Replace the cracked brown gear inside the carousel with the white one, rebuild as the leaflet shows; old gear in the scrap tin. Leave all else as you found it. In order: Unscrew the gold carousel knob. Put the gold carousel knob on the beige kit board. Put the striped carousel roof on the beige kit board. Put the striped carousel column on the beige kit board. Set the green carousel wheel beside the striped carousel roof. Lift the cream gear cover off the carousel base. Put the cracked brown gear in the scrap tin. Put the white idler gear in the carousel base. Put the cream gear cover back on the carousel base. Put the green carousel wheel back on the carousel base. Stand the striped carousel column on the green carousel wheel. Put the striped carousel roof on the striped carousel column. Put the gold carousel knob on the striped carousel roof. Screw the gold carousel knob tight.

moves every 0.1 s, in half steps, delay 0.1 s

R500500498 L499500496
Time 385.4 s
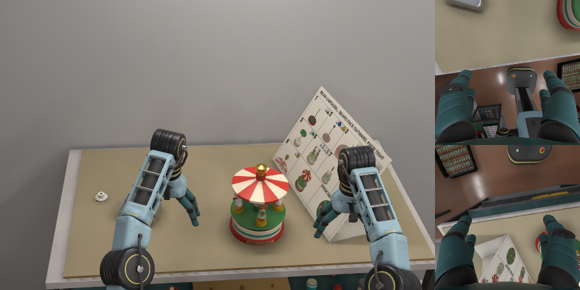C535 R584769534500600500400500508112t519434631i519566631m481566631r481434631e595746465 L474766542500600500600500493112t519566631i519434631m481434631r481566631e455747477

R500496498 L499498496
R499490496e499494504 L499490496e503494504
R499482496e498484502 L500482498e503484504
R499472496e500472502 L500470498e503472504
R499462496e498464502 L499462496e503464504
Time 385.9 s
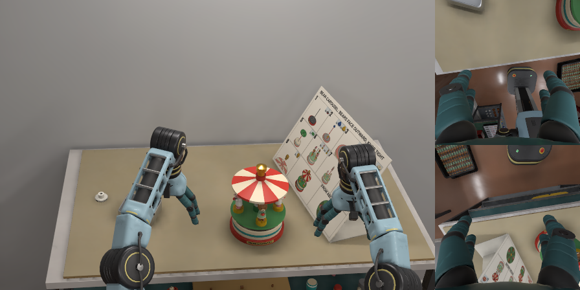C535 R584767534500600500400500508112t519434631i519566631m481566631r481434631e595745465 L474764542500600500600500492112t519566631i519434631m481434631r481566631e455746477

R500452498e497458505 L499452496e505458503
R500444498e493454507 L499444496e511454506
R500436498e488454510 L502436498e525450504
R499438496e489452508 L502438498e523448502
R501442496e495452505 L500442498e513450502
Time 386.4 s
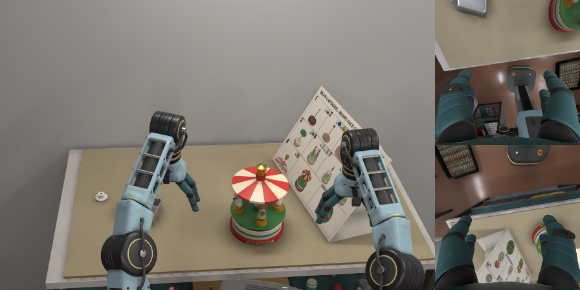C535 R584756534500600500400500507112t519434631i519566631m481566631r481434631e594735466 L474752542500600500600500493112t519566631i519434631m481434631r481566631e457736478

R501448496e499452504 L499448496e501452504
R500448498e499452504 L497450496e501452504
R498448498e497452505 L499448496e503452504
R500446498e497450505 L500446498e505450503
R499446496e496450503 L499446496e505450503
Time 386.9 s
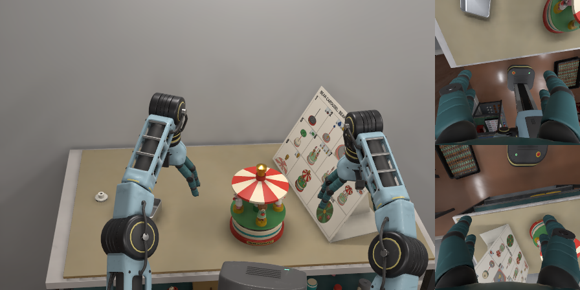C535 R584744535500600500400500507112t519434631i519566631m481566631r481434631e593724466 L474740542500600500600500492112t519566631i519434631m481434631r481566631e458724478

R501448496e498450502 L499448496e501452504
R499448496e497452505 L499448496e503452504
R499450496e499452504 L499450496e501452504
R499452496e498452502 L499452496e499454504
R499450496e497454505 L499450496e505454503
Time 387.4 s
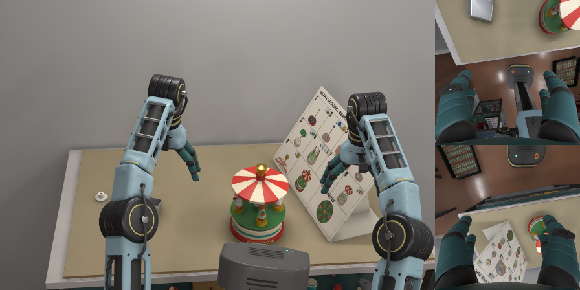C535 R584731534500600500400500508112t519434631i519566631m481566631r481434631e593710466 L474727542500600500600500493112t519566631i519434631m481434631r481566631e457710478

R499450496e497454505 L499450496e505454503
R500448498e495454507 L501448496e507454503
R500450498e499452504 L500452498e499454504
R499446496e497452505 L500448498e503452504
R499448496e499450504 L499448496e503452504
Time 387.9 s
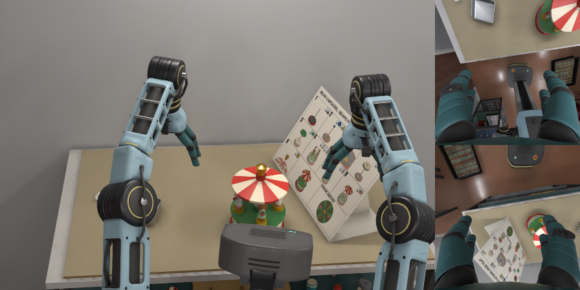C535 R584720534500600500400500508112t519434631i519566631m481566631r481434631e593698466 L474716542500600500600500493112t519566631i519434631m481434631r481566631e457699478

R499448496e498452502 L499448496e501452504
R499450496e499452504 L499448496e499452504
R499446496e497450505 L499448496e503452504
R499446496e497452505 L499446496e505450503
R499446496e497450505 L499446496e505450503
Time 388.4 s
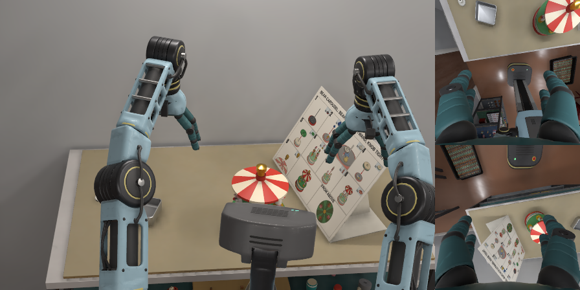C535 R584709534500600500400500508112t519434631i519566631m481566631r481434631e593689466 L474705542500600500600500492112t519566631i519434631m481434631r481566631e457690478

R501448496e499450504 L499448496e499452504
R501454496e502450502 L501454496e491454506
R499462496e506450499 L499462496e484454503
R499470496e504462499 L499470496e490464502
R499480496e500478502 L499480496e496478501
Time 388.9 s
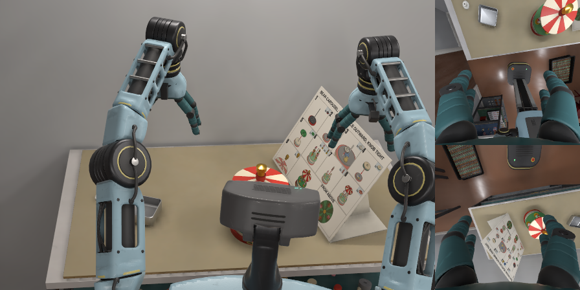C535 R584698534500600500400500508112t519434631i519566631m481566631r481434631e595675465 L474694542500600500600500493112t519566631i519434631m481434631r481566631e455676478

Le503494504
hold
hold
hold
hold
E501504
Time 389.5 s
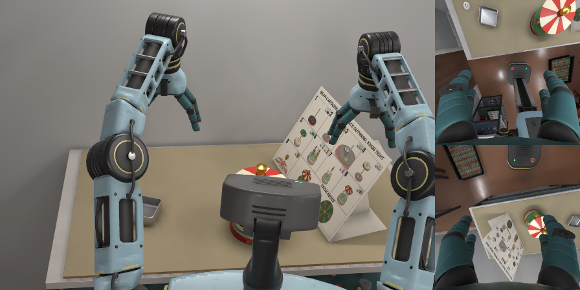C535 R584697535500600500400500508112t519434631i519566631m481566631r481434631e595674465 L474693542500600500600500492112t519566631i519434631m481434631r481566631e455675478

E505523
E511552
E516576
E518583
E514566
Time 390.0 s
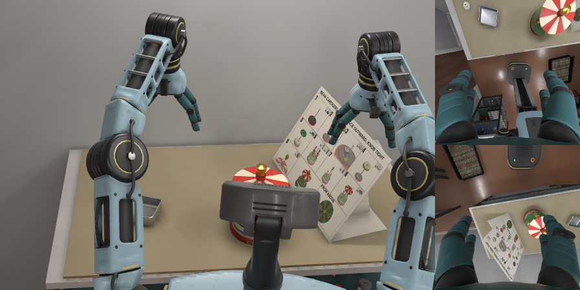C535 R584697534500600500400500508112t519434631i519566631m481566631r481434631e595674465 L474693542500600500600500492112t519566631i519434631m481434631r481566631e455675478

hold
hold
hold
hold
hold
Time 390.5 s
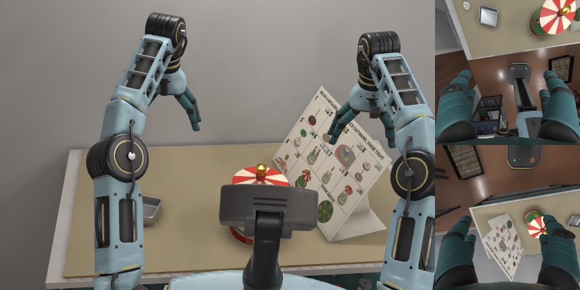C535 R584697534500600500400500508112t519434631i519566631m481566631r481434631e595674465 L474693542500600500600500492112t519566631i519434631m481434631r481566631e455675478

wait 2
B502499501
B508497503
B516494506
B525490509
B533487512
L504502504 B540484515
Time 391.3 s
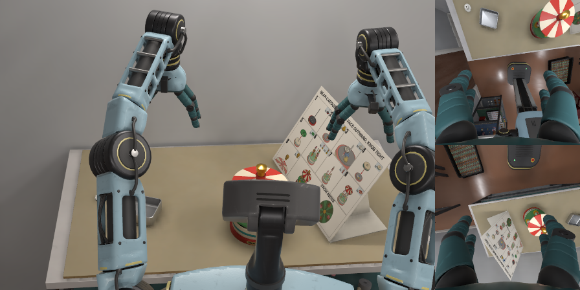C535 R584697540500600500400500506112t519434631i519566631m481566631r481434631e596674473 L474693546500600500600500494112t519566631i519434631m481434631r481566631e457675483

B545482517
B549481518
B551481518
B552481519
B550481518
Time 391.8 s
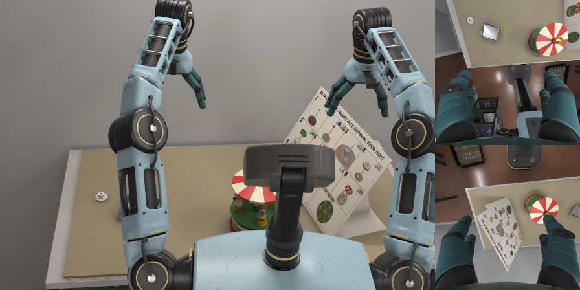C535 R588697569500600500400500500112t519434631i519566631m481566631r481434631e603674500 L477693568500600500600500500112t519566631i519434631m481434631r481566631e463675502

B547482517
B543483516
B537485514
B530488511
B522492508
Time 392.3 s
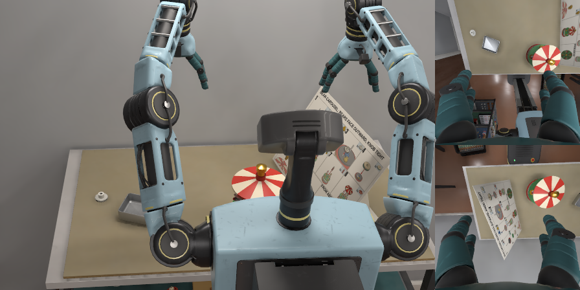C535 R588697599500600500400500493112t519434631i519566631m481566631r481434631e609673532 L478693590500600500600500507112t519566631i519434631m481434631r481566631e468675524

B513495505
hold
hold
hold
hold
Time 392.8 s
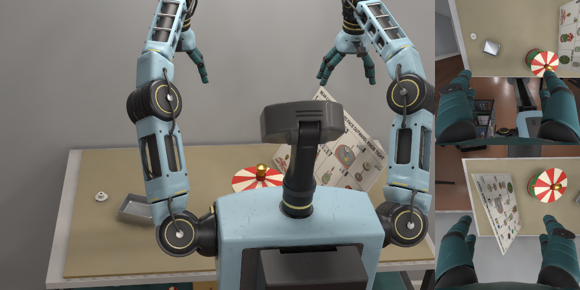C535 R588697603500600500400500492112t519434631i519566631m481566631r481434631e610673536 L478693593500600500600500508112t519566631i519434631m481434631r481566631e468675526

hold
hold
hold
hold
hold
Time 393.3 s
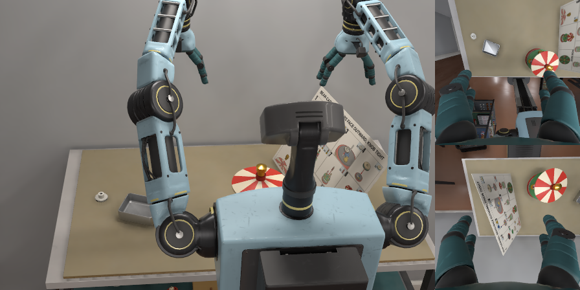C535 R588697604500600500400500492112t519434631i519566631m481566631r481434631e609674536 L478694594500600500600500508112t519566631i519434631m481434631r481566631e468675527

hold
hold
hold
L508508495500512500500t500492500i500508500m500508500r500492500
L519520489500526500500t500488500i500512500m500512500r500488500
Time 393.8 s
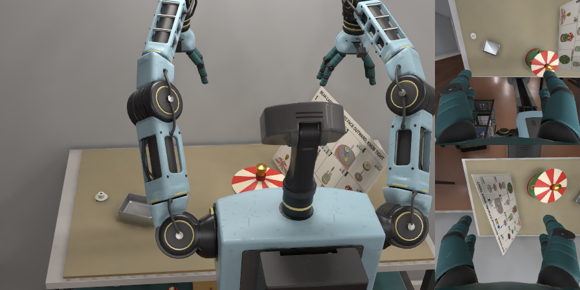C535 R588697603500600500400500492112t519434631i519566631m481566631r481434631e609674536 L478693594500600500600500508112t519566631i519434631m481434631r481566631e468675527

L535538482500550500500t500489500i500512500m500512500r500488500
L550556479500572500500t500489500i500511500m500511500r500489500
L566572477500594500500t500489500i500511500m500511500r500489500
L578584478500610498500t500489500i500511500m500511500r500489500e470510498
L588592478500620498500t500490500i500511500m500511500r500489500e481516509
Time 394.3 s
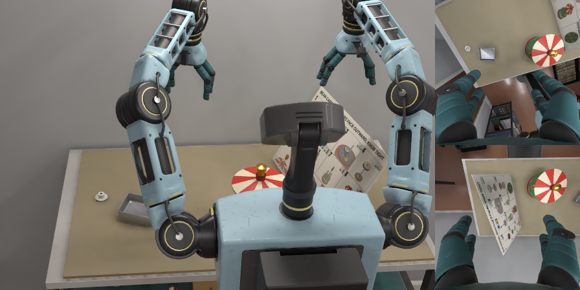C535 R588697603500600500400500492112t519434631i519566631m481566631r481434631e609674536 L486703591499600500595501467082t519548631i519450631m481450631r481550631e462674523

L592594480500622498500t500496500i500507500m500507500r500493500e491522519
L595594483498622498500t500482498i500528496m500528496r500472496e502530532
L597594485498622498500t500495499i500507499m500507499r500493499e513534539
L601596485498622498500t500502500i500497500m500497500r500503500e525538546
L603594485500622498500e533540546
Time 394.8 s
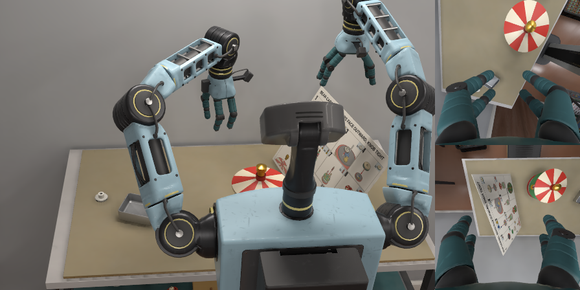C535 R588697603500600500400500492112t519434631i519566631m481566631r481434631e609674536 L508726588499600500521500402045t519532630i519471630m481471630r481529630e462680529

L599586487500612498500e539540547
L589576488500598498500e541538541
L569558489500574498500e534530533
L547540491500550498500e525522522
L525520494500528498500
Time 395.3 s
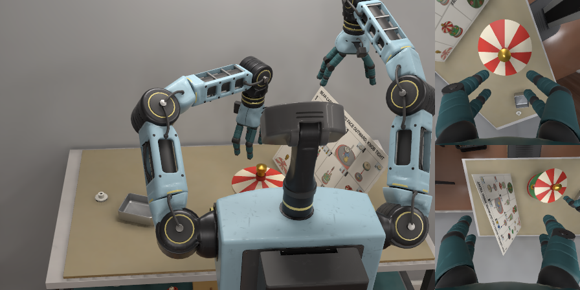C535 R588697603500600500400500492112t519434631i519566631m481566631r481434631e609673536 L528743586499600500449500414059t519538631i519462631m481462631r481538631e469687537

hold
hold
hold
hold
hold
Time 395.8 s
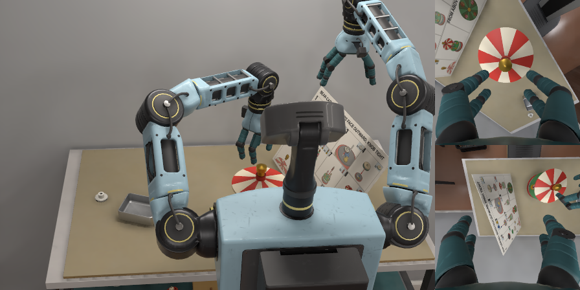C535 R588697603500600500400500492112t519434631i519566631m481566631r481434631e609673536 L530744585500600500442500419059t519538631i519462631m481462631r481538631e470688538

hold
hold
L498498496
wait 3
L500508500500506500500t500495500i500505500m500505500r500495500
L502518502500512500500
L504532504500520500500t500495500i500505500m500505500r500495500
L506542506500524500500t500499500i500501500m500501500r500499500
L506546504500522500500t500490498i500515497m500515497r500485497
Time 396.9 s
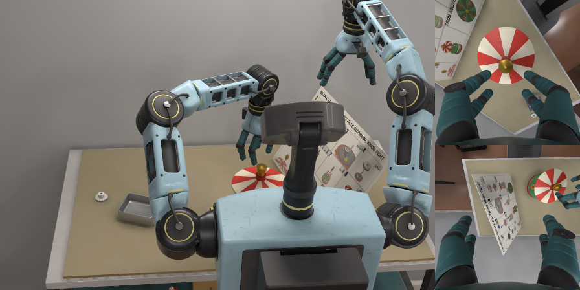C535 R588697603500600500400500492112t519434631i519566631m481566631r481434631e609674536 L530748586500600500435500424050t519533631i519467631m481467631r481533631e470690539

L504542502t500497500i500503500m500503500r500497500
L500532498t500490498i500515497m500515497r500485497
L498522496500502498500t500503501i500496501m500496501r500504501
hold
L498504498t500505501
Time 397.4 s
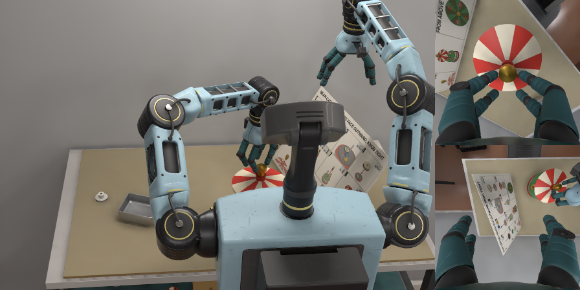C535 R588697603500600500400500492112t519434631i519566631m481566631r481434631e609673536 L531756587500600500430500429032t519525630i519477630m481477630r481523630e470693541

hold
hold
hold
L500498498t500494500i500506500m500506500r500494500
L500498498502500500500t500488500i500512500m500512500r500488500
Lt500488500i500512500m500512500r500488500
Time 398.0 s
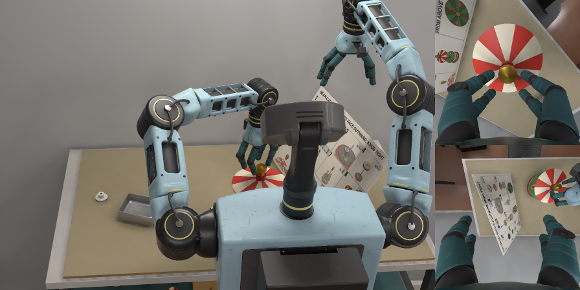C535 R588697603500600500400500492112t519434631i519566631m481566631r481434631e609673536 L531756587500600500429500429033t519524631i519475631m481475631r481525631e470694541

Lt500496498i500507498m500507498r500493498
Lt500484493i500524489m500523489r500477489
Lt500471484i500542473m500539474r500461474
Lt500464478i500549460m500542465r500458465
Li500548461m500532473r500468473
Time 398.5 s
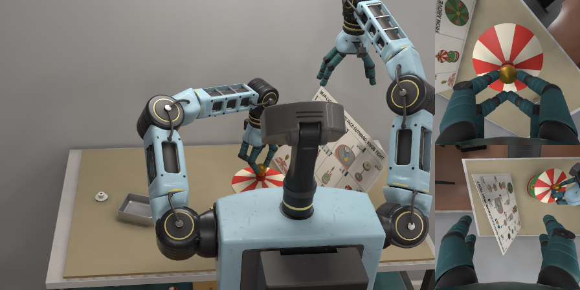C535 R588697603500600500400500492112t519434631i519566631m481566631r481434631e609674536 L531756587500600500429500429023t519519630i519481630m481495625r481505625e470694541

Lt500464478i500550459m500533471r500467471
L500498498
L500500498
L498504498500494500500
L496504496500478500500
L494504494498460500500e504492496
L495504492498444500500
L495504490500434502500
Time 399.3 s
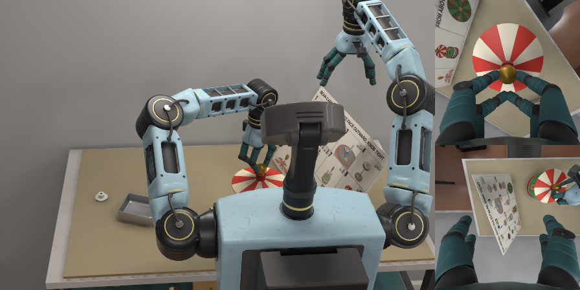C535 R588697603500600500400500492112t519434631i519566631m481566631r481434631e609674536 L531757586501600500441501420022t518519629i519481630m481495625r481505625e470692540

L495504490500438502500
L497504492500452502500
L496504494500470500500
hold
hold
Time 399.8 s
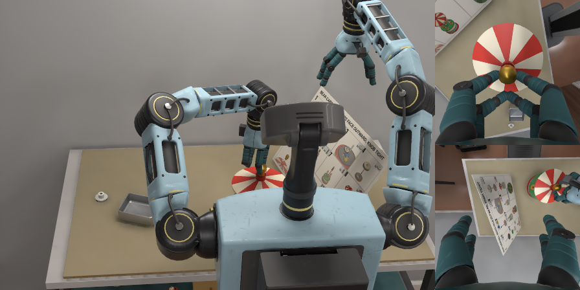C535 R588697603500600500400500492112t519434631i519566631m481566631r481434631e609674536 L530757585501600501473501404022t518519629i519481630m481495625r481505625e469690539

hold
L498502494498476502500
L499500490498448502500
L499498484498412500500e511476489
L501496480500384500500e513466481
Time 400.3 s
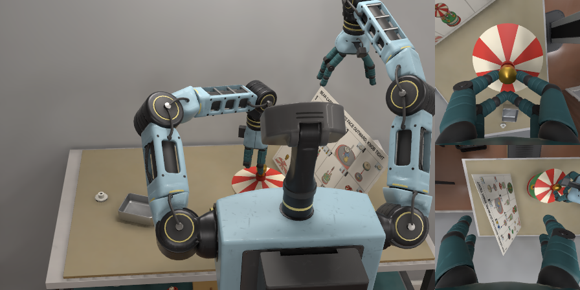C535 R588697603500600500400500492112t519434631i519566631m481566631r481434631e609674536 L530757584500600500486500401022t518519629i519481630m481495625r481505625e469689538

L506496478500368500500e520464479
L510496479500362500500e526466480
L513496481500360500500e531468480
L517496485500360500500e537468481
L519496489500362498500e541472483
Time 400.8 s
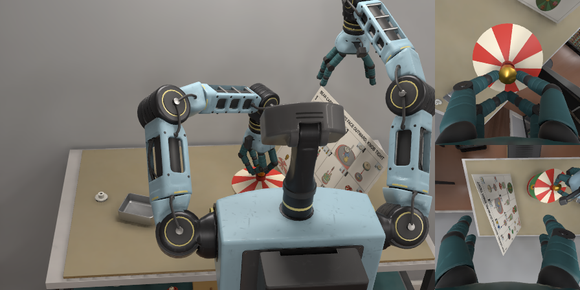C535 R588697603500600500400500492112t519434631i519566631m481566631r481434631e609674536 L531756580500600501574501432022t519519629i519481630m481495625r481505625e473681534

L521496493500362498500e545474481
L520496499500362498500e539486489
L522496504500360498500e532496496
L520496507500360498500e524504506
L517496511502362500500e519510509
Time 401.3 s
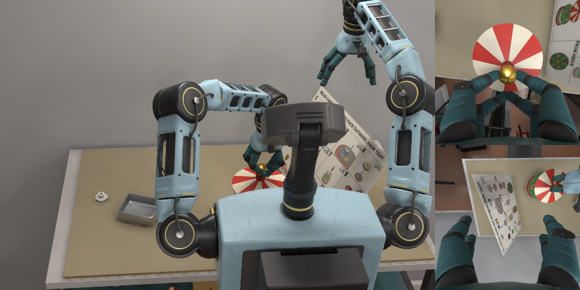C535 R588697603500600500400500492112t519434631i519566631m481566631r481434631e609674536 L537756579500600500591500542022t518519629i519481630m481495625r481505625e483677531

L513496515502362500500e513514513
L511496517502362500500e511516513
L505496518502362498500e507516515
L501496520502362498500e503516514
L497496520502362500500e501516514
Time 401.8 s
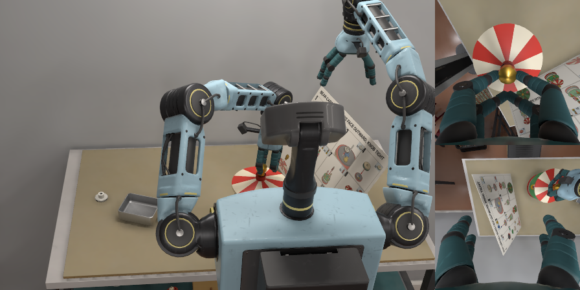C535 R588697603500600500400500492112t519434631i519566631m481566631r481434631e609674536 L539756583500600500517501599022t519519629i519481630m481495625r481505625e485679533

L491496519502362500500t500465480i500550458e499514512
L487496517502362500500e495512510
L483496515502362500500e489512509
L481496511500362500500e490508505
L479496507500366500500e488506505
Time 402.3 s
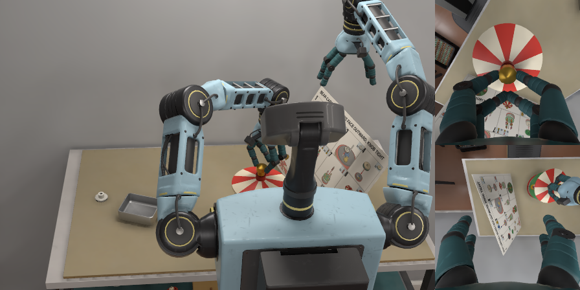C535 R588697603500600500400500492112t519434631i519566631m481566631r481434631e609674536 L537756587500600500416500554022t518519630i519481630m481495625r481505625e484682535

L480496503500386500500
L484496499500412500500
L490496497500448502500
L496496498500476502500
hold
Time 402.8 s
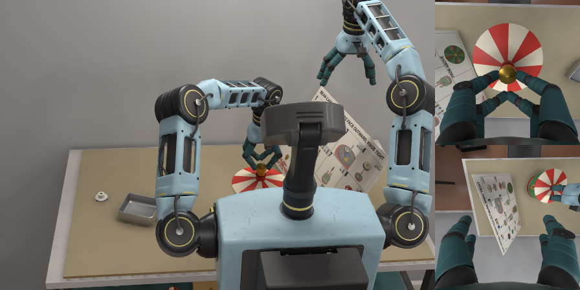C535 R588697603500600500400500492112t519434631i519566631m481566631r481434631e609674536 L534756588501600500401501487022t519519630i519481630m481495625r481505625e482681534

hold
L498496498500500500500
Lt500472486i500542472m500527480r500473480
Lt500490497i500517494m500510495r500490495
Lt500501500i500499500m500499500r500501500
Lt500503500i500497500m500497500r500503500
L500498498500502500500t500504500i500495500m500496500r500504500
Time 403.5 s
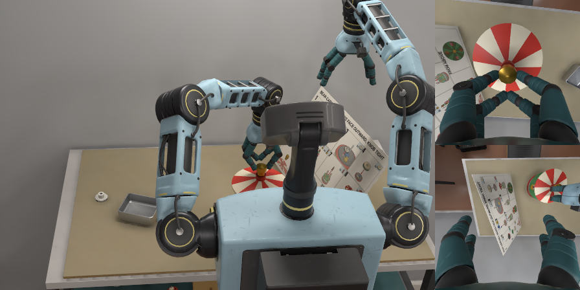C535 R588697603500600500400500492112t519434631i519566631m481566631r481434631e609674536 L534756588500600500401500484025t519521630i519480631m481494626r481506626e483681534

L500500498500512500500t500507500i500494500m500487503r500513503
L504500496500528500500m500484504r500516504
L508500497500562500500t500502501m500485504r500515504
L514498495500596500500m500490503r500510503
L517500491500620500500
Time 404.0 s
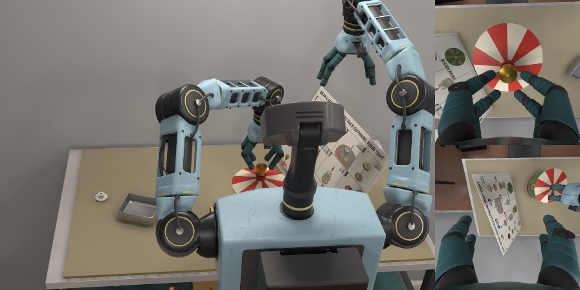C535 R588697603500600500400500492112t519434631i519566631m481566631r481434631e609674536 L535756588500600500400500508039t519528631i519473631m481477630r481523630e482683536

L517500487500630500500m500497501r500503501
L515500483500632500500
L513500481500634500500
L510498479500634500500r500501500
L506498476500634500500m500499500
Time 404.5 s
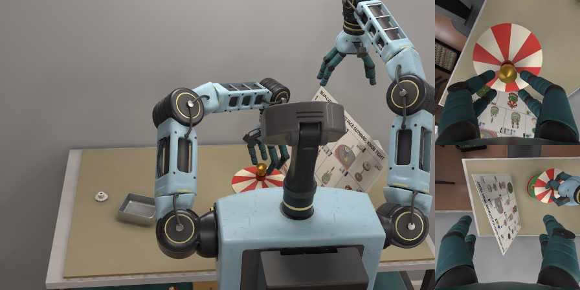C535 R588697603500600500400500492112t519434631i519566631m481566631r481434631e609674536 L538756586500600500444500583039t519527631i519473631m481473631r481527631e480687539

L500500476500632500500e479514507
L496500476500632500500
L492500477500632500500
L487498479500634500500
L483500483500634500500
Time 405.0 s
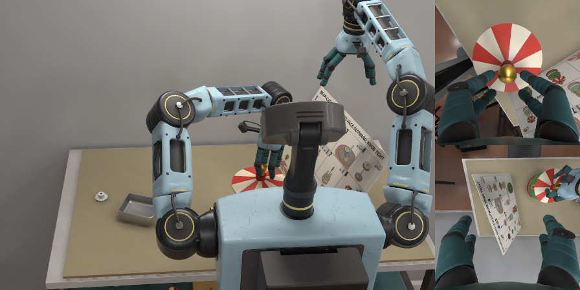C535 R588697603500600500400500492112t519434631i519566631m481566631r481434631e609673536 L539756581500600500543500590039t519527631i519472631m481473631r481527631e475690540

L481500485500634500500
L479500488500632500500e474520504
L478498492500632500500e476520504
L478500496500634500500e478522504
L478500502500634500500e479524507
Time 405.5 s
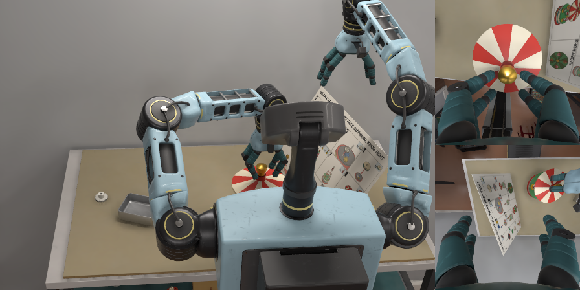C535 R588697603500600500400500492112t519434631i519566631m481566631r481434631e609674536 L535756579500600501600500499039t519527631i519472631m481472631r481527631e467696542

L479500507500634500500
L481498509500632500500
L485500513500632500500
L489498515500634502500
L493500518500634502500
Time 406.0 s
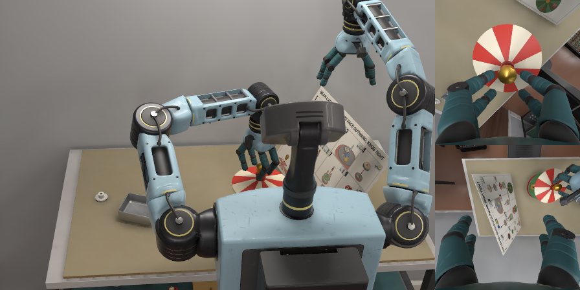C535 R588697603500600500400500492112t519434631i519566631m481566631r481434631e609673536 L531756581500600500559500420039t519527631i519472631m481472631r481527631e464700543

L497500518500634500500e509518509
L501500518500634500500e512514507
L505500518500630500500
L507498515502610500500
L507498509500584500500
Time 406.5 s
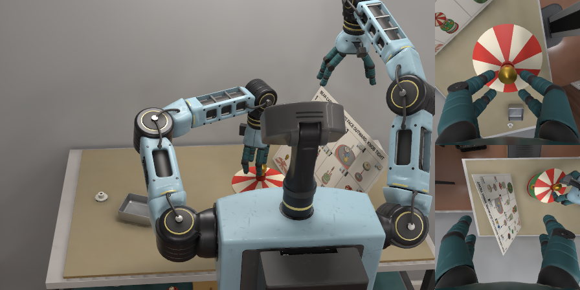C535 R588697603500600500400500492112t519434631i519566631m481566631r481434631e609674536 L530756585500600500462500408039t519527631i519472631m481472631r481527631e466705544

L504498502500550500500
hold
hold
L498500498
hold
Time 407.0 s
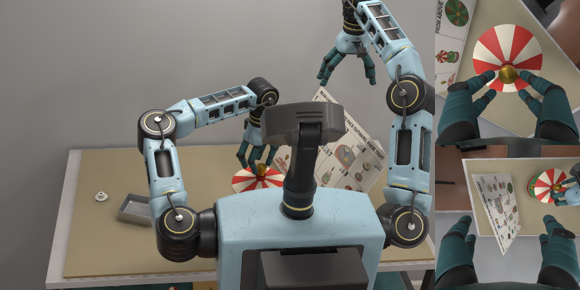C535 R588697603500600500400500492112t519434631i519566631m481566631r481434631e609674536 L531756587500600500429500429039t519527631i519472631m481472631r481527631e467706545

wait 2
Lt500489500i500511500m500511500r500489500
L498498498502502500500t500492498i500512497m500512497r500488497
L498498498502500500500t500497500i500503500m500503500r500497500
Lm500504501r500497501
L498498498500496500500t500501500m500502501
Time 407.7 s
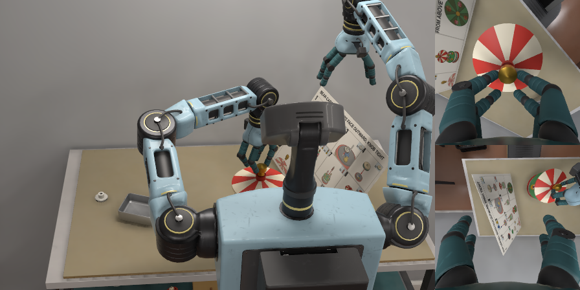C535 R588697603500600500400500492112t519434631i519566631m481566631r481434631e609674536 L531756587500600500429500429028t519522631i519478631m481481630r481519630e467706545

L498498496500490500500t500497500i500503500m500502500r500498500
L494500494500460500500t500484494i500523491m500520491r500480491
L493500487500426500500t500473487i500538479m500535479r500465478
L491498481500394498500t500469482i500544470m500537472r500462472
L494498477500376498500t500471484i500542472m500526480r500473480e487482491
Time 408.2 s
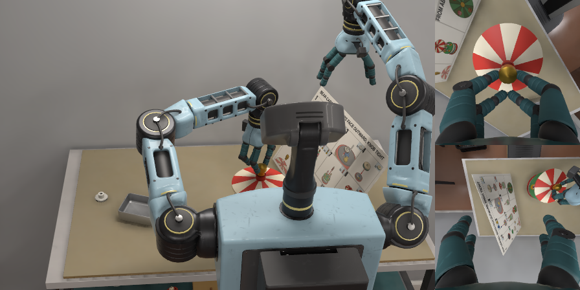C535 R588697603500600500400500492112t519434631i519566631m481566631r481434631e609674536 L530756586500600500446500416023t518520630i519481630m481495626r481505626e466706545

L498498478500366500500t500472485i500541473m500525481r500475481e493478491
L502496476498362500500t500473486m500525482r500475482e499478492
L508496478498362500500t500472486e504480494
L512496479500362498500e504480494
L515496483500362498500e510478495
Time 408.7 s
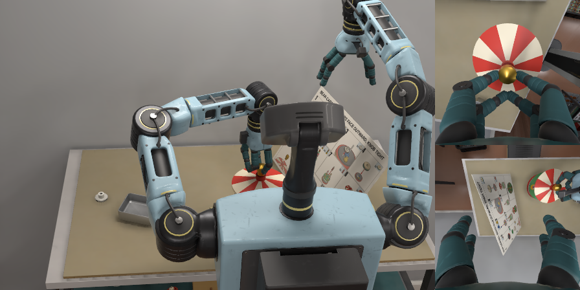C535 R588697603500600500400500492112t519434631i519566631m481566631r481434631e609674536 L530756581500600500551500414023t518519630i519481630m481495625r481505625e464700543

L517498485500362498500e514478495
L519496489500362500500e520478495
L521496493500362500500e524478496
L520496499500362498500e526478496
L520496503500362498500
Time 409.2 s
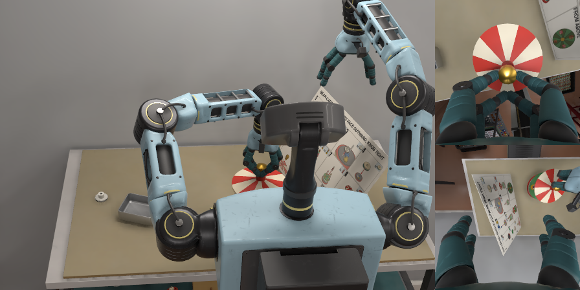C535 R588697603500600500400500492112t519434631i519566631m481566631r481434631e609674536 L535756579499600500600501503023t518519630i519481630m481495625r481505625e469695541

L520496507500362498500
L517498511500362500500
L513498515502362500500
L509498517502362500500t501473487i499541474m500524483e530480494
L505496518502364500500e529478492
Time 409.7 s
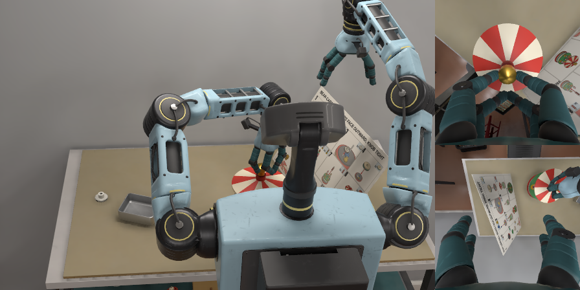C535 R588697603500600500400500492112t519434631i519566631m481566631r481434631e609674536 L539756581500600500546501589023t518519630i519480630m481495625r481505625e475691540

L501496520502364498500e527480492
L495496520502364500500
L491496519502362500500
L487496517502362500500
L483496513502362500500
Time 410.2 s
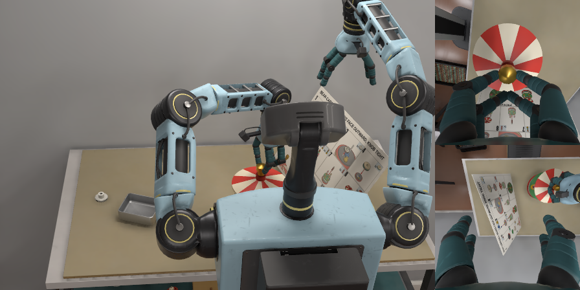C535 R588697603500600500400500492112t519434631i519566631m481566631r481434631e609674536 L539756586500600500454500589023t519519630i519480630m481495625r481505625e479688539

L479496509502364500500
L477498506500368500500
L480498503500386500500e513478485
L484496499500412500500
L490496497500448500500
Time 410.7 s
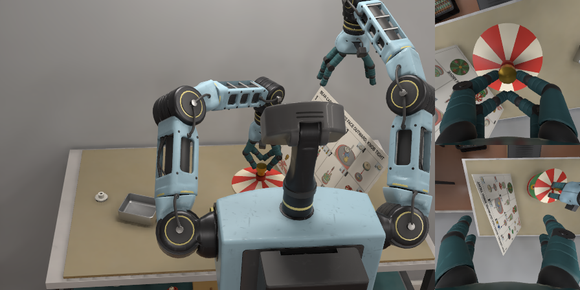C535 R588697603500600500400500492112t519434631i519566631m481566631r481434631e609674536 L535756588501600500400501500023t519519630i519481630m481495625r481505625e482682535

hold
L498498498500494502500
hold
hold
Lt500479491i500532482m500519488r500481488
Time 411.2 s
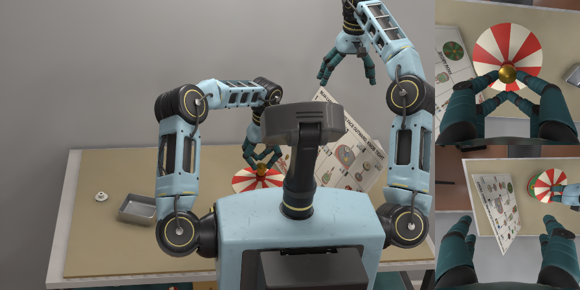C535 R588697603500600500400500492112t519434631i519566631m481566631r481434631e609674536 L534756588500600500401500484023t519519630i519481630m481495625r481505625e482681534

L500498498500502500500t500493498i500512496m500507497r500493497
L500498498500512500500t500501500i500499500m500499500r500501500
L504498498500528500500t500503500i500497500m500497500r500503500
L508498497500564500500t500504500i500495500m500496500r500504500
L514498495500596500500t500507500i500493500m500486503r500514503
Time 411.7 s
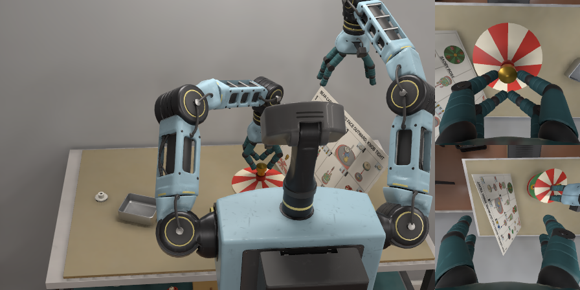C535 R588697603500600500400500492112t519434631i519566631m481566631r481434631e609674536 L535756588500600500400500501030t519523630i519477631m481492626r481508626e482682535

L517500491500620500500i500495500m500484504r500516504
L517500487500630500500t500502501m500486504r500514504
L515500483500632500500m500491502r500509502
L513498481500634500500m500494501r500505501
L510500479500634500500r500503501
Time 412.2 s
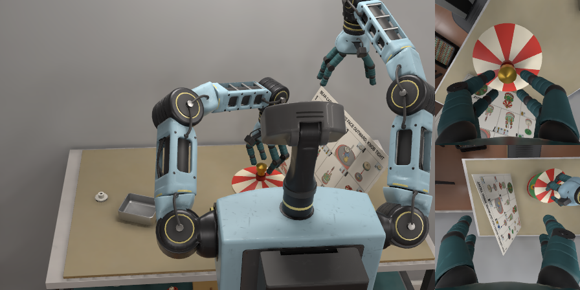C535 R588697603500600500400500492112t519434631i519566631m481566631r481434631e609674536 L538756587500600500437500577039t519528631i519472631m481475630r481525630e480686538

L506498478500634500500
L500500476500632500500e481514507
L496500476500632500500r500501500
L492500477500632500500
L487498479500632500500
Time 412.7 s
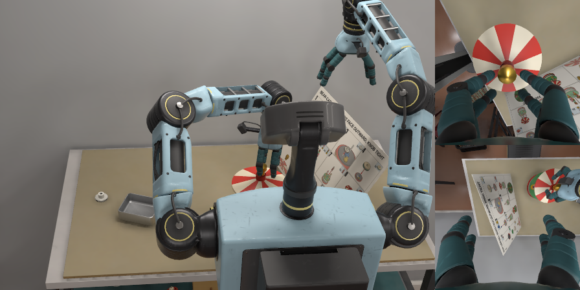C535 R588697603500600500400500492112t519434631i519566631m481566631r481434631e609674536 L539756582500600500534500594039t519527631i519472631m481473631r481527631e476690540

L485498481500632500500
L481498485500634500500
L479500488500634500500e474520504
L478500492500634500500
L478500496500632500500
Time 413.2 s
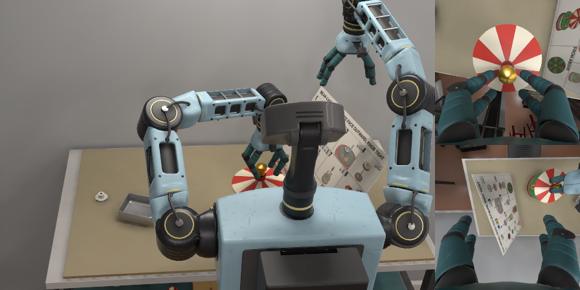C535 R588697603500600500400500492112t519434631i519566631m481566631r481434631e609674536 L535756579500600500598500519039t519527631i519472631m481473631r481528631e469695541

L478498502500632500500
L479500507500632500500
L481500511500634500500e488522505
L485500513500634500500
L489500515500634500500
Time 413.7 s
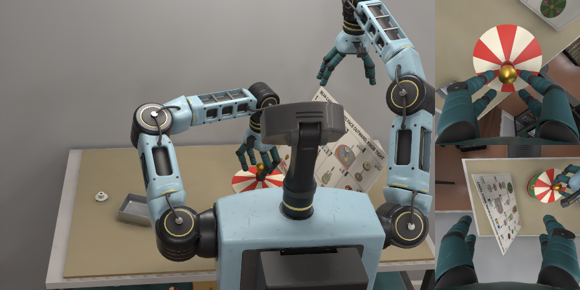C535 R588697603500600500400500492112t519434631i519566631m481566631r481434631e609674536 L531756581500600500559500419039t519527631i519472631m481473631r481528631e464701543

L493498516500634500500
L497498518502634500500
L501498518502632500500
L505500518502628500500e517512509
L507500513500610502500
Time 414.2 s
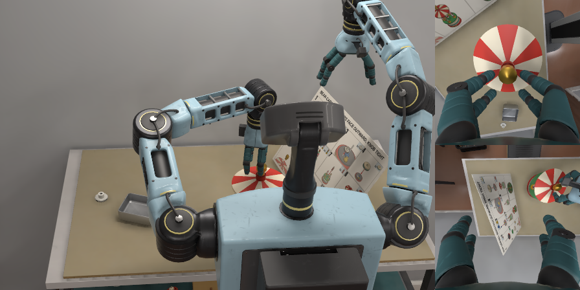C535 R588697603500600500400500492112t519434631i519566631m481566631r481434631e609674536 L530756585501600500462500407039t519527631i519472631m481473631r481528631e465705544

L507500509500586502500
L504500504500550500500
hold
L498498498502506500500
hold
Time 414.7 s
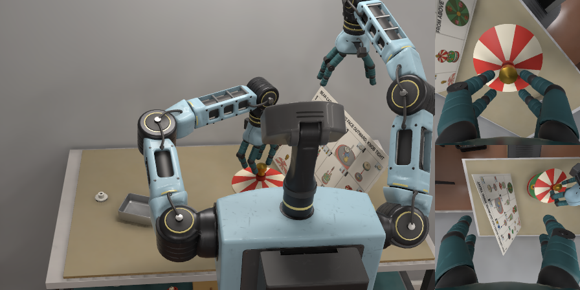C535 R588697603500600500400500492112t519434631i519566631m481566631r481434631e609674536 L531756587500600500429500429039t519527631i519472631m481473631r481528631e467706545

hold
Lt500494500i500505501m500505501r500494500
Lt500496500i500503501m500503501r500497500
Lt500490497i500514496m500514496r500485496
Lt500495500i500505500m500505500r500495500
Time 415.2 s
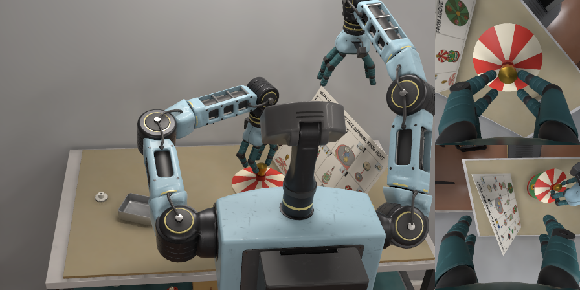C535 R588697603500600500400500492112t519434631i519566631m481566631r481434631e609674536 L531756587500600500429500429032t519523631i519475631m481476631r481524631e467706545

L498500498500496500500t500501500i500504500m500504500r500496500
L498498496500490500500t500499500i500502500
L494500494500460500500t500485495i500522492m500520492r500480492
L493500487500426498500t500473487i500537479m500535479r500465479
L491498481500394498500t500469483i500543470m500538472r500462472
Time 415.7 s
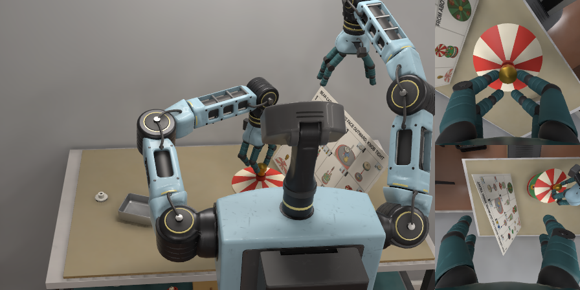C535 R588697603500600500400500492112t519434631i519566631m481566631r481434631e609674536 L531756586500600500446500416023t519520630i519481630m481495626r481505626e466706545

L492498477500376498500t500470484i500542472m500527480r500473480
L498498476500366500500t500470484m500527480e493480491
L502498476498362500500t500470485m500527481r500473481e499476492
L506498476498362500500r500474481
L510498479498362500500
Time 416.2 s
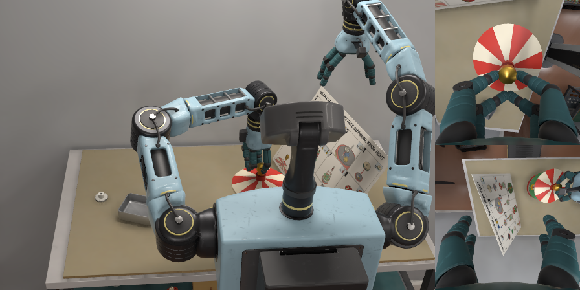C535 R588697603500600500400500492112t519434631i519566631m481566631r481434631e609674536 L530756582500600501532500405023t519519630i519481630m481495626r481505625e464702543

L513498483500362500500t500471486i500541474m500526482r500474482
L517498485500362500500t499472486m500525482r500475482
L519498489500362498500i500540475r500475483e520476495
L521498493500362498500t500473487m500524483
L520498497500362498500i500539476r500476484
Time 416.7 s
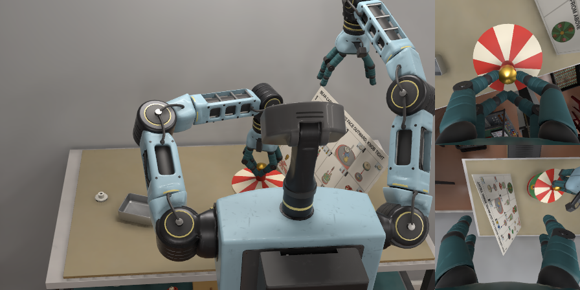C535 R588697603500600500400500492112t519434631i519566631m481566631r481434631e609674536 L534756579500600500600500492023t518519630i519481630m481495626r481505626e467696542

L520498503500362500500
L520498507500362500500
L517498511500362500500t500474488i500538477m500523484r500477484e532478494
L513498515502362498500
L509498517502364500500
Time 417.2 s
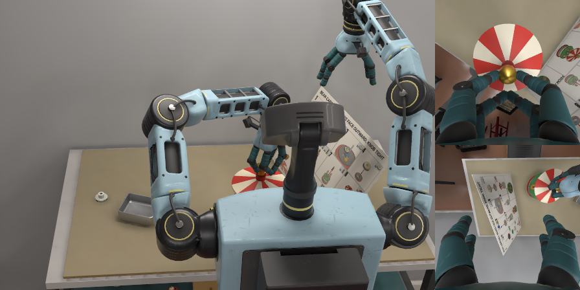C535 R588697603500600500400500492112t519434631i519566631m481566631r481434631e609674536 L538756581500600499564501577023t519519630i519481630m481495626r481505626e473693541

L505498518502364500500
L501498520500362500500
L495498520502362500500
L491498519502362500500e521480489
L487498517502364500500e519478487
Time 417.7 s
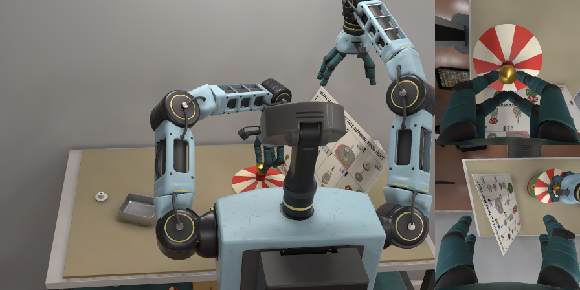C535 R588697603500600500400500492112t519434631i519566631m481566631r481434631e609674536 L539756586500600500454500589023t518519630i519481630m481495626r481505626e479688539

L483498515502364500500
L479498511502364500500
L477498506500366500500
L480498503500386500500m500523485r500477485
L484498499500412500500
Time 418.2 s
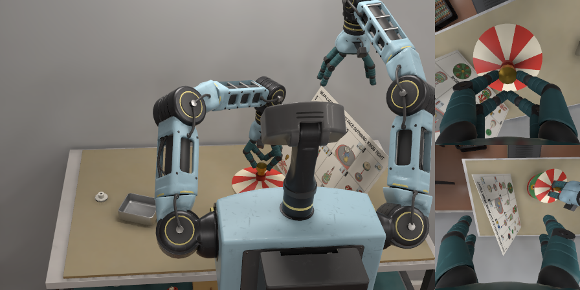C535 R588697603500600500400500492112t519434631i519566631m481566631r481434631e609674536 L535756588500600500401500515023t519519630i519481630m481495626r481505626e481684537

L490498499502448500500
hold
hold
hold
Lt500475489i499538478m500522485r500478485
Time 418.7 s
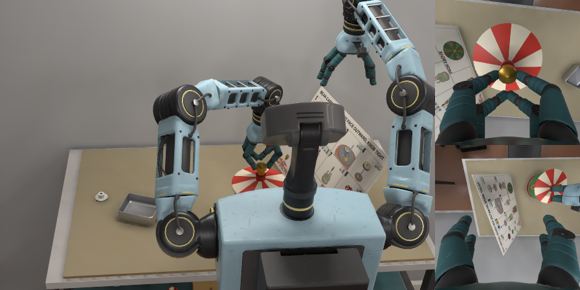C535 R588697603500600500400500492112t519434631i519566631m481566631r481434631e609674536 L534756588500600501401500484023t519520630i519481630m481495626r481505626e481682535

Lt500481493i499530486m500517490r500483490
Lt500493498i500511496m500506497r500494497
L498498498500504500500t500501500i500499500m500499500r500501500
L500498498500512500500t500503500i500497500m500497500r500503500
L502498498500528500500t500505500i500496500m500496500r500504500
L508500497500560500500t500508500i500493500m500485503r500515503
L514500495500592502500t500505500i500495500m500484503r500516503
L519498491500616500500t500501500i500497500m500486503r500514503
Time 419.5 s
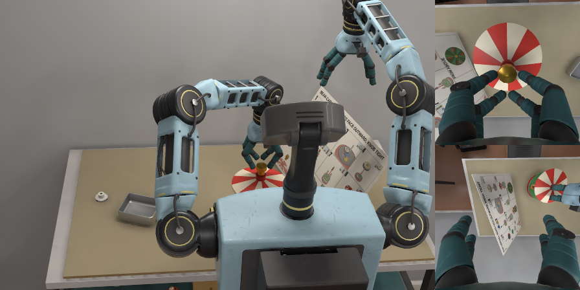C535 R588697603500600500400500492112t519434631i519566631m481566631r481434631e609674536 L535756588500600500400500507037t519527630i519474631m481485628r481515628e481684536

L519500487500626500500m500491502r500509502
L515500483500628500500e495520514
L513500481500630500500t500500501r500503501
L510498479500630500500
L506498478500630500500m500499500
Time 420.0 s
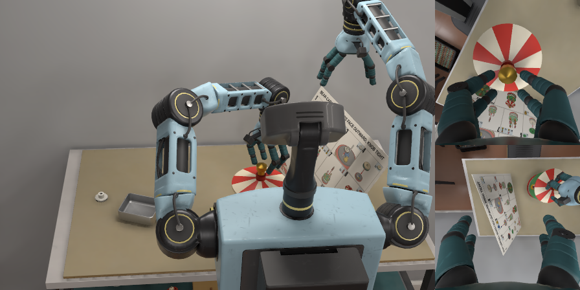C535 R588697603500600500400500492112t519434631i519566631m481566631r481434631e609674536 L538756586500600500441500581039t519527631i519472631m481474631r481526631e479687539

L500500478500630500500r500501500
L498500478500630500500
L494500477500628500500
L490500477500628500500e478514504
L485500481500628500500
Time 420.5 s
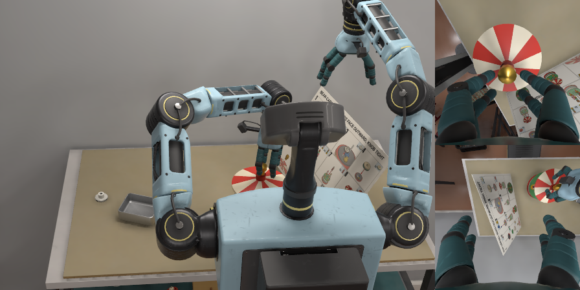C535 R588697603500600500400500492112t519434631i519566631m481566631r481434631e609674536 L539756581500600500546500589039t519527631i519472631m481473631r481527631e474692541

L483498483500626500500
L485498489500608500500
L489500491500582500500
L492500495500548500500
L496500496500522500500
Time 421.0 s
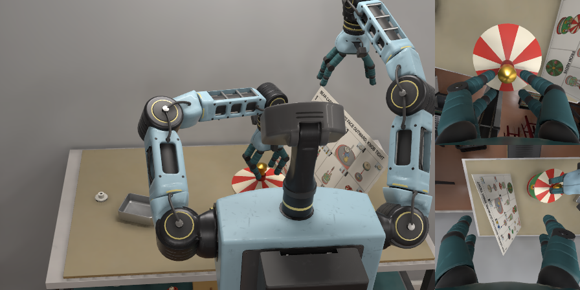C535 R588697603500600500400500492112t519434631i519566631m481566631r481434631e609674536 L536755579500600500595500531039t519527631i519472631m481473631r481527631e469695541

hold
hold
L498498498
Lt500493500i500506500m500506500r500494500
Lt500496499i500504499m500504499r500496499
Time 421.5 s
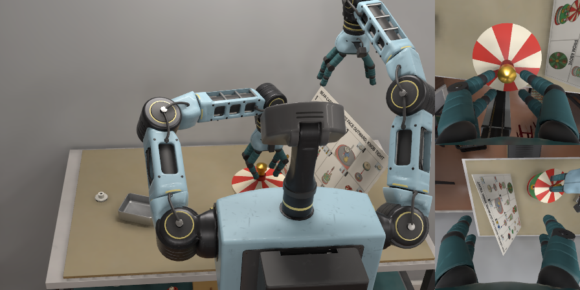C535 R588697603500600500400500492112t519434631i519566631m481566631r481434631e609674536 L536756579500600500598500521039t519527631i519472631m481473631r481527631e469695542

Lt500486496i500521494m500521494r500479494
Lt500495500i500504500m500504500r500496500
L498500496t500502501i500497501m500502501r500498501
Lt500495499i500508498m500503500r500497500
L498500498500494500500t500482492i500528488m500524489r500476489
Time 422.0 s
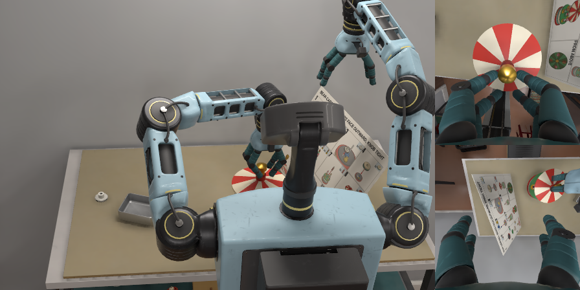C535 R588697603500600500400500492112t519434631i519566631m481566631r481434631e609674536 L536756579500600500598500521027t519521631i519478631m481484630r481516630e469695542

L502498500500468500500t500471485i500542475m500537475r500462475
L508498503500438500500t500470483i500543471m500533475r500467475
L512498505500406500500t500469484i500543472m500528479r500472479
L513498509502384500500t500470485m500527480r500473480e528478494
L511498513502372500500t500471485i500543473
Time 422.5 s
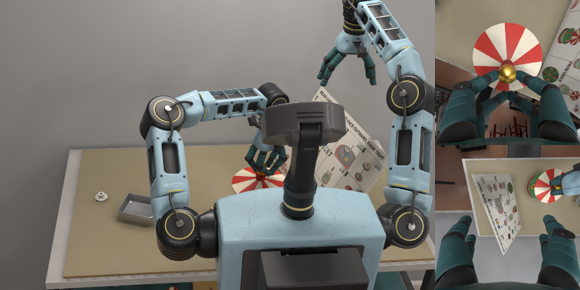C535 R588697603500600500400500492112t519434631i519566631m481566631r481434631e609674536 L538756580500600500575500566023t519519630i519480630m481495625r481505626e472693541

L509498515502368500500i500542474m500527481r500473481
L503498516500366500500
L499496518500366498500
L495496518502366500500t500472486i500541474m500526481r500474481
L491496515502368500500t500473487i500540475m500525482r500475482e523480490
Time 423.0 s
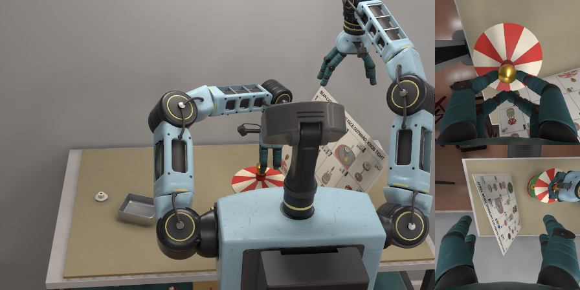C535 R588697603500600500400500492112t519434631i519566631m481566631r481434631e609674536 L539756584500600500483501598023t519519630i519480630m481495626r481505626e477689540

L487498515502368500500i500540476
L483498513502368500500m500524483r500476483
L481498509500366500500t500474487i500539477
L479498507500370500500
L482498503500390500500
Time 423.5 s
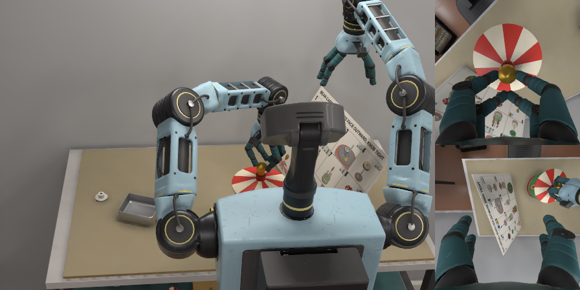C535 R588697603500600500400500492112t519434631i519566631m481566631r481434631e609674536 L537755588500600500411500546023t518519630i519480630m481495626r481505626e480686538

L486498501500416500500
L490498497500450500500
hold
Lt500476490i500536481m500521487r500479487
Lt500482494i500528487m500513493r500487493
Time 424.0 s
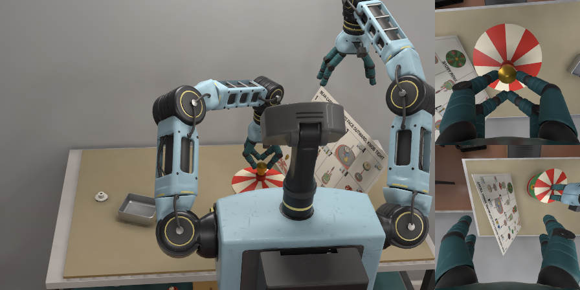C535 R588697603500600500400500492112t519434631i519566631m481566631r481434631e609674536 L534755588500600500400500498023t518519630i519480630m481495626r481505626e481683536

Lt500488497i499520493m500505498r500495498
Lt501489497i499518493m500504498r500496498
L498492496t501489497i499517494m500503499r500497499
L498484496t500490497i499516495
L498480498i499516495m500503499r500497499
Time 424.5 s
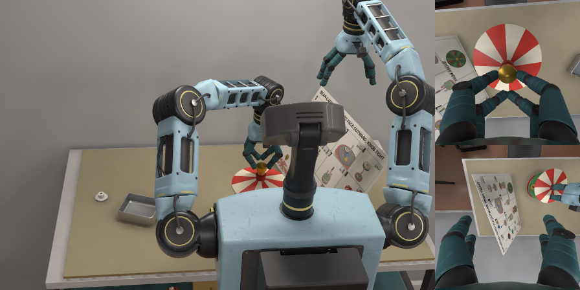C535 R588697603500600500400500492112t519434631i519566631m481566631r481434631e609674536 L534754588500600500400500499024t519520631i519479631m481494627r481507627e481682535

L498480498i499515495m500502499r500498499
L498486498t500491497i499515495
Li499515495
Li499515495m500502499r500498499
Li499515495
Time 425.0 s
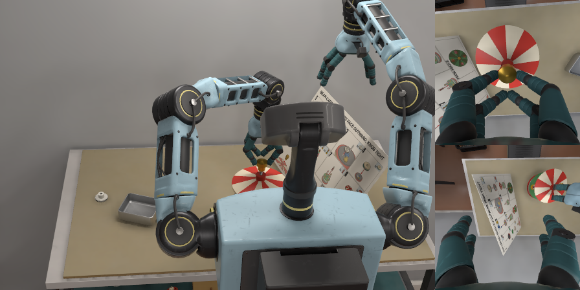C535 R588697603500600500400500492112t519434631i519566631m481566631r481434631e609674536 L534752588500600500400500499025t518520631i519479631m481493627r481507627e481682535

Li499514495
Li499514495
L488498499500510500500
L474498504500524500500
L449498512500550500500
L426500519500572500500i499516495m500503499r500497499
L406510523500590500500t500489496i499519493m500506497r500494497e433520505
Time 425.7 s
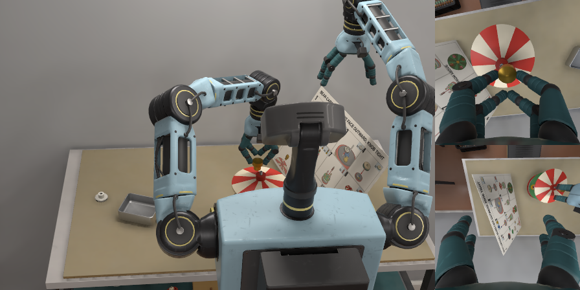C535 R588697603500600500400500492112t519434631i519566631m481566631r481434631e609674536 L529752590500600500402500518025t518520631i519479631m481493627r481507627e475683535

L398528523500598500500t500487496i499522492m500508496r500492496
L402554519502594500500t500485495i499524490m500511495r500489495
L415580514502584502500t500483494i499527488m500513493r500487493
L425602511500572502500t500481492i499529486m500515491r500485491
L433618509500564502500t500482493i499529486m500514492
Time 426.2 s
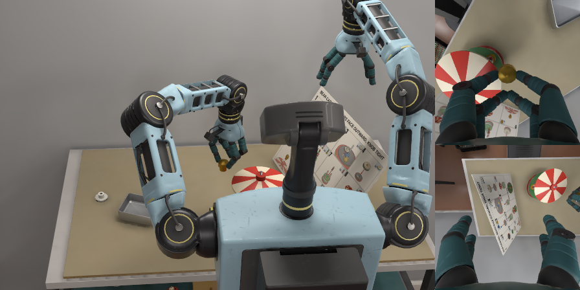C535 R588697603500600500400500492112t519434631i519566631m481566631r481434631e609674536 L508763595501600500436500577024t518519631i519480631m481495627r481506627e460692537

L435626507500560500500i499529486r500486492e457578517
L437628506502558500500i499529486e461580515
L439622506502554500500i499529486
L446612504502548500500i499529486
L460594501502536500500i499529486e479568507
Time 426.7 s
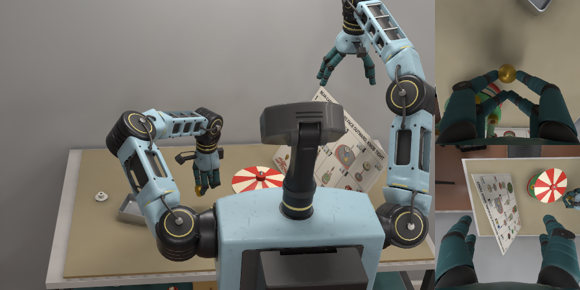C535 R588697603500600500400500492112t519434631i519566631m481566631r481434631e609674536 L495788597500600500472501596023t518519630i519480631m481495627r481505627e452705539

L474574500502526500500i499529486
L486552499i499529486
L494534500i499529486
L500520498i499529486
L502510498t500487496i498522491m500507496r500493496
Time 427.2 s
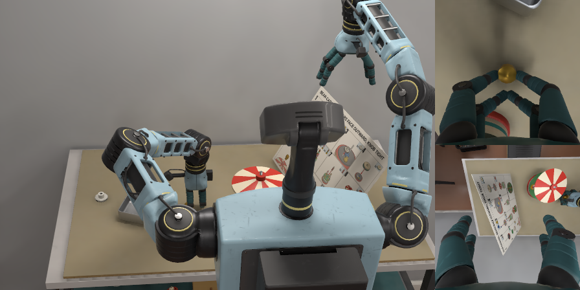C535 R588697603500600500400500492112t519434631i519566631m481566631r481434631e609674536 L489804597501600500491500600023t518519630i519480631m481495627r481505627e450716540

L502504498t500493498i498514495m500499500r500501500
L500500498i498514495m500501500r500499500
Li498514495m500501500r500499500
Li498514495
Li498514495
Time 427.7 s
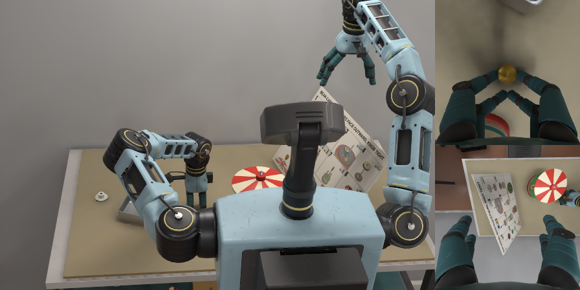C535 R588697603500600500400500492112t519434631i519566631m481566631r481434631e609674536 L489805597500600500491500600025t518520631i519479631m481493628r481507628e450716541

L500500498t500494498i499511496m500501499
L500500498500502500500t500498500i499504499m500501500r500499500
Lt500501500i500499500m500499500r500501500
L500498498t500503500i500497500m500497500r500503500
L500494498t500505500i500495500m500495500r500505500
L500482498t500514500i500487500m500480502r500520502
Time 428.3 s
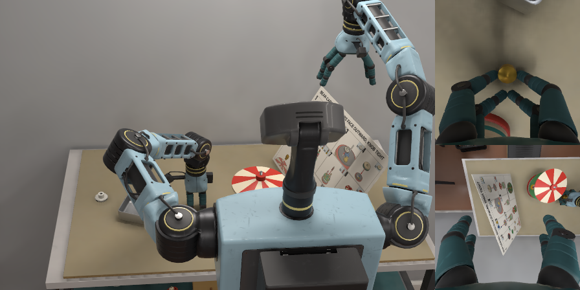C535 R588697603500600500400500492112t519434631i519566631m481566631r481434631e609674536 L489806597500600500492500600029t518522631i519477631m481492628r481508628e450716541

L502466496t500509500i500490500m500480503r500520503
L508440495i500495500m500483502r500517502
L515416493500502500500m500491501r500509501
L523392490500504500500m500495501r500505501
L531376488500506502500
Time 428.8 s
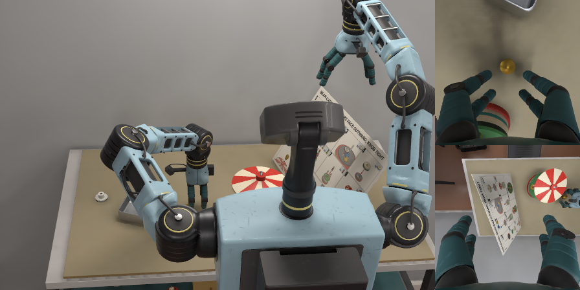C535 R588697603500600500400500492112t519434631i519566631m481566631r481434631e609674536 L490796597500600500492500600049t518532631i519467631m481471630r481529630e449712539

L537366487500508502500
L541362485498510500500
L549370481498512500500
L560382478498514500500e534450496
L580410472498518500500
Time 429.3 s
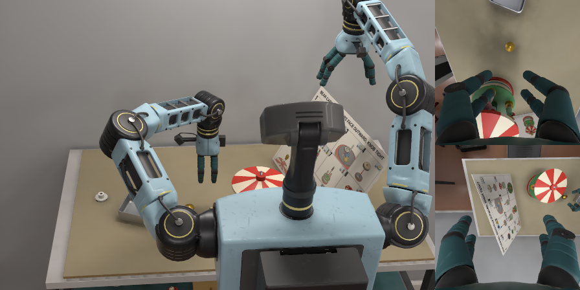C535 R588697603500600500400500492112t519434631i519566631m481566631r481434631e609674536 L498768595500600501498499600049t518532631i519468631m481468631r481532631e450700536

L601438467498522500500
L621466461498528500500
L631486457500530500500
L625496457500528500500
L611500460500526498500
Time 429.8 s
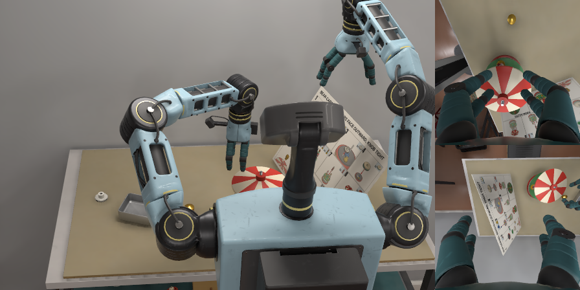C535 R588697603500600500400500492112t519434631i519566631m481566631r481434631e609674536 L521755588500600500516500599049t518532631i519468631m481468631r481532631e462693539

L582500470500520498500
L556500478500514498500
L527498488
hold
hold
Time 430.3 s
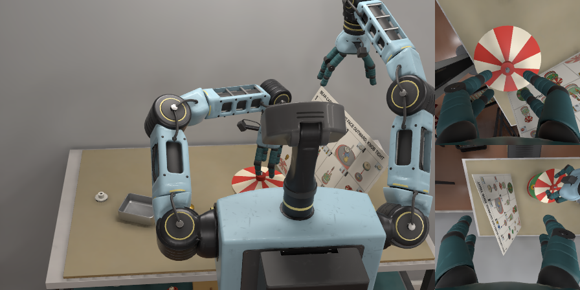C535 R588697603500600500400500492112t519434631i519566631m481566631r481434631e609674536 L539755582500600500530500595049t518532631i519468631m481468631r481532631e474693542

L498500498
hold
L500502498
L500510498
L498522498
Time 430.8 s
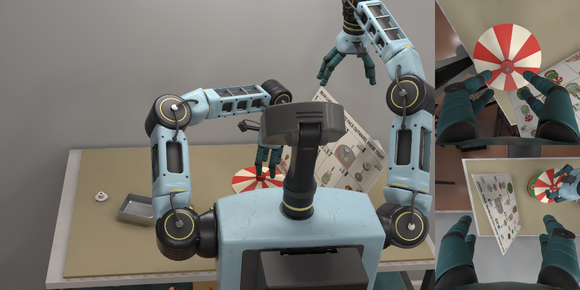C535 R588697603500600500400500492112t519434631i519566631m481566631r481434631e609674536 L539755582500600500530500595049t518532631i519468631m481468631r481532631e474694542

L498534496
L498540496
L498534498
L498524498e504504502
L498514498
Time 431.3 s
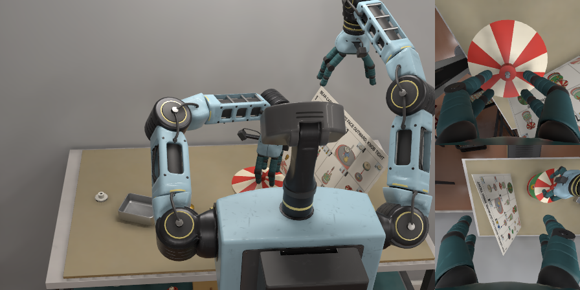C535 R588697603500600500400500492112t519434631i519566631m481566631r481434631e609674536 L539762582500600500530500595049t518532631i519468631m481468631r481532631e474696543

hold
hold
hold
L498498498t500494500i500506500m500506500r500494500
Lt500488500i500512500m500512500r500488500
Lt500488500i500512500m500512500r500488500
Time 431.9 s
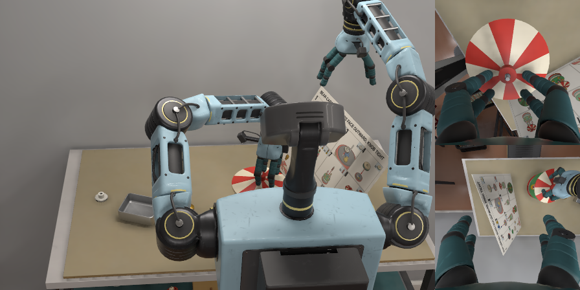C535 R588697603500600500400500492112t519434631i519566631m481566631r481434631e609674536 L539763582500600500530500595043t518529631i519470631m481471631r481529631e474696543

Lt500489500i500512500m500511500r500489500
Lt500496499i500506499m500506498r500493498
L498496498t500491497i500514495m500514495r500486495
L498486498t500486494i500522491m500521491r500479491
L498472498t500485494i500523490m500519491r500481491
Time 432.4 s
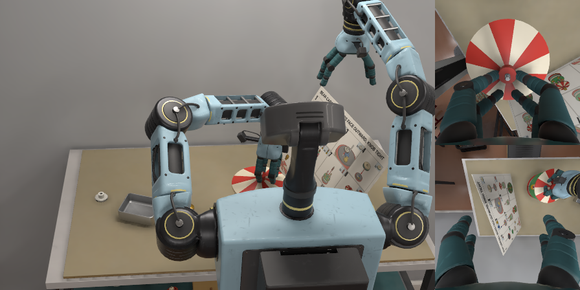C535 R588697603500600500400500492112t519434631i519566631m481566631r481434631e609674536 L539763582500600500530500595021t518518630i519481631m481492627r481508627e474695543

L500448496t500484494i500524490m500513494r500487494
L500430496
L500430496
L498446498
L498470498
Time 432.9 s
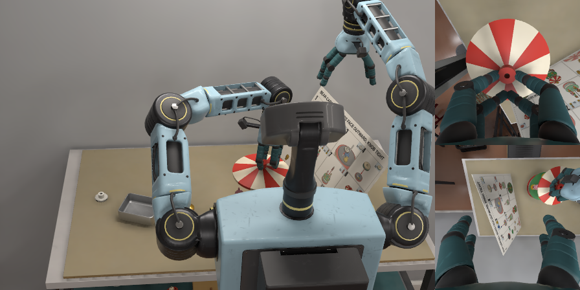C535 R588697603500600500400500492112t519434631i519566631m481566631r481434631e609674536 L539751582500600500530500595020t518517630i519481631m481494627r481506627e474692541

L498486498
hold
hold
hold
L486494493500498500500
L471488488500494500500
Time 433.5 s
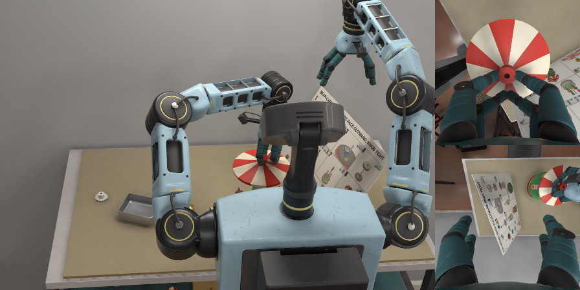C535 R588697603500600500400500492112t519434631i519566631m481566631r481434631e609674536 L539749582500600500530500595020t518517630i519481631m481494627r481506627e475691540

L441480478500488500500
L416472470500484500500
L390468462500480500500
L377474459500478500500
L379500459498478502500e400500447
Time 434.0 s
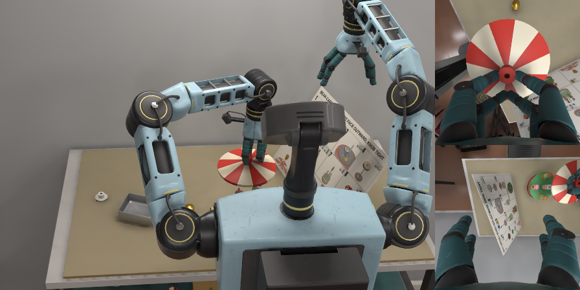C535 R588697603500600500400500492112t519434631i519566631m481566631r481434631e609674536 L523744577501600501520499598020t518517630i519481631m481494627r481506627e456688532

L390532462498478502500i500525489
L408572467498482502500
L420604472498484502500
L428624475498486502500
L432632475498486502500
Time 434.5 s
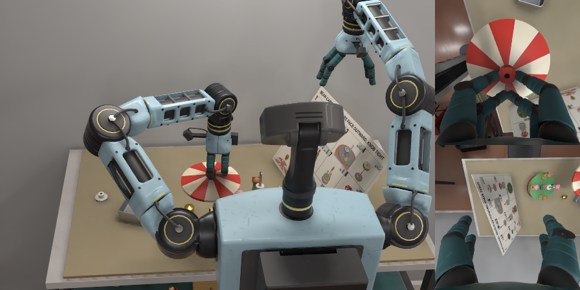C535 R588697603500600500400500492112t519434631i519566631m481566631r481434631e609674536 L503754570501600501506499600020t518517630i519481631m481494627r481506627e441692525

L432634473500486500500e455552481
L432632473500488500500e459554481
L436626475500488500500e459566481
L443616478500490502500e461578483
L457598483502492502500e473570488
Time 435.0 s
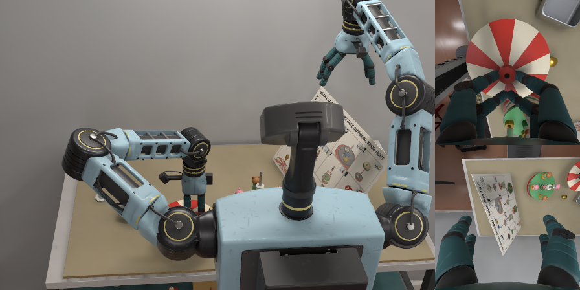C535 R588697603500600500400500492112t519434631i519566631m481566631r481434631e609674536 L487784565501600500496500600020t518517630i519481631m481494627r481506627e430705520

L469578488502494502500
L485556491
L494536494
L500520496
L500512498
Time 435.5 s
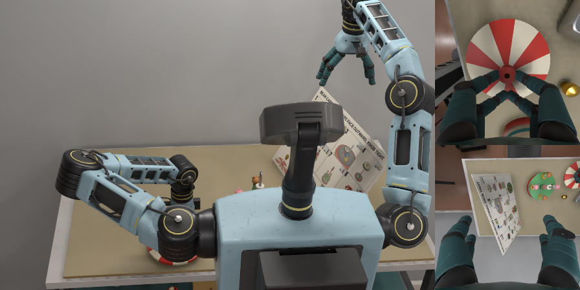C535 R588697603500600500400500492112t519434631i519566631m481566631r481434631e609674536 L481801562500600500492500600020t518517630i519481631m481494627r481506627e426716518

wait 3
Lt500492498i500513496m500506498r500494498
Lt500499500i500499500m500501500r500501500
L500498498t500502500i500498500m500498500r500502500
L502494500t500504500i500496500m500496500r500504500
L502482498t500511500i500490500m500485502r500514502
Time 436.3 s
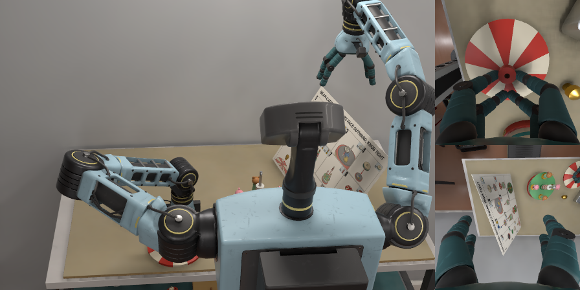C535 R588697603500600500400500492112t519434631i519566631m481566631r481434631e609674536 L481803562500600500492500600023t518519631i519479631m481493627r481508627e426716519

L508466501t500511500i500488500m500482503r500518503
L520444503500502500500t500507500i500494500m500483503r500516503
L537426511500504500500t500502500m500489502r500511502
L559408516500506500500
L577398524500510500500m500496500r500504500
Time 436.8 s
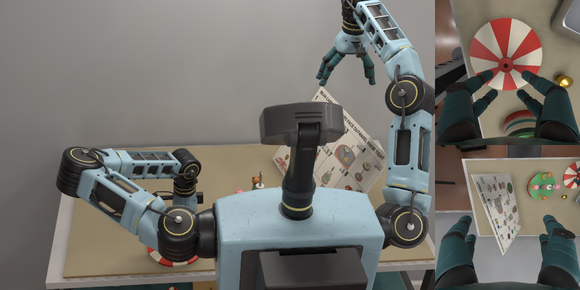C535 R588697603500600500400500492112t519434631i519566631m481566631r481434631e609674536 L483794564500600501493499600044t518530631i519470631m481474630r481526631e427713519

L588392526498512500500m500498500r500502500e559448550
L594390529498512500500e569444551
L598388529500512500500
L600388529500512498500r500501500
L600390529500514498500
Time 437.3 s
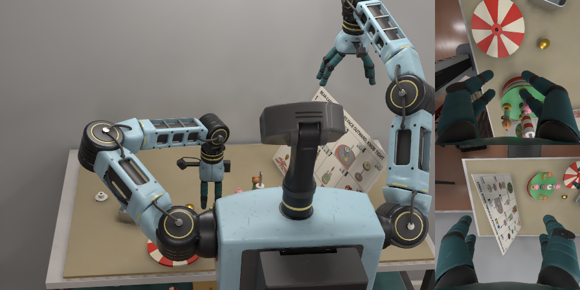C535 R588697603500600500400500492112t519434631i519566631m481566631r481434631e609674536 L504768571499600500502500600044t518530631i519470631m481471631r481529631e443700531

L600398531500514498500
L602422531500514498500
L604452532502512498500
L600488531502512500500
L590516529502512500500
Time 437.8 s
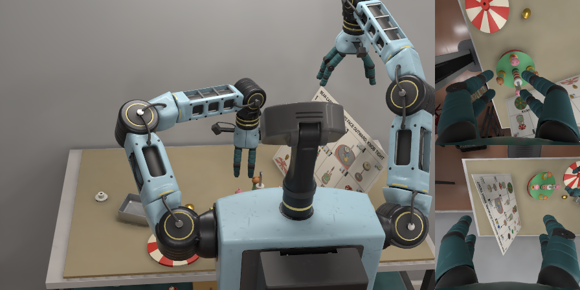C535 R588697603500600500400500492112t519434631i519566631m481566631r481434631e609674536 L527750578500600500512500599044t518530631i519470631m481471631r481530631e463695540

L569528521
L545526515502506498500
L522518508
hold
hold
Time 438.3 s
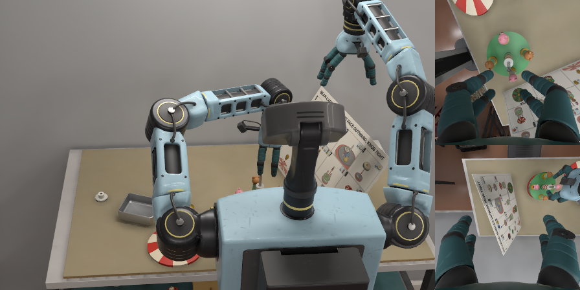C535 R588697603500600500400500492112t519434631i519566631m481566631r481434631e609674536 L539754582499600500517501599044t518530631i519470631m481471631r481530631e473697543

hold
hold
L500514498
L498530498
L498552498e502516506
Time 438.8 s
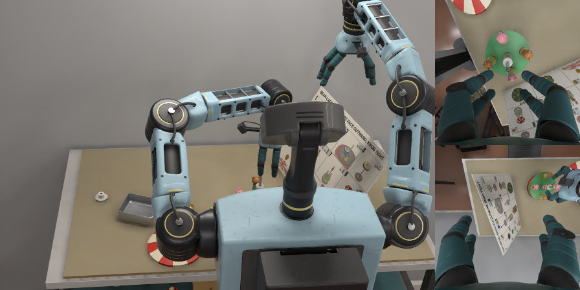C535 R588697603500600500400500492112t519434631i519566631m481566631r481434631e609674536 L539755583500600500517500598044t518530631i519470631m481471631r481530631e473698543

L498566498
L498570498
L498566498
L498550496
L498536496
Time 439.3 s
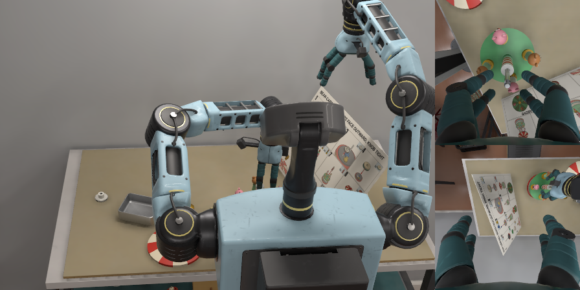C535 R588697603500600500400500492112t519434631i519566631m481566631r481434631e609674536 L539770583500600500517500599044t518530631i519470631m481471631r481530631e473703546

hold
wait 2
L498500498
hold
Lt500495500i500506500m500505500r500494500
Lt500488500i500512500m500511500r500488500
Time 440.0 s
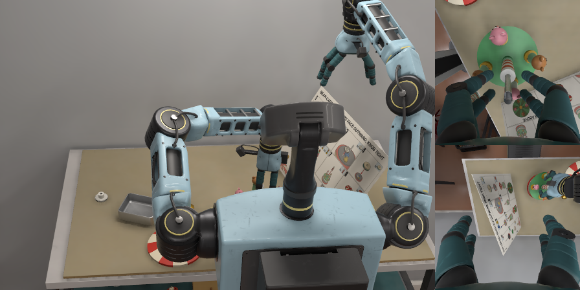C535 R588697603500600500400500492112t519434631i519566631m481566631r481434631e609674536 L539774583500600500517500598044t518530631i519470631m481471631r481530631e473704546

Li500512500m500511500
Lt500489500i500511500m500511500r500489500
Lt500497499i500507498m500506498r500494498
Lt500492497i500514495m500513495r500486495
L500498498t500486494i500522490m500519491r500480491
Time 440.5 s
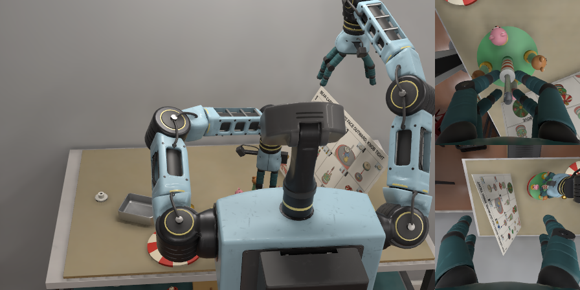C535 R588697603500600500400500492112t519434631i519566631m481566631r481434631e609674536 L539774583500600500517500599019t518518631i519482631m481485630r481515630e473704546

L500490498t500485494i500522490m500518492r500482492
L500480498t500484494i500523489r500488494
L498456496m500511495
L498432496
L498408498i500524489
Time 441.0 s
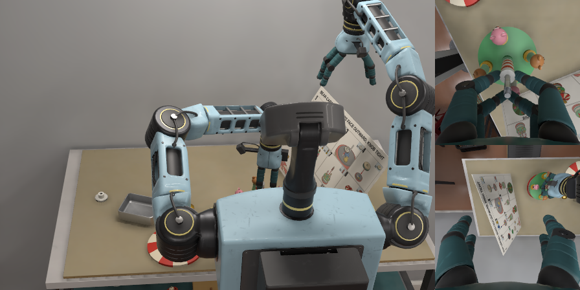C535 R588697603500600500400500492112t519434631i519566631m481566631r481434631e609674536 L539771583500600500517500599016t518516630i519484631m481494626r481505626e473703545

L498396498
L500394498
L500398496
L500420498
L498444498
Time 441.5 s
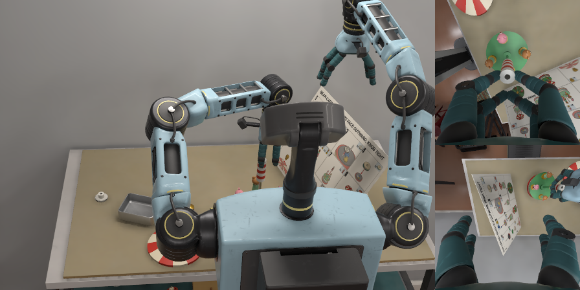C535 R588697603500600500400500492112t519434631i519566631m481566631r481434631e609674536 L539749583500600500517500599016t518516630i519484631m481494626r481506626e474695542

L498470498
hold
hold
hold
L488500505500498500500
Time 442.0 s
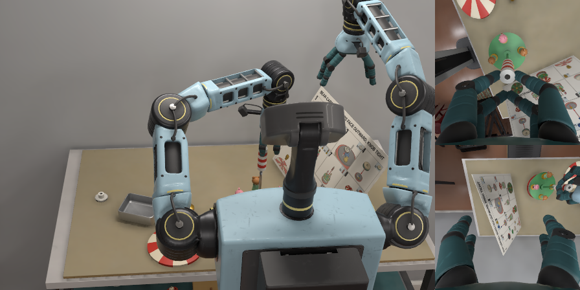C535 R588697603500600500400500492112t519434631i519566631m481566631r481434631e609674536 L539742583500600500517500598016t518516630i519484631m481494626r481506626e475693541

L475502514500496500500
L454516531500490500500
L439532544500488500500
L426560553500484500500
L422584555500484500500
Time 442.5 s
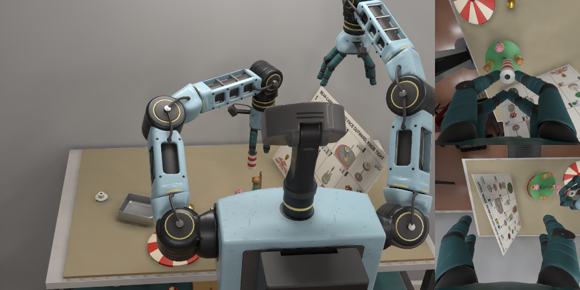C535 R588697603500600500400500492112t519434631i519566631m481566631r481434631e609674536 L529747590500600500510500599016t518516630i519484631m481494626r481506626e470696542

L422606555502484500500
L426616553502484500500e471552512
L428622549502486500500e479554513
L430622547502486500500
L435618545502486500500
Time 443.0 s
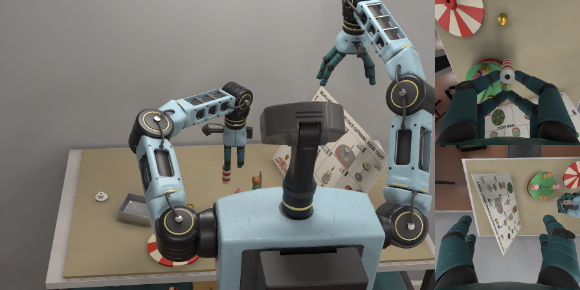C535 R588697603500600500400500492112t519434631i519566631m481566631r481434631e609674536 L513772602500600499499501600016t518516630i519484631m481494626r481506626e463708545

L441610542502488500500
L454592533502490500500
L468574522
L483552511
L494536502502498500500
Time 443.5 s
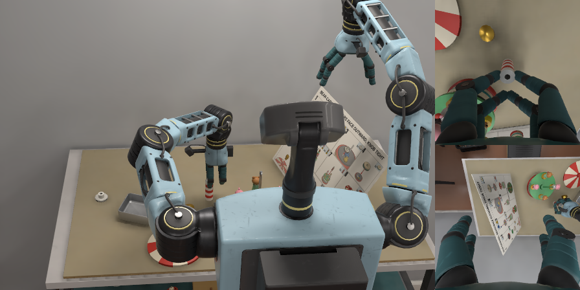C535 R588697603500600500400500492112t519434631i519566631m481566631r481434631e609674536 L503791609500600499492501600016t518516630i519484631m481494626r481506626e463717546

L498522498
L500512498
hold
hold
hold
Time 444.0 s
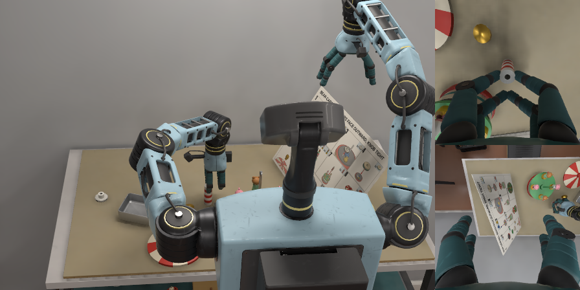C535 R588697603500600500400500492112t519434631i519566631m481566631r481434631e609674536 L503796610500600500491500600016t518516630i519484631m481494626r481506626e464720547

R496512494500494502500t500512500i500488500m500488500r500512500 Lt500493498i500512496m500506498r500495498
R495526490500486502500e530506500 Lt500500499i500501500m500501500r500501500
R489552485500474504500t500511499i500489499m500489499r500511499 Lt500502500i500498500m500498500r500502500
R485576481502462506500t500510499i500490499m500490499r500510499 L500496496t500504500i500496500m500496500r500504500
R478600474501450508500t500512500i500489500m500489500r500511500 L500484496t500510501i500490500m500486502r500513502
R474614470501442510500t500513500i500488500m500488500r500512500e576536501 L498470494t500517500i500484499m500479503r500521503
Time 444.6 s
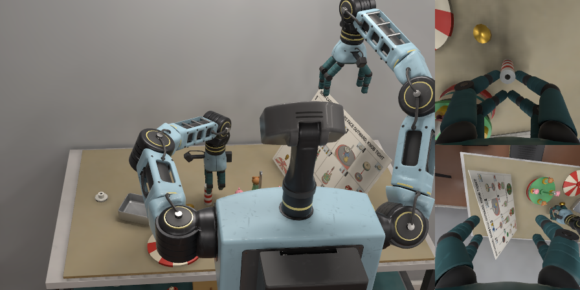C535 R586705602498600500402498478087t519449631i519552631m481552631r481448631e617674535 L503796610500600500491500600022t518519630i519481631m481492627r481508627e464720547

R470622468503438512500t500513500i500488500m500488500r500512500 L499448484500500496500t500511500i500488500m500480503r500519503
R470626470503438512500t500505500i500488500m500488500r500512500 L500428472500500494500t500505500m500486502r500514502
R470628472505438512500t500505500i500495500m500495500r500505500 L501414452501500488500m500492501
R470628472505436512500i500495500m500495500r500505500 L501408432501500482500r500504501
R468628474505436512500t500509499i500489498m500489498r500511498 L500424410500500476500
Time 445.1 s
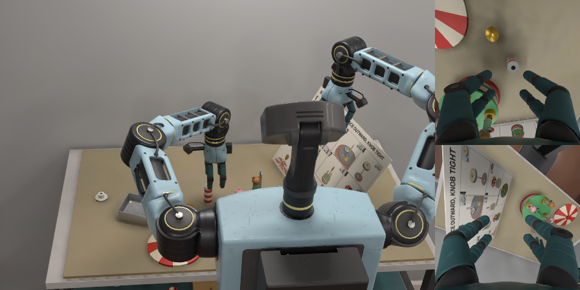C535 R580733596491600500423493437056t519464631i519536631m481536631r481464631e632683535 L503784606503600501491499600050t518533631i519467631m481469631r481530631e457713544

R468628474507438513500t500501500i500498500m500497500r500503500 L501448396500500474500
R466630475509438513500e514550523 L501492398500500474500r500501500e418498442
R466630477509438513500m500503501 L502530410500502476500
R466630477511438513500r500498500 L503562436497502482500
R467628480511440513500 L501578462
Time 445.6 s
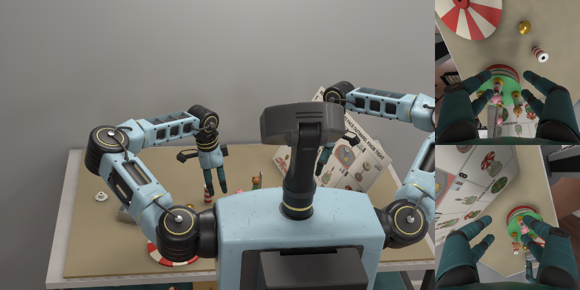C535 R572762590482598498462492408049t519467631i519533631m481532631r481468631e637694540 L504776586521598504491498600050t518533631i519467631m481468631r481533631e438710531

R469620482513444511500 L501572482
R473604482511450509500 L501554490
R479578486510462507500 L500528494
R485552489508476507500
R492526493504488504500
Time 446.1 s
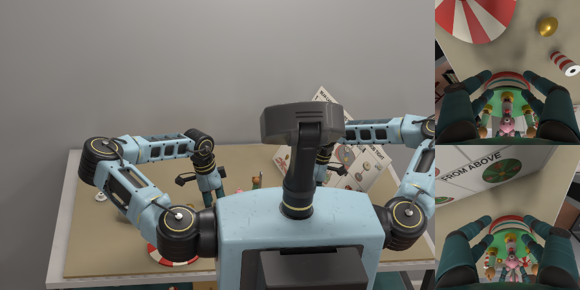C535 R565787587476597497503498400050t519467631i519533631m481532631r481467631e637706546 L505790581525597502492500600050t518533631i519467631m481468631r481533631e436716530

R498510496
hold
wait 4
R500498496
hold
hold
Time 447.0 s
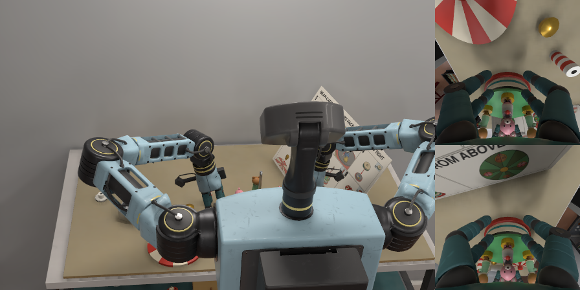C535 R564790586474597497509500400050t519467631i519533631m481532631r481467631e636708546 L504790581526597502492500600050t518533631i519467631m481468631r481533631e436716530

hold
R496508498 L504508498
R492518497e487504509 L508520499
R486532497e479506515 L514532499
R484538497502500500500 L516540499
R482536497 L516536499
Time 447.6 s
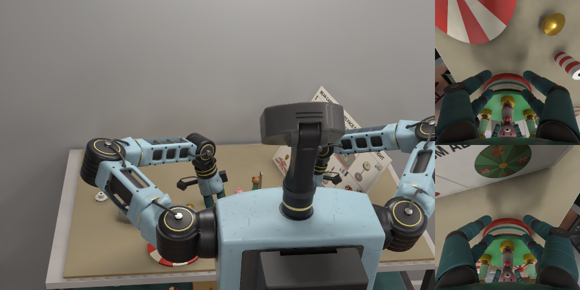C535 R562795586474597497509500400050t519467631i519533631m481532631r481467631e634708548 L507795581526597502492500600050t518533631i519467631m481468631r481533631e438718532

R484528497 L516528499
R482516495 L520514497502500498500
R480506495 L522506498
R480500495 L520500499
R484498497 L516500499
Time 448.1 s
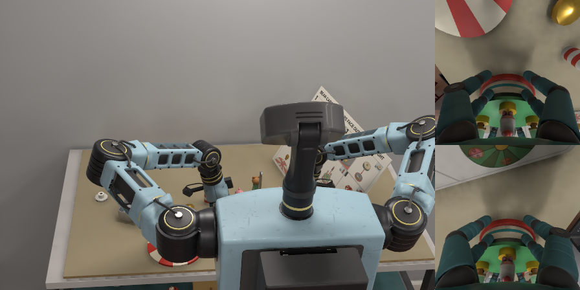C535 R559799585474597498509500400050t519467631i519533631m481532631r481467631e631710550 L510798581526597502492500600050t518533631i519467631m481468631r481533631e440719534

Lm500499500
R490498497 L508498499
hold
L508496499500500500500
hold
Lm500500501
Rm500500499r500500501
R492494497 L508496499
R492490497 L508490499
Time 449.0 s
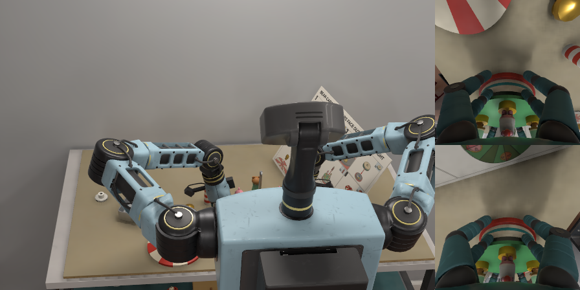C535 R558799586474597498508500400050t519467631i519533631m481533631r481467631e630710551 L511798582526597502491500600050t518533631i519467631m481466631r481533631e441719535

R492478497r500501500 L508478499m500501500
R492464495 L508466497
R492446495 L508448497
R492432495 L508432497e500468496
R492418495m500500501 L508418499
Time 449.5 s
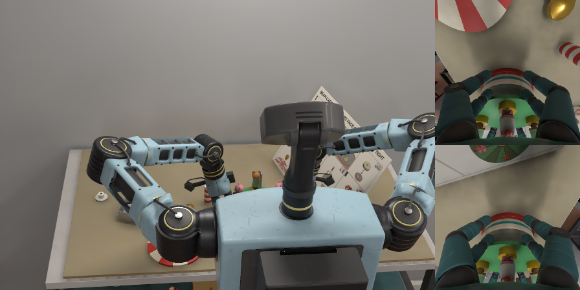C535 R558791586474597498508501400050t519467631i519533631m481533630r481467631e632706549 L511791581526597502491500600050t518533631i519467631m481467631r481533631e440716534

R492410495 L508410499r500501501
R492408497 L508406499
R492408495m500499500 L508406499
R492406495 L508406497
R492406495 L508408497m500501500
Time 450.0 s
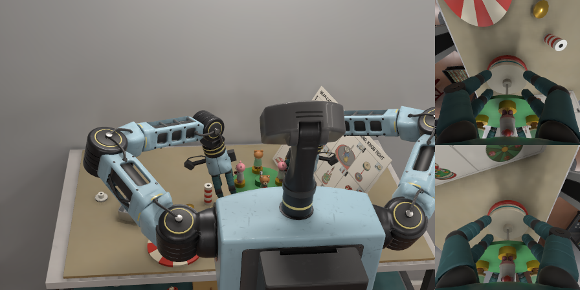C535 R558771585474597498508500400050t519467631i519533631m481533631r481467631e634700545 L511771581526597502491500600050t518533631i519467631m481467631r481533632e439708531

R492414497 L508414497
R492426495 L508424499
R492444495 L508442499r500500499
R492460497e488482497 L508460499
R492476495 L508478497e508486501
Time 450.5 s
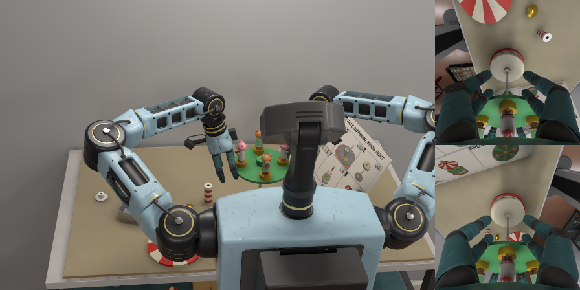C535 R558757586474597498508500400050t519467631i519533631m481533631r481467631e635696543 L511757582526597502491500600050t518533631i519467631m481467631r481533631e439704530

hold
R492494495
hold
hold
R485498489 L499496490
R474498478 L489496481
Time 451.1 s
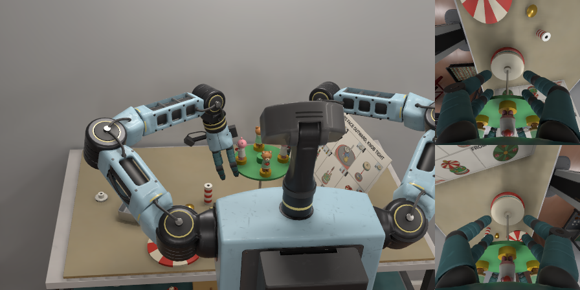C535 R558756586474597498508500400050t519467631i519533631m481533631r481467631e634694542 L511755581526597502491500600050t518533631i519467631m481467631r481534631e439702530

R455498461 L471496464
R438496445m500500501 L454498447
R421496430 L437498431r500499500
R411498421 L425500424r500499501
R407508423 L421508426
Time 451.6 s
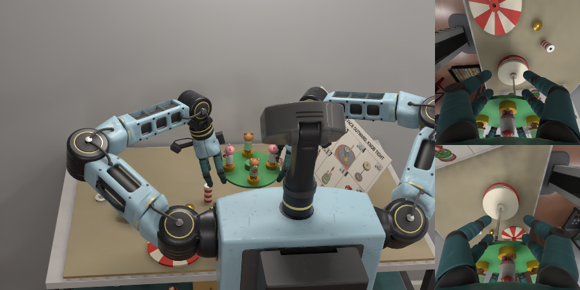C535 R546756574474597498508500400050t519467631i519533631m481533632r481467631e629690543 L499755570526597503491500600050t518533631i519467631m481467631r481533631e428705517

R407522433 L420520436
R409540451m500499500 L423540452
R412558468m500499499r500502500e412504530 L426560471
R413574482e406514531 L429576485
R415584490 L428584493r500499500
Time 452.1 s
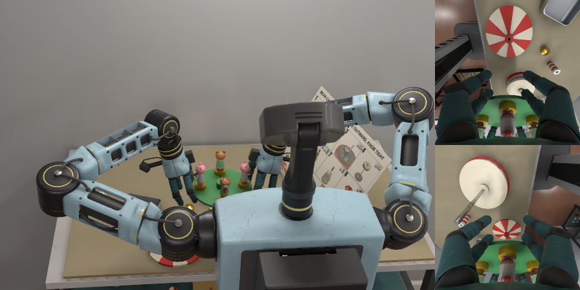C535 R529764565475597498508500400050t519467631i519533631m481533631r481467631e616689547 L482763561526596503491500600050t518533631i519467631m481467631r481533632e419713503

R414586494 L428588495
R416588494 L430590495m500501499
R416588494 L430590495
R416586494 L430588495
R422580496 L436580497m500501500
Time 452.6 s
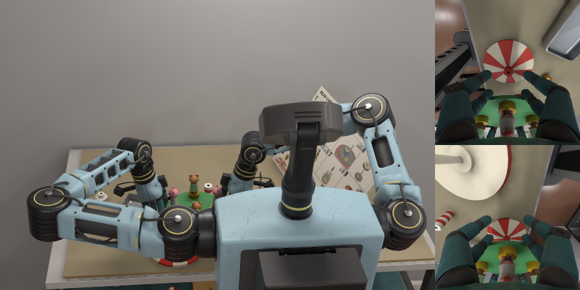C535 R509786564475597497508499400050t519467631i519533631m481533631r481467631e592699554 L462785560527596502491500600050t518533631i519467631m481467630r481533631e415722491

R430568495 L446570498r500500499
R448552496 L462552497
R462532495 L476534496
R478516494 L492516495m500501501
Lm500501501
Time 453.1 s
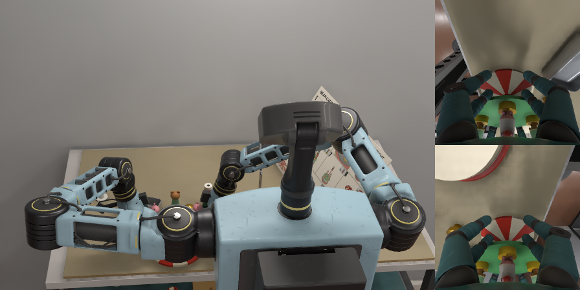C535 R499797564475597498508500400050t519467631i519533631m481533631r481467631e581708554 L452797560526596502491500600050t518533631i519467631m481467631r481533631e414725488

L508500499
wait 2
Lm500502500r500500501
L510498499
R496506498m500499501 L510506499
R496516498 L510516499
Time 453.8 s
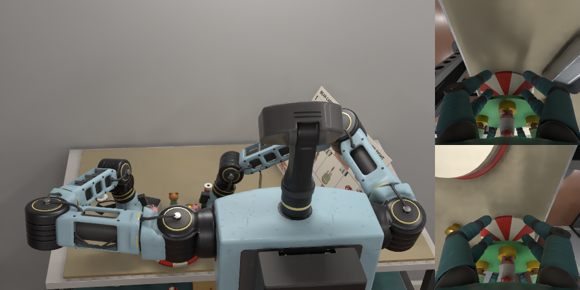C535 R499797564474597498508500400050t519467631i519533631m481533631r481467631e580708554 L452797560526597502491500600050t518533631i519467631m481467631r481533631e414725488

R494528496 L510528499
R494532496 L508532499r500499500
R494528496 L508528499
R494520496 L510520497
Rm500498499
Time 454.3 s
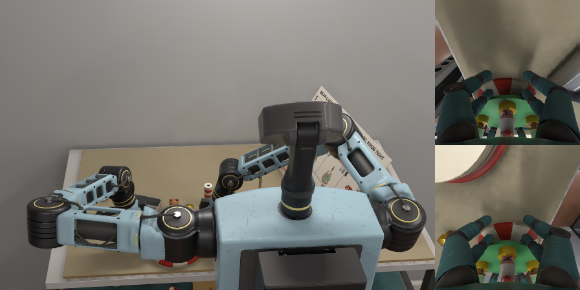C535 R499804564474597498508500400050t519467631i519533631m481533632r481467631e579712554 L452803560526597502491500600050t518533631i519467631m481467631r481533631e415725490

L510502497
hold
hold
R498498498t500499500i500501500m500500499r500501500 L506498498
R502498498m500501500 L502498498m500501500
R510496499 L496498498
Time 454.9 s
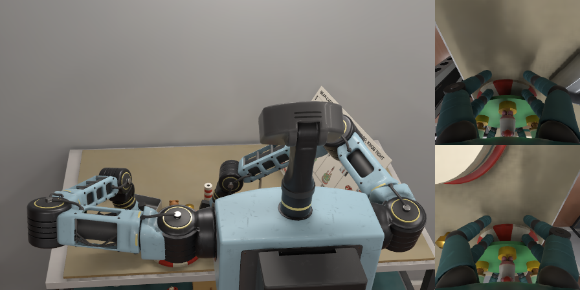C535 R499805564474597498508500400051t519466631i519534631m481533631r481467631e579712554 L452804560526597502491500600050t518533631i519467631m481467631r481533631e415725490

R518492497 L488494497
R524484500 L480484497
R530472500r500499500 L474472496m500499500
R530452502 L476452496m500499500
R530430504500502502500 L482432497
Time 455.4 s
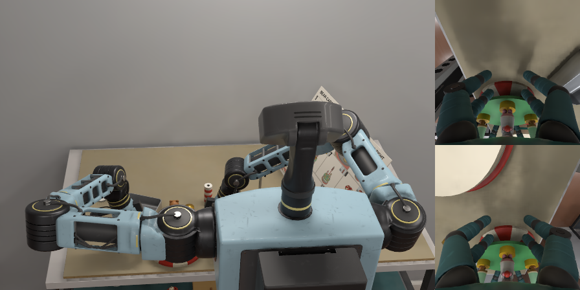C535 R504800564474596498509501400052t519466631i519534631m481534631r481467631e584708555 L447800559526597502491500600050t518533631i519467631m481467631r481533631e414725487

R532406506502504506500 L492410497502506500500
R535384511501508510500 L504398500506514498500
R541366515503510514500 L522396504516534497500
R545356519503512516500 L543402509526556496500
R547354521503514518500 L563418515538582497500
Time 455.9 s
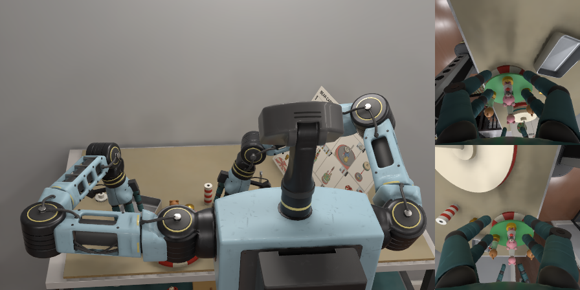C535 R510778567467594502503503400052t519466631i519534631m481534631r481466631e596697553 L448781560527596505504493600050t518533631i519467631m481467631r481533631e414724483

R550358524503514520500 L581430518546598497500
R564378531502518526500 L591438519554608500500
R581402538504522534500e625494459 L597440517560612502500
R597444545503526542500e640522456 L601440513564612507500
R603488547501528546500e638548456 L604438509566610509500e502480522
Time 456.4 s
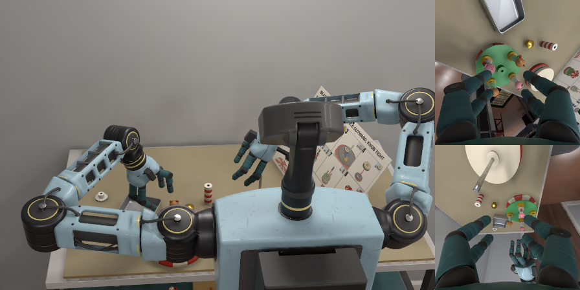C535 R525750575446584511486505401052t519466631i519534631m481534631r481466631e626690544 L468765565536591519575459552050t518533631i519467631m481467631r481533631e414722487

R589538540499522540500 L604436505567608513500
R566580531500516530500 L602436503571606515500
R535614517 L600438497573604519500
R514634507500504506500 L599440495573600521500
R504634498500502502500 L589446490569590521500
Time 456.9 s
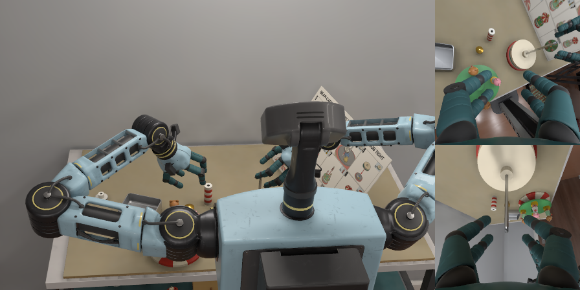C535 R538764582432571518475500403052t519466631i519534631m481534631r481466631e642701540 L489752566544584531588466468050t518533631i519467631m481467631r481533631e415718491

R502622496e480548531 L579454490561578520500
R502592496e486548523 L561466490547558515500
R502562496e495546514 L543476493533540510500e503486512
R500532498e497528508 L525488494518522505500
Re500516504
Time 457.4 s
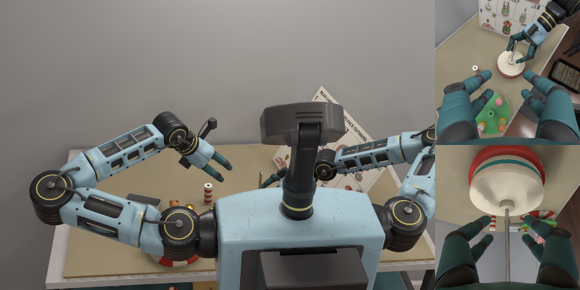C535 R538786582431570518474500403052t519466631i519534631m481534631r481466631e639711546 L503744566550577539563498423050t518533631i519467631m481467631r481533631e417714496

R500502498
hold
L500500498
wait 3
L502498498
hold
L502498498502500500500
hold
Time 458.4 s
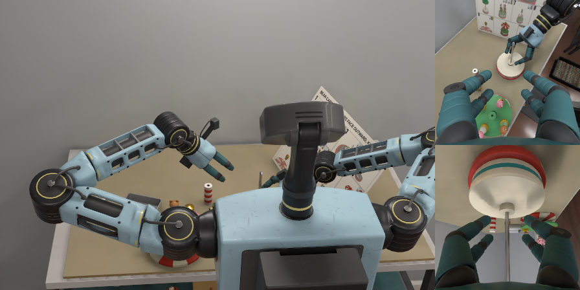C535 R538787582432571518474500403052t519466631i519534631m481534631r481466631e639713546 L504743565551577539562500421050t518533631i519467631m481467631r481533631e417713497

hold
hold
R492508499
R484516501
R476528504
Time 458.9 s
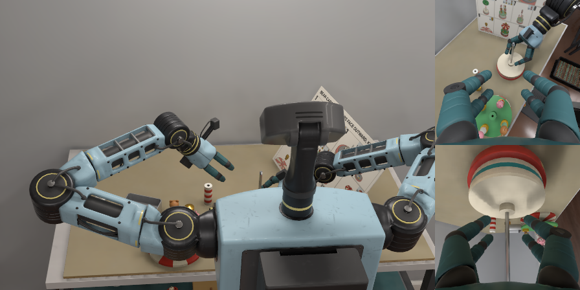C535 R537788583432571518474500403052t519466631i519534631m481534631r481466631e638714547 L504743565551576540562500421050t518533631i519467631m481467631r481533631e417713497

R473534506
R478530504e479530517
R484522501e485530511
R494512500e498520504
hold
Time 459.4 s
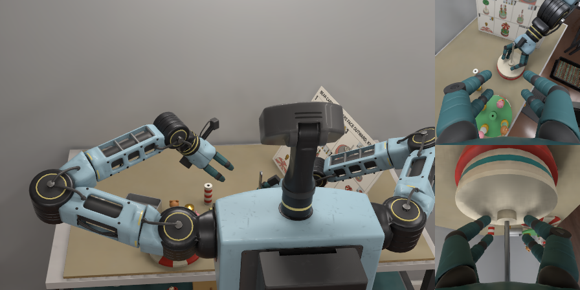C535 R532794584432571518474500403052t519466631i519534631m481534631r481466631e633718550 L504743565551576540562500421050t518533631i519467631m481467631r481533631e417714497

hold
hold
hold
Rt500506500i500494500m500494500r500506500
Rt500512500i500488500m500488500r500512500 L502500498
Rt500512500i500488500m500488500r500512500
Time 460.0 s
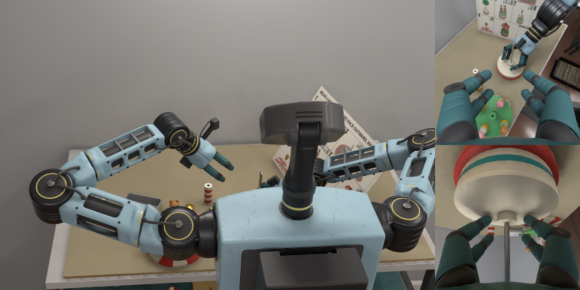C535 R532794584432571518474500403047t519469631i519532631m481531631r481469631e633719550 L504743565551576540562500421050t518533631i519467631m481467631r481533631e417713497

Rt500512500i500488500m500488500r500512500
Rt500505500i500491500r500505500
Rt500507497i500489496m500490496r500510496
Rt500514494i500479491m500481491r500520491
R500498498t500520491i500471486m500475487r500527486
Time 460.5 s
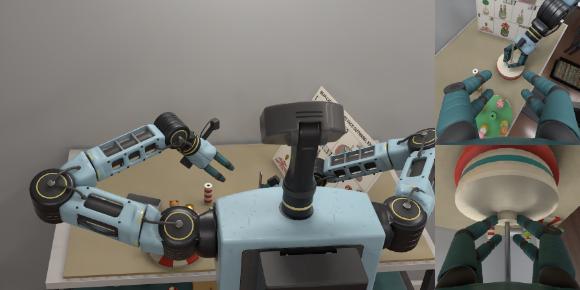C535 R532794584432571518474500403025t518479631i519521631m481515629r481485629e633719550 L504744565551576540562500421050t518533631i519467631m481467631r481533631e417713497

R500490496t500519492i500473487m500482491r500519490
R502480496t500519493i500473488m500488495r500512494
R502460496t500513497i500482494m500497500r500503500
R502440498t500510498i500486496m500501501r500500501
R500418496t500511497i500484495m500499500r500502500
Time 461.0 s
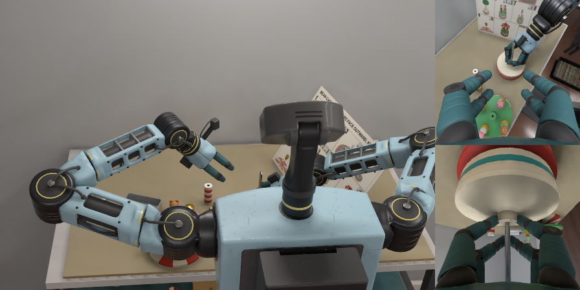C535 R533790584432571519474500403024t518480631i519520631m481506626r481494626e634718550 L504744566551576540562500421050t518533631i519467631m481467631r481533631e417713497

R500404496t500513495i500480492m500495497r500506497
R500394496t500515494i500476490m500492496r500509495
R500390496t500517493i500474488m500489494r500511494
R500388496t500519492i500471486m500487493r500513493e509462483
R500390496t500521491i500468484m500484491r500516491e507462482
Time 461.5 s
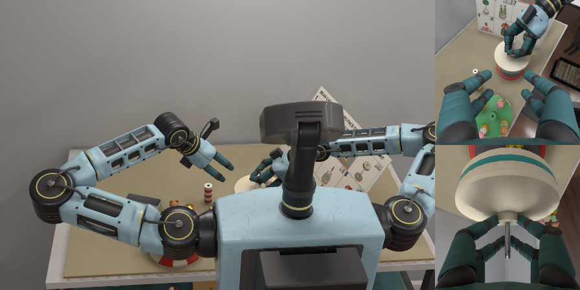C535 R532766584432571519474500403023t518481631i519520631m481506626r481495626e639708545 L504744566551576540562500421050t518533631i519467631m481467631r481533631e417713497

R500392496
R500398496r500515491
R500418496
R500442498
R500470498
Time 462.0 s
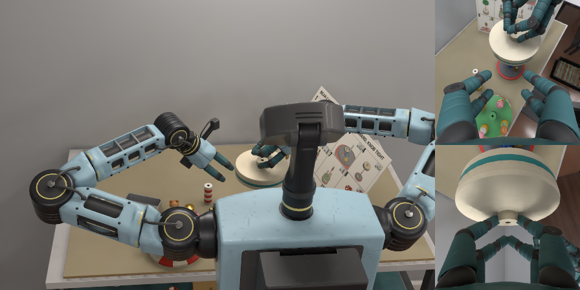C535 R532746584432571519474500403023t518481630i519520631m481506626r481495626e640703542 L504743565551576540562500421050t518533631i519467631m481467631r481533631e417714497

hold
hold
hold
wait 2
Lt500509500i500490500m500507500r500493500
Lt500516500
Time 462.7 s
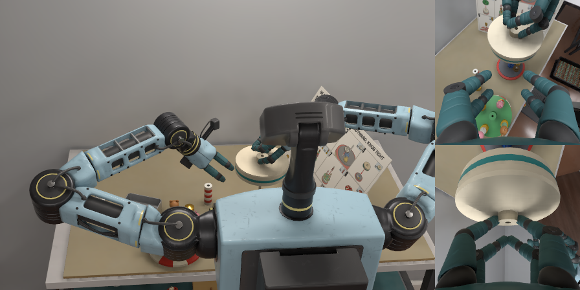C535 R532744584432571518474500403023t518481630i519520631m481506626r481495626e640702542 L504743565551576540562500421051t518533631i519467631m481467631r481532631e417714497

Lt500515500i500490500
R502498498 Lt500511500i500491500m500503500
Lt500505500i500493500
Li500494500
Li500495500
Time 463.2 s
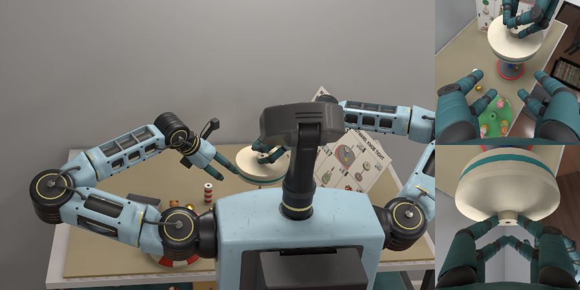C535 R532744584432571518474500403023t518481630i519520631m481506626r481495626e640702542 L504743565551576540562500421083t518551631i519453631m481474631r481526631e417714497

hold
hold
R512494503 L506510496
R525488510 L514528497
R553478522 L526556498500502500500
R576472534 L540580499
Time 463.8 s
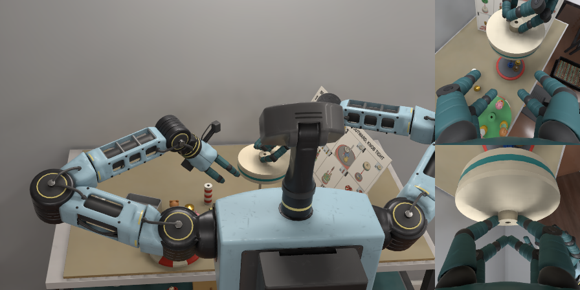C535 R536742586432571519474500403023t518481630i519520631m481506626r481495626e642703541 L506748565551576540561500421087t518551631i519449631m481474631r481526631e417714498

R599478545 L550606500500502500500
R613490552 L558622498500504500500e522512564
R611508552 L562630498e531516576
R599520547 L562628500
R574524533 L562614504500502500500
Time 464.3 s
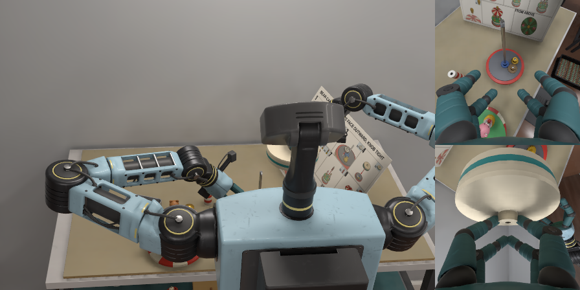C535 R557741596431570518474500403023t518481630i519520631m481506626r481495626e650708535 L517772566551577538560500420087t518551631i519449631m481474631r481526631e420716509

R549520522 L559596510
R523510510 L555570518502502498500
L547550521
R502498498 L535530519
L523516514
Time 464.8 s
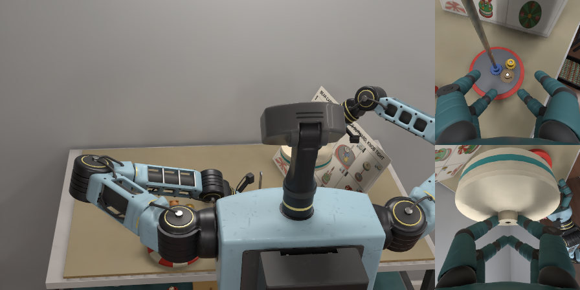C535 R565744601432570518474500403023t518481630i519520631m481506626r481495626e653712533 L530790571552577537559500419087t518551631i519449631m481474631r481526631e432725527

L512506507
L504502502
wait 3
Rt500520492i500468483
hold
L498500498
hold
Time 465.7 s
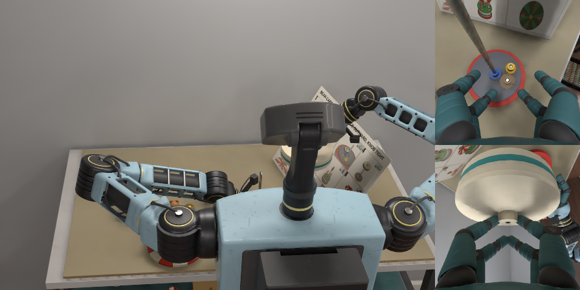C535 R565744601432571519474500403023t518481630i519520631m481506626r481495626e653712533 L531791572552576538559500419087t518551631i519449631m481474631r481526631e433726528

hold
L504504502
L510510507
L517518511
L521524516
L521526514
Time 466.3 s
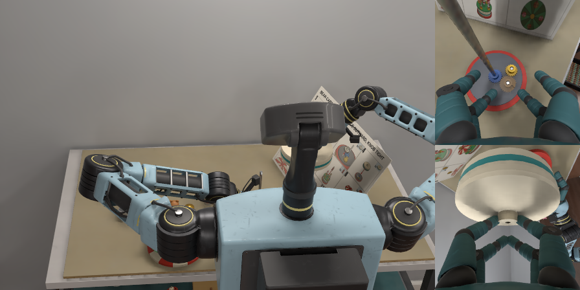C535 R565744601432571519474500403023t518481630i519520631m481506626r481495626e653712533 L534794574552576538559500419087t518551631i519449631m481474631r481526631e436728531

L519524513e528510522
L513520509
L510514505
hold
hold
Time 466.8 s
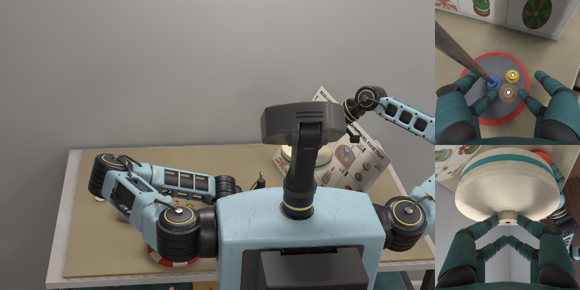C535 R565744601432571519474500403023t518481630i519520631m481506626r481495626e653712533 L537799576552576538559500419087t518551631i519449631m481474631r481526631e440729534

hold
Lm500506500r500494500
Lm500504501r500495501
Lm500504501r500495501
Lm500505500r500495500
Lm500506500r500494500
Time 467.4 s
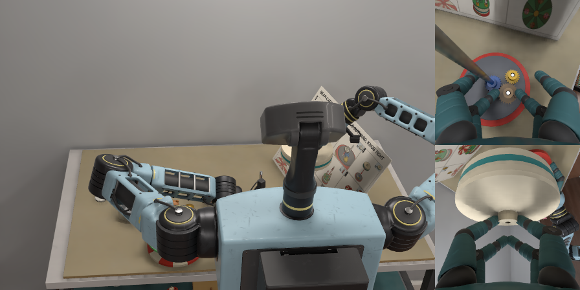C535 R565744601432571519474500403023t518481630i519520631m481506626r481495626e653712533 L537799576552576538559500419087t518551631i519449631m481479632r481520632e440730534

Lm500506499r500493499
Lm500506499r500494499
Lr500494499
Lm500503500r500492498
Lm500505500r500492498
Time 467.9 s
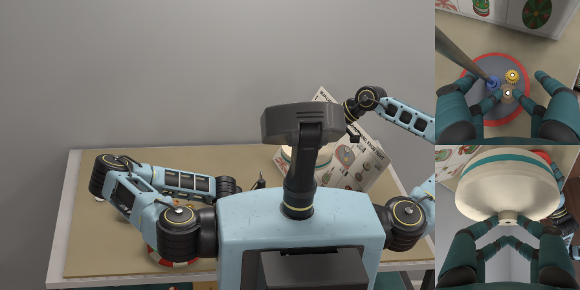C535 R565744600432571519474500403023t518481630i519520631m481506626r481495626e653712533 L537799576552576538559500419087t518551631i519449631m481485632r481515632e440730534

Lm500506499r500491497
L498500500m500507498r500491497
Lm500509497
hold
L498494498
L498486498
L498474498
L494464496
L487460489
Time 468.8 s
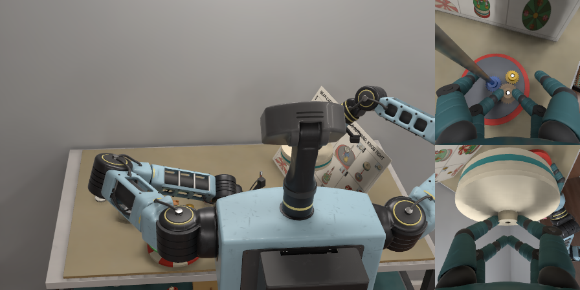C535 R565744601432571519474500403023t518481630i519520631m481506626r481495626e653712533 L537796576552576538559500419087t518551631i519449631m481487632r481515632e439728534

L477460482
L475468480
L477478482
hold
L494496494
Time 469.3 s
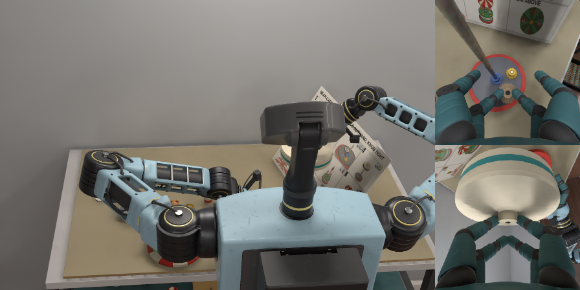C535 R565744600432571519474500403023t518481630i519520631m481506626r481495626e653712533 L532789573552576538559500419087t518551631i519449631m481486632r481515632e434724529

hold
hold
L488494501500498502500
L473486506500494502500
L447474514500488502500
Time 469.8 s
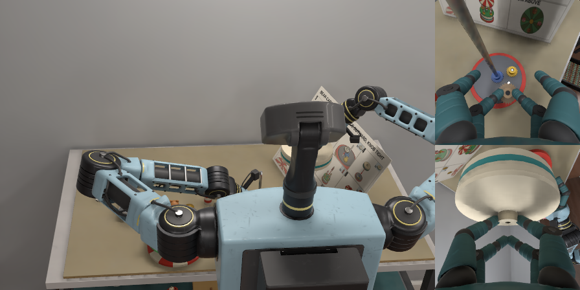C535 R565744601432571519474500403023t518481630i519520631m481506626r481495626e653712533 L531788573552577538559500420087t518551631i519449631m481486632r481515632e434724529

L422464522498482502500
L398454531500474502500e449472434
L381448536500470502500
L373444539500468502500
L373442539500470500500
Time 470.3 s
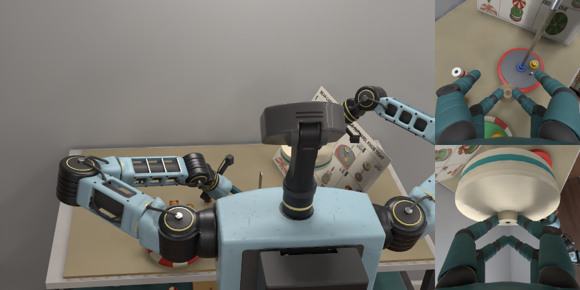C535 R565744600432571519474500403023t518481630i519520631m481506626r481495626e653712533 L508778581543577547574501432087t518551631i519449631m481486632r481515632e423719513

L371440539502468500500
L371442539502468500500
L371448539504468500500
L375460539504470500500
L381488536504472498500
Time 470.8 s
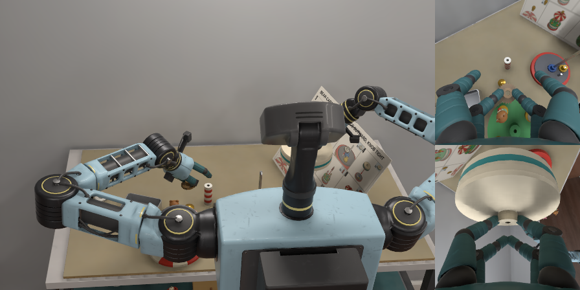C535 R565744600432571519474500403023t518481630i519520631m481506626r481495626e653712533 L480766590531576557587501451087t518551631i519449631m481486632r481515632e416720497

L387520534504472498500
L398558531506474498500
L406584527506478498500
L418594522506480498500
L429588517504484498500
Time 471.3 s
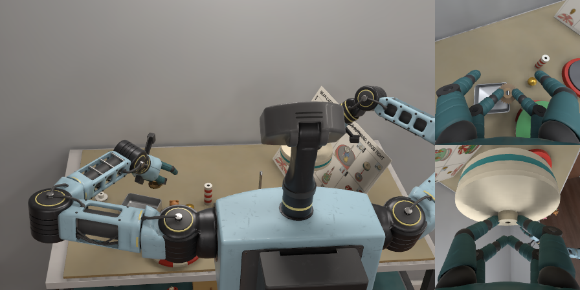C535 R565744600432571519474500403023t518481630i519520631m481506626r481495626e653712533 L459776596523574564594500466087t518551631i519449631m481486632r481515632e415723492

L449568510504488500500
L465546508504492500500e501502512
L484524503502494500500
L494510500
hold
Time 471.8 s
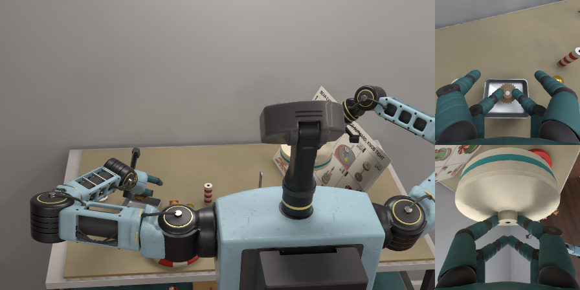C535 R565744600432571519474500403023t518481630i519520631m481506626r481495626e653711533 L449789599518572567597500474087t518551631i519449631m481486632r481515632e415725493

hold
L500498498
L500500498
L500510498
L500522498
L500540498
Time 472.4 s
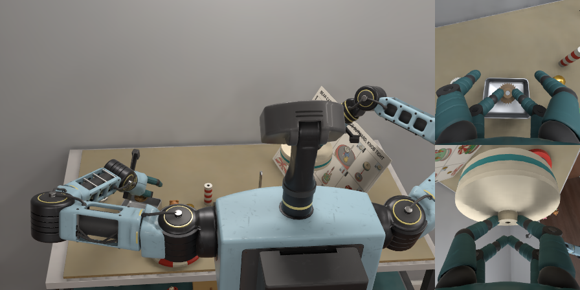C535 R565744600432571519474500403023t518481630i519520631m481506626r481495626e653711533 L449790599518572567597500474087t518551631i519449631m481486632r481515632e415725493

L500552500
L500554498
L498546498
L500532498
L500520498
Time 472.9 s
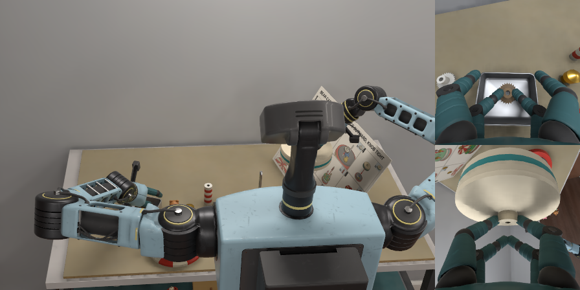C535 R565744601432571519474500403023t518481630i519520631m481506626r481495626e653711533 L449801599518572567597500474087t518551631i519449631m481486632r481515632e416727498

hold
hold
L502500498
hold
hold
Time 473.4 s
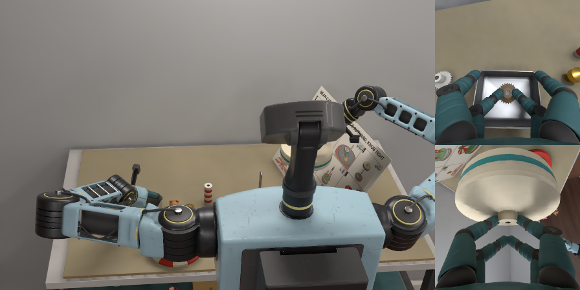C535 R565744600432571519474500403023t518481630i519520631m481506626r481495626e653711533 L449803599518572567597500474087t518551631i519449631m481486632r481515632e416727498

Lm500495500r500506500
Lm500496499r500505500
Rt500519492i500467482 Lm500496499r500504499
Lm500495500r500505500
Lm500495500r500503499
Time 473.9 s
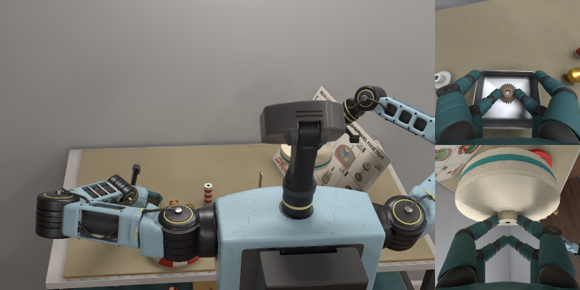C535 R565744600432571519474500403023t518481630i519520631m481506626r481495626e653711533 L449803599518572567597500474087t518551631i519449631m481482631r481520632e416727498

Lm500496500
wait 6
L502498498
hold
hold
hold
L502490496
L500482496
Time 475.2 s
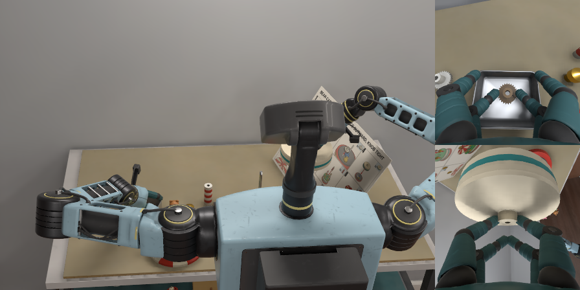C535 R565744600432571519474500403023t518481630i519520631m481506626r481495626e653711533 L449803599518572567597500474087t518551631i519449631m481478631r481522631e416727498

L498466498
L492456497
L472450498
L448454498498500502500
L414466498496500502500
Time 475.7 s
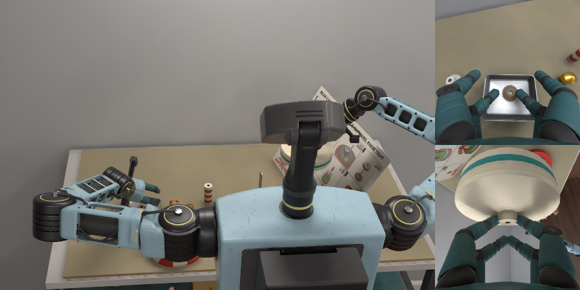C535 R565744600432571519474500403023t518481630i519520631m481506626r481495626e653711533 L444794599518572567597500474087t518551631i519449631m481478631r481522631e415726494

L390480498494500502500
L374492499494500502500
L375498503494500502500
L397506513494500502500
Re498502502 L424512525e509498547
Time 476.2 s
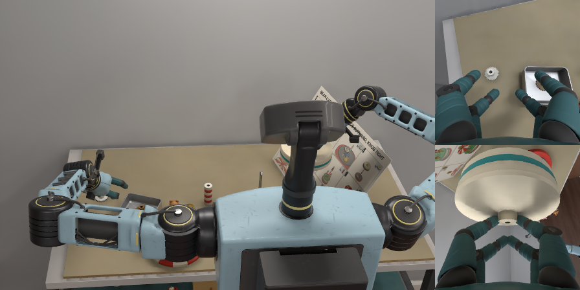C535 R565744600432571519474500403023t518481630i519520631m481506626r481495626e653711533 L421792599517575563597499474087t518551631i519449631m481478631r481522631e415725491

L459520535498500502500
L485520541
L502518534
L508514525
hold
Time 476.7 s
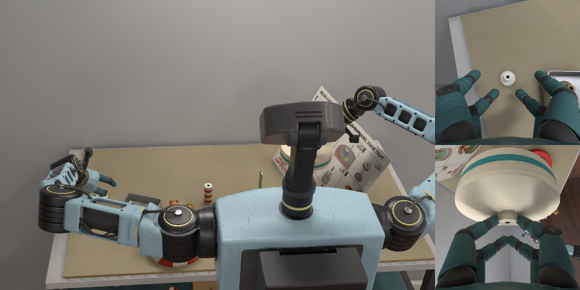C535 R565744601432571519474500403023t518481630i519520631m481506626r481495626e653712533 L414797608517577562596499474087t518551631i519449631m481478631r481522631e418726503

hold
L502498498
hold
hold
L504504504
L505510512
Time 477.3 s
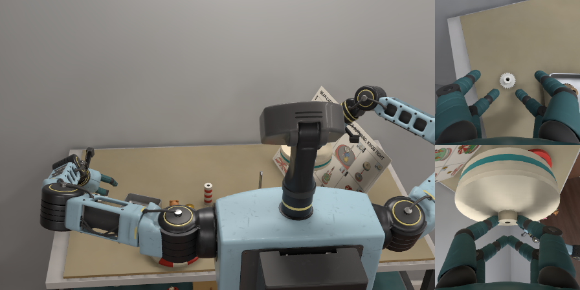C535 R565744600432571519474500403023t518481630i519520631m481506626r481495626e653712532 L414797608517576562597500474087t518551631i519449631m481478631r481522631e418726504

L509518521
L510524527
L510526527
L508524523
L507518515
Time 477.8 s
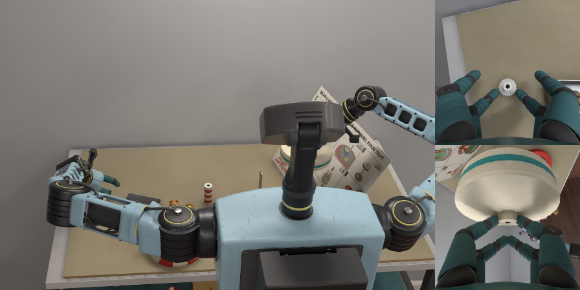C535 R565744601432571519474500403023t518481630i519520631m481506626r481495626e653712533 L416802614517577562597499474087t518551631i519449631m481478631r481522631e421730511

L505512508
hold
L502500500
hold
hold
Lm500505501r500496501
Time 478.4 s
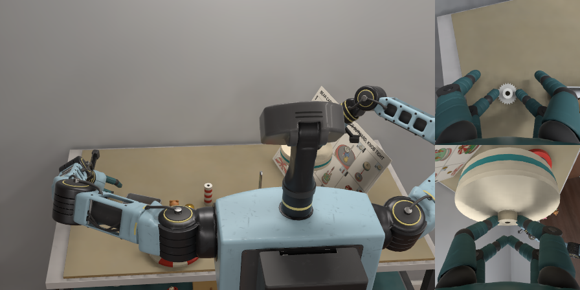C535 R565744600432571519474500403023t518481630i519520631m481506626r481495626e653712532 L416804616517576562597500474087t518551631i519449631m481478631r481522631e422731513

hold
Lm500505500r500495500
Lm500507499r500494500
Lr500494499
hold
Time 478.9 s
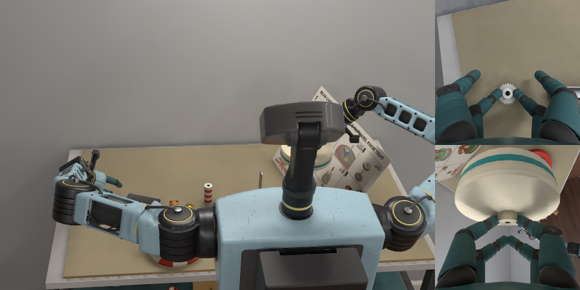C535 R565744600432571519474500403023t518481630i519520631m481506626r481495626e653712532 L416804616517576562597500474087t518551631i519449631m481485632r481516632e422731513

Lm500505499r500494499
Lm500507499r500493499
Lm500508498r500493498
Lm500509497r500491497
hold
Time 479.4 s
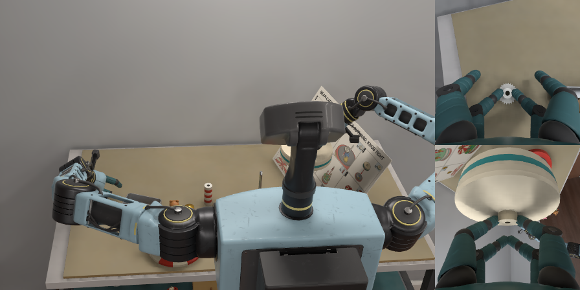C535 R565744600432571519474500403023t518481630i519520631m481506626r481495626e653712532 L416804616517576562597500474087t518551631i519449631m481486632r481515632e422731513

hold
L502494498
L502488496
L501476492
L499466488
L496458478
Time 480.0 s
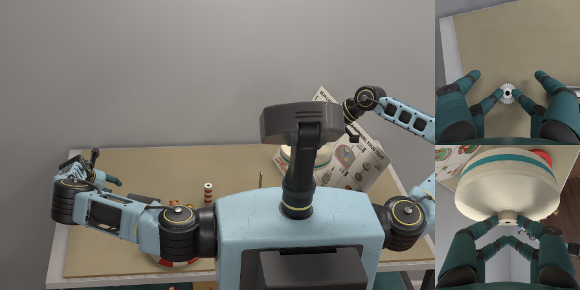C535 R565744601432571519474500403023t518481630i519520631m481506626r481495626e653712532 L416802615517576562597500474087t518551631i519449631m481486632r481515632e422730512

L494458471
L494464471
L498474478
L499486486
hold
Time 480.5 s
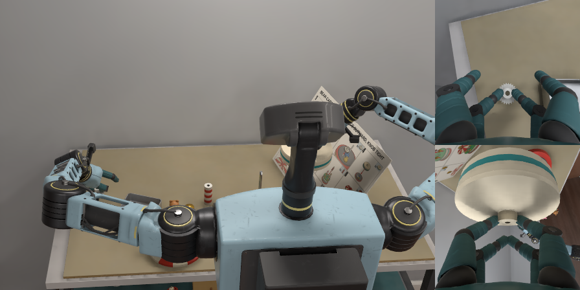C535 R565744600432571519474500403023t518481630i519520631m481506626r481495626e653712532 L415795610517576562597500474087t518551631i519449631m481486632r481515632e419726505

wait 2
L502498498
L504496498
L510490495500502502500
L523478490500504502500
L541460481498508502500
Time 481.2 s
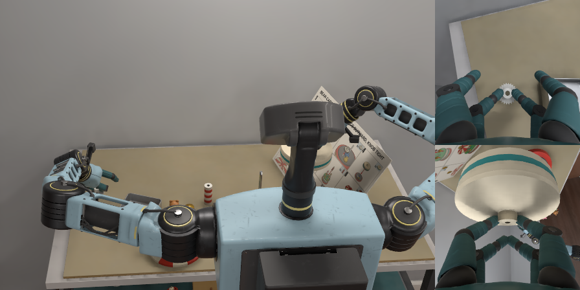C535 R565744600432571519474500403023t518481630i519520631m481506626r481495626e653712532 L415794610517577562596500474087t518551631i519449631m481486632r481515632e418726504

L562442472498510500500
L583426466498514500500
L595414461498518500500
L603408457496520502500
L605406457496520502500
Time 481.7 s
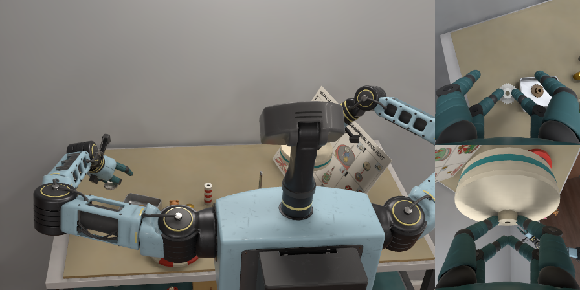C535 R565744600432571518474500403023t518481630i519520631m481506626r481495626e653712533 L429781605521577560594501466087t518551631i519449631m481486632r481515632e416722496

L605406455496520500500
L603404457498520500500
L603406455498520500500e502478496
L603410455498520500500
L605424455498520498500
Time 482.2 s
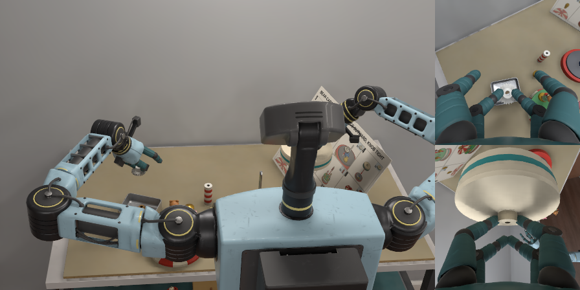C535 R565744600432571518474500403023t518481630i519520631m481506626r481495626e653712533 L454759595529579555588501452087t518551631i519449631m481486632r481515632e415719491

L607448456498520498500
L608484454498522498500
L610518452498522498500
L610548452498522498500
L610568452500522498500
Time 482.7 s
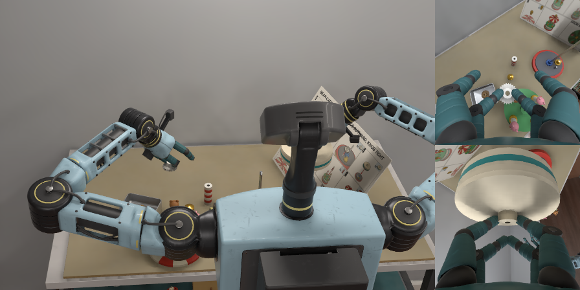C535 R565744600432571519474500403023t518481630i519520631m481506626r481495626e653712533 L478753585537579549579501439087t518551631i519449631m481486632r481515632e416716495

L610578450500522498500e511496539
L612582450500522496500e513496547
L612582450500520496500e520494560
L610582450502520496500e527498570
L608580452502520496500
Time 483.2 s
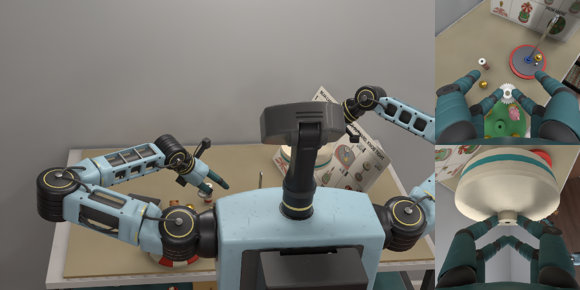C535 R565744600432571519474500403023t518481630i519520631m481506626r481495626e653712533 L503771575545578543569500428087t518551631i519449631m481486632r481515632e419716506

L605576455502520496500
L596570469502516496500
L587562484502512496500
L572550501500508498500
L555538512
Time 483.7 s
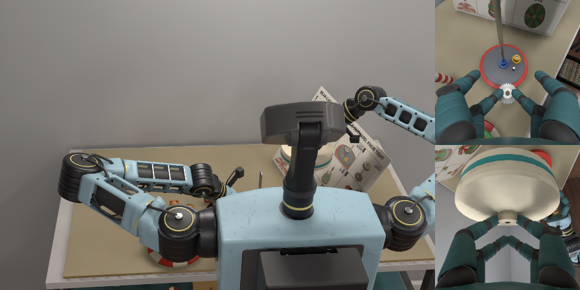C535 R565744601432571519474500403023t518481630i519520631m481506626r481495626e653712533 L523785569551577539561500420087t518551631i519449631m481486632r481515632e427719521

L537526515
L523516512
L512508505
hold
hold
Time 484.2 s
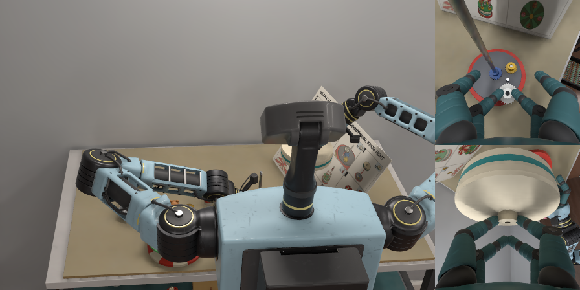C535 R565744601432571519474500403023t518481630i519520631m481506626r481495626e653712532 L531791572552577538559500419087t518551631i519449631m481486632r481515632e434723529

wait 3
L498500498
hold
L498500498
hold
hold
L506500502
L515502509
L525504516e524496524
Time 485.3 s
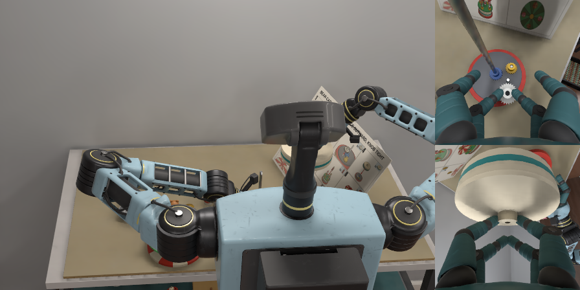C535 R565744600432571519474500403023t518481630i519520631m481506626r481495626e653712533 L531791572552577538559500419087t518551631i519449631m481486632r481515632e434723529

L531504520
L527506516
L517508509
L508514503
L502518500
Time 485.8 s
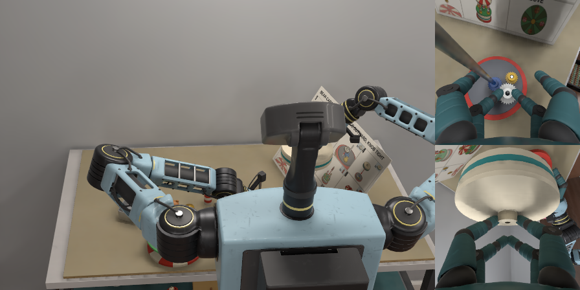C535 R565744601432571519474500403023t518481630i519520631m481506626r481495626e653712533 L537793576552577537559500419087t518551631i519449631m481486632r481515632e440723534

L498522498
L498522498
L498522498
L498516498
L498510498
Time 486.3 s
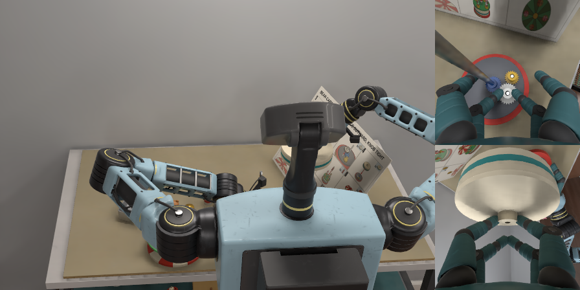C535 R565744600432571519474500403023t518481630i519520631m481506626r481495626e653712532 L537797576552577538559500419087t518551631i519449631m481486632r481515632e441726535

hold
hold
Rt500519493
hold
Lm500495500r500505500
Lm500496499r500504499
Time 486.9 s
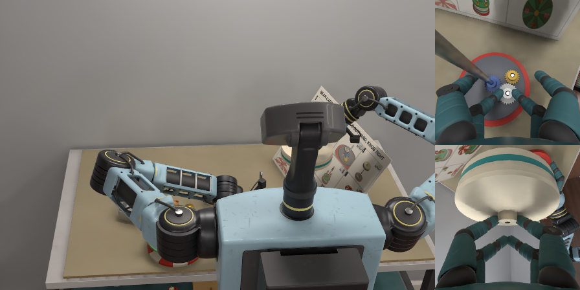C535 R565744600432571519474500403023t518480631i519520630m481506626r481495626e653712533 L537799576552577538559500419087t518551631i519449631m481486632r481515632e441727535

Lm500496499r500504499
Lm500495500r500504499
Lm500494500r500506500
Lm500495500
hold
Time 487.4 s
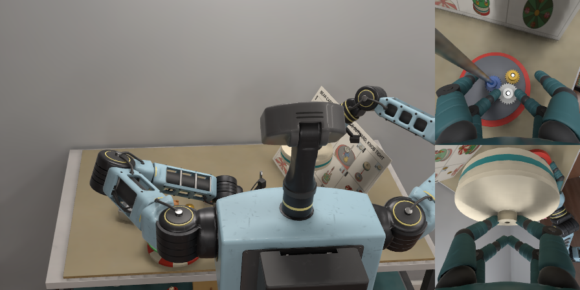C535 R565744601432571519474500403023t518480631i519520630m481506626r481495626e653712533 L537799576552577538559500419087t518551631i519449631m481480631r481521631e441727535

Lm500498500
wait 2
L496496496
L494490494
L485480487
L475470480
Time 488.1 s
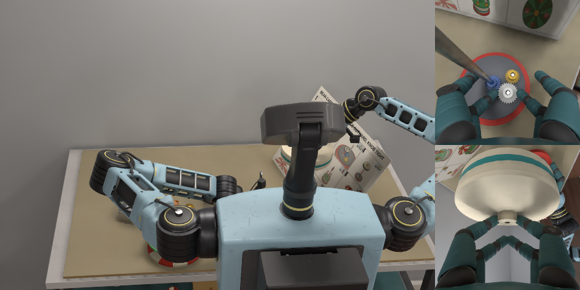C535 R565744601432571519474500403023t518480631i519520630m481506626r481495626e653712532 L537798576552577538559500419087t518551631i519449631m481476631r481524631e440727535

L460462469
L449452462
L445438460e444456442
R496498496 L449422462e450452438
R487496491 L462402471e460446443
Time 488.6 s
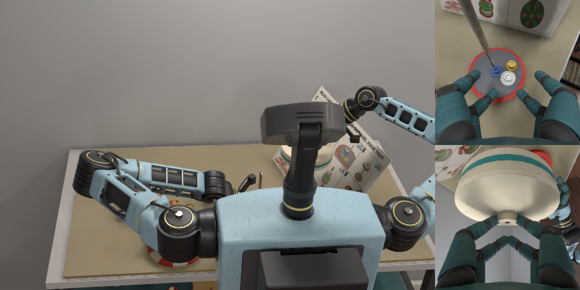C535 R565744600432571518474500403023t518480631i519520630m481506626r481495626e653712532 L528789570552577538559500419087t518551631i519449631m481476631r481524631e431721526

R471492484 L471390480496498500500e470448448
R446486472 L471392492486486495500e477452452
R419484460 L458406497475472490500e477470450
R393486448 L434434503459452485500
R382492441e451460535 L410462504445434482500
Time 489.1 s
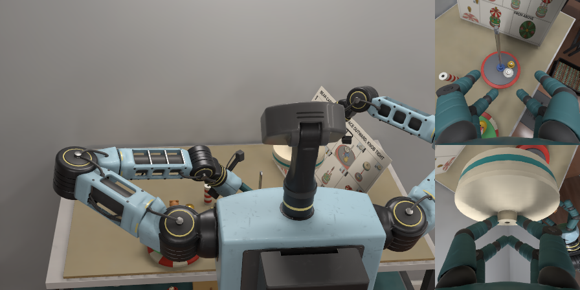C535 R557742597432571519474500403023t518480631i519520630m481506626r481495626e651709535 L520767566551578537565493424087t518551631i519449631m481476631r481524631e424711513

R388508442 L389486504435420479500
R405524449 L380500501431410479500
R434538463 L374506499431404481500
R462542477 L374508497431400485500
R483536489 L374508493433398487500
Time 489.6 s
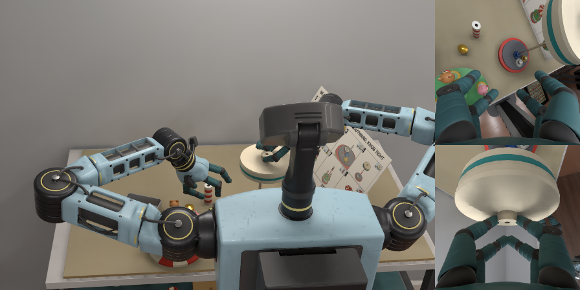C535 R534745586432571519474500403023t518480631i519519630m481506626r481495626e641703542 L496763567545585528589458485087t518551631i519449631m481476631r481524631e417716498

R496526494 L376508489434396491500
R500514496 L377506485436394493500
L377506481438394498500
L379504479442394500500
R502498498 L383506478444394504500
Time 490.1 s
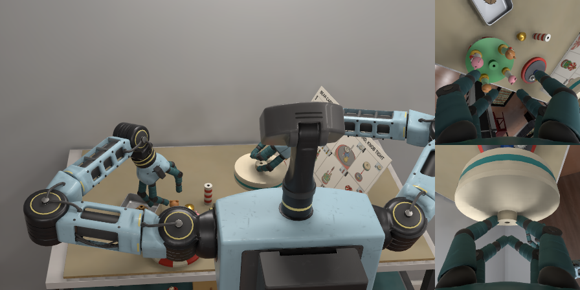C535 R532751584432571518474500403023t518480631i519519630m481506626r481495626e639704543 L468765564536592515562464570087t518551631i519449631m481476631r481524631e414721487

L395518478451402507500
L413536482459416507500
L439566486471440506500
L461592489482460505500
L480606493490478503500
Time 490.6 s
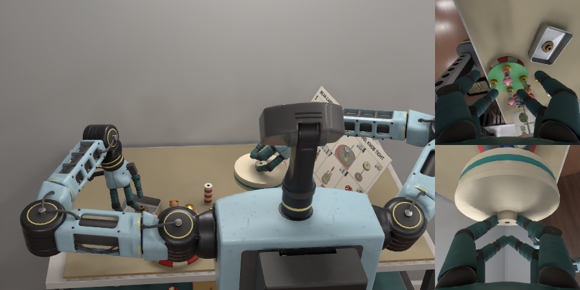C535 R532751584432571518474500403023t518480631i519519630m481506626r481495626e639704543 L445774560527596504498497600087t518551631i519449631m481476631r481524631e414724483

L492604495
L500582498
L502556496
L502530496
hold
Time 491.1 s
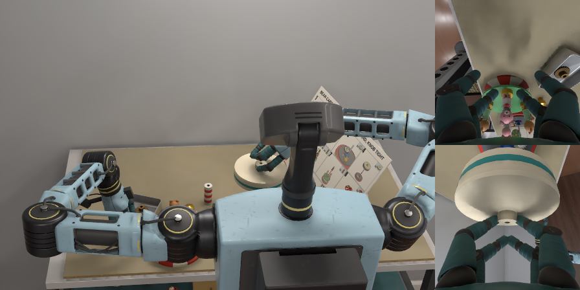C535 R532751585432571518474500403023t518480631i519519630m481506626r481495626e639704543 L443793559526596502491500600087t518551631i519449631m481476631r481524631e414725484

hold
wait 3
L504498498
R504498496 L506496498
hold
hold
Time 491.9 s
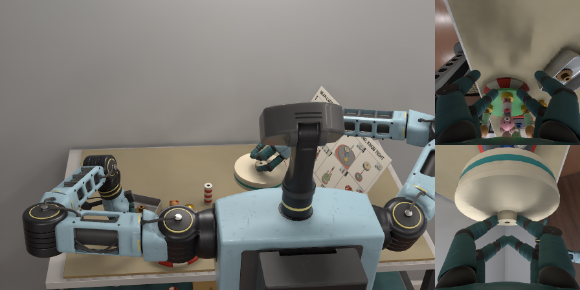C535 R532751584432571518474500403023t518480631i519519630m481506626r481495626e639704543 L444793559526596502491500600087t518551631i519449631m481476631r481524631e414725484

L502498498
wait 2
R502502498
R502504498
R502508498
R502512496
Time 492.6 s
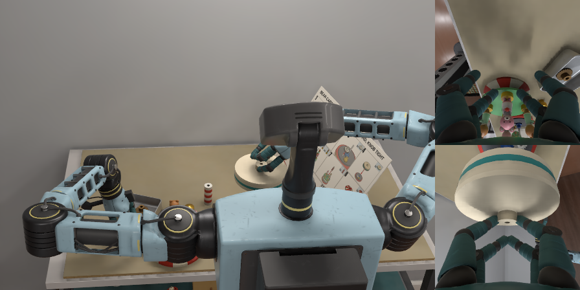C535 R532752584432571518474500403023t518480631i519519630m481506626r481495626e639704543 L444793559526596502491500600087t518551631i519449631m481476631r481524631e414725484

R502516496
R502516496
R502512498
R502510498
hold
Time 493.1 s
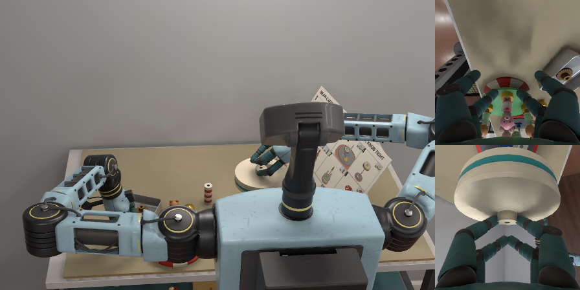C535 R532755584432571518474500403023t519480631i519519630m481506626r481495626e639705544 L444793559526596502491500600087t518551631i519449631m481476631r481524631e414725484

hold
hold
R502510498
R502524498
R500548498
R500566498
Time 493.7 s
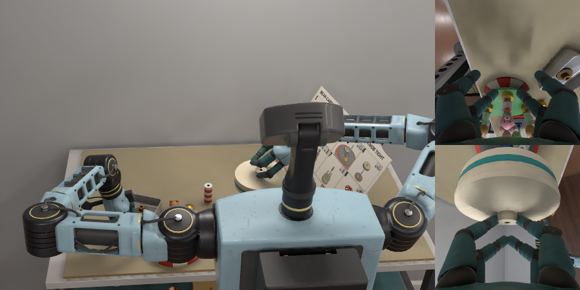C535 R532757584432571518474500403023t519480631i519519630m481506626r481495626e639706544 L444793559526596502491500600087t518551631i519449631m481476631r481524631e414725484

R500582498
R500590500
R500592498
R500592498e481528519
R500588498e477524518
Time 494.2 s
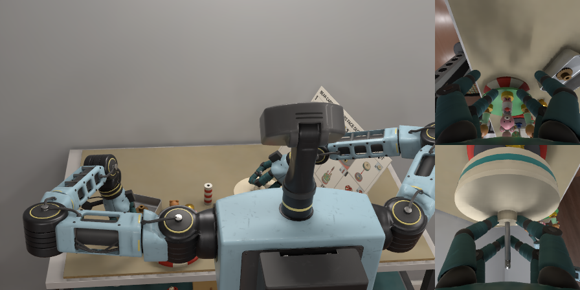C535 R532777584432571518474500403023t519480631i519519630m481506626r481495626e636714548 L444793559526597502491500600087t518551631i519449631m481476631r481524631e414725484

R500580498e479528517
R500564498e483528513
R502548498t500520492i501469483
R500530498
R500518498
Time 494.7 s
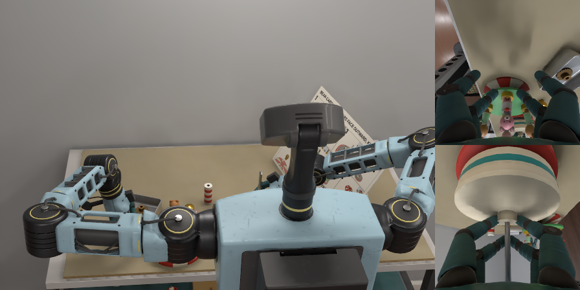C535 R532793584432571518474500403023t519480631i519519630m481506626r481495626e633719550 L444793559526596502491500600087t518551631i519449631m481476631r481524631e414726484

R500508498
hold
hold
hold
R500504500t500510497i500483494m500492496r500508496 Lt500488500i500512500m500491500r500509500
Rt500499500i500499500m500501500r500501500 L500500498500502502500
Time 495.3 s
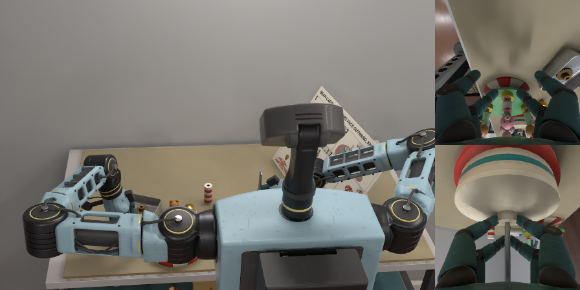C535 R532794584432571519474500403023t518480631i519520630m481506626r481495626e633719550 L444793559526596502491500600086t518551631i519449631m481476631r481524631e414725484

Rt500498500i500502500m500502500r500498500 Lt500488500i500511500
R500502498t500496500i500504500m500504500r500496500 L502500500500500500500t500495500i500511500
R504498498t500490500i500510500m500514502r500484502 L502498500t500495500i500505500
R508490497t500484500i500516501m500520504r500479504 Lt500495500i500505500
R519478491t500485500i500517501m500519504r500480504 Lt500497499i500503499m500503499r500497499
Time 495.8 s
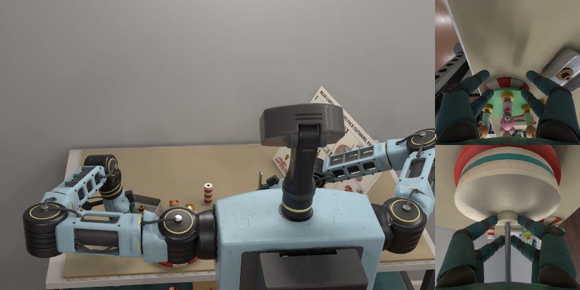C535 R532794585432571518474500403038t518473631i519526630m481515628r481485628e633719550 L444793559526597502491500600056t518536631i519464631m481468631r481532631e414726484

R531464488t500495500i500506500m500513502r500487502 L502498496t500493499i500512498m500511498r500488498
R541446485t500502500i500499500m500508501r500492501 Lt500499500i500501500m500499500r500501500
R543430485i500496500
R535406488t500503500
R525388490e537462463 Li500498500
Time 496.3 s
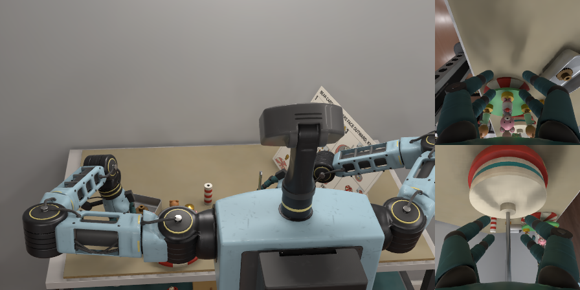C535 R538785583432571519474500404053t518465631i519535631m481531631r481468631e641716545 L444793559526597502491500600047t518532631i519469631m481470631r481530631e414726484

R513372493
R504364494m500501500
R489368491498496494500
R475382484499492488500
R448408472500486476500
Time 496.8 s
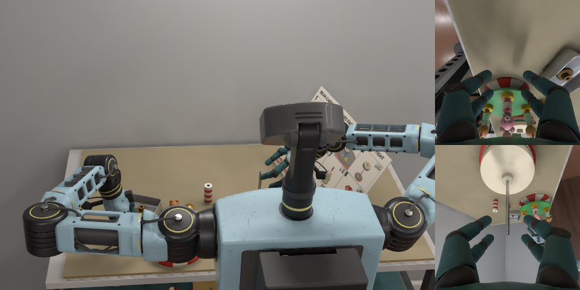C535 R541758582432571519474501403051t518467631i519534631m481533631r481468631e647707538 L444793559526597502491500600050t518533631i519467631m481467631r481533631e414725484

R426438463498480468500
R409476455499476460500e378432547
R407512453497474460500e366448545
R417552458496478466500
R434582465498482472500
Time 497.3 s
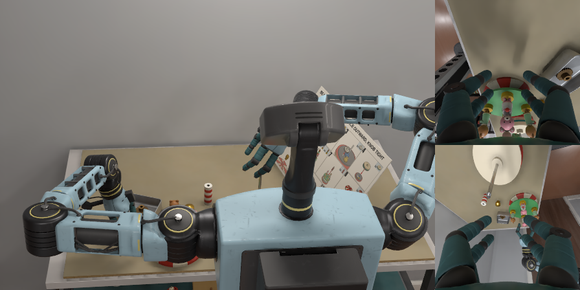C535 R526747574450586509489504401051t518467631i519534631m481533631r481468631e626693546 L444793559526597502491500600050t518533631i519467631m481467631r481533631e414725484

R452608472497486480500
R462622477497488484500
R465630479497488486500
R465630479499488486500
R467622482499490488500
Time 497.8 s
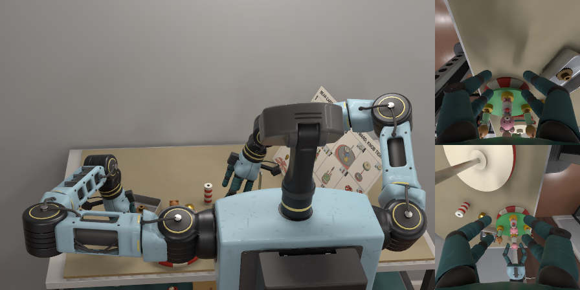C535 R514771568466594501502502400051t518467631i519534631m481533631r481468631e605698553 L444793559526597502491500600050t518533631i519467631m481467631r481533631e414725484

R473606484499492490500
R481580487499494492500
R489554491
R496528496500498498500
hold
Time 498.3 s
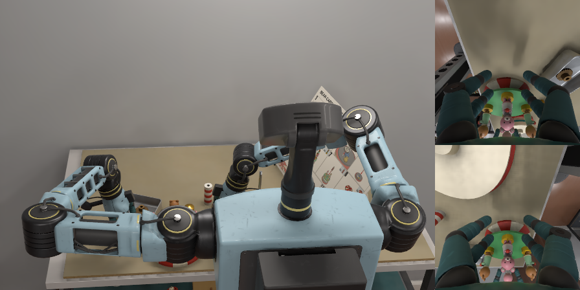C535 R507793565474597497509499400051t518467631i519534631m481533631r481468631e591709556 L444793559526597502491500600050t518533631i519467631m481467631r481533631e414725484

R502502498
hold
hold
R496508498 L508508499
R490520497 L514520499
R482534497 L522534500
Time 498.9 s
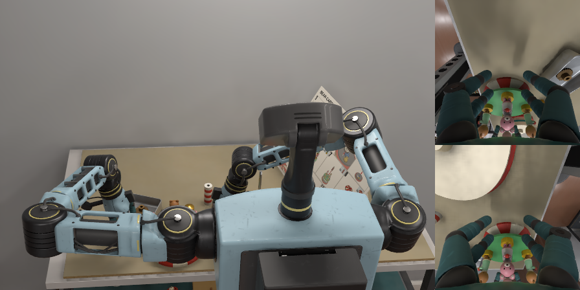C535 R506795564474597497509500400051t518467631i519534631m481533631r481468631e589710556 L444794559526597502491500600050t518533631i519467631m481467631r481533631e414725485

R478544496 L524542500
R478544496 L524542500
R482536497 L522536500
R482520497 L524522500
R480510495 L526508500
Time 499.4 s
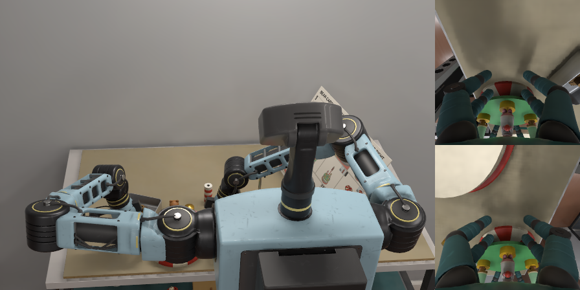C535 R502804564475597497509499400051t518467631i519534631m481533631r481468631e583716556 L449803560526597502491500600050t518533631i519467631m481467631r481533631e415726489

R480502497 L524500500
R484500497 L518498499
L512498499
R494498496
hold
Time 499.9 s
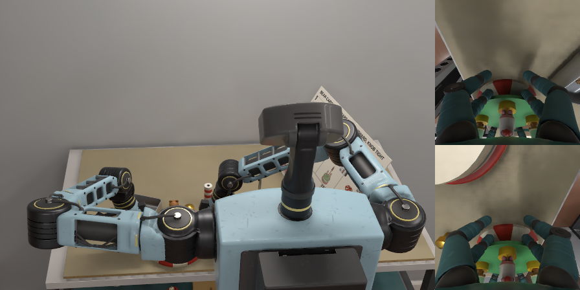C535 R499805564475597497509500400051t518467631i519534631m481533631r481467631e581717556 L452804560526597502491500600050t518533631i519467631m481467631r481533631e415726490

hold
R494494496 L510494499
R496488496 L512490499
R504474496 L520476497
R516458495m500500501 L532460498
R532438496 L548440499
R546422495m500499501r500499500 L562424498
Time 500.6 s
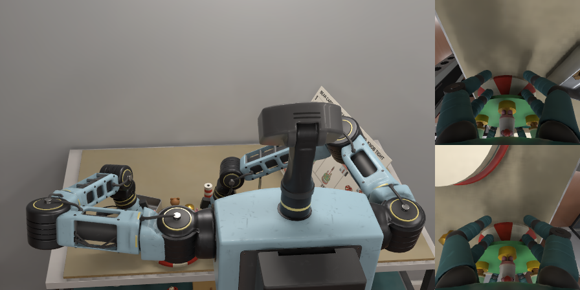C535 R501800564475597498509500400051t518467631i519534631m481533631r481467631e585713556 L454800560526597502491500600050t518533631i519467631m481467631r481533631e415725490

R560410496 L576410499
R566404497 L582404498m500501500
R570400497500500500500e577440485 L586400498
R570400497r500501500 L586400498
R570398497m500500499 L588400498e516460553
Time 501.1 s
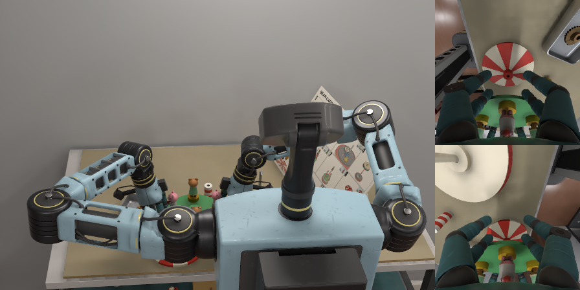C535 R514783564474597498508500400051t518467631i519534631m481532632r481466631e599702555 L467782560525597503491499600050t518533631i519467631m481467631r481533631e415722493

R572400497 L588402498e518452553
R572404501m500501499 L588406502e526452562
R574414509m500501500 L589414510e531454568
R576432526 L592432527e540456579
R579452542r500501501 L595450543e554452588
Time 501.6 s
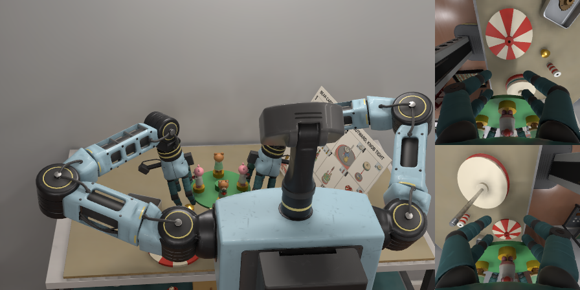C535 R531762565474596498508500400051t518467631i519534631m481533631r481467631e619693549 L484761561525597503491499600050t518533631i519467631m481467631r481533631e419713504

R582472558 L598472559
R583486570 L599486571
R577500570m500500501 L593500571
R566508561r500501500 L584508562
R547516543 L563516545
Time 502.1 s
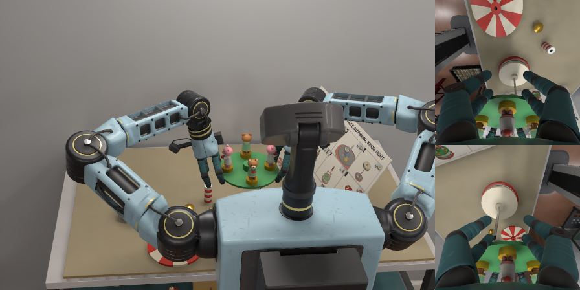C535 R552756580474596497508500400051t518467631i519534631m481533631r481467632e634698544 L505756576525597501491501600050t518533631i519467631m481467631r481533631e435705526

R528520526 L544520529
R509520511 L525518514
R498516502 L516514503
L510508499r500499500
R492502495m500499500r500500499
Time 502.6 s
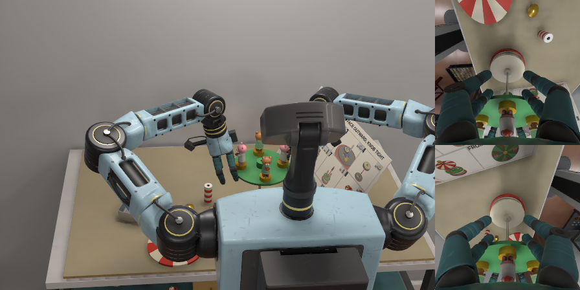C535 R558760586474597497508500400051t518467631i519534631m481534631r481467632e636700544 L511760582525597502491500600050t518533631i519467631m481467631r481533631e439706530

hold
Lr500499501
hold
hold
R490500495 L506500496
R490502495r500501500 L506502496m500501500r500498500
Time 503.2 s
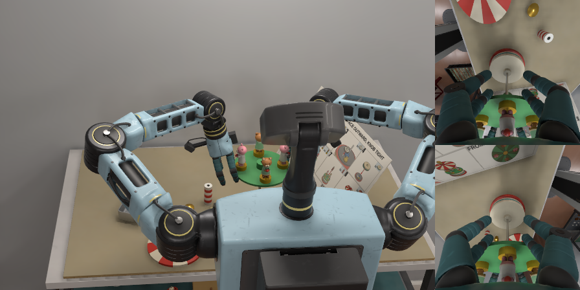C535 R558761586474597497508500400051t518467631i519534631m481533631r481467631e636700544 L511760582526597502491500600050t518533631i519467631m481467631r481533632e439706530

R490506495 L506506496
R490510493m500499499 L506510496
R490514493 L506512496
R490514495r500501501 L508512497
R492512495 L508510497
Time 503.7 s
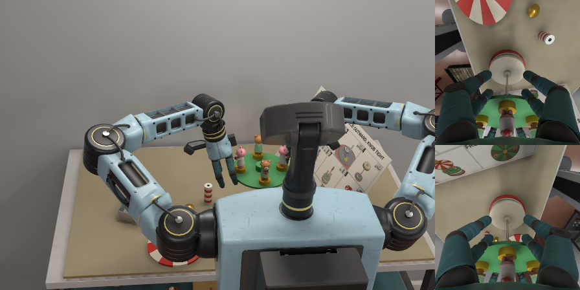C535 R558764586474597498508500400051t518467631i519534631m481533630r481467631e635701545 L511763582526597502491500600050t518533631i519467631m481467631r481533632e438707530

R492508495 L508508497
Rm500499501 Lr500498499
hold
Rr500501500 Lm500502500
hold
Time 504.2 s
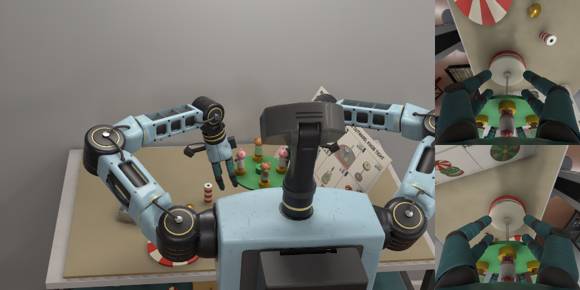C535 R558765586474597498508500400051t518467631i519534631m481533631r481467631e635702545 L511764582526597502491500600050t518533631i519467631m481467631r481533631e438708531

Lr500499500
R492498495 L508500497
R492506495 L508508497
R492518495 L508520497
R492538495r500501499 L508538499
R492558495e487514513 L508556499
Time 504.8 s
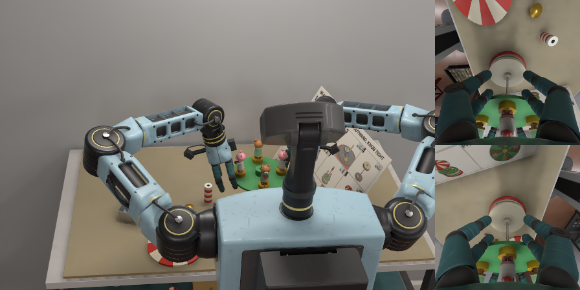C535 R558768586475597498508500400051t518467631i519534631m481533631r481467631e635703545 L511768581526597502491500600050t518533631i519467631m481467631r481533631e438709531

R492570495 L508570499
R492576495 L508576497
R492578495r500501500 L508578497
R492578495 L508578497e513524515
R492574495 L508576497
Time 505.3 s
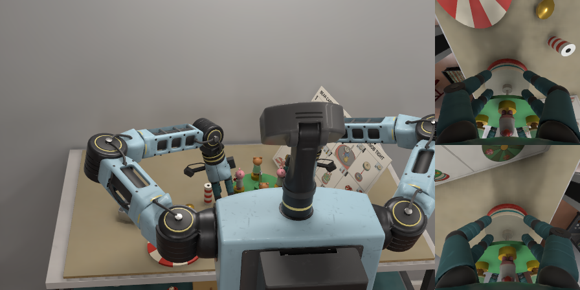C535 R558783586475597497509499400051t518467631i519534631m481533631r481467631e634707548 L511783582526597502491500600050t518533631i519467631m481467631r481533631e438714532

R492568495 L508570499m500502501r500499501
R492558495r500501501 L508556497
R492546495 L508544497
R492530495 L508528497m500502500r500498500
R492516495 L508518499
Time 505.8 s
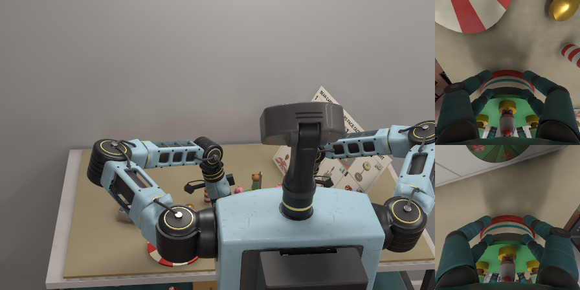C535 R558798586475597497508500400051t518467631i519534631m481533631r481467631e632714550 L511797581526597502491500600050t518533631i519467631m481467632r481534632e440720534

R492506495
L508500499m500502499
hold
hold
R494498498m500499499 L504498498t500498500i500503500m500504499r500496499
R498498498 L502498498t500492499i500512498m500512498r500488498
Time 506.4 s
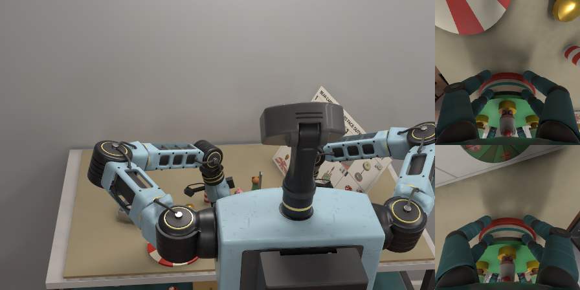C535 R558799585474597498508500400051t518467631i519534631m481533631r481467631e632715550 L511799582526597502491500600049t518532631i519467631m481467631r481533631e440721534

R506496498r500502499 L494498498t500486497i500521495m500521495r500479495
R514494499m500499500 L488494497t500483496i500525493m500528492r500473492
R520486499 L480488497t500505501i500493502m500496501r500504501
R526476498 L476478496m500485504r500515504
R530458498m500501500r500499500 L476462496m500482504r500518504
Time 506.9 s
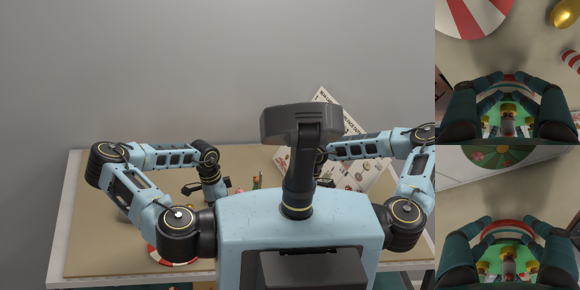C535 R560798586474597498508500400051t518467631i519534631m481532631r481469631e634714550 L508798581526597502491500600025t518523630i519482629m481481629r481519629e439721533

R532442496500500496500 L480446499500500502500t500504501m500492501r500507501
R539424491501500492500e526462474 L484426505m500498500
R549410483501500488500e531456466 L489408513500500506500
R562398478501500484500e535454458 L492400529499500508500
R574392473499500480500e537458453 L497400544497500514500
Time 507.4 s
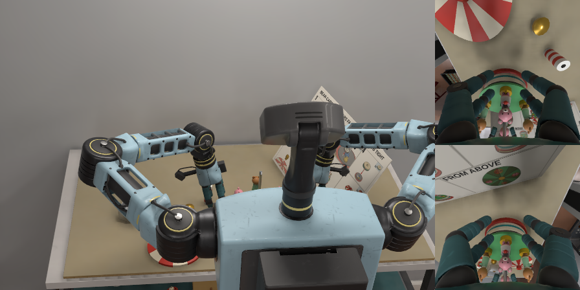C535 R569783584479598499508501400051t518467631i519534631m481533631r481468631e640708544 L504783583524597503491500600043t518530631i519471631m481469631r481531631e436716530

R580390472500500478500e536460450 L501422566497500518500
R582390472500500478500 L504450585498500522500
R576398473500498478500 L503496592498500524500
R566410475499498480500 L502536590500500524500
R548432479499500484500 L499568572500500522500
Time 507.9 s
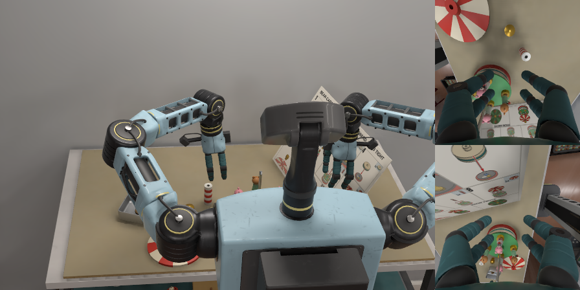C535 R588757579495600501509501400051t518467631i519534631m481533631r481468631e651699530 L504772602508600499491501600043t518530631i519470631m481469631r481531631e453710541

R531452486499500488500 L498580552503500516500
R517474491 L498570532503500510500
L497552518504500506500
L497530508
hold
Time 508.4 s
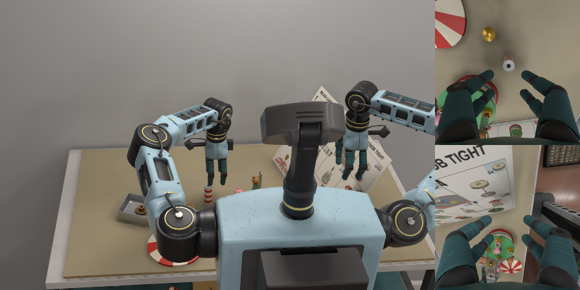C535 R593751577500600501509501400051t518467631i519534631m481533631r481468631e652698528 L503785610500600499491501600043t518530631i519470631m481469631r481531631e462716546

hold
hold
hold
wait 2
R496498498 L496500496
R494498498
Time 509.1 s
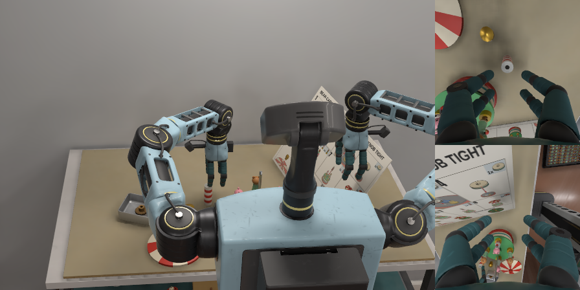C535 R593751577500600500509500400051t518467631i519534631m481533631r481468631e652698528 L504786610500600500491500600043t518530631i519470631m481469631r481531631e463717546

hold
L496498498
hold
hold
hold
L498510496
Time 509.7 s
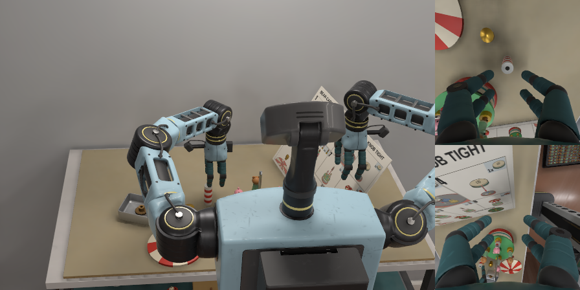C535 R592751577500600500509500400051t518467631i519534631m481533631r481468631e651698528 L503786610500600500491500600043t518530631i519470631m481469631r481531631e462717546

L498522496
L498536496
L498540498
L500536498
L500526496
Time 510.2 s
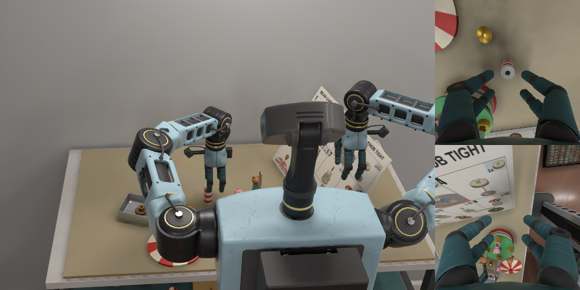C535 R592751577500600500509500400051t518467631i519534631m481533631r481468631e651698528 L503793610500600500491500600043t518530631i519470631m481469631r481531631e463720546

hold
hold
L498500498
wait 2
Lt500494500i500506500m500506500r500494500
Lt500488500i500512500m500512500r500488500
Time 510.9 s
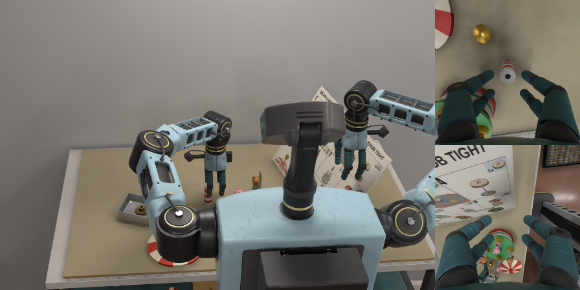C535 R592751577500600500509500400051t518467631i519534631m481533631r481468631e651698528 L503795610500600500491500600043t518530631i519471631m481470631r481530631e463721546

Lt500488500i500512500m500512500r500488500
Lm500512500r500488500
Lt500495499i500507498m500507498r500493498
Lt500490496i500515494m500514494r500486494
L500492496t500485493i500523489m500519490r500480490
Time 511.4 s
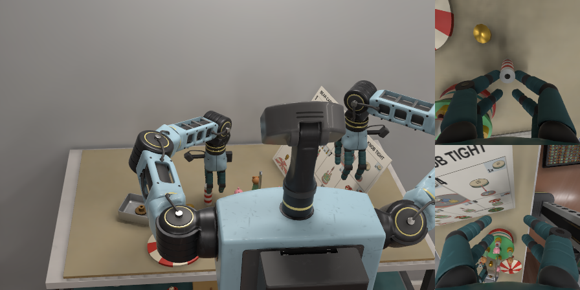C535 R592751577500600500509500400051t518467631i519534631m481533631r481468631e651698528 L503795610500600500491500600018t518517631i519483631m481487629r481513629e463721546

L505480492t500485493i500524489m500517491r500482491
L515454485500504500500t500485494i500525489m500512495r500488495
L528426474500506500500
L543400463500510500500
L555384456500512500500e509436493
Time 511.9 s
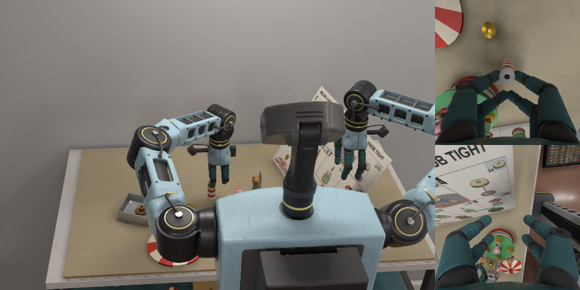C535 R592751577500600500509500400051t518467631i519534631m481533631r481468631e651698528 L508784606500600501495499600016t518516630i519483631m481494627r481506627e462715546

L562374450498514500500
L564372448498514500500
L564370446498514500500
L564372446498514500500
L566380445498514500500
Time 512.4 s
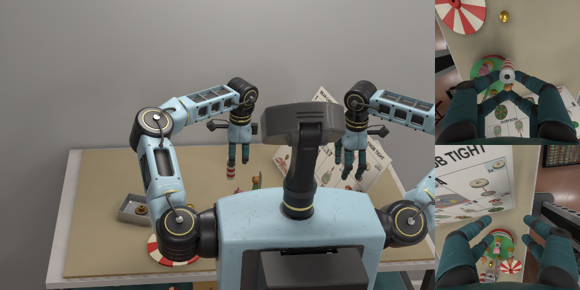C535 R592751577500600500509500400051t518467631i519534631m481533631r481468631e651698528 L522756596500600501505499600016t518516630i519483631m481494627r481506627e465701543

L570394443498516500500
L572426441498516500500
L570458443498516500500
L551486456
L530500472500506500500
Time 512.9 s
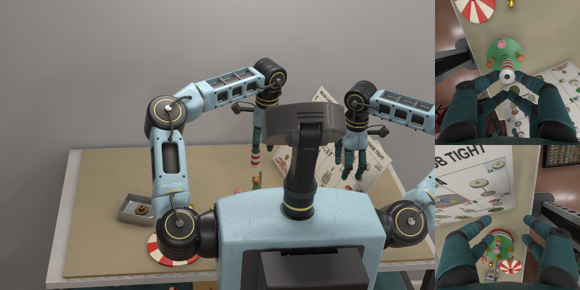C535 R592751577500600500509500400051t518467631i519534631m481533631r481468631e651698528 L537741584500600500516500599016t518516630i519483631m481494627r481506627e474694542

L511504487
hold
hold
hold
hold
L498502498498500500500
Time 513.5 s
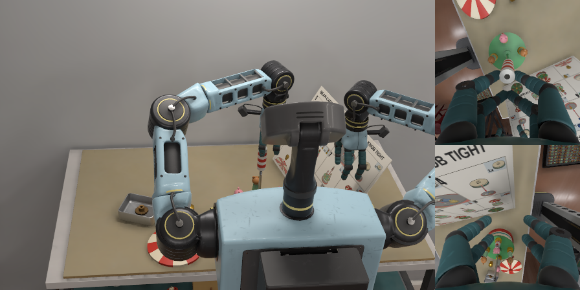C535 R592751577500600500509500400051t518467631i519534631m481533631r481468631e651698528 L539742583500600500517500599016t518516630i519483631m481494627r481506627e474694542

L498504498496500500500
L498510498496500502500
L498512500496500502500
L498516498
L498518498
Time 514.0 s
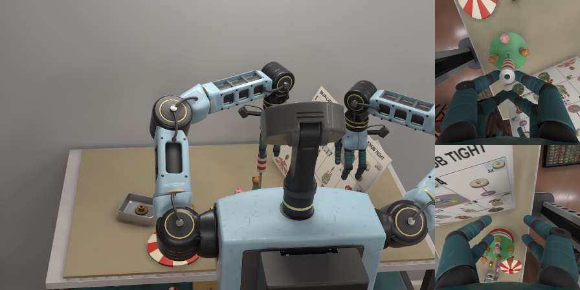C535 R592751577500600500509500400051t518467631i519534631m481533631r481468631e651698528 L539744583499600497517503598016t518516630i519483631m481494627r481506627e475695542

L496516498
L496512498
hold
hold
hold
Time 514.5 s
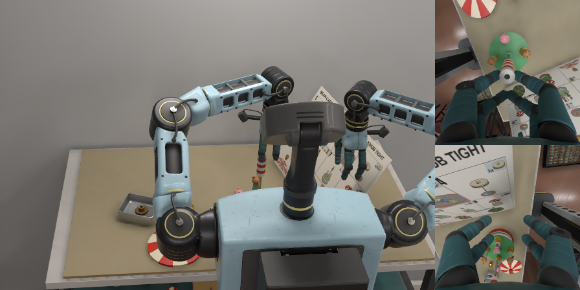C535 R592751577500600500509500400051t518467631i519534631m481533631r481468631e651698528 L539747583499600497517503598016t518516630i519483631m481494627r481506627e475696543

L498508496
L498522496
L498544498
L498562498
L496578498
L496582496
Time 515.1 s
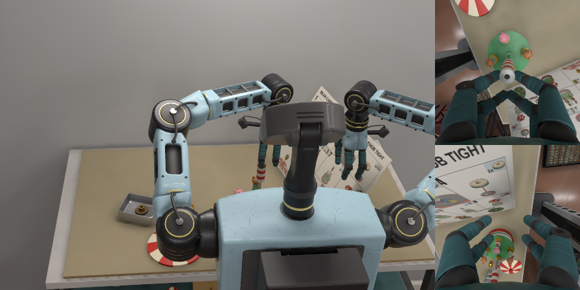C535 R592751577500600500509500400051t518467631i519534631m481533631r481468631e651698528 L539753583499600497517503598016t518516630i519483631m481494627r481506627e475699544

L498580496
L498572496e503526508
L498556496
L498542496
L498526498
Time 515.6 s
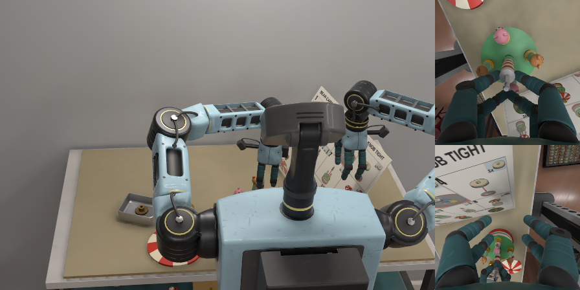C535 R592751577500600500509500400051t518467631i519534631m481533631r481468631e651698528 L539771583499600497517503598016t518516630i519483631m481494627r481506627e474706546

L498516498
hold
hold
hold
Lt500493498i500513495m500505497r500494497
L498500498500502500500t500499500i500499500m500501500r500501500
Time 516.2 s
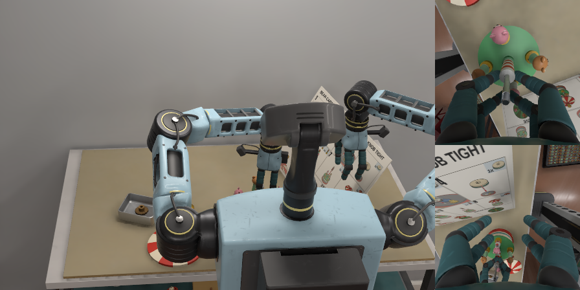C535 R592751577500600500509500400051t518467631i519534631m481533631r481468631e651698528 L539774583499600497517503598017t518516630i519483631m481494627r481506627e474707547

Lt500502500i500498500m500498500r500502500
L498494496500500500500t500504500i500496500m500496500r500504500
L496480496t500511500i500490500m500486502r500514502
L496460498t500516500i500486500m500479503r500520503
L496438498t500511501i500490500m500481503r500519503
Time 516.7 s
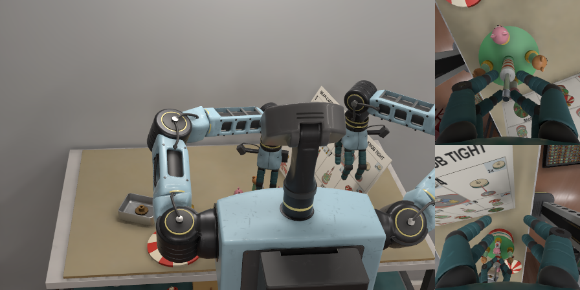C535 R592751577500600500509500400051t518467631i519534631m481533631r481468631e651698528 L539772583499600497517503598033t518524631i519476631m481486628r481515629e474706546

L492422495m500487502r500513502
L477412490500498500500m500493501
L457412483500494500500r500504500
L432430475500490500500m500498500r500502500
L412454468500488500500
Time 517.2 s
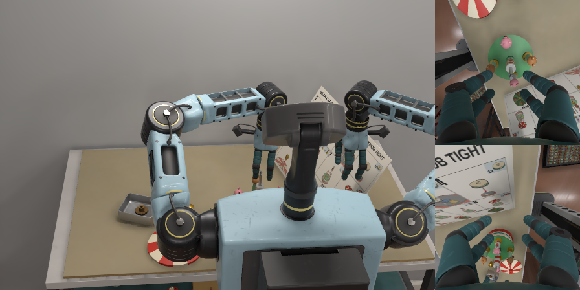C535 R592751577500600500509500400051t518467631i519534631m481533631r481468631e651698528 L535755581499600498515502599048t518532631i519468631m481469631r481531631e470699543

L398494463500488500500
L394530462500488500500
L394568462500488500500e405524461
L396590462500486502500
L398602463500486502500
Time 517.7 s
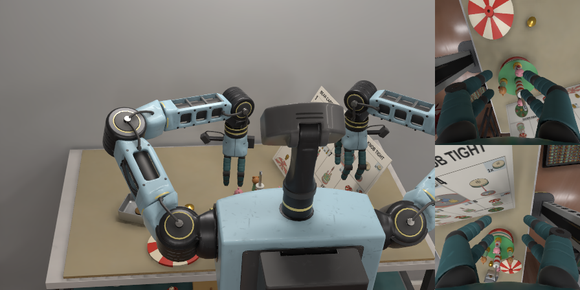C535 R592751577500600500509500400051t518467631i519534631m481533631r481468631e651698528 L513759574500600499506501600048t518532631i519468631m481468631r481532631e450699535

L400606463500488500500
L400606463500488500500
L402604463500488500500
L410594465500488500500
L422582470500490500500
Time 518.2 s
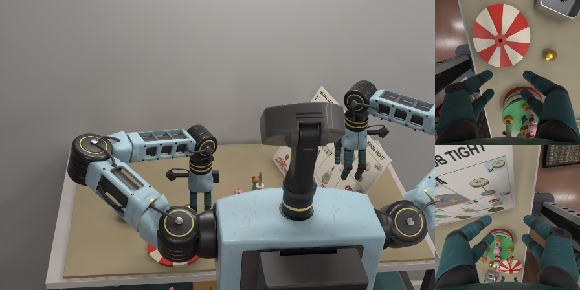C535 R592751577500600500509500400051t518467631i519534631m481533631r481468631e651698528 L489784565500600500495500600048t518532631i519468631m481468631r481532631e429712521

L441562478502492502500e472524466
L461542483
L481520491
hold
hold
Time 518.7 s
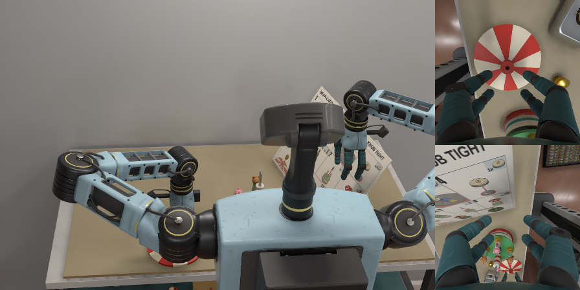C535 R592751577500600500509500400051t518467631i519534631m481533631r481468631e651698528 L480794562500600500492500600048t518532631i519468631m481468631r481532631e424715516

hold
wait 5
L502510498
L502522498
L502534498
L500538498
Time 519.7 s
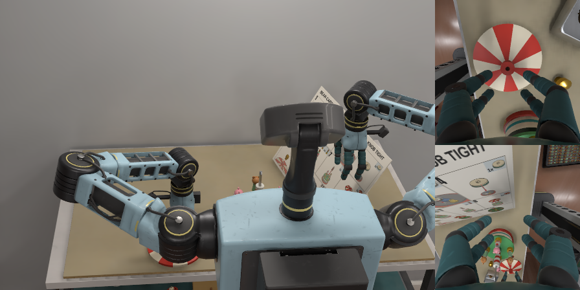C535 R592751577500600500509500400051t518467631i519534631m481533631r481468631e651698528 L481796562499600500492500600048t518532631i519468631m481468631r481532631e425716517

L500534498
L500526498
hold
hold
hold
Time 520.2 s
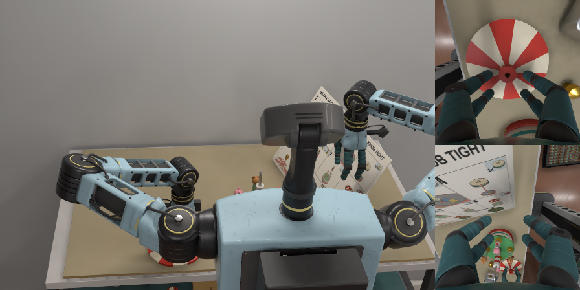C535 R592751577500600500509500400051t518467631i519534631m481533631r481468631e651698528 L481802562500600500492500600048t518532631i519468631m481468631r481532631e425718518

Lt500494500i500506500m500506500r500494500
Lt500488500i500512500m500512500r500488500
Lt500487500i500512500m500512500r500488500
L500500498500498500500t500489500i500511500m500511500r500489500
Lt500495498i500507498m500507498r500493498
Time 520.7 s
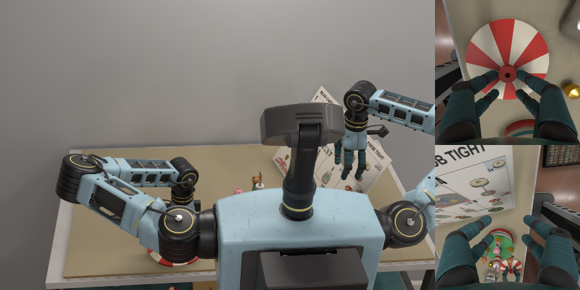C535 R592751577500600500509500400051t518467631i519534631m481533631r481468631e651698528 L481802562500600500492500600026t518520632i519479631m481479631r481521631e425718518

L500498498500500500500t500490496i500514495m500514495r500486495
L500492498t500485493i500522490m500520491r500480491
L504482498t500485494i500523490m500518492r500482492
L514458501500502500500t500484494i500525489r500488494
L528432506500506500500r500490495
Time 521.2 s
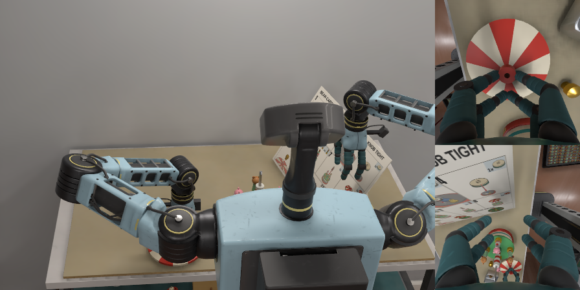C535 R592751577500600500509500400051t518467631i519534631m481533631r481468631e651698528 L481799562500600500492500600020t518517630i519481631m481494626r481506626e425717518

L545402513500510500500e523458522
L557384518500510500500e530450528
L565372521500512500500e536444531
L567370521498512500500e544446533
L567370519498514500500e548444532
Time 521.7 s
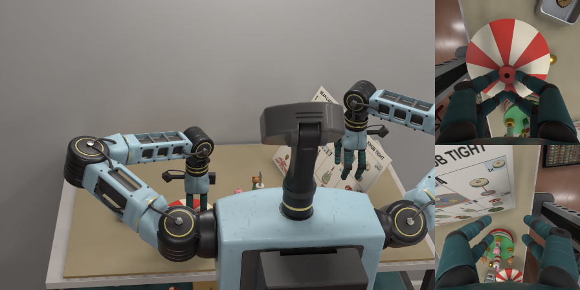C535 R592751577500600500509500400051t518467631i519534631m481533631r481468631e651698528 L492778566499600501499499600020t518517630i519481631m481494626r481506626e430709522

L567370519500514498500e556444532
L569372519500514498500
L571378521500514500500
L582404524500516500500
L596434529500518500500
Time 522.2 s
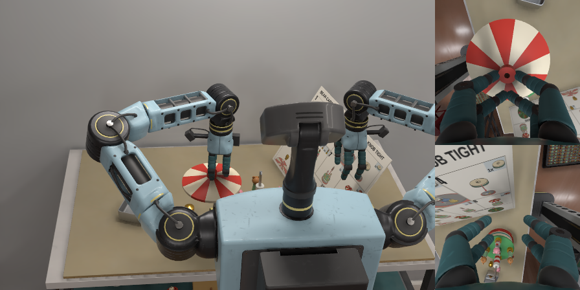C535 R592751577500600500509500400051t518467631i519534631m481533631r481468631e651698528 L507750571499600500509500600020t518517630i519481631m481494626r481506626e441697528

L614472536500522498500
L624500539500522498500
L618518537502522498500
L602524531502520498500
L569522521502514498500
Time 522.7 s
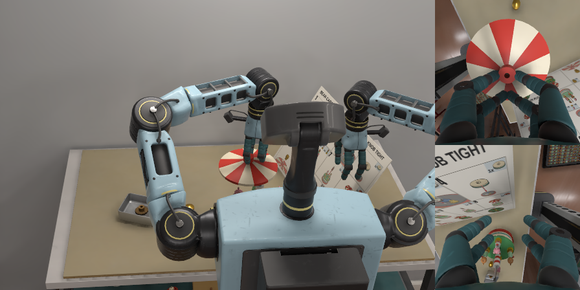C535 R592752577500600500509500400051t518467631i519534631m481533631r481468631e651698528 L534746580499600499527501596020t518517630i519481631m481494626r481506626e468695541

L537518511502508498500
L512510503
L502504500
hold
L498500498502500500500
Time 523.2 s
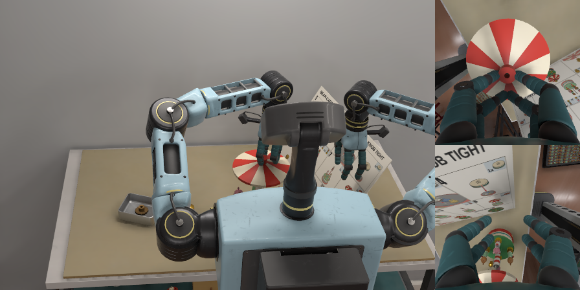C535 R592751577500600500509500400051t518467631i519534631m481533631r481468631e651698528 L539749582500600499530501595020t518517630i519481631m481494626r481506626e473696543

hold
hold
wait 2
L496498498
L494498498
hold
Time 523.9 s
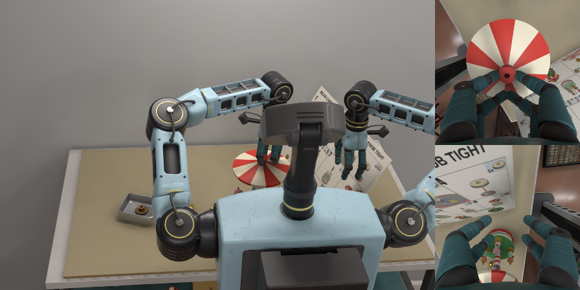C535 R592751577500600500509500400051t518467631i519534631m481533631r481468631e651698528 L539749582500600500530500595020t518517630i519481631m481494626r481506626e473696543

hold
hold
L498500498498500502500
L500504498
L500510498496500502500
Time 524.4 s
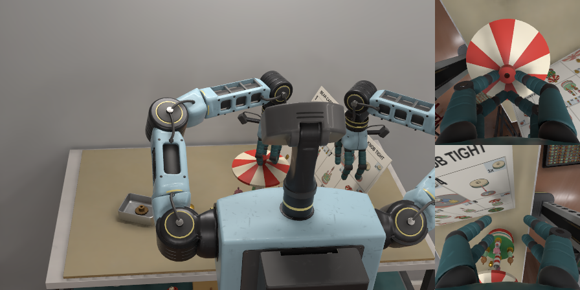C535 R592751577500600500509500400051t518467631i519534631m481533631r481468631e651698528 L539749582499600499530501595020t518517630i519481631m481494626r481506626e473696543

L500514498498500502500
L498516498498500502500t500486495i500526488
L498516498
L498514498
L498510498
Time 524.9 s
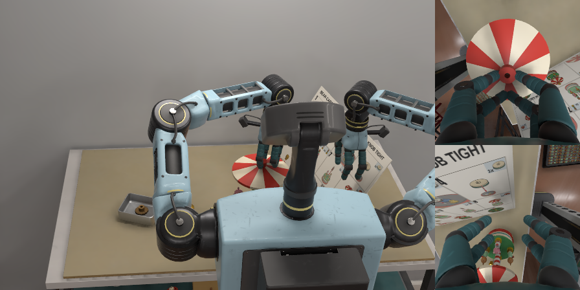C535 R592751577500600500509500400051t518467631i519534631m481533631r481468631e651698528 L539752582498600497530503595020t518518630i519482631m481494626r481506626e474698544

hold
hold
hold
L496508496
L496518496
L496532496e500510504
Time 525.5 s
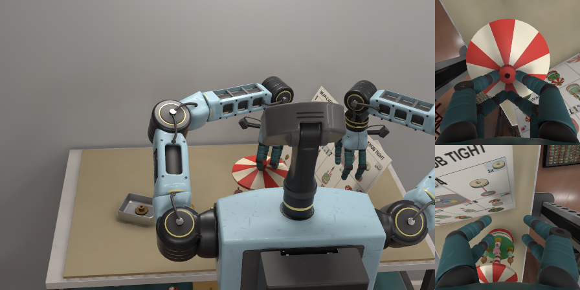C535 R592751577500600500509500400051t518467631i519534631m481533631r481468631e651698528 L539754582498600498530503595020t518518630i519482631m481494626r481506626e474699544

L498540496e500510504
L498540496
L498532496
L496522498
L496514498
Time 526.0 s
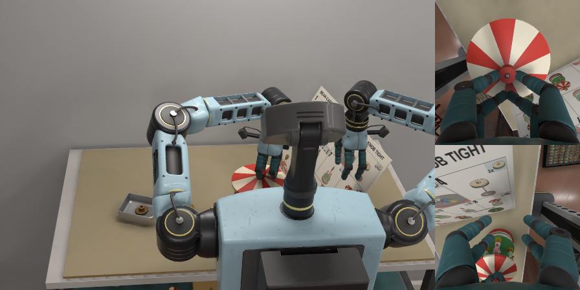C535 R592751577500600500509500400051t518467631i519534631m481533631r481468631e651698528 L539762582498600497530503595020t518518630i519482631m481494626r481506626e474701545

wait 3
Lt500492498i500513495m500505498r500495498
Lt500501500i500501500m500499500r500499500
Lt500502500i500498500m500498500r500502500
L498496498t500504500i500496500m500496500r500504500
L494484498t500510500i500490500m500486502r500515502
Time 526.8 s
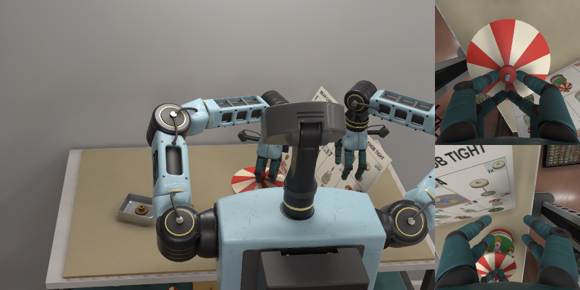C535 R592751577500600500509500400051t518467631i519534631m481533631r481468631e651698528 L539764582498600498530503595024t518520631i519480631m481492627r481507627e474702545

L490472499500498500500t500512500i500488500m500482503r500519503
L471462506500494500500t500507500i500492500m500483503r500518503
R498498496 L449462512502488500500m500488502r500512502
L416470522502482498500m500493502r500507502
L392482530502476498500
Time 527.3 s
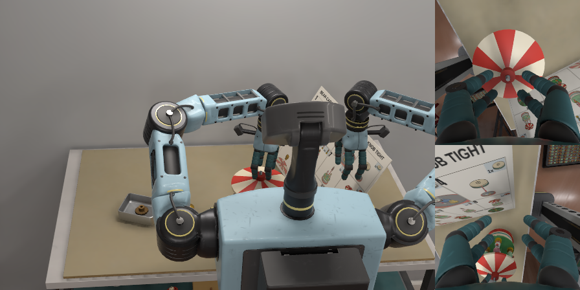C535 R592751577500600500509500400051t518467631i519534631m481533631r481468631e651698528 L535758583498600498527503596045t518531631i519469631m481473630r481527630e471699544

L373494535502472498500m500498501
L369504537502470500500r500501500
L379522533502474500500
L396544529502476500500
L416576522502482502500
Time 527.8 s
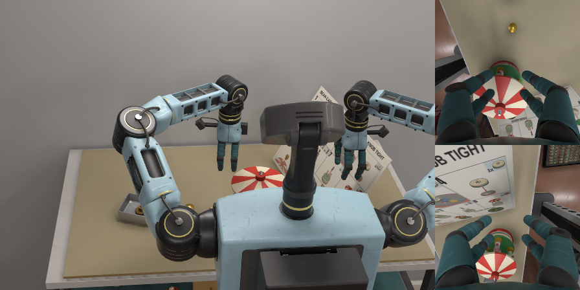C535 R592751577500600500509500400051t518467631i519534631m481533631r481468631e652698528 L507758592500600499505501600046t518531631i519469631m481469631r481531631e451702538

L435602517500486502500e474540498
L449620514500488500500e482546503
L455628511502490500500
L461620507502492500500
L468606506502494500500
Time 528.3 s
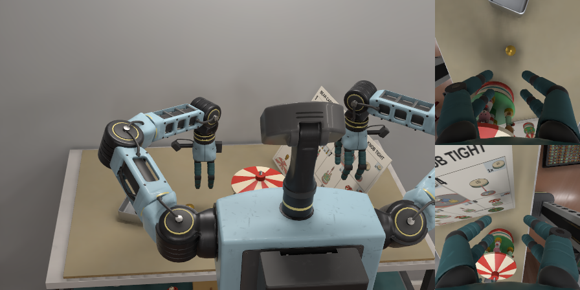C535 R592751577500600500509500400051t518467631i519534631m481533631r481468631e651698528 L494779596500600499495501600046t518531631i519469631m481469631r481531631e447710537

L476580504502494500500
L484554503
L492528499
hold
hold
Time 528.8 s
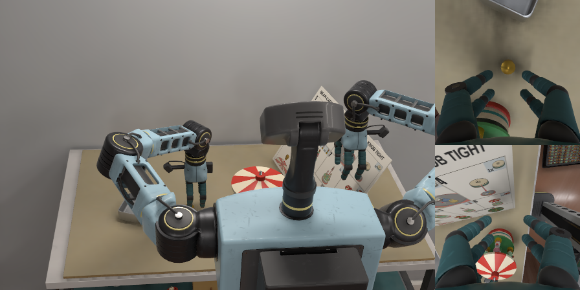C535 R592751577500600500509500400051t518467631i519534631m481533631r481468631e651698528 L489796597500600499492501600046t518531631i519469631m481469631r481531631e446717538

hold
hold
hold
L502498500
hold
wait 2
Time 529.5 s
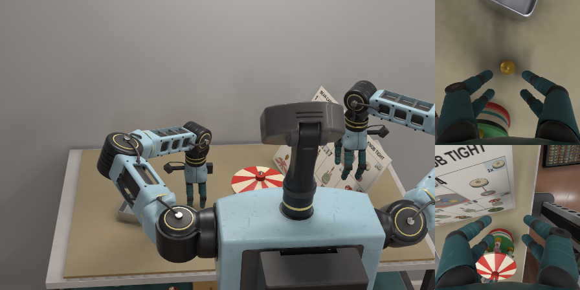C535 R592751577500600500509500400051t518467631i519534631m481533631r481468631e651698528 L489797597500600500492500600046t518531631i519469631m481469631r481531631e446718538

L500510498
L500522498
L500536498
L500540498
L500536496
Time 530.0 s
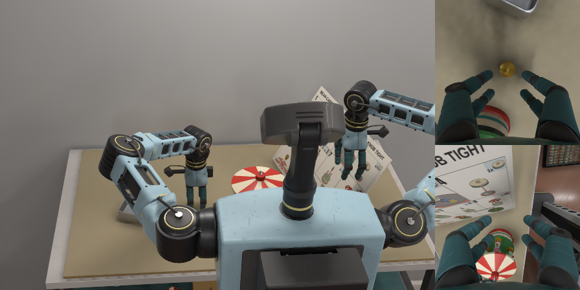C535 R592751577500600500509500400051t518467631i519534631m481533631r481468631e651698528 L489802597500600500492500600046t518531631i519469631m481469631r481531631e447720539

L500524498
L498514496
hold
hold
L500498498
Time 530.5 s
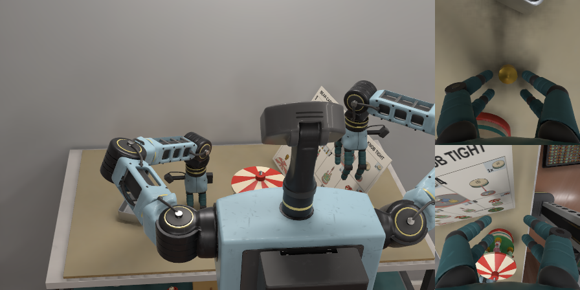C535 R592751577500600500509500400051t518467631i519534631m481533631r481468631e651698528 L489806597500600500492500600046t518531631i519469631m481469631r481531631e447722539

hold
Lt500495500i500506500m500506500r500494500
Lt500489500i500512500m500512500r500488500
Lt500489500i500512500m500512500r500488500
Lt500499500i500503499m500503499r500497499
Lt500494498i500511497m500511496r500489497
Lt500486495i500521492m500520492r500480492
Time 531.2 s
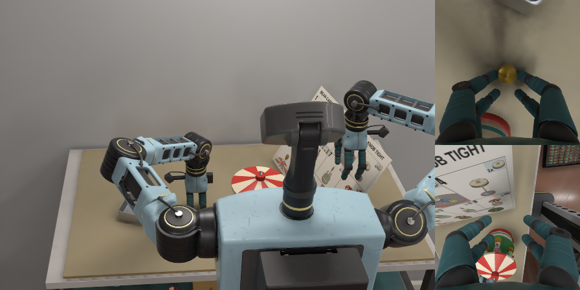C535 R592751577500600500509500400051t518467631i519534631m481533631r481468631e651698528 L489806597500600500492500600029t518523631i519478631m481480631r481520631e447722539

Lt500481493i500527488m500526488r500474488
L500492498m500518491r500482491
L500480498500498500500t500481493i500529487m500513494r500487494
L506452496500492500500
L514424495500486500500
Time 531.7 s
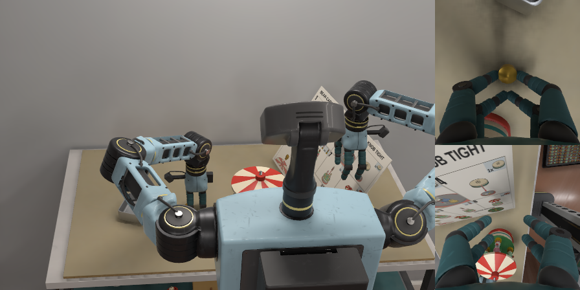C535 R592751577500600500509500400051t518467631i519534631m481533631r481468631e651698528 L489804597500600500491500600024t518520630i519480630m481495625r481506626e447721539

L523394494500478500500e504448496
L529372494500472500500
L530360494500470500500
L532354494498468500500
L533356492498468500500
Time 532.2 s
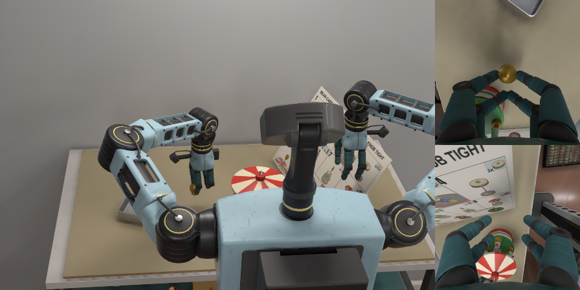C535 R592751577500600500509500400051t518467631i519534631m481533631r481468631e651698528 L494782597500600501475499597023t518520630i519480630m481495626r481506626e447710538

L537360493498464500500
L547382489498452500500
L563408486498436500500
L581444484500414500500e561458512
L598470481500396500500
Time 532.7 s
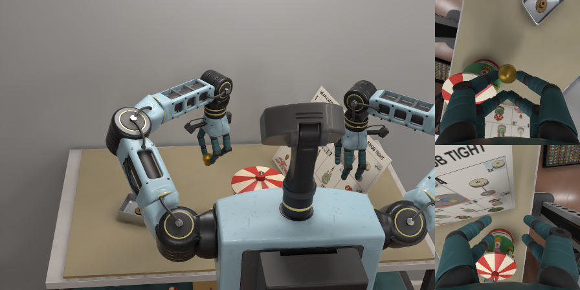C535 R592751577500600500509500400051t518467631i519534631m481533631r481468631e651698528 L503754595500600500445500583023t518520630i519480630m481495626r481506626e453699537

L606490476500384500500
L606498472500382500500
L596502471500392498500
L580506472500408498500
L552508480500436498500
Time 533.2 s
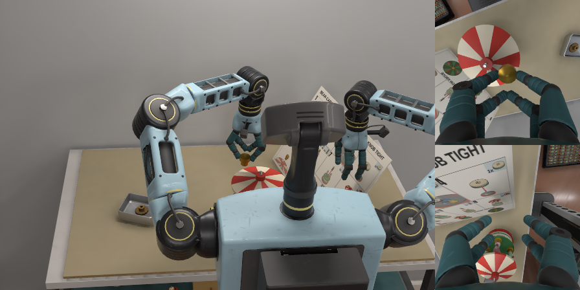C535 R592751577500600500509500400051t518467631i519534631m481533631r481468631e651698528 L526750591499600500401499515023t518520630i519480631m481495626r481506626e469692540

L527508486500464498500
L511506493500484498500
hold
hold
hold
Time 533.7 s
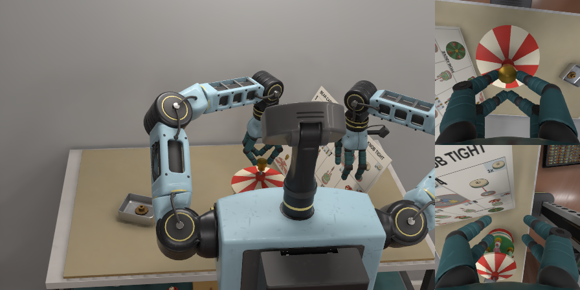C535 R592751577500600500509500400051t518467631i519534631m481533631r481468631e651698528 L534752588500600500401500484023t518520630i519480631m481495626r481506626e474691540

hold
hold
hold
L494500496
hold
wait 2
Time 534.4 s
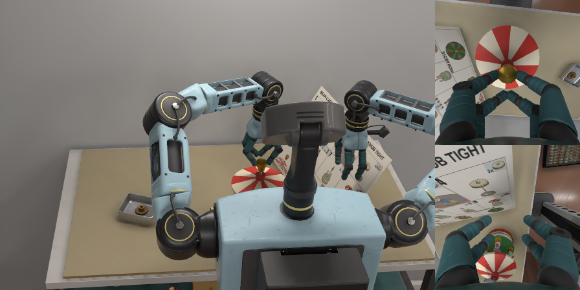C535 R592751577500600500509500400051t518467631i519534631m481533631r481468631e651698528 L533752588500600500401500484023t518520630i519480631m481495626r481506626e474691540

L498498498
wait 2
L498500498502500498500
L496504498
L496508500504500496500
L496512500
L498514498
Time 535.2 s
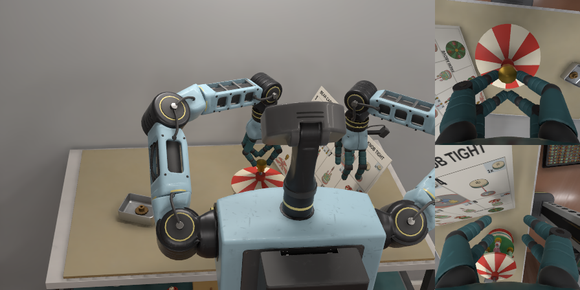C535 R592751577500600500509500400051t518467631i519534631m481533631r481468631e651698528 L533753588501600502401501484023t518520630i519480631m481495626r481506626e473691540

L498512498
L498510498
L498506498
hold
Lt500482494i500530486m500513493r500487493
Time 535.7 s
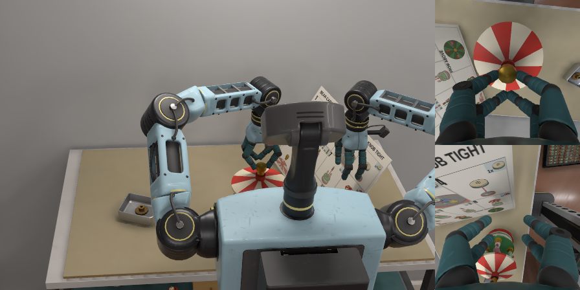C535 R592751577500600500509500400051t518467631i519534631m481533631r481468631e651698528 L533756589502600502401502484023t518519630i519480631m481495626r481506626e472692541

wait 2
L502500496502522500500
L506500496502548502500
L512502495502584502500
L517502493502610502500
L517502487502626502500
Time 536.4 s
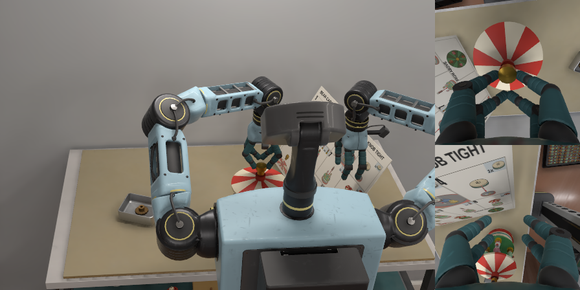C535 R592751577500600500509500400051t518467631i519534631m481533631r481468631e651698528 L535756589501600502400501509023t518519630i519480631m481495626r481506626e473693541

L517502483502630502500
L513502481502632502500
L510502479502632502500e498512504
L506502474502632502500
L502502474504632502500
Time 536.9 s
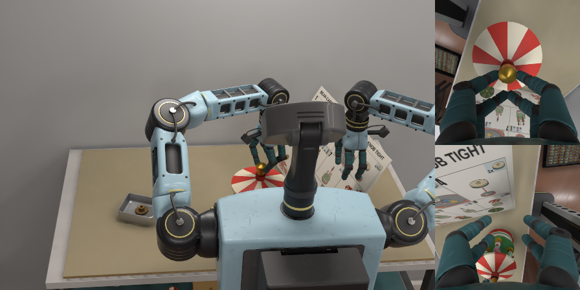C535 R592751577500600500509500400051t518467631i519534631m481533631r481468631e651698528 L539756586501600502452499588023t518520631i519480631m481495626r481506626e473697543

L498502474504632502500
L494502475502630502500
L490502475502630502500
L485502479502632502500
L481502481502632502500
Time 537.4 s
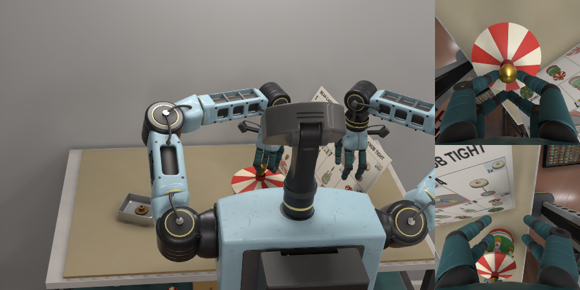C535 R592751577500600500509500400051t518467631i519534631m481533631r481468631e651698528 L538756581501600503557497582023t518520631i519481630m481495626r481506626e469701544

L479502484502632502500
L477502488502632502500
L476502492502632504500e478514498
L476502496502632504500e482514499
L476502502502632504500e484514499
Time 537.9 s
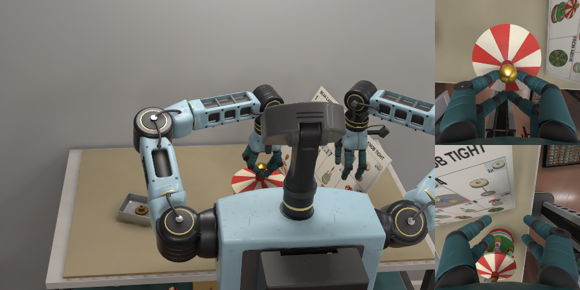C535 R592751577500600500509500400051t518467631i519534631m481533631r481468631e651698528 L534756578501600503600498505023t518520631i519481630m481495626r481506626e465704544

L477500506500632502500
L481500509500632502500
L483500513502632502500
L487500515504630504500
L491500517504630504500
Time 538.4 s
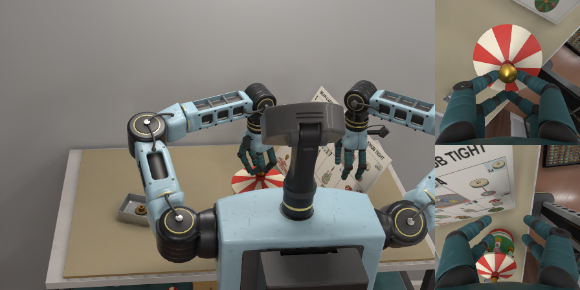C535 R592751577500600500509500400051t518467631i519534631m481533631r481468631e651698528 L530756581502600502557501418023t518520631i519480631m481495626r481506626e461707544

L495500518502630504500
L501500518502632504500
L505500518502628502500e518508507
L505500514504610502500e516502505
L505500508504584502500
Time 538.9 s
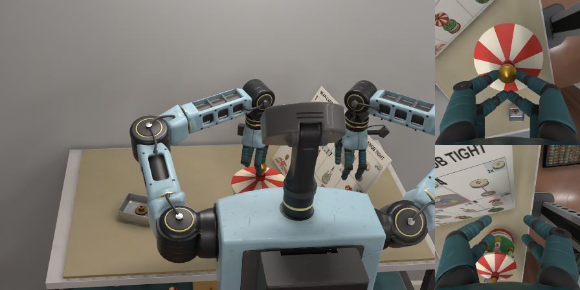C535 R592751577500600500509500400051t518467631i519534631m481533631r481468631e651698528 L530756585502600502462502408023t518519631i519480631m481495626r481506626e463711545

L502500502502550502500
L500500500
hold
hold
hold
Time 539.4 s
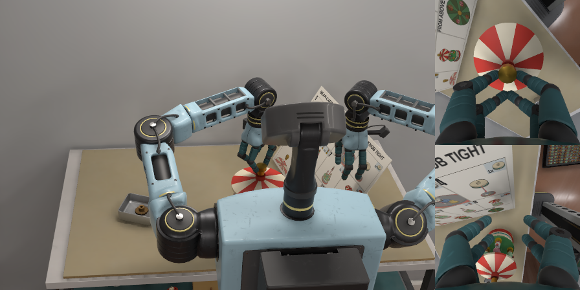C535 R592751577500600500509500400051t518467631i519534631m481533631r481468631e651698528 L531756587501600502429502429023t518519631i519480631m481495626r481506626e465711546

Lt500487495i500523490m500510495r500490495
Lt500495499i500508498m500503499r500497499
L496500494500488500500t500501500i500499500m500499500r500501500
L494500494500472498500t500503500i500497500m500497500r500503500
L493502487500436498500t500505500i500496500m500495500r500505500
L491500483500404498500t500509500i500493500m500485503r500514503
L491498479498380498500t500506500i500495499m500484503r500516503
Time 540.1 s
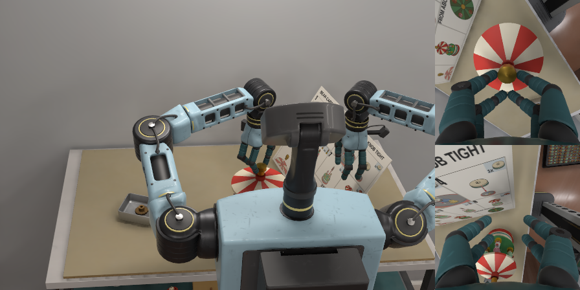C535 R592751577500600500509500400051t518467631i519534631m481533631r481468631e651698528 L530756586501600502449503414032t518524631i519476631m481490627r481510627e464710545

L494498477498370498500t500502500i500498500m500486503r500514503
L498500476498366498500
L504500476498366498500m500495501r500505501
L508498478498366498500m500497501e502482496
L511498481498368498500e506480496
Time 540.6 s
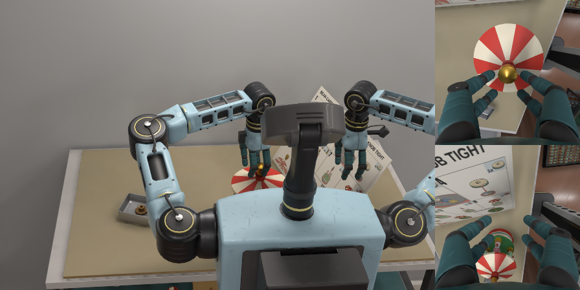C535 R592751577500600500509500400051t518467631i519534631m481533631r481468631e651698528 L530756582501600502535502406039t518528631i519472631m481474630r481526630e462709544

L513498483498368498500e512480499
L517498487498366496500
L519498491498366498500
L520498495498366498500
L520498499498366498500
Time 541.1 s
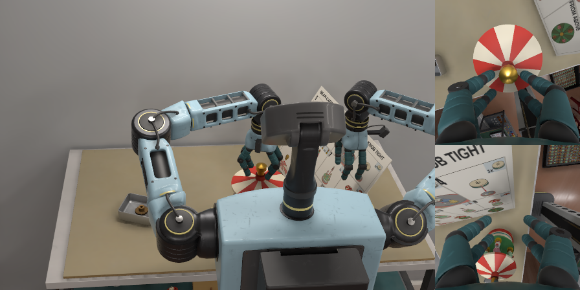C535 R592751577500600500509500400051t518467631i519534631m481533631r481468631e651698528 L534756579501600501600499492039t518528631i519472631m481473631r481527631e465704544

L518498503500368498500
L516498507500368498500e526482500
L513498511500368500500e526480498
L511498515498366498500e526484500
L509498517498366498500e524486500
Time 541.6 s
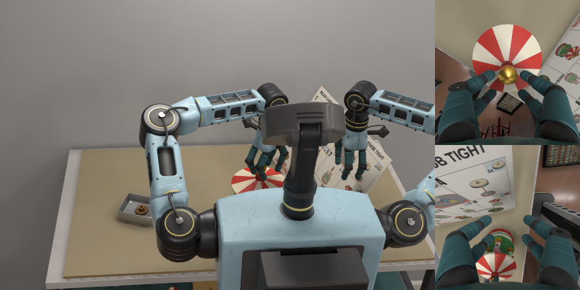C535 R592751577500600500509500400051t518467631i519534631m481533631r481468631e651698528 L537756581500600501566499575039t518528631i519472631m481473631r481527631e469701544

L503498518500366498500
L499498518500366500500
L493498518500368500500
L491498517500368500500
L487500515500368500500
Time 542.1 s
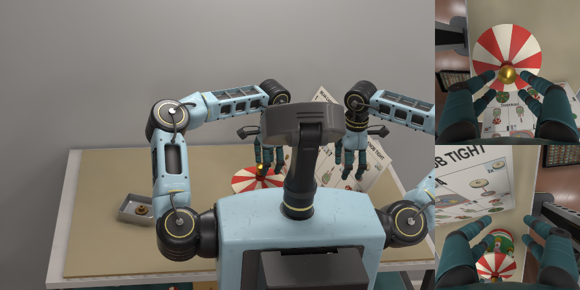C535 R592751577500600500509500400051t518467631i519534631m481533631r481468631e651698528 L538756585500600501469500595039t518528631i519472631m481473631r481527631e474698543

L483500513500366500500
L479498509500366500500
L478498504500370498500e499478490
L480498501500390498500
L484498499500416500500
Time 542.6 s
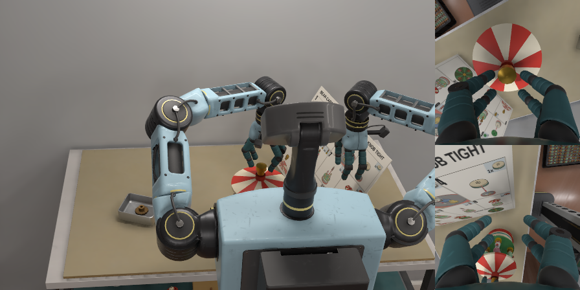C535 R592751577500600500509500400051t518467631i519534631m481533631r481468631e651698528 L535756588500600500403500523039t518528631i519472631m481473631r481527631e474694542

L490498497500450500500
hold
hold
hold
hold
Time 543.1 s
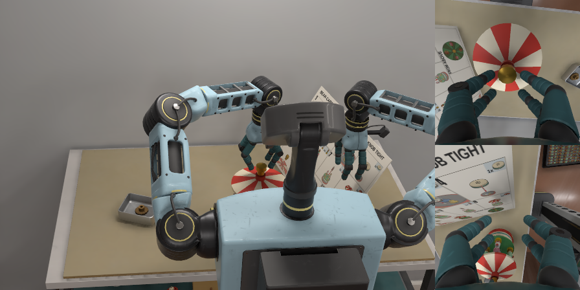C535 R592751577500600500509500400051t518467631i519534631m481533631r481468631e651698528 L533756588500600500401500484039t518528631i519472631m481473631r481527631e474692541

Lt500489500i500511500m500511500r500490500
Lt500492498i500513497m500512497r500489497
Lt500497500i500504500m500504500r500497500
Lm500504500r500497501
L498498498500504500500t500501501
L500498498500516500500r500497501
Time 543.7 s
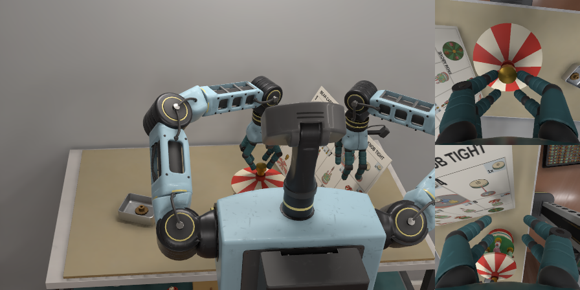C535 R592751577500600500509500400051t518467631i519534631m481533631r481468631e651698528 L534756588500600500401500485029t518522631i519478631m481482631r481519631e474692541

L506500496500550500500t500488496i500519493m500515494r500485494
L512500495500584500500t500476489i500536481m500531482r500469482
L517500491500612500500t500469483i500545469m500539471r500461471
L517498489500626500500t500472485i500543471m500527479r500473479
L515498483500634500500t500471485i500544471m500527480r500473480
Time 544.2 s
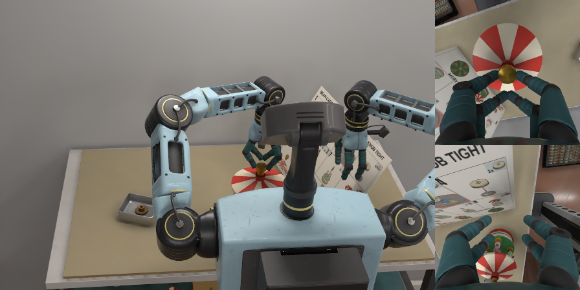C535 R592751577500600500509500400051t518467631i519534631m481533631r481468631e651698528 L536756588500600500404500528023t518519630i519480630m481496625r481505626e474694542

L513498481500636500500t500472486i500543472m500526481r500473481
L510498477500636500500r500474481
L506498476500636500500i500542474m500526482r500474482
L500498474500636500500t501473487m500525482
L496498474500636500500e488512503
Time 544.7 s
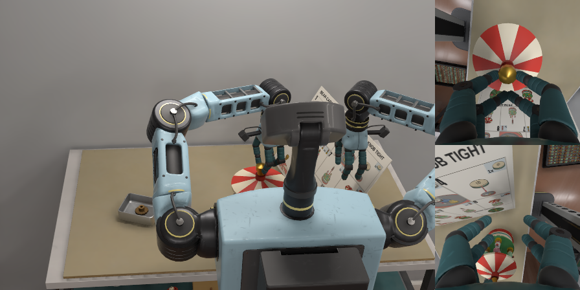C535 R592751577500600500509500400051t518467631i519534631m481533631r481468631e651698528 L539756585500600500475500597023t518519630i519480631m481496626r481505626e474699544

L492498475500636500500i500541475m500525483r500475483e484510501
L488498477500636500500
L483498481500636500500t499474488m500524484
L479498484500634500500i500540476r500476484
L477498488500634500500
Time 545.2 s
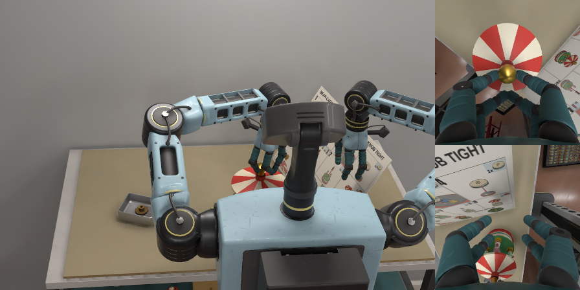C535 R592751577500600500509500400051t518467631i519534631m481533631r481468631e651698528 L537756580500600500579500561023t519519630i519480631m481496626r481506626e469702544

L476498492500636500500t500475488i500539477m500523484
L476498496500636500500t500475489r500477485
L476498500500636500500m500522485
L477498506500636500500e488514501
L479498509500636500500e492512501
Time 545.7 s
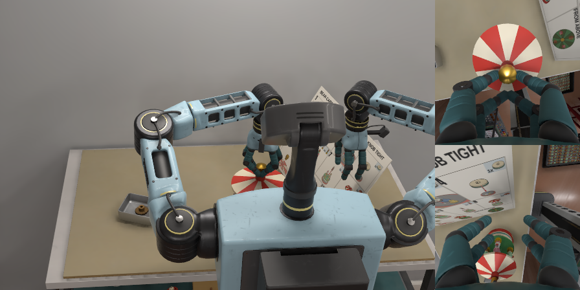C535 R592751577500600500509500400051t518467631i519534631m481533631r481468631e651698528 L533756579500600500596500472023t518519630i519480631m481496626r481506626e465706544

L483498513500636500500e494512502
L487498515500636500500e500516504
L491498517500636500500e504514504
L495498518500636500500
L501498518500636500500
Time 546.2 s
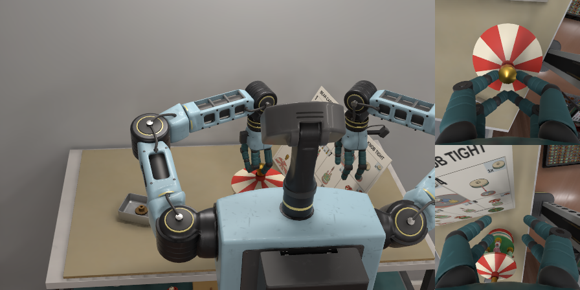C535 R592751577500600500509500400051t518467631i519534631m481533631r481468631e651698528 L530756582500600500524500403023t518519630i519480631m481496626r481506626e463709545

L505498518500632500500
L507498515500614498500
L505498508500588498500
L504498502500552500500
Lt500476489i500538478
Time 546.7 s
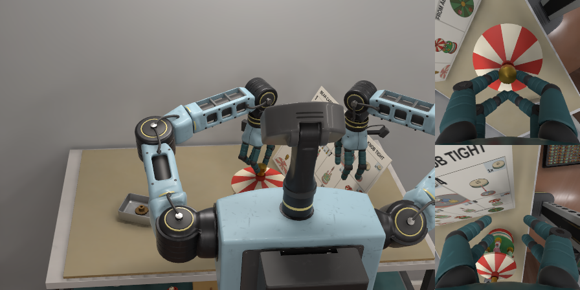C535 R592751577500600500509500400051t518467631i519534631m481533631r481468631e651698528 L531756587500600500433500426023t518519630i519480631m481496626r481506626e467712546

hold
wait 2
Lt500487496i500521492m500512494r500488494
Lt501500500i500501500m500499500r500499500
L496498496500488500500t500502500i500498500m500498500r500502500
L494498494500472500500t500504500i500496500m500496500r500504500
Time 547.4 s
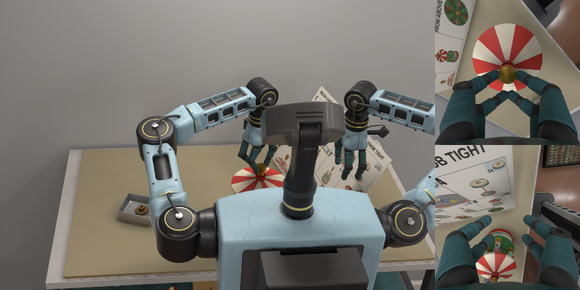C535 R592751577500600500509500400051t518467631i519534631m481533631r481468631e651698528 L531756587500600500431500428027t519521630i519478631m481494627r481507627e467712546

L493498487500436500500t500507500i500493500m500487502r500513502
L491500483500404500500t500508500i500493500m500484503r500515503
L491500479502380500500t500503500i500497500m500485503r500514503e484488493
L494500477502370500500m500490502r500509502e486486493
L498498476500366500500t500499501m500494502r500506501e490484493
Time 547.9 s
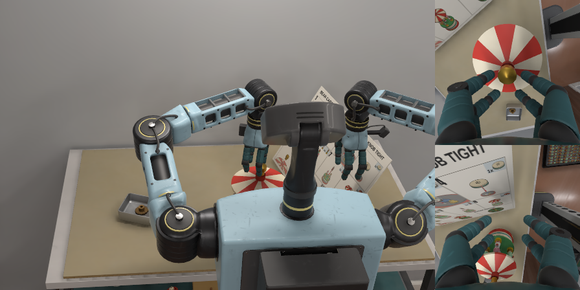C535 R592751577500600500509500400051t518467631i519534631m481533631r481468631e651698528 L530756584499600500494500400040t518528630i519472631m481477630r481524630e464710545

L502498476500366498500m500496501
L508498478500366498500
L511498481500368500500
L513498485500366500500
L517500487500366500500
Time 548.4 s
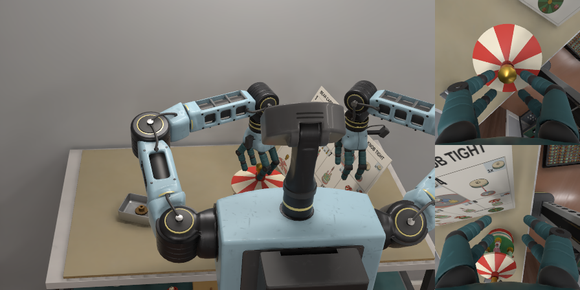C535 R592751577500600500509500400051t518467631i519534631m481533631r481468631e651698528 L531756580500600500577500436040t518528631i519472631m481473631r481527631e463707544

L519500491500366500500
L518500495500368498500e520480499
L518498499500368500500
L518498503500366500500
L518498507500366500500
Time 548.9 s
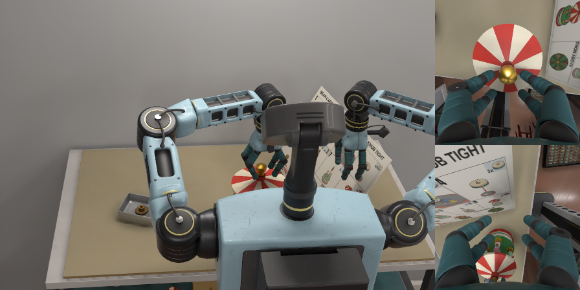C535 R592751577500600500509500400051t518467631i519534631m481533631r481468631e651698528 L536756579500600500595500533040t518528631i519472631m481473631r481527631e467703544

L513498511502366500500
L511498515502368500500
L507500517502368500500
L503500518500368498500
L499498518500366500500
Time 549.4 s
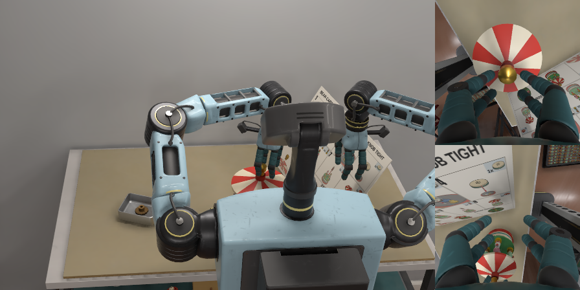C535 R592751577500600500509500400051t518467631i519534631m481533631r481468631e651698528 L539756583499600500521500598040t518528631i519472631m481473631r481527631e472700544

L493498518500366500500e512482495
L489498517502366500500
L487498515502368500500
L483498511502368500500
L479498509500366500500
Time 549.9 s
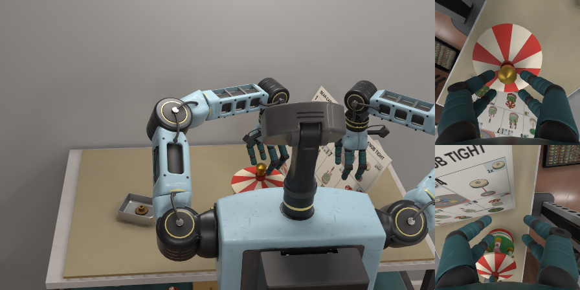C535 R592751577500600500509500400051t518467631i519534631m481533631r481468631e651698528 L537756587500600500427500568040t518528631i519472631m481473631r481527631e474697543

L478500504500370498500
L480498503500390498500
L484498499500416500500
L490498497500450500500
hold
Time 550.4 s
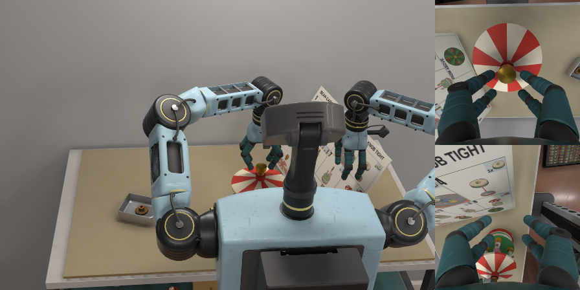C535 R592751577500600500509500400051t518467631i519534631m481533631r481468631e651698528 L534756588500600500401500490040t518528631i519472631m481473631r481527631e473693541

L498500498500494500500
hold
hold
Lt500494500i500506500m500506500r500495500
Lt500496499i500505499m500504499r500496499
Lt500486496i500521494m500520494r500480494
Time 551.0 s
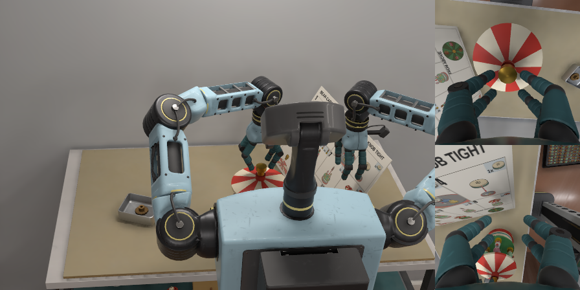C535 R592751577500600500509500400051t518467631i519534631m481533631r481468631e651698528 L534756588500600500401500484034t518525631i519475631m481475631r481525631e473693541

Lt500495500i500505500m500504500r500496501
L498498496500508500500t500502501i500497501m500502502r500499502
L500498496500524500500t500498499i500504499m500500501r500501501
L506500496500560500500t500485494i500524490m500520491r500480491
L514500495500594500500t500473487i500540477m500536477r500464477
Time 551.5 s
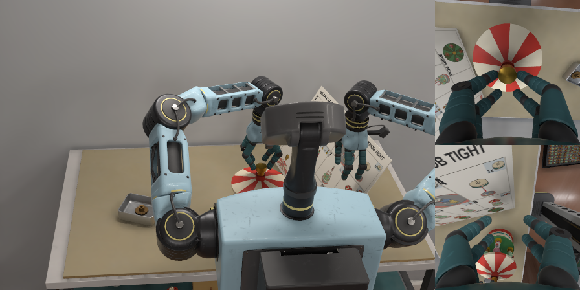C535 R592751577500600500509500400051t518467631i519534631m481533631r481468631e651698528 L534756588500600500401500489028t518522631i519478631m481483631r481518631e473693541

L517500491500618500500t500470484i500545470m500536473r500463473
L517498487500628500500m500528479r500472479
L515498485500632500500t500470485i500545470m500528479r500471479
L511498481500634500500e502514506
L508498478500634498500e496512504
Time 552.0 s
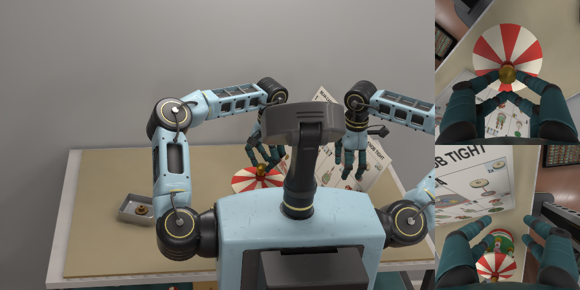C535 R592751577500600500509500400051t518467631i519534631m481533631r481468631e651698528 L538756587500600500434500575023t518519629i519480630m481495625r481505625e474698544

L504498476500634498500
L500498476500634500500
L496498476500634500500i500544471r500472479
L492498475500634500500
L488498477500634500500
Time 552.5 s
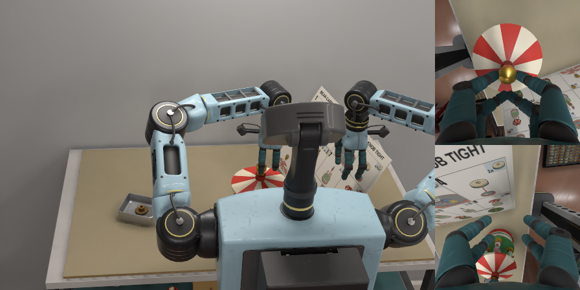C535 R592751577500600500509500400051t518467631i519534631m481533631r481468631e651698528 L539756583500600500521500598023t518519629i519480630m481495626r481505626e472700544

L483498481500634500500t500471486i500543472m500527480r500473480
L481498483500634500500
L479498488500634500500
L476500492500634500500e478512498
L476498496500634500500
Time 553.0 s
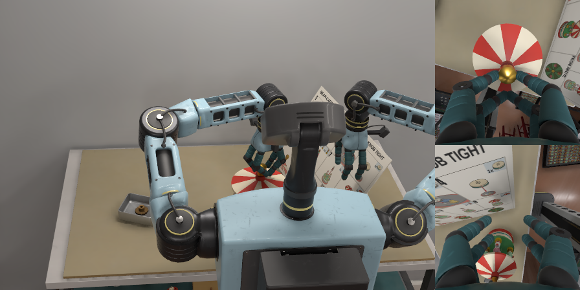C535 R592751577500600500509500400051t518467631i519534631m481533631r481468631e651698528 L535756579500600500598500522023t518519630i519480630m481495626r481505626e466705545

L476498500500634500500
L478498504500636500500
L479498509500636500500
L483498513500634500500
L487498515500634500500
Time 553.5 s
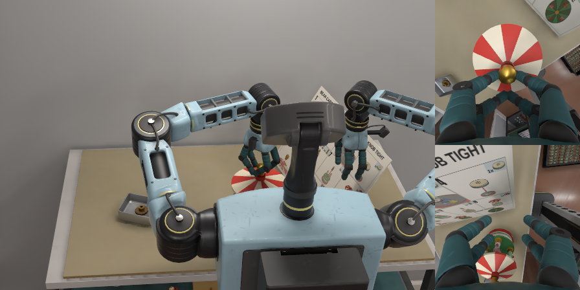C535 R592751577500600500509500400051t518467631i519534631m481533631r481468631e651698528 L531756580500600500575500434023t518519630i519480630m481495626r481505626e463707545

L491498517500634500500t500472486i500542473m500526481r500474481
L495500518500634500500
L499498518500634500500e514506505
L503498518500630500500
L505498514500612500500
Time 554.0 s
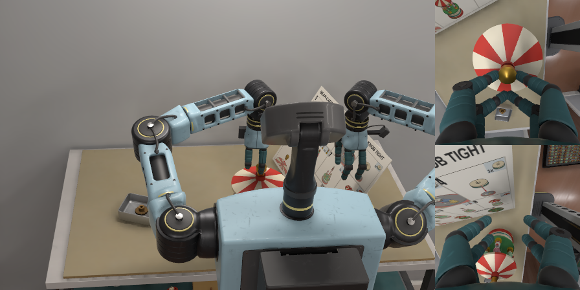C535 R592751577500600500509500400051t518467631i519534631m481533631r481468631e651698528 L530756585500600500472500404023t518519630i519480630m481495626r481505626e465711546

L505498508500586500500
L502498504500552500500
Li500543472m500527480r500473480
L498498498
hold
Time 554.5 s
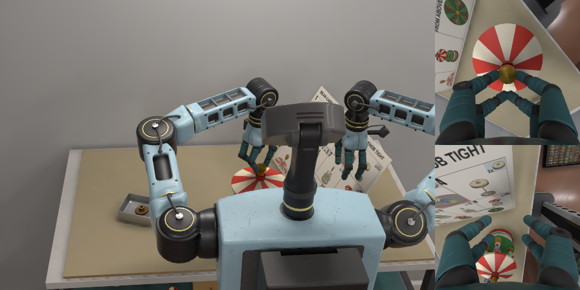C535 R592751577500600500509500400051t518467631i519534631m481533631r481468631e651698528 L531756587500600500429500429023t518519630i519480630m481495626r481505626e467712546

hold
Lt500485495i500524490m500515492r500485492
Lt500501500i500501500m500499500r500501500
L496498496500488500500t500502500i500498500m500498500r500502500
L494500494500470500500t500504500i500496500m500496500r500504500
L491500487500432500500t500507500i500494500m500488502r500512502
L489500483500400500500t500508501i500493500m500485504r500515504
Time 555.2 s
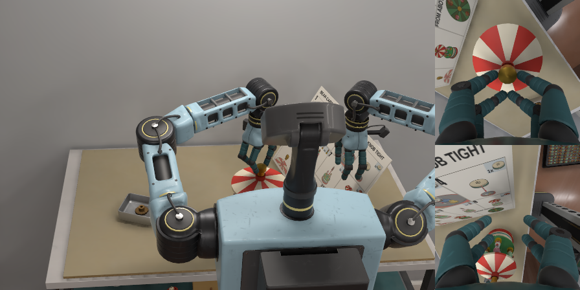C535 R592751577500600500509500400051t518467631i519534631m481533631r481468631e651698528 L531756587500600500438500422030t518523630i519477631m481491626r481509627e467711546

L491498479500376500500t500503501i500497500m500486504r500515504
L496498478500368500500m500490502r500510502
L500498476500364500500m500493501r500506501e490484493
L504500476500364500500m500496501r500504501
L508500478500364500500
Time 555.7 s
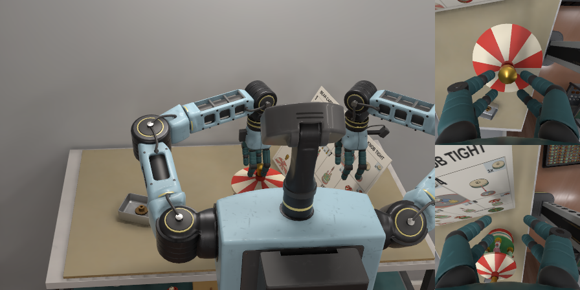C535 R592751577500600500509500400051t518467631i519534631m481533631r481468631e651698528 L530756582500600500528500404039t518528631i519472631m481474630r481525631e464710545

L512500479500364500500
L515498483502364500500m500499500r500501500
L517498487502364500500
L519498491500364500500
L518498495500368498500
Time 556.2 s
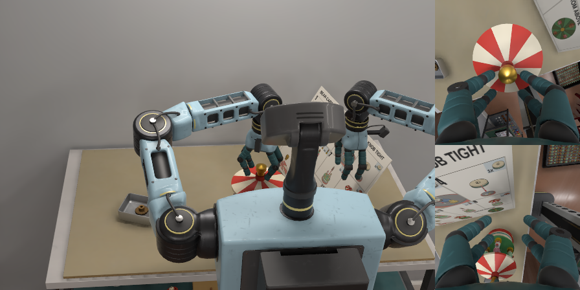C535 R592751577500600500509500400051t518467631i519534631m481533631r481468631e651698528 L533756579499600500597501477039t518528631i519472631m481473631r481527631e465706545

L516498499500388498500e518482499
L512500501500414500500
L506500500500448500500
hold
hold
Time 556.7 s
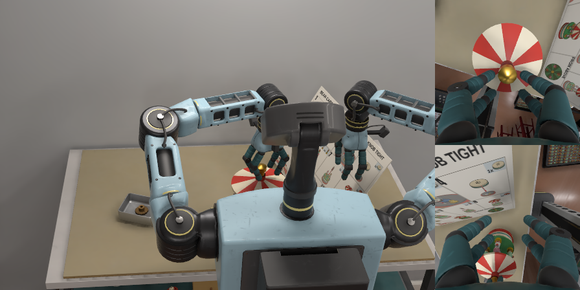C535 R592751577500600500509500400051t518467631i519534631m481533631r481468631e651698528 L536756579500600500589500545039t518528631i519472631m481472631r481527631e468703544

hold
hold
Lt500488500i500511500m500512500r500488500
L496498496
Lt500495500i500505500m500505500r500495500
Lt500491496i500515494m500514494r500486494
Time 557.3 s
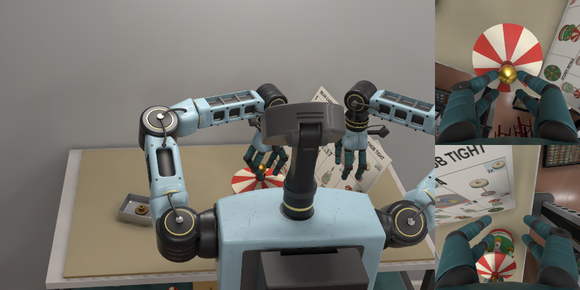C535 R592751577500600500509500400051t518467631i519534631m481533631r481468631e651698528 L536756579500600500589500546026t518521632i519479631m481480631r481520631e468703544

Lt500476488i500535480m500532481r500467480
L496500496500502500500t500465478i500548463m500543465r500456464
L496498496500508500500t500465478i500547463m500533472r500467472
L494498496500518500500t501463477i500549460m500534471r500467471
L488496493502550500500
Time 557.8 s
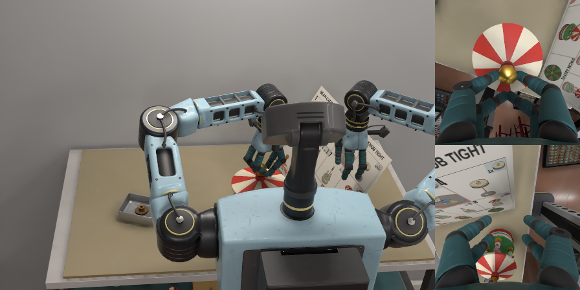C535 R592751577500600500509500400051t518467631i519534631m481533631r481468631e651698528 L536757579500600500590500543022t518519630i519481630m481495625r481504625e468703544

L482496493502586500500
L478498496500616500500
L476498500500630498500
L476498504500632498500
L477500506500630498500
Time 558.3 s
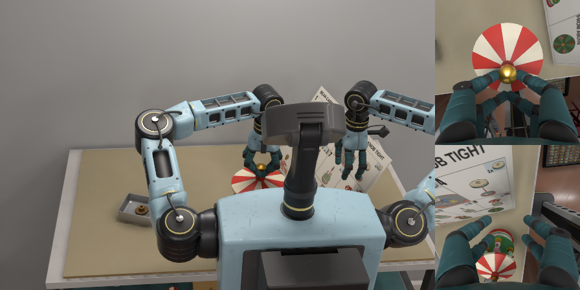C535 R592751577500600500509500400051t518467631i519534631m481533631r481468631e651698528 L533757579500600500598500481022t520519630i519481630m481496625r481505625e465706545

L481502509500622500500
L485504511502612500500
L489504509500596500500e500508502
L491504509500582500500e502506502
L493504508500570500500e504504502
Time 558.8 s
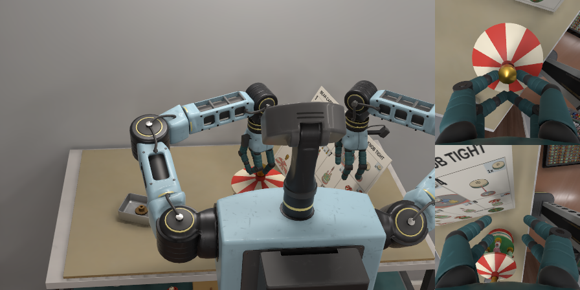C535 R592751577500600500509500400051t518467631i519534631m481533631r481468631e651698528 L530757582500600500540500408022t520519630i519481630m481496625r481505625e463709545

L495504508500564500500
L497504508500562500500
L498504506498560500500t498464478i501550459
L500504506498552500500
L500504504498542500500
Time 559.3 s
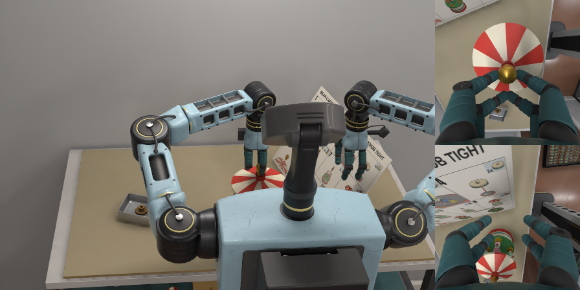C535 R592751577500600500509500400051t518467631i519534631m481533631r481468631e651698528 L529757584500600501496501400022t520519630i519481630m481496625r481505625e463710545

L498504500500526500500
Li501550459
Li501550459
Li501550459
Li501550459
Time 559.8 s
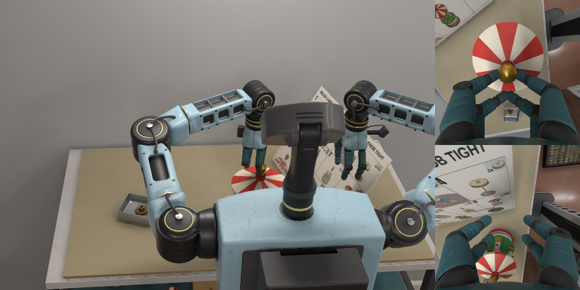C535 R592751577500600500509500400051t518467631i519534631m481533631r481468631e651698528 L529757585501600500478501402023t519519630i519480630m481495625r481505625e464711545

Lt499471485i501542472m500527479r500473479
Lt500490496i501516494m500510494r500490494
Lt500501500i500499500m500499500r500501500
L500502496t500503500i500497500m500497500r500503500
L502500496t500505500i500496500m500496500r500504500
L500494496t500518501i500483500m500477504r500523504
L500486496t499528501i500471500m500464506r500536506
L496474496500498500500t499521500i500478500m500467504r500533504
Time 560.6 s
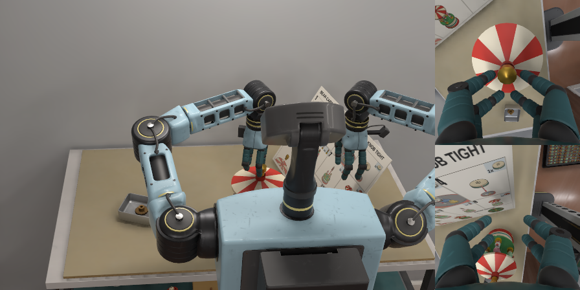C535 R592751577500600500509500400051t518467631i519534631m481533631r481468631e651698528 L529757584500600500477500403047t519532631i519469631m481482628r481519628e464711545

L494464496500494500500t499510500i500488500m500478501r500522501
L485458491500478500500t500502500m500489500
L471458484500458500500r500505500
L456466477500432500500m500497500r500503500
L442476468500412500500
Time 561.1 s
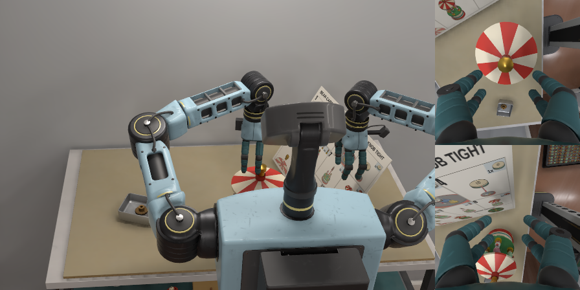C535 R592751577500600500509500400051t518467631i519534631m481533631r481468631e651698528 L527749583500600500494500400080t519548631i519452631m481453631r481547631e462708544

L434486463500396500500
L433492461498386500500e436486465
L436494463498382500500
L438496465498380500500
L440494468498382500500
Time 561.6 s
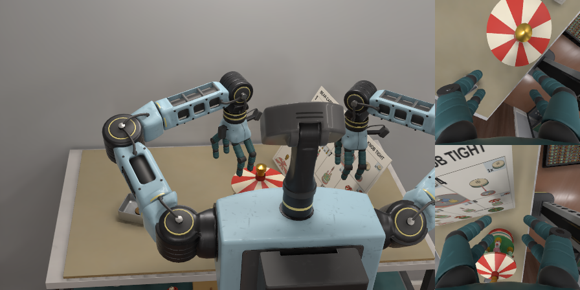C535 R592751577500600500509500400051t518467631i519534631m481533631r481468631e651698528 L513746575501600501569500428080t519548631i519452631m481452631r481548631e449705537

L442496470498382502500
L444494474498382502500e459490463
L445496478498382500500e463488461
L445494480500380500500
L445494484500380500500
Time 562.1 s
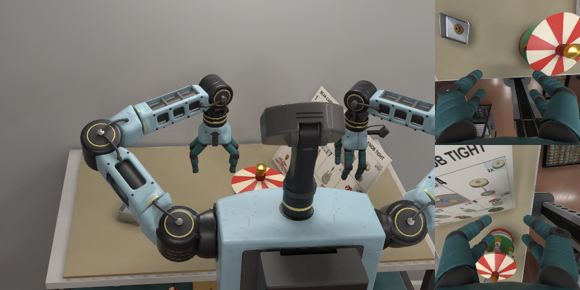C535 R592751577500600500509500400051t518467631i519534631m481533631r481468631e651698528 L500745570501600500599499511080t519548631i519452631m481452631r481548631e438703528

L443494488498382502500
L441494490498382500500
L438494492498382500500
L438494494500384502500e473496462
L440496496500392502500
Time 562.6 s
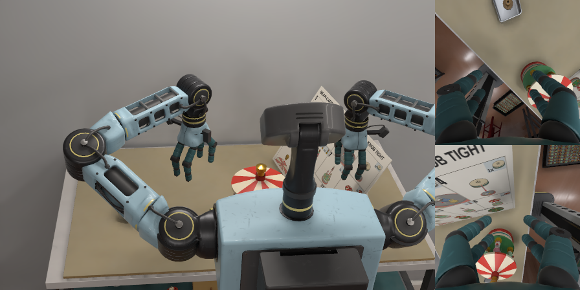C535 R592751577500600500509500400051t518467631i519534631m481533631r481468631e651698528 L487744568501600500551499586080t519548631i519452631m481452631r481548631e430703519

L446496498500406502500
L458496499500430500500
L472498498500452500500
L484498499500474502500
hold
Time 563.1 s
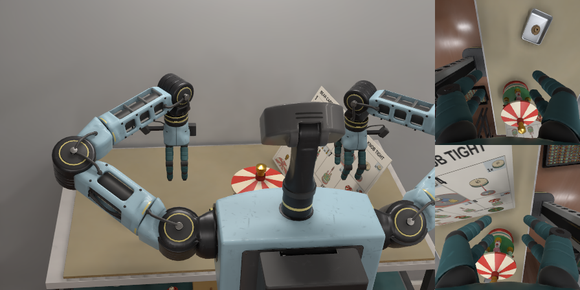C535 R592751577500600500509500400051t518467631i519534631m481533631r481468631e651698528 L477744568500600500492500600080t519548631i519452631m481452631r481548631e425703513

hold
hold
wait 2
L502500498
hold
hold
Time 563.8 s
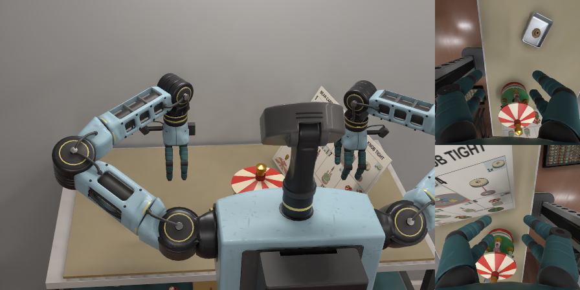C535 R592751577500600500509500400051t518467631i519534631m481533631r481468631e651698528 L477744568500600500491500600080t519548631i519452631m481452631r481548631e426703513

L502498496
hold
hold
hold
hold
hold
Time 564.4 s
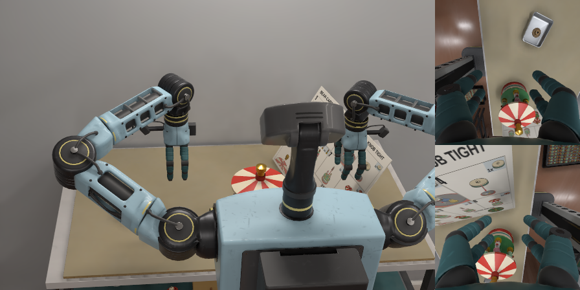C535 R592751577500600500509500400051t518467631i519534631m481533631r481468631e651698528 L477743567500600500491500600080t519548631i519452631m481452631r481548631e426703513

hold
hold
hold
hold
hold
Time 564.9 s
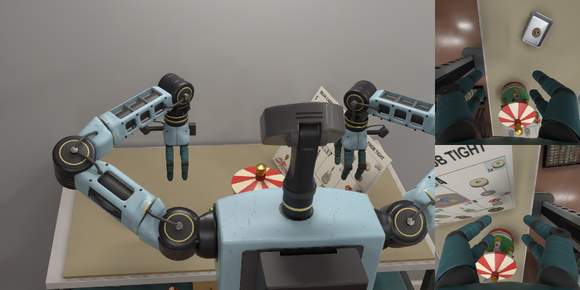C535 R592751577500600500509500400051t518467631i519534631m481533631r481468631e651698528 L477743568500600500491500600080t519548631i519452631m481452631r481548631e426703513

done
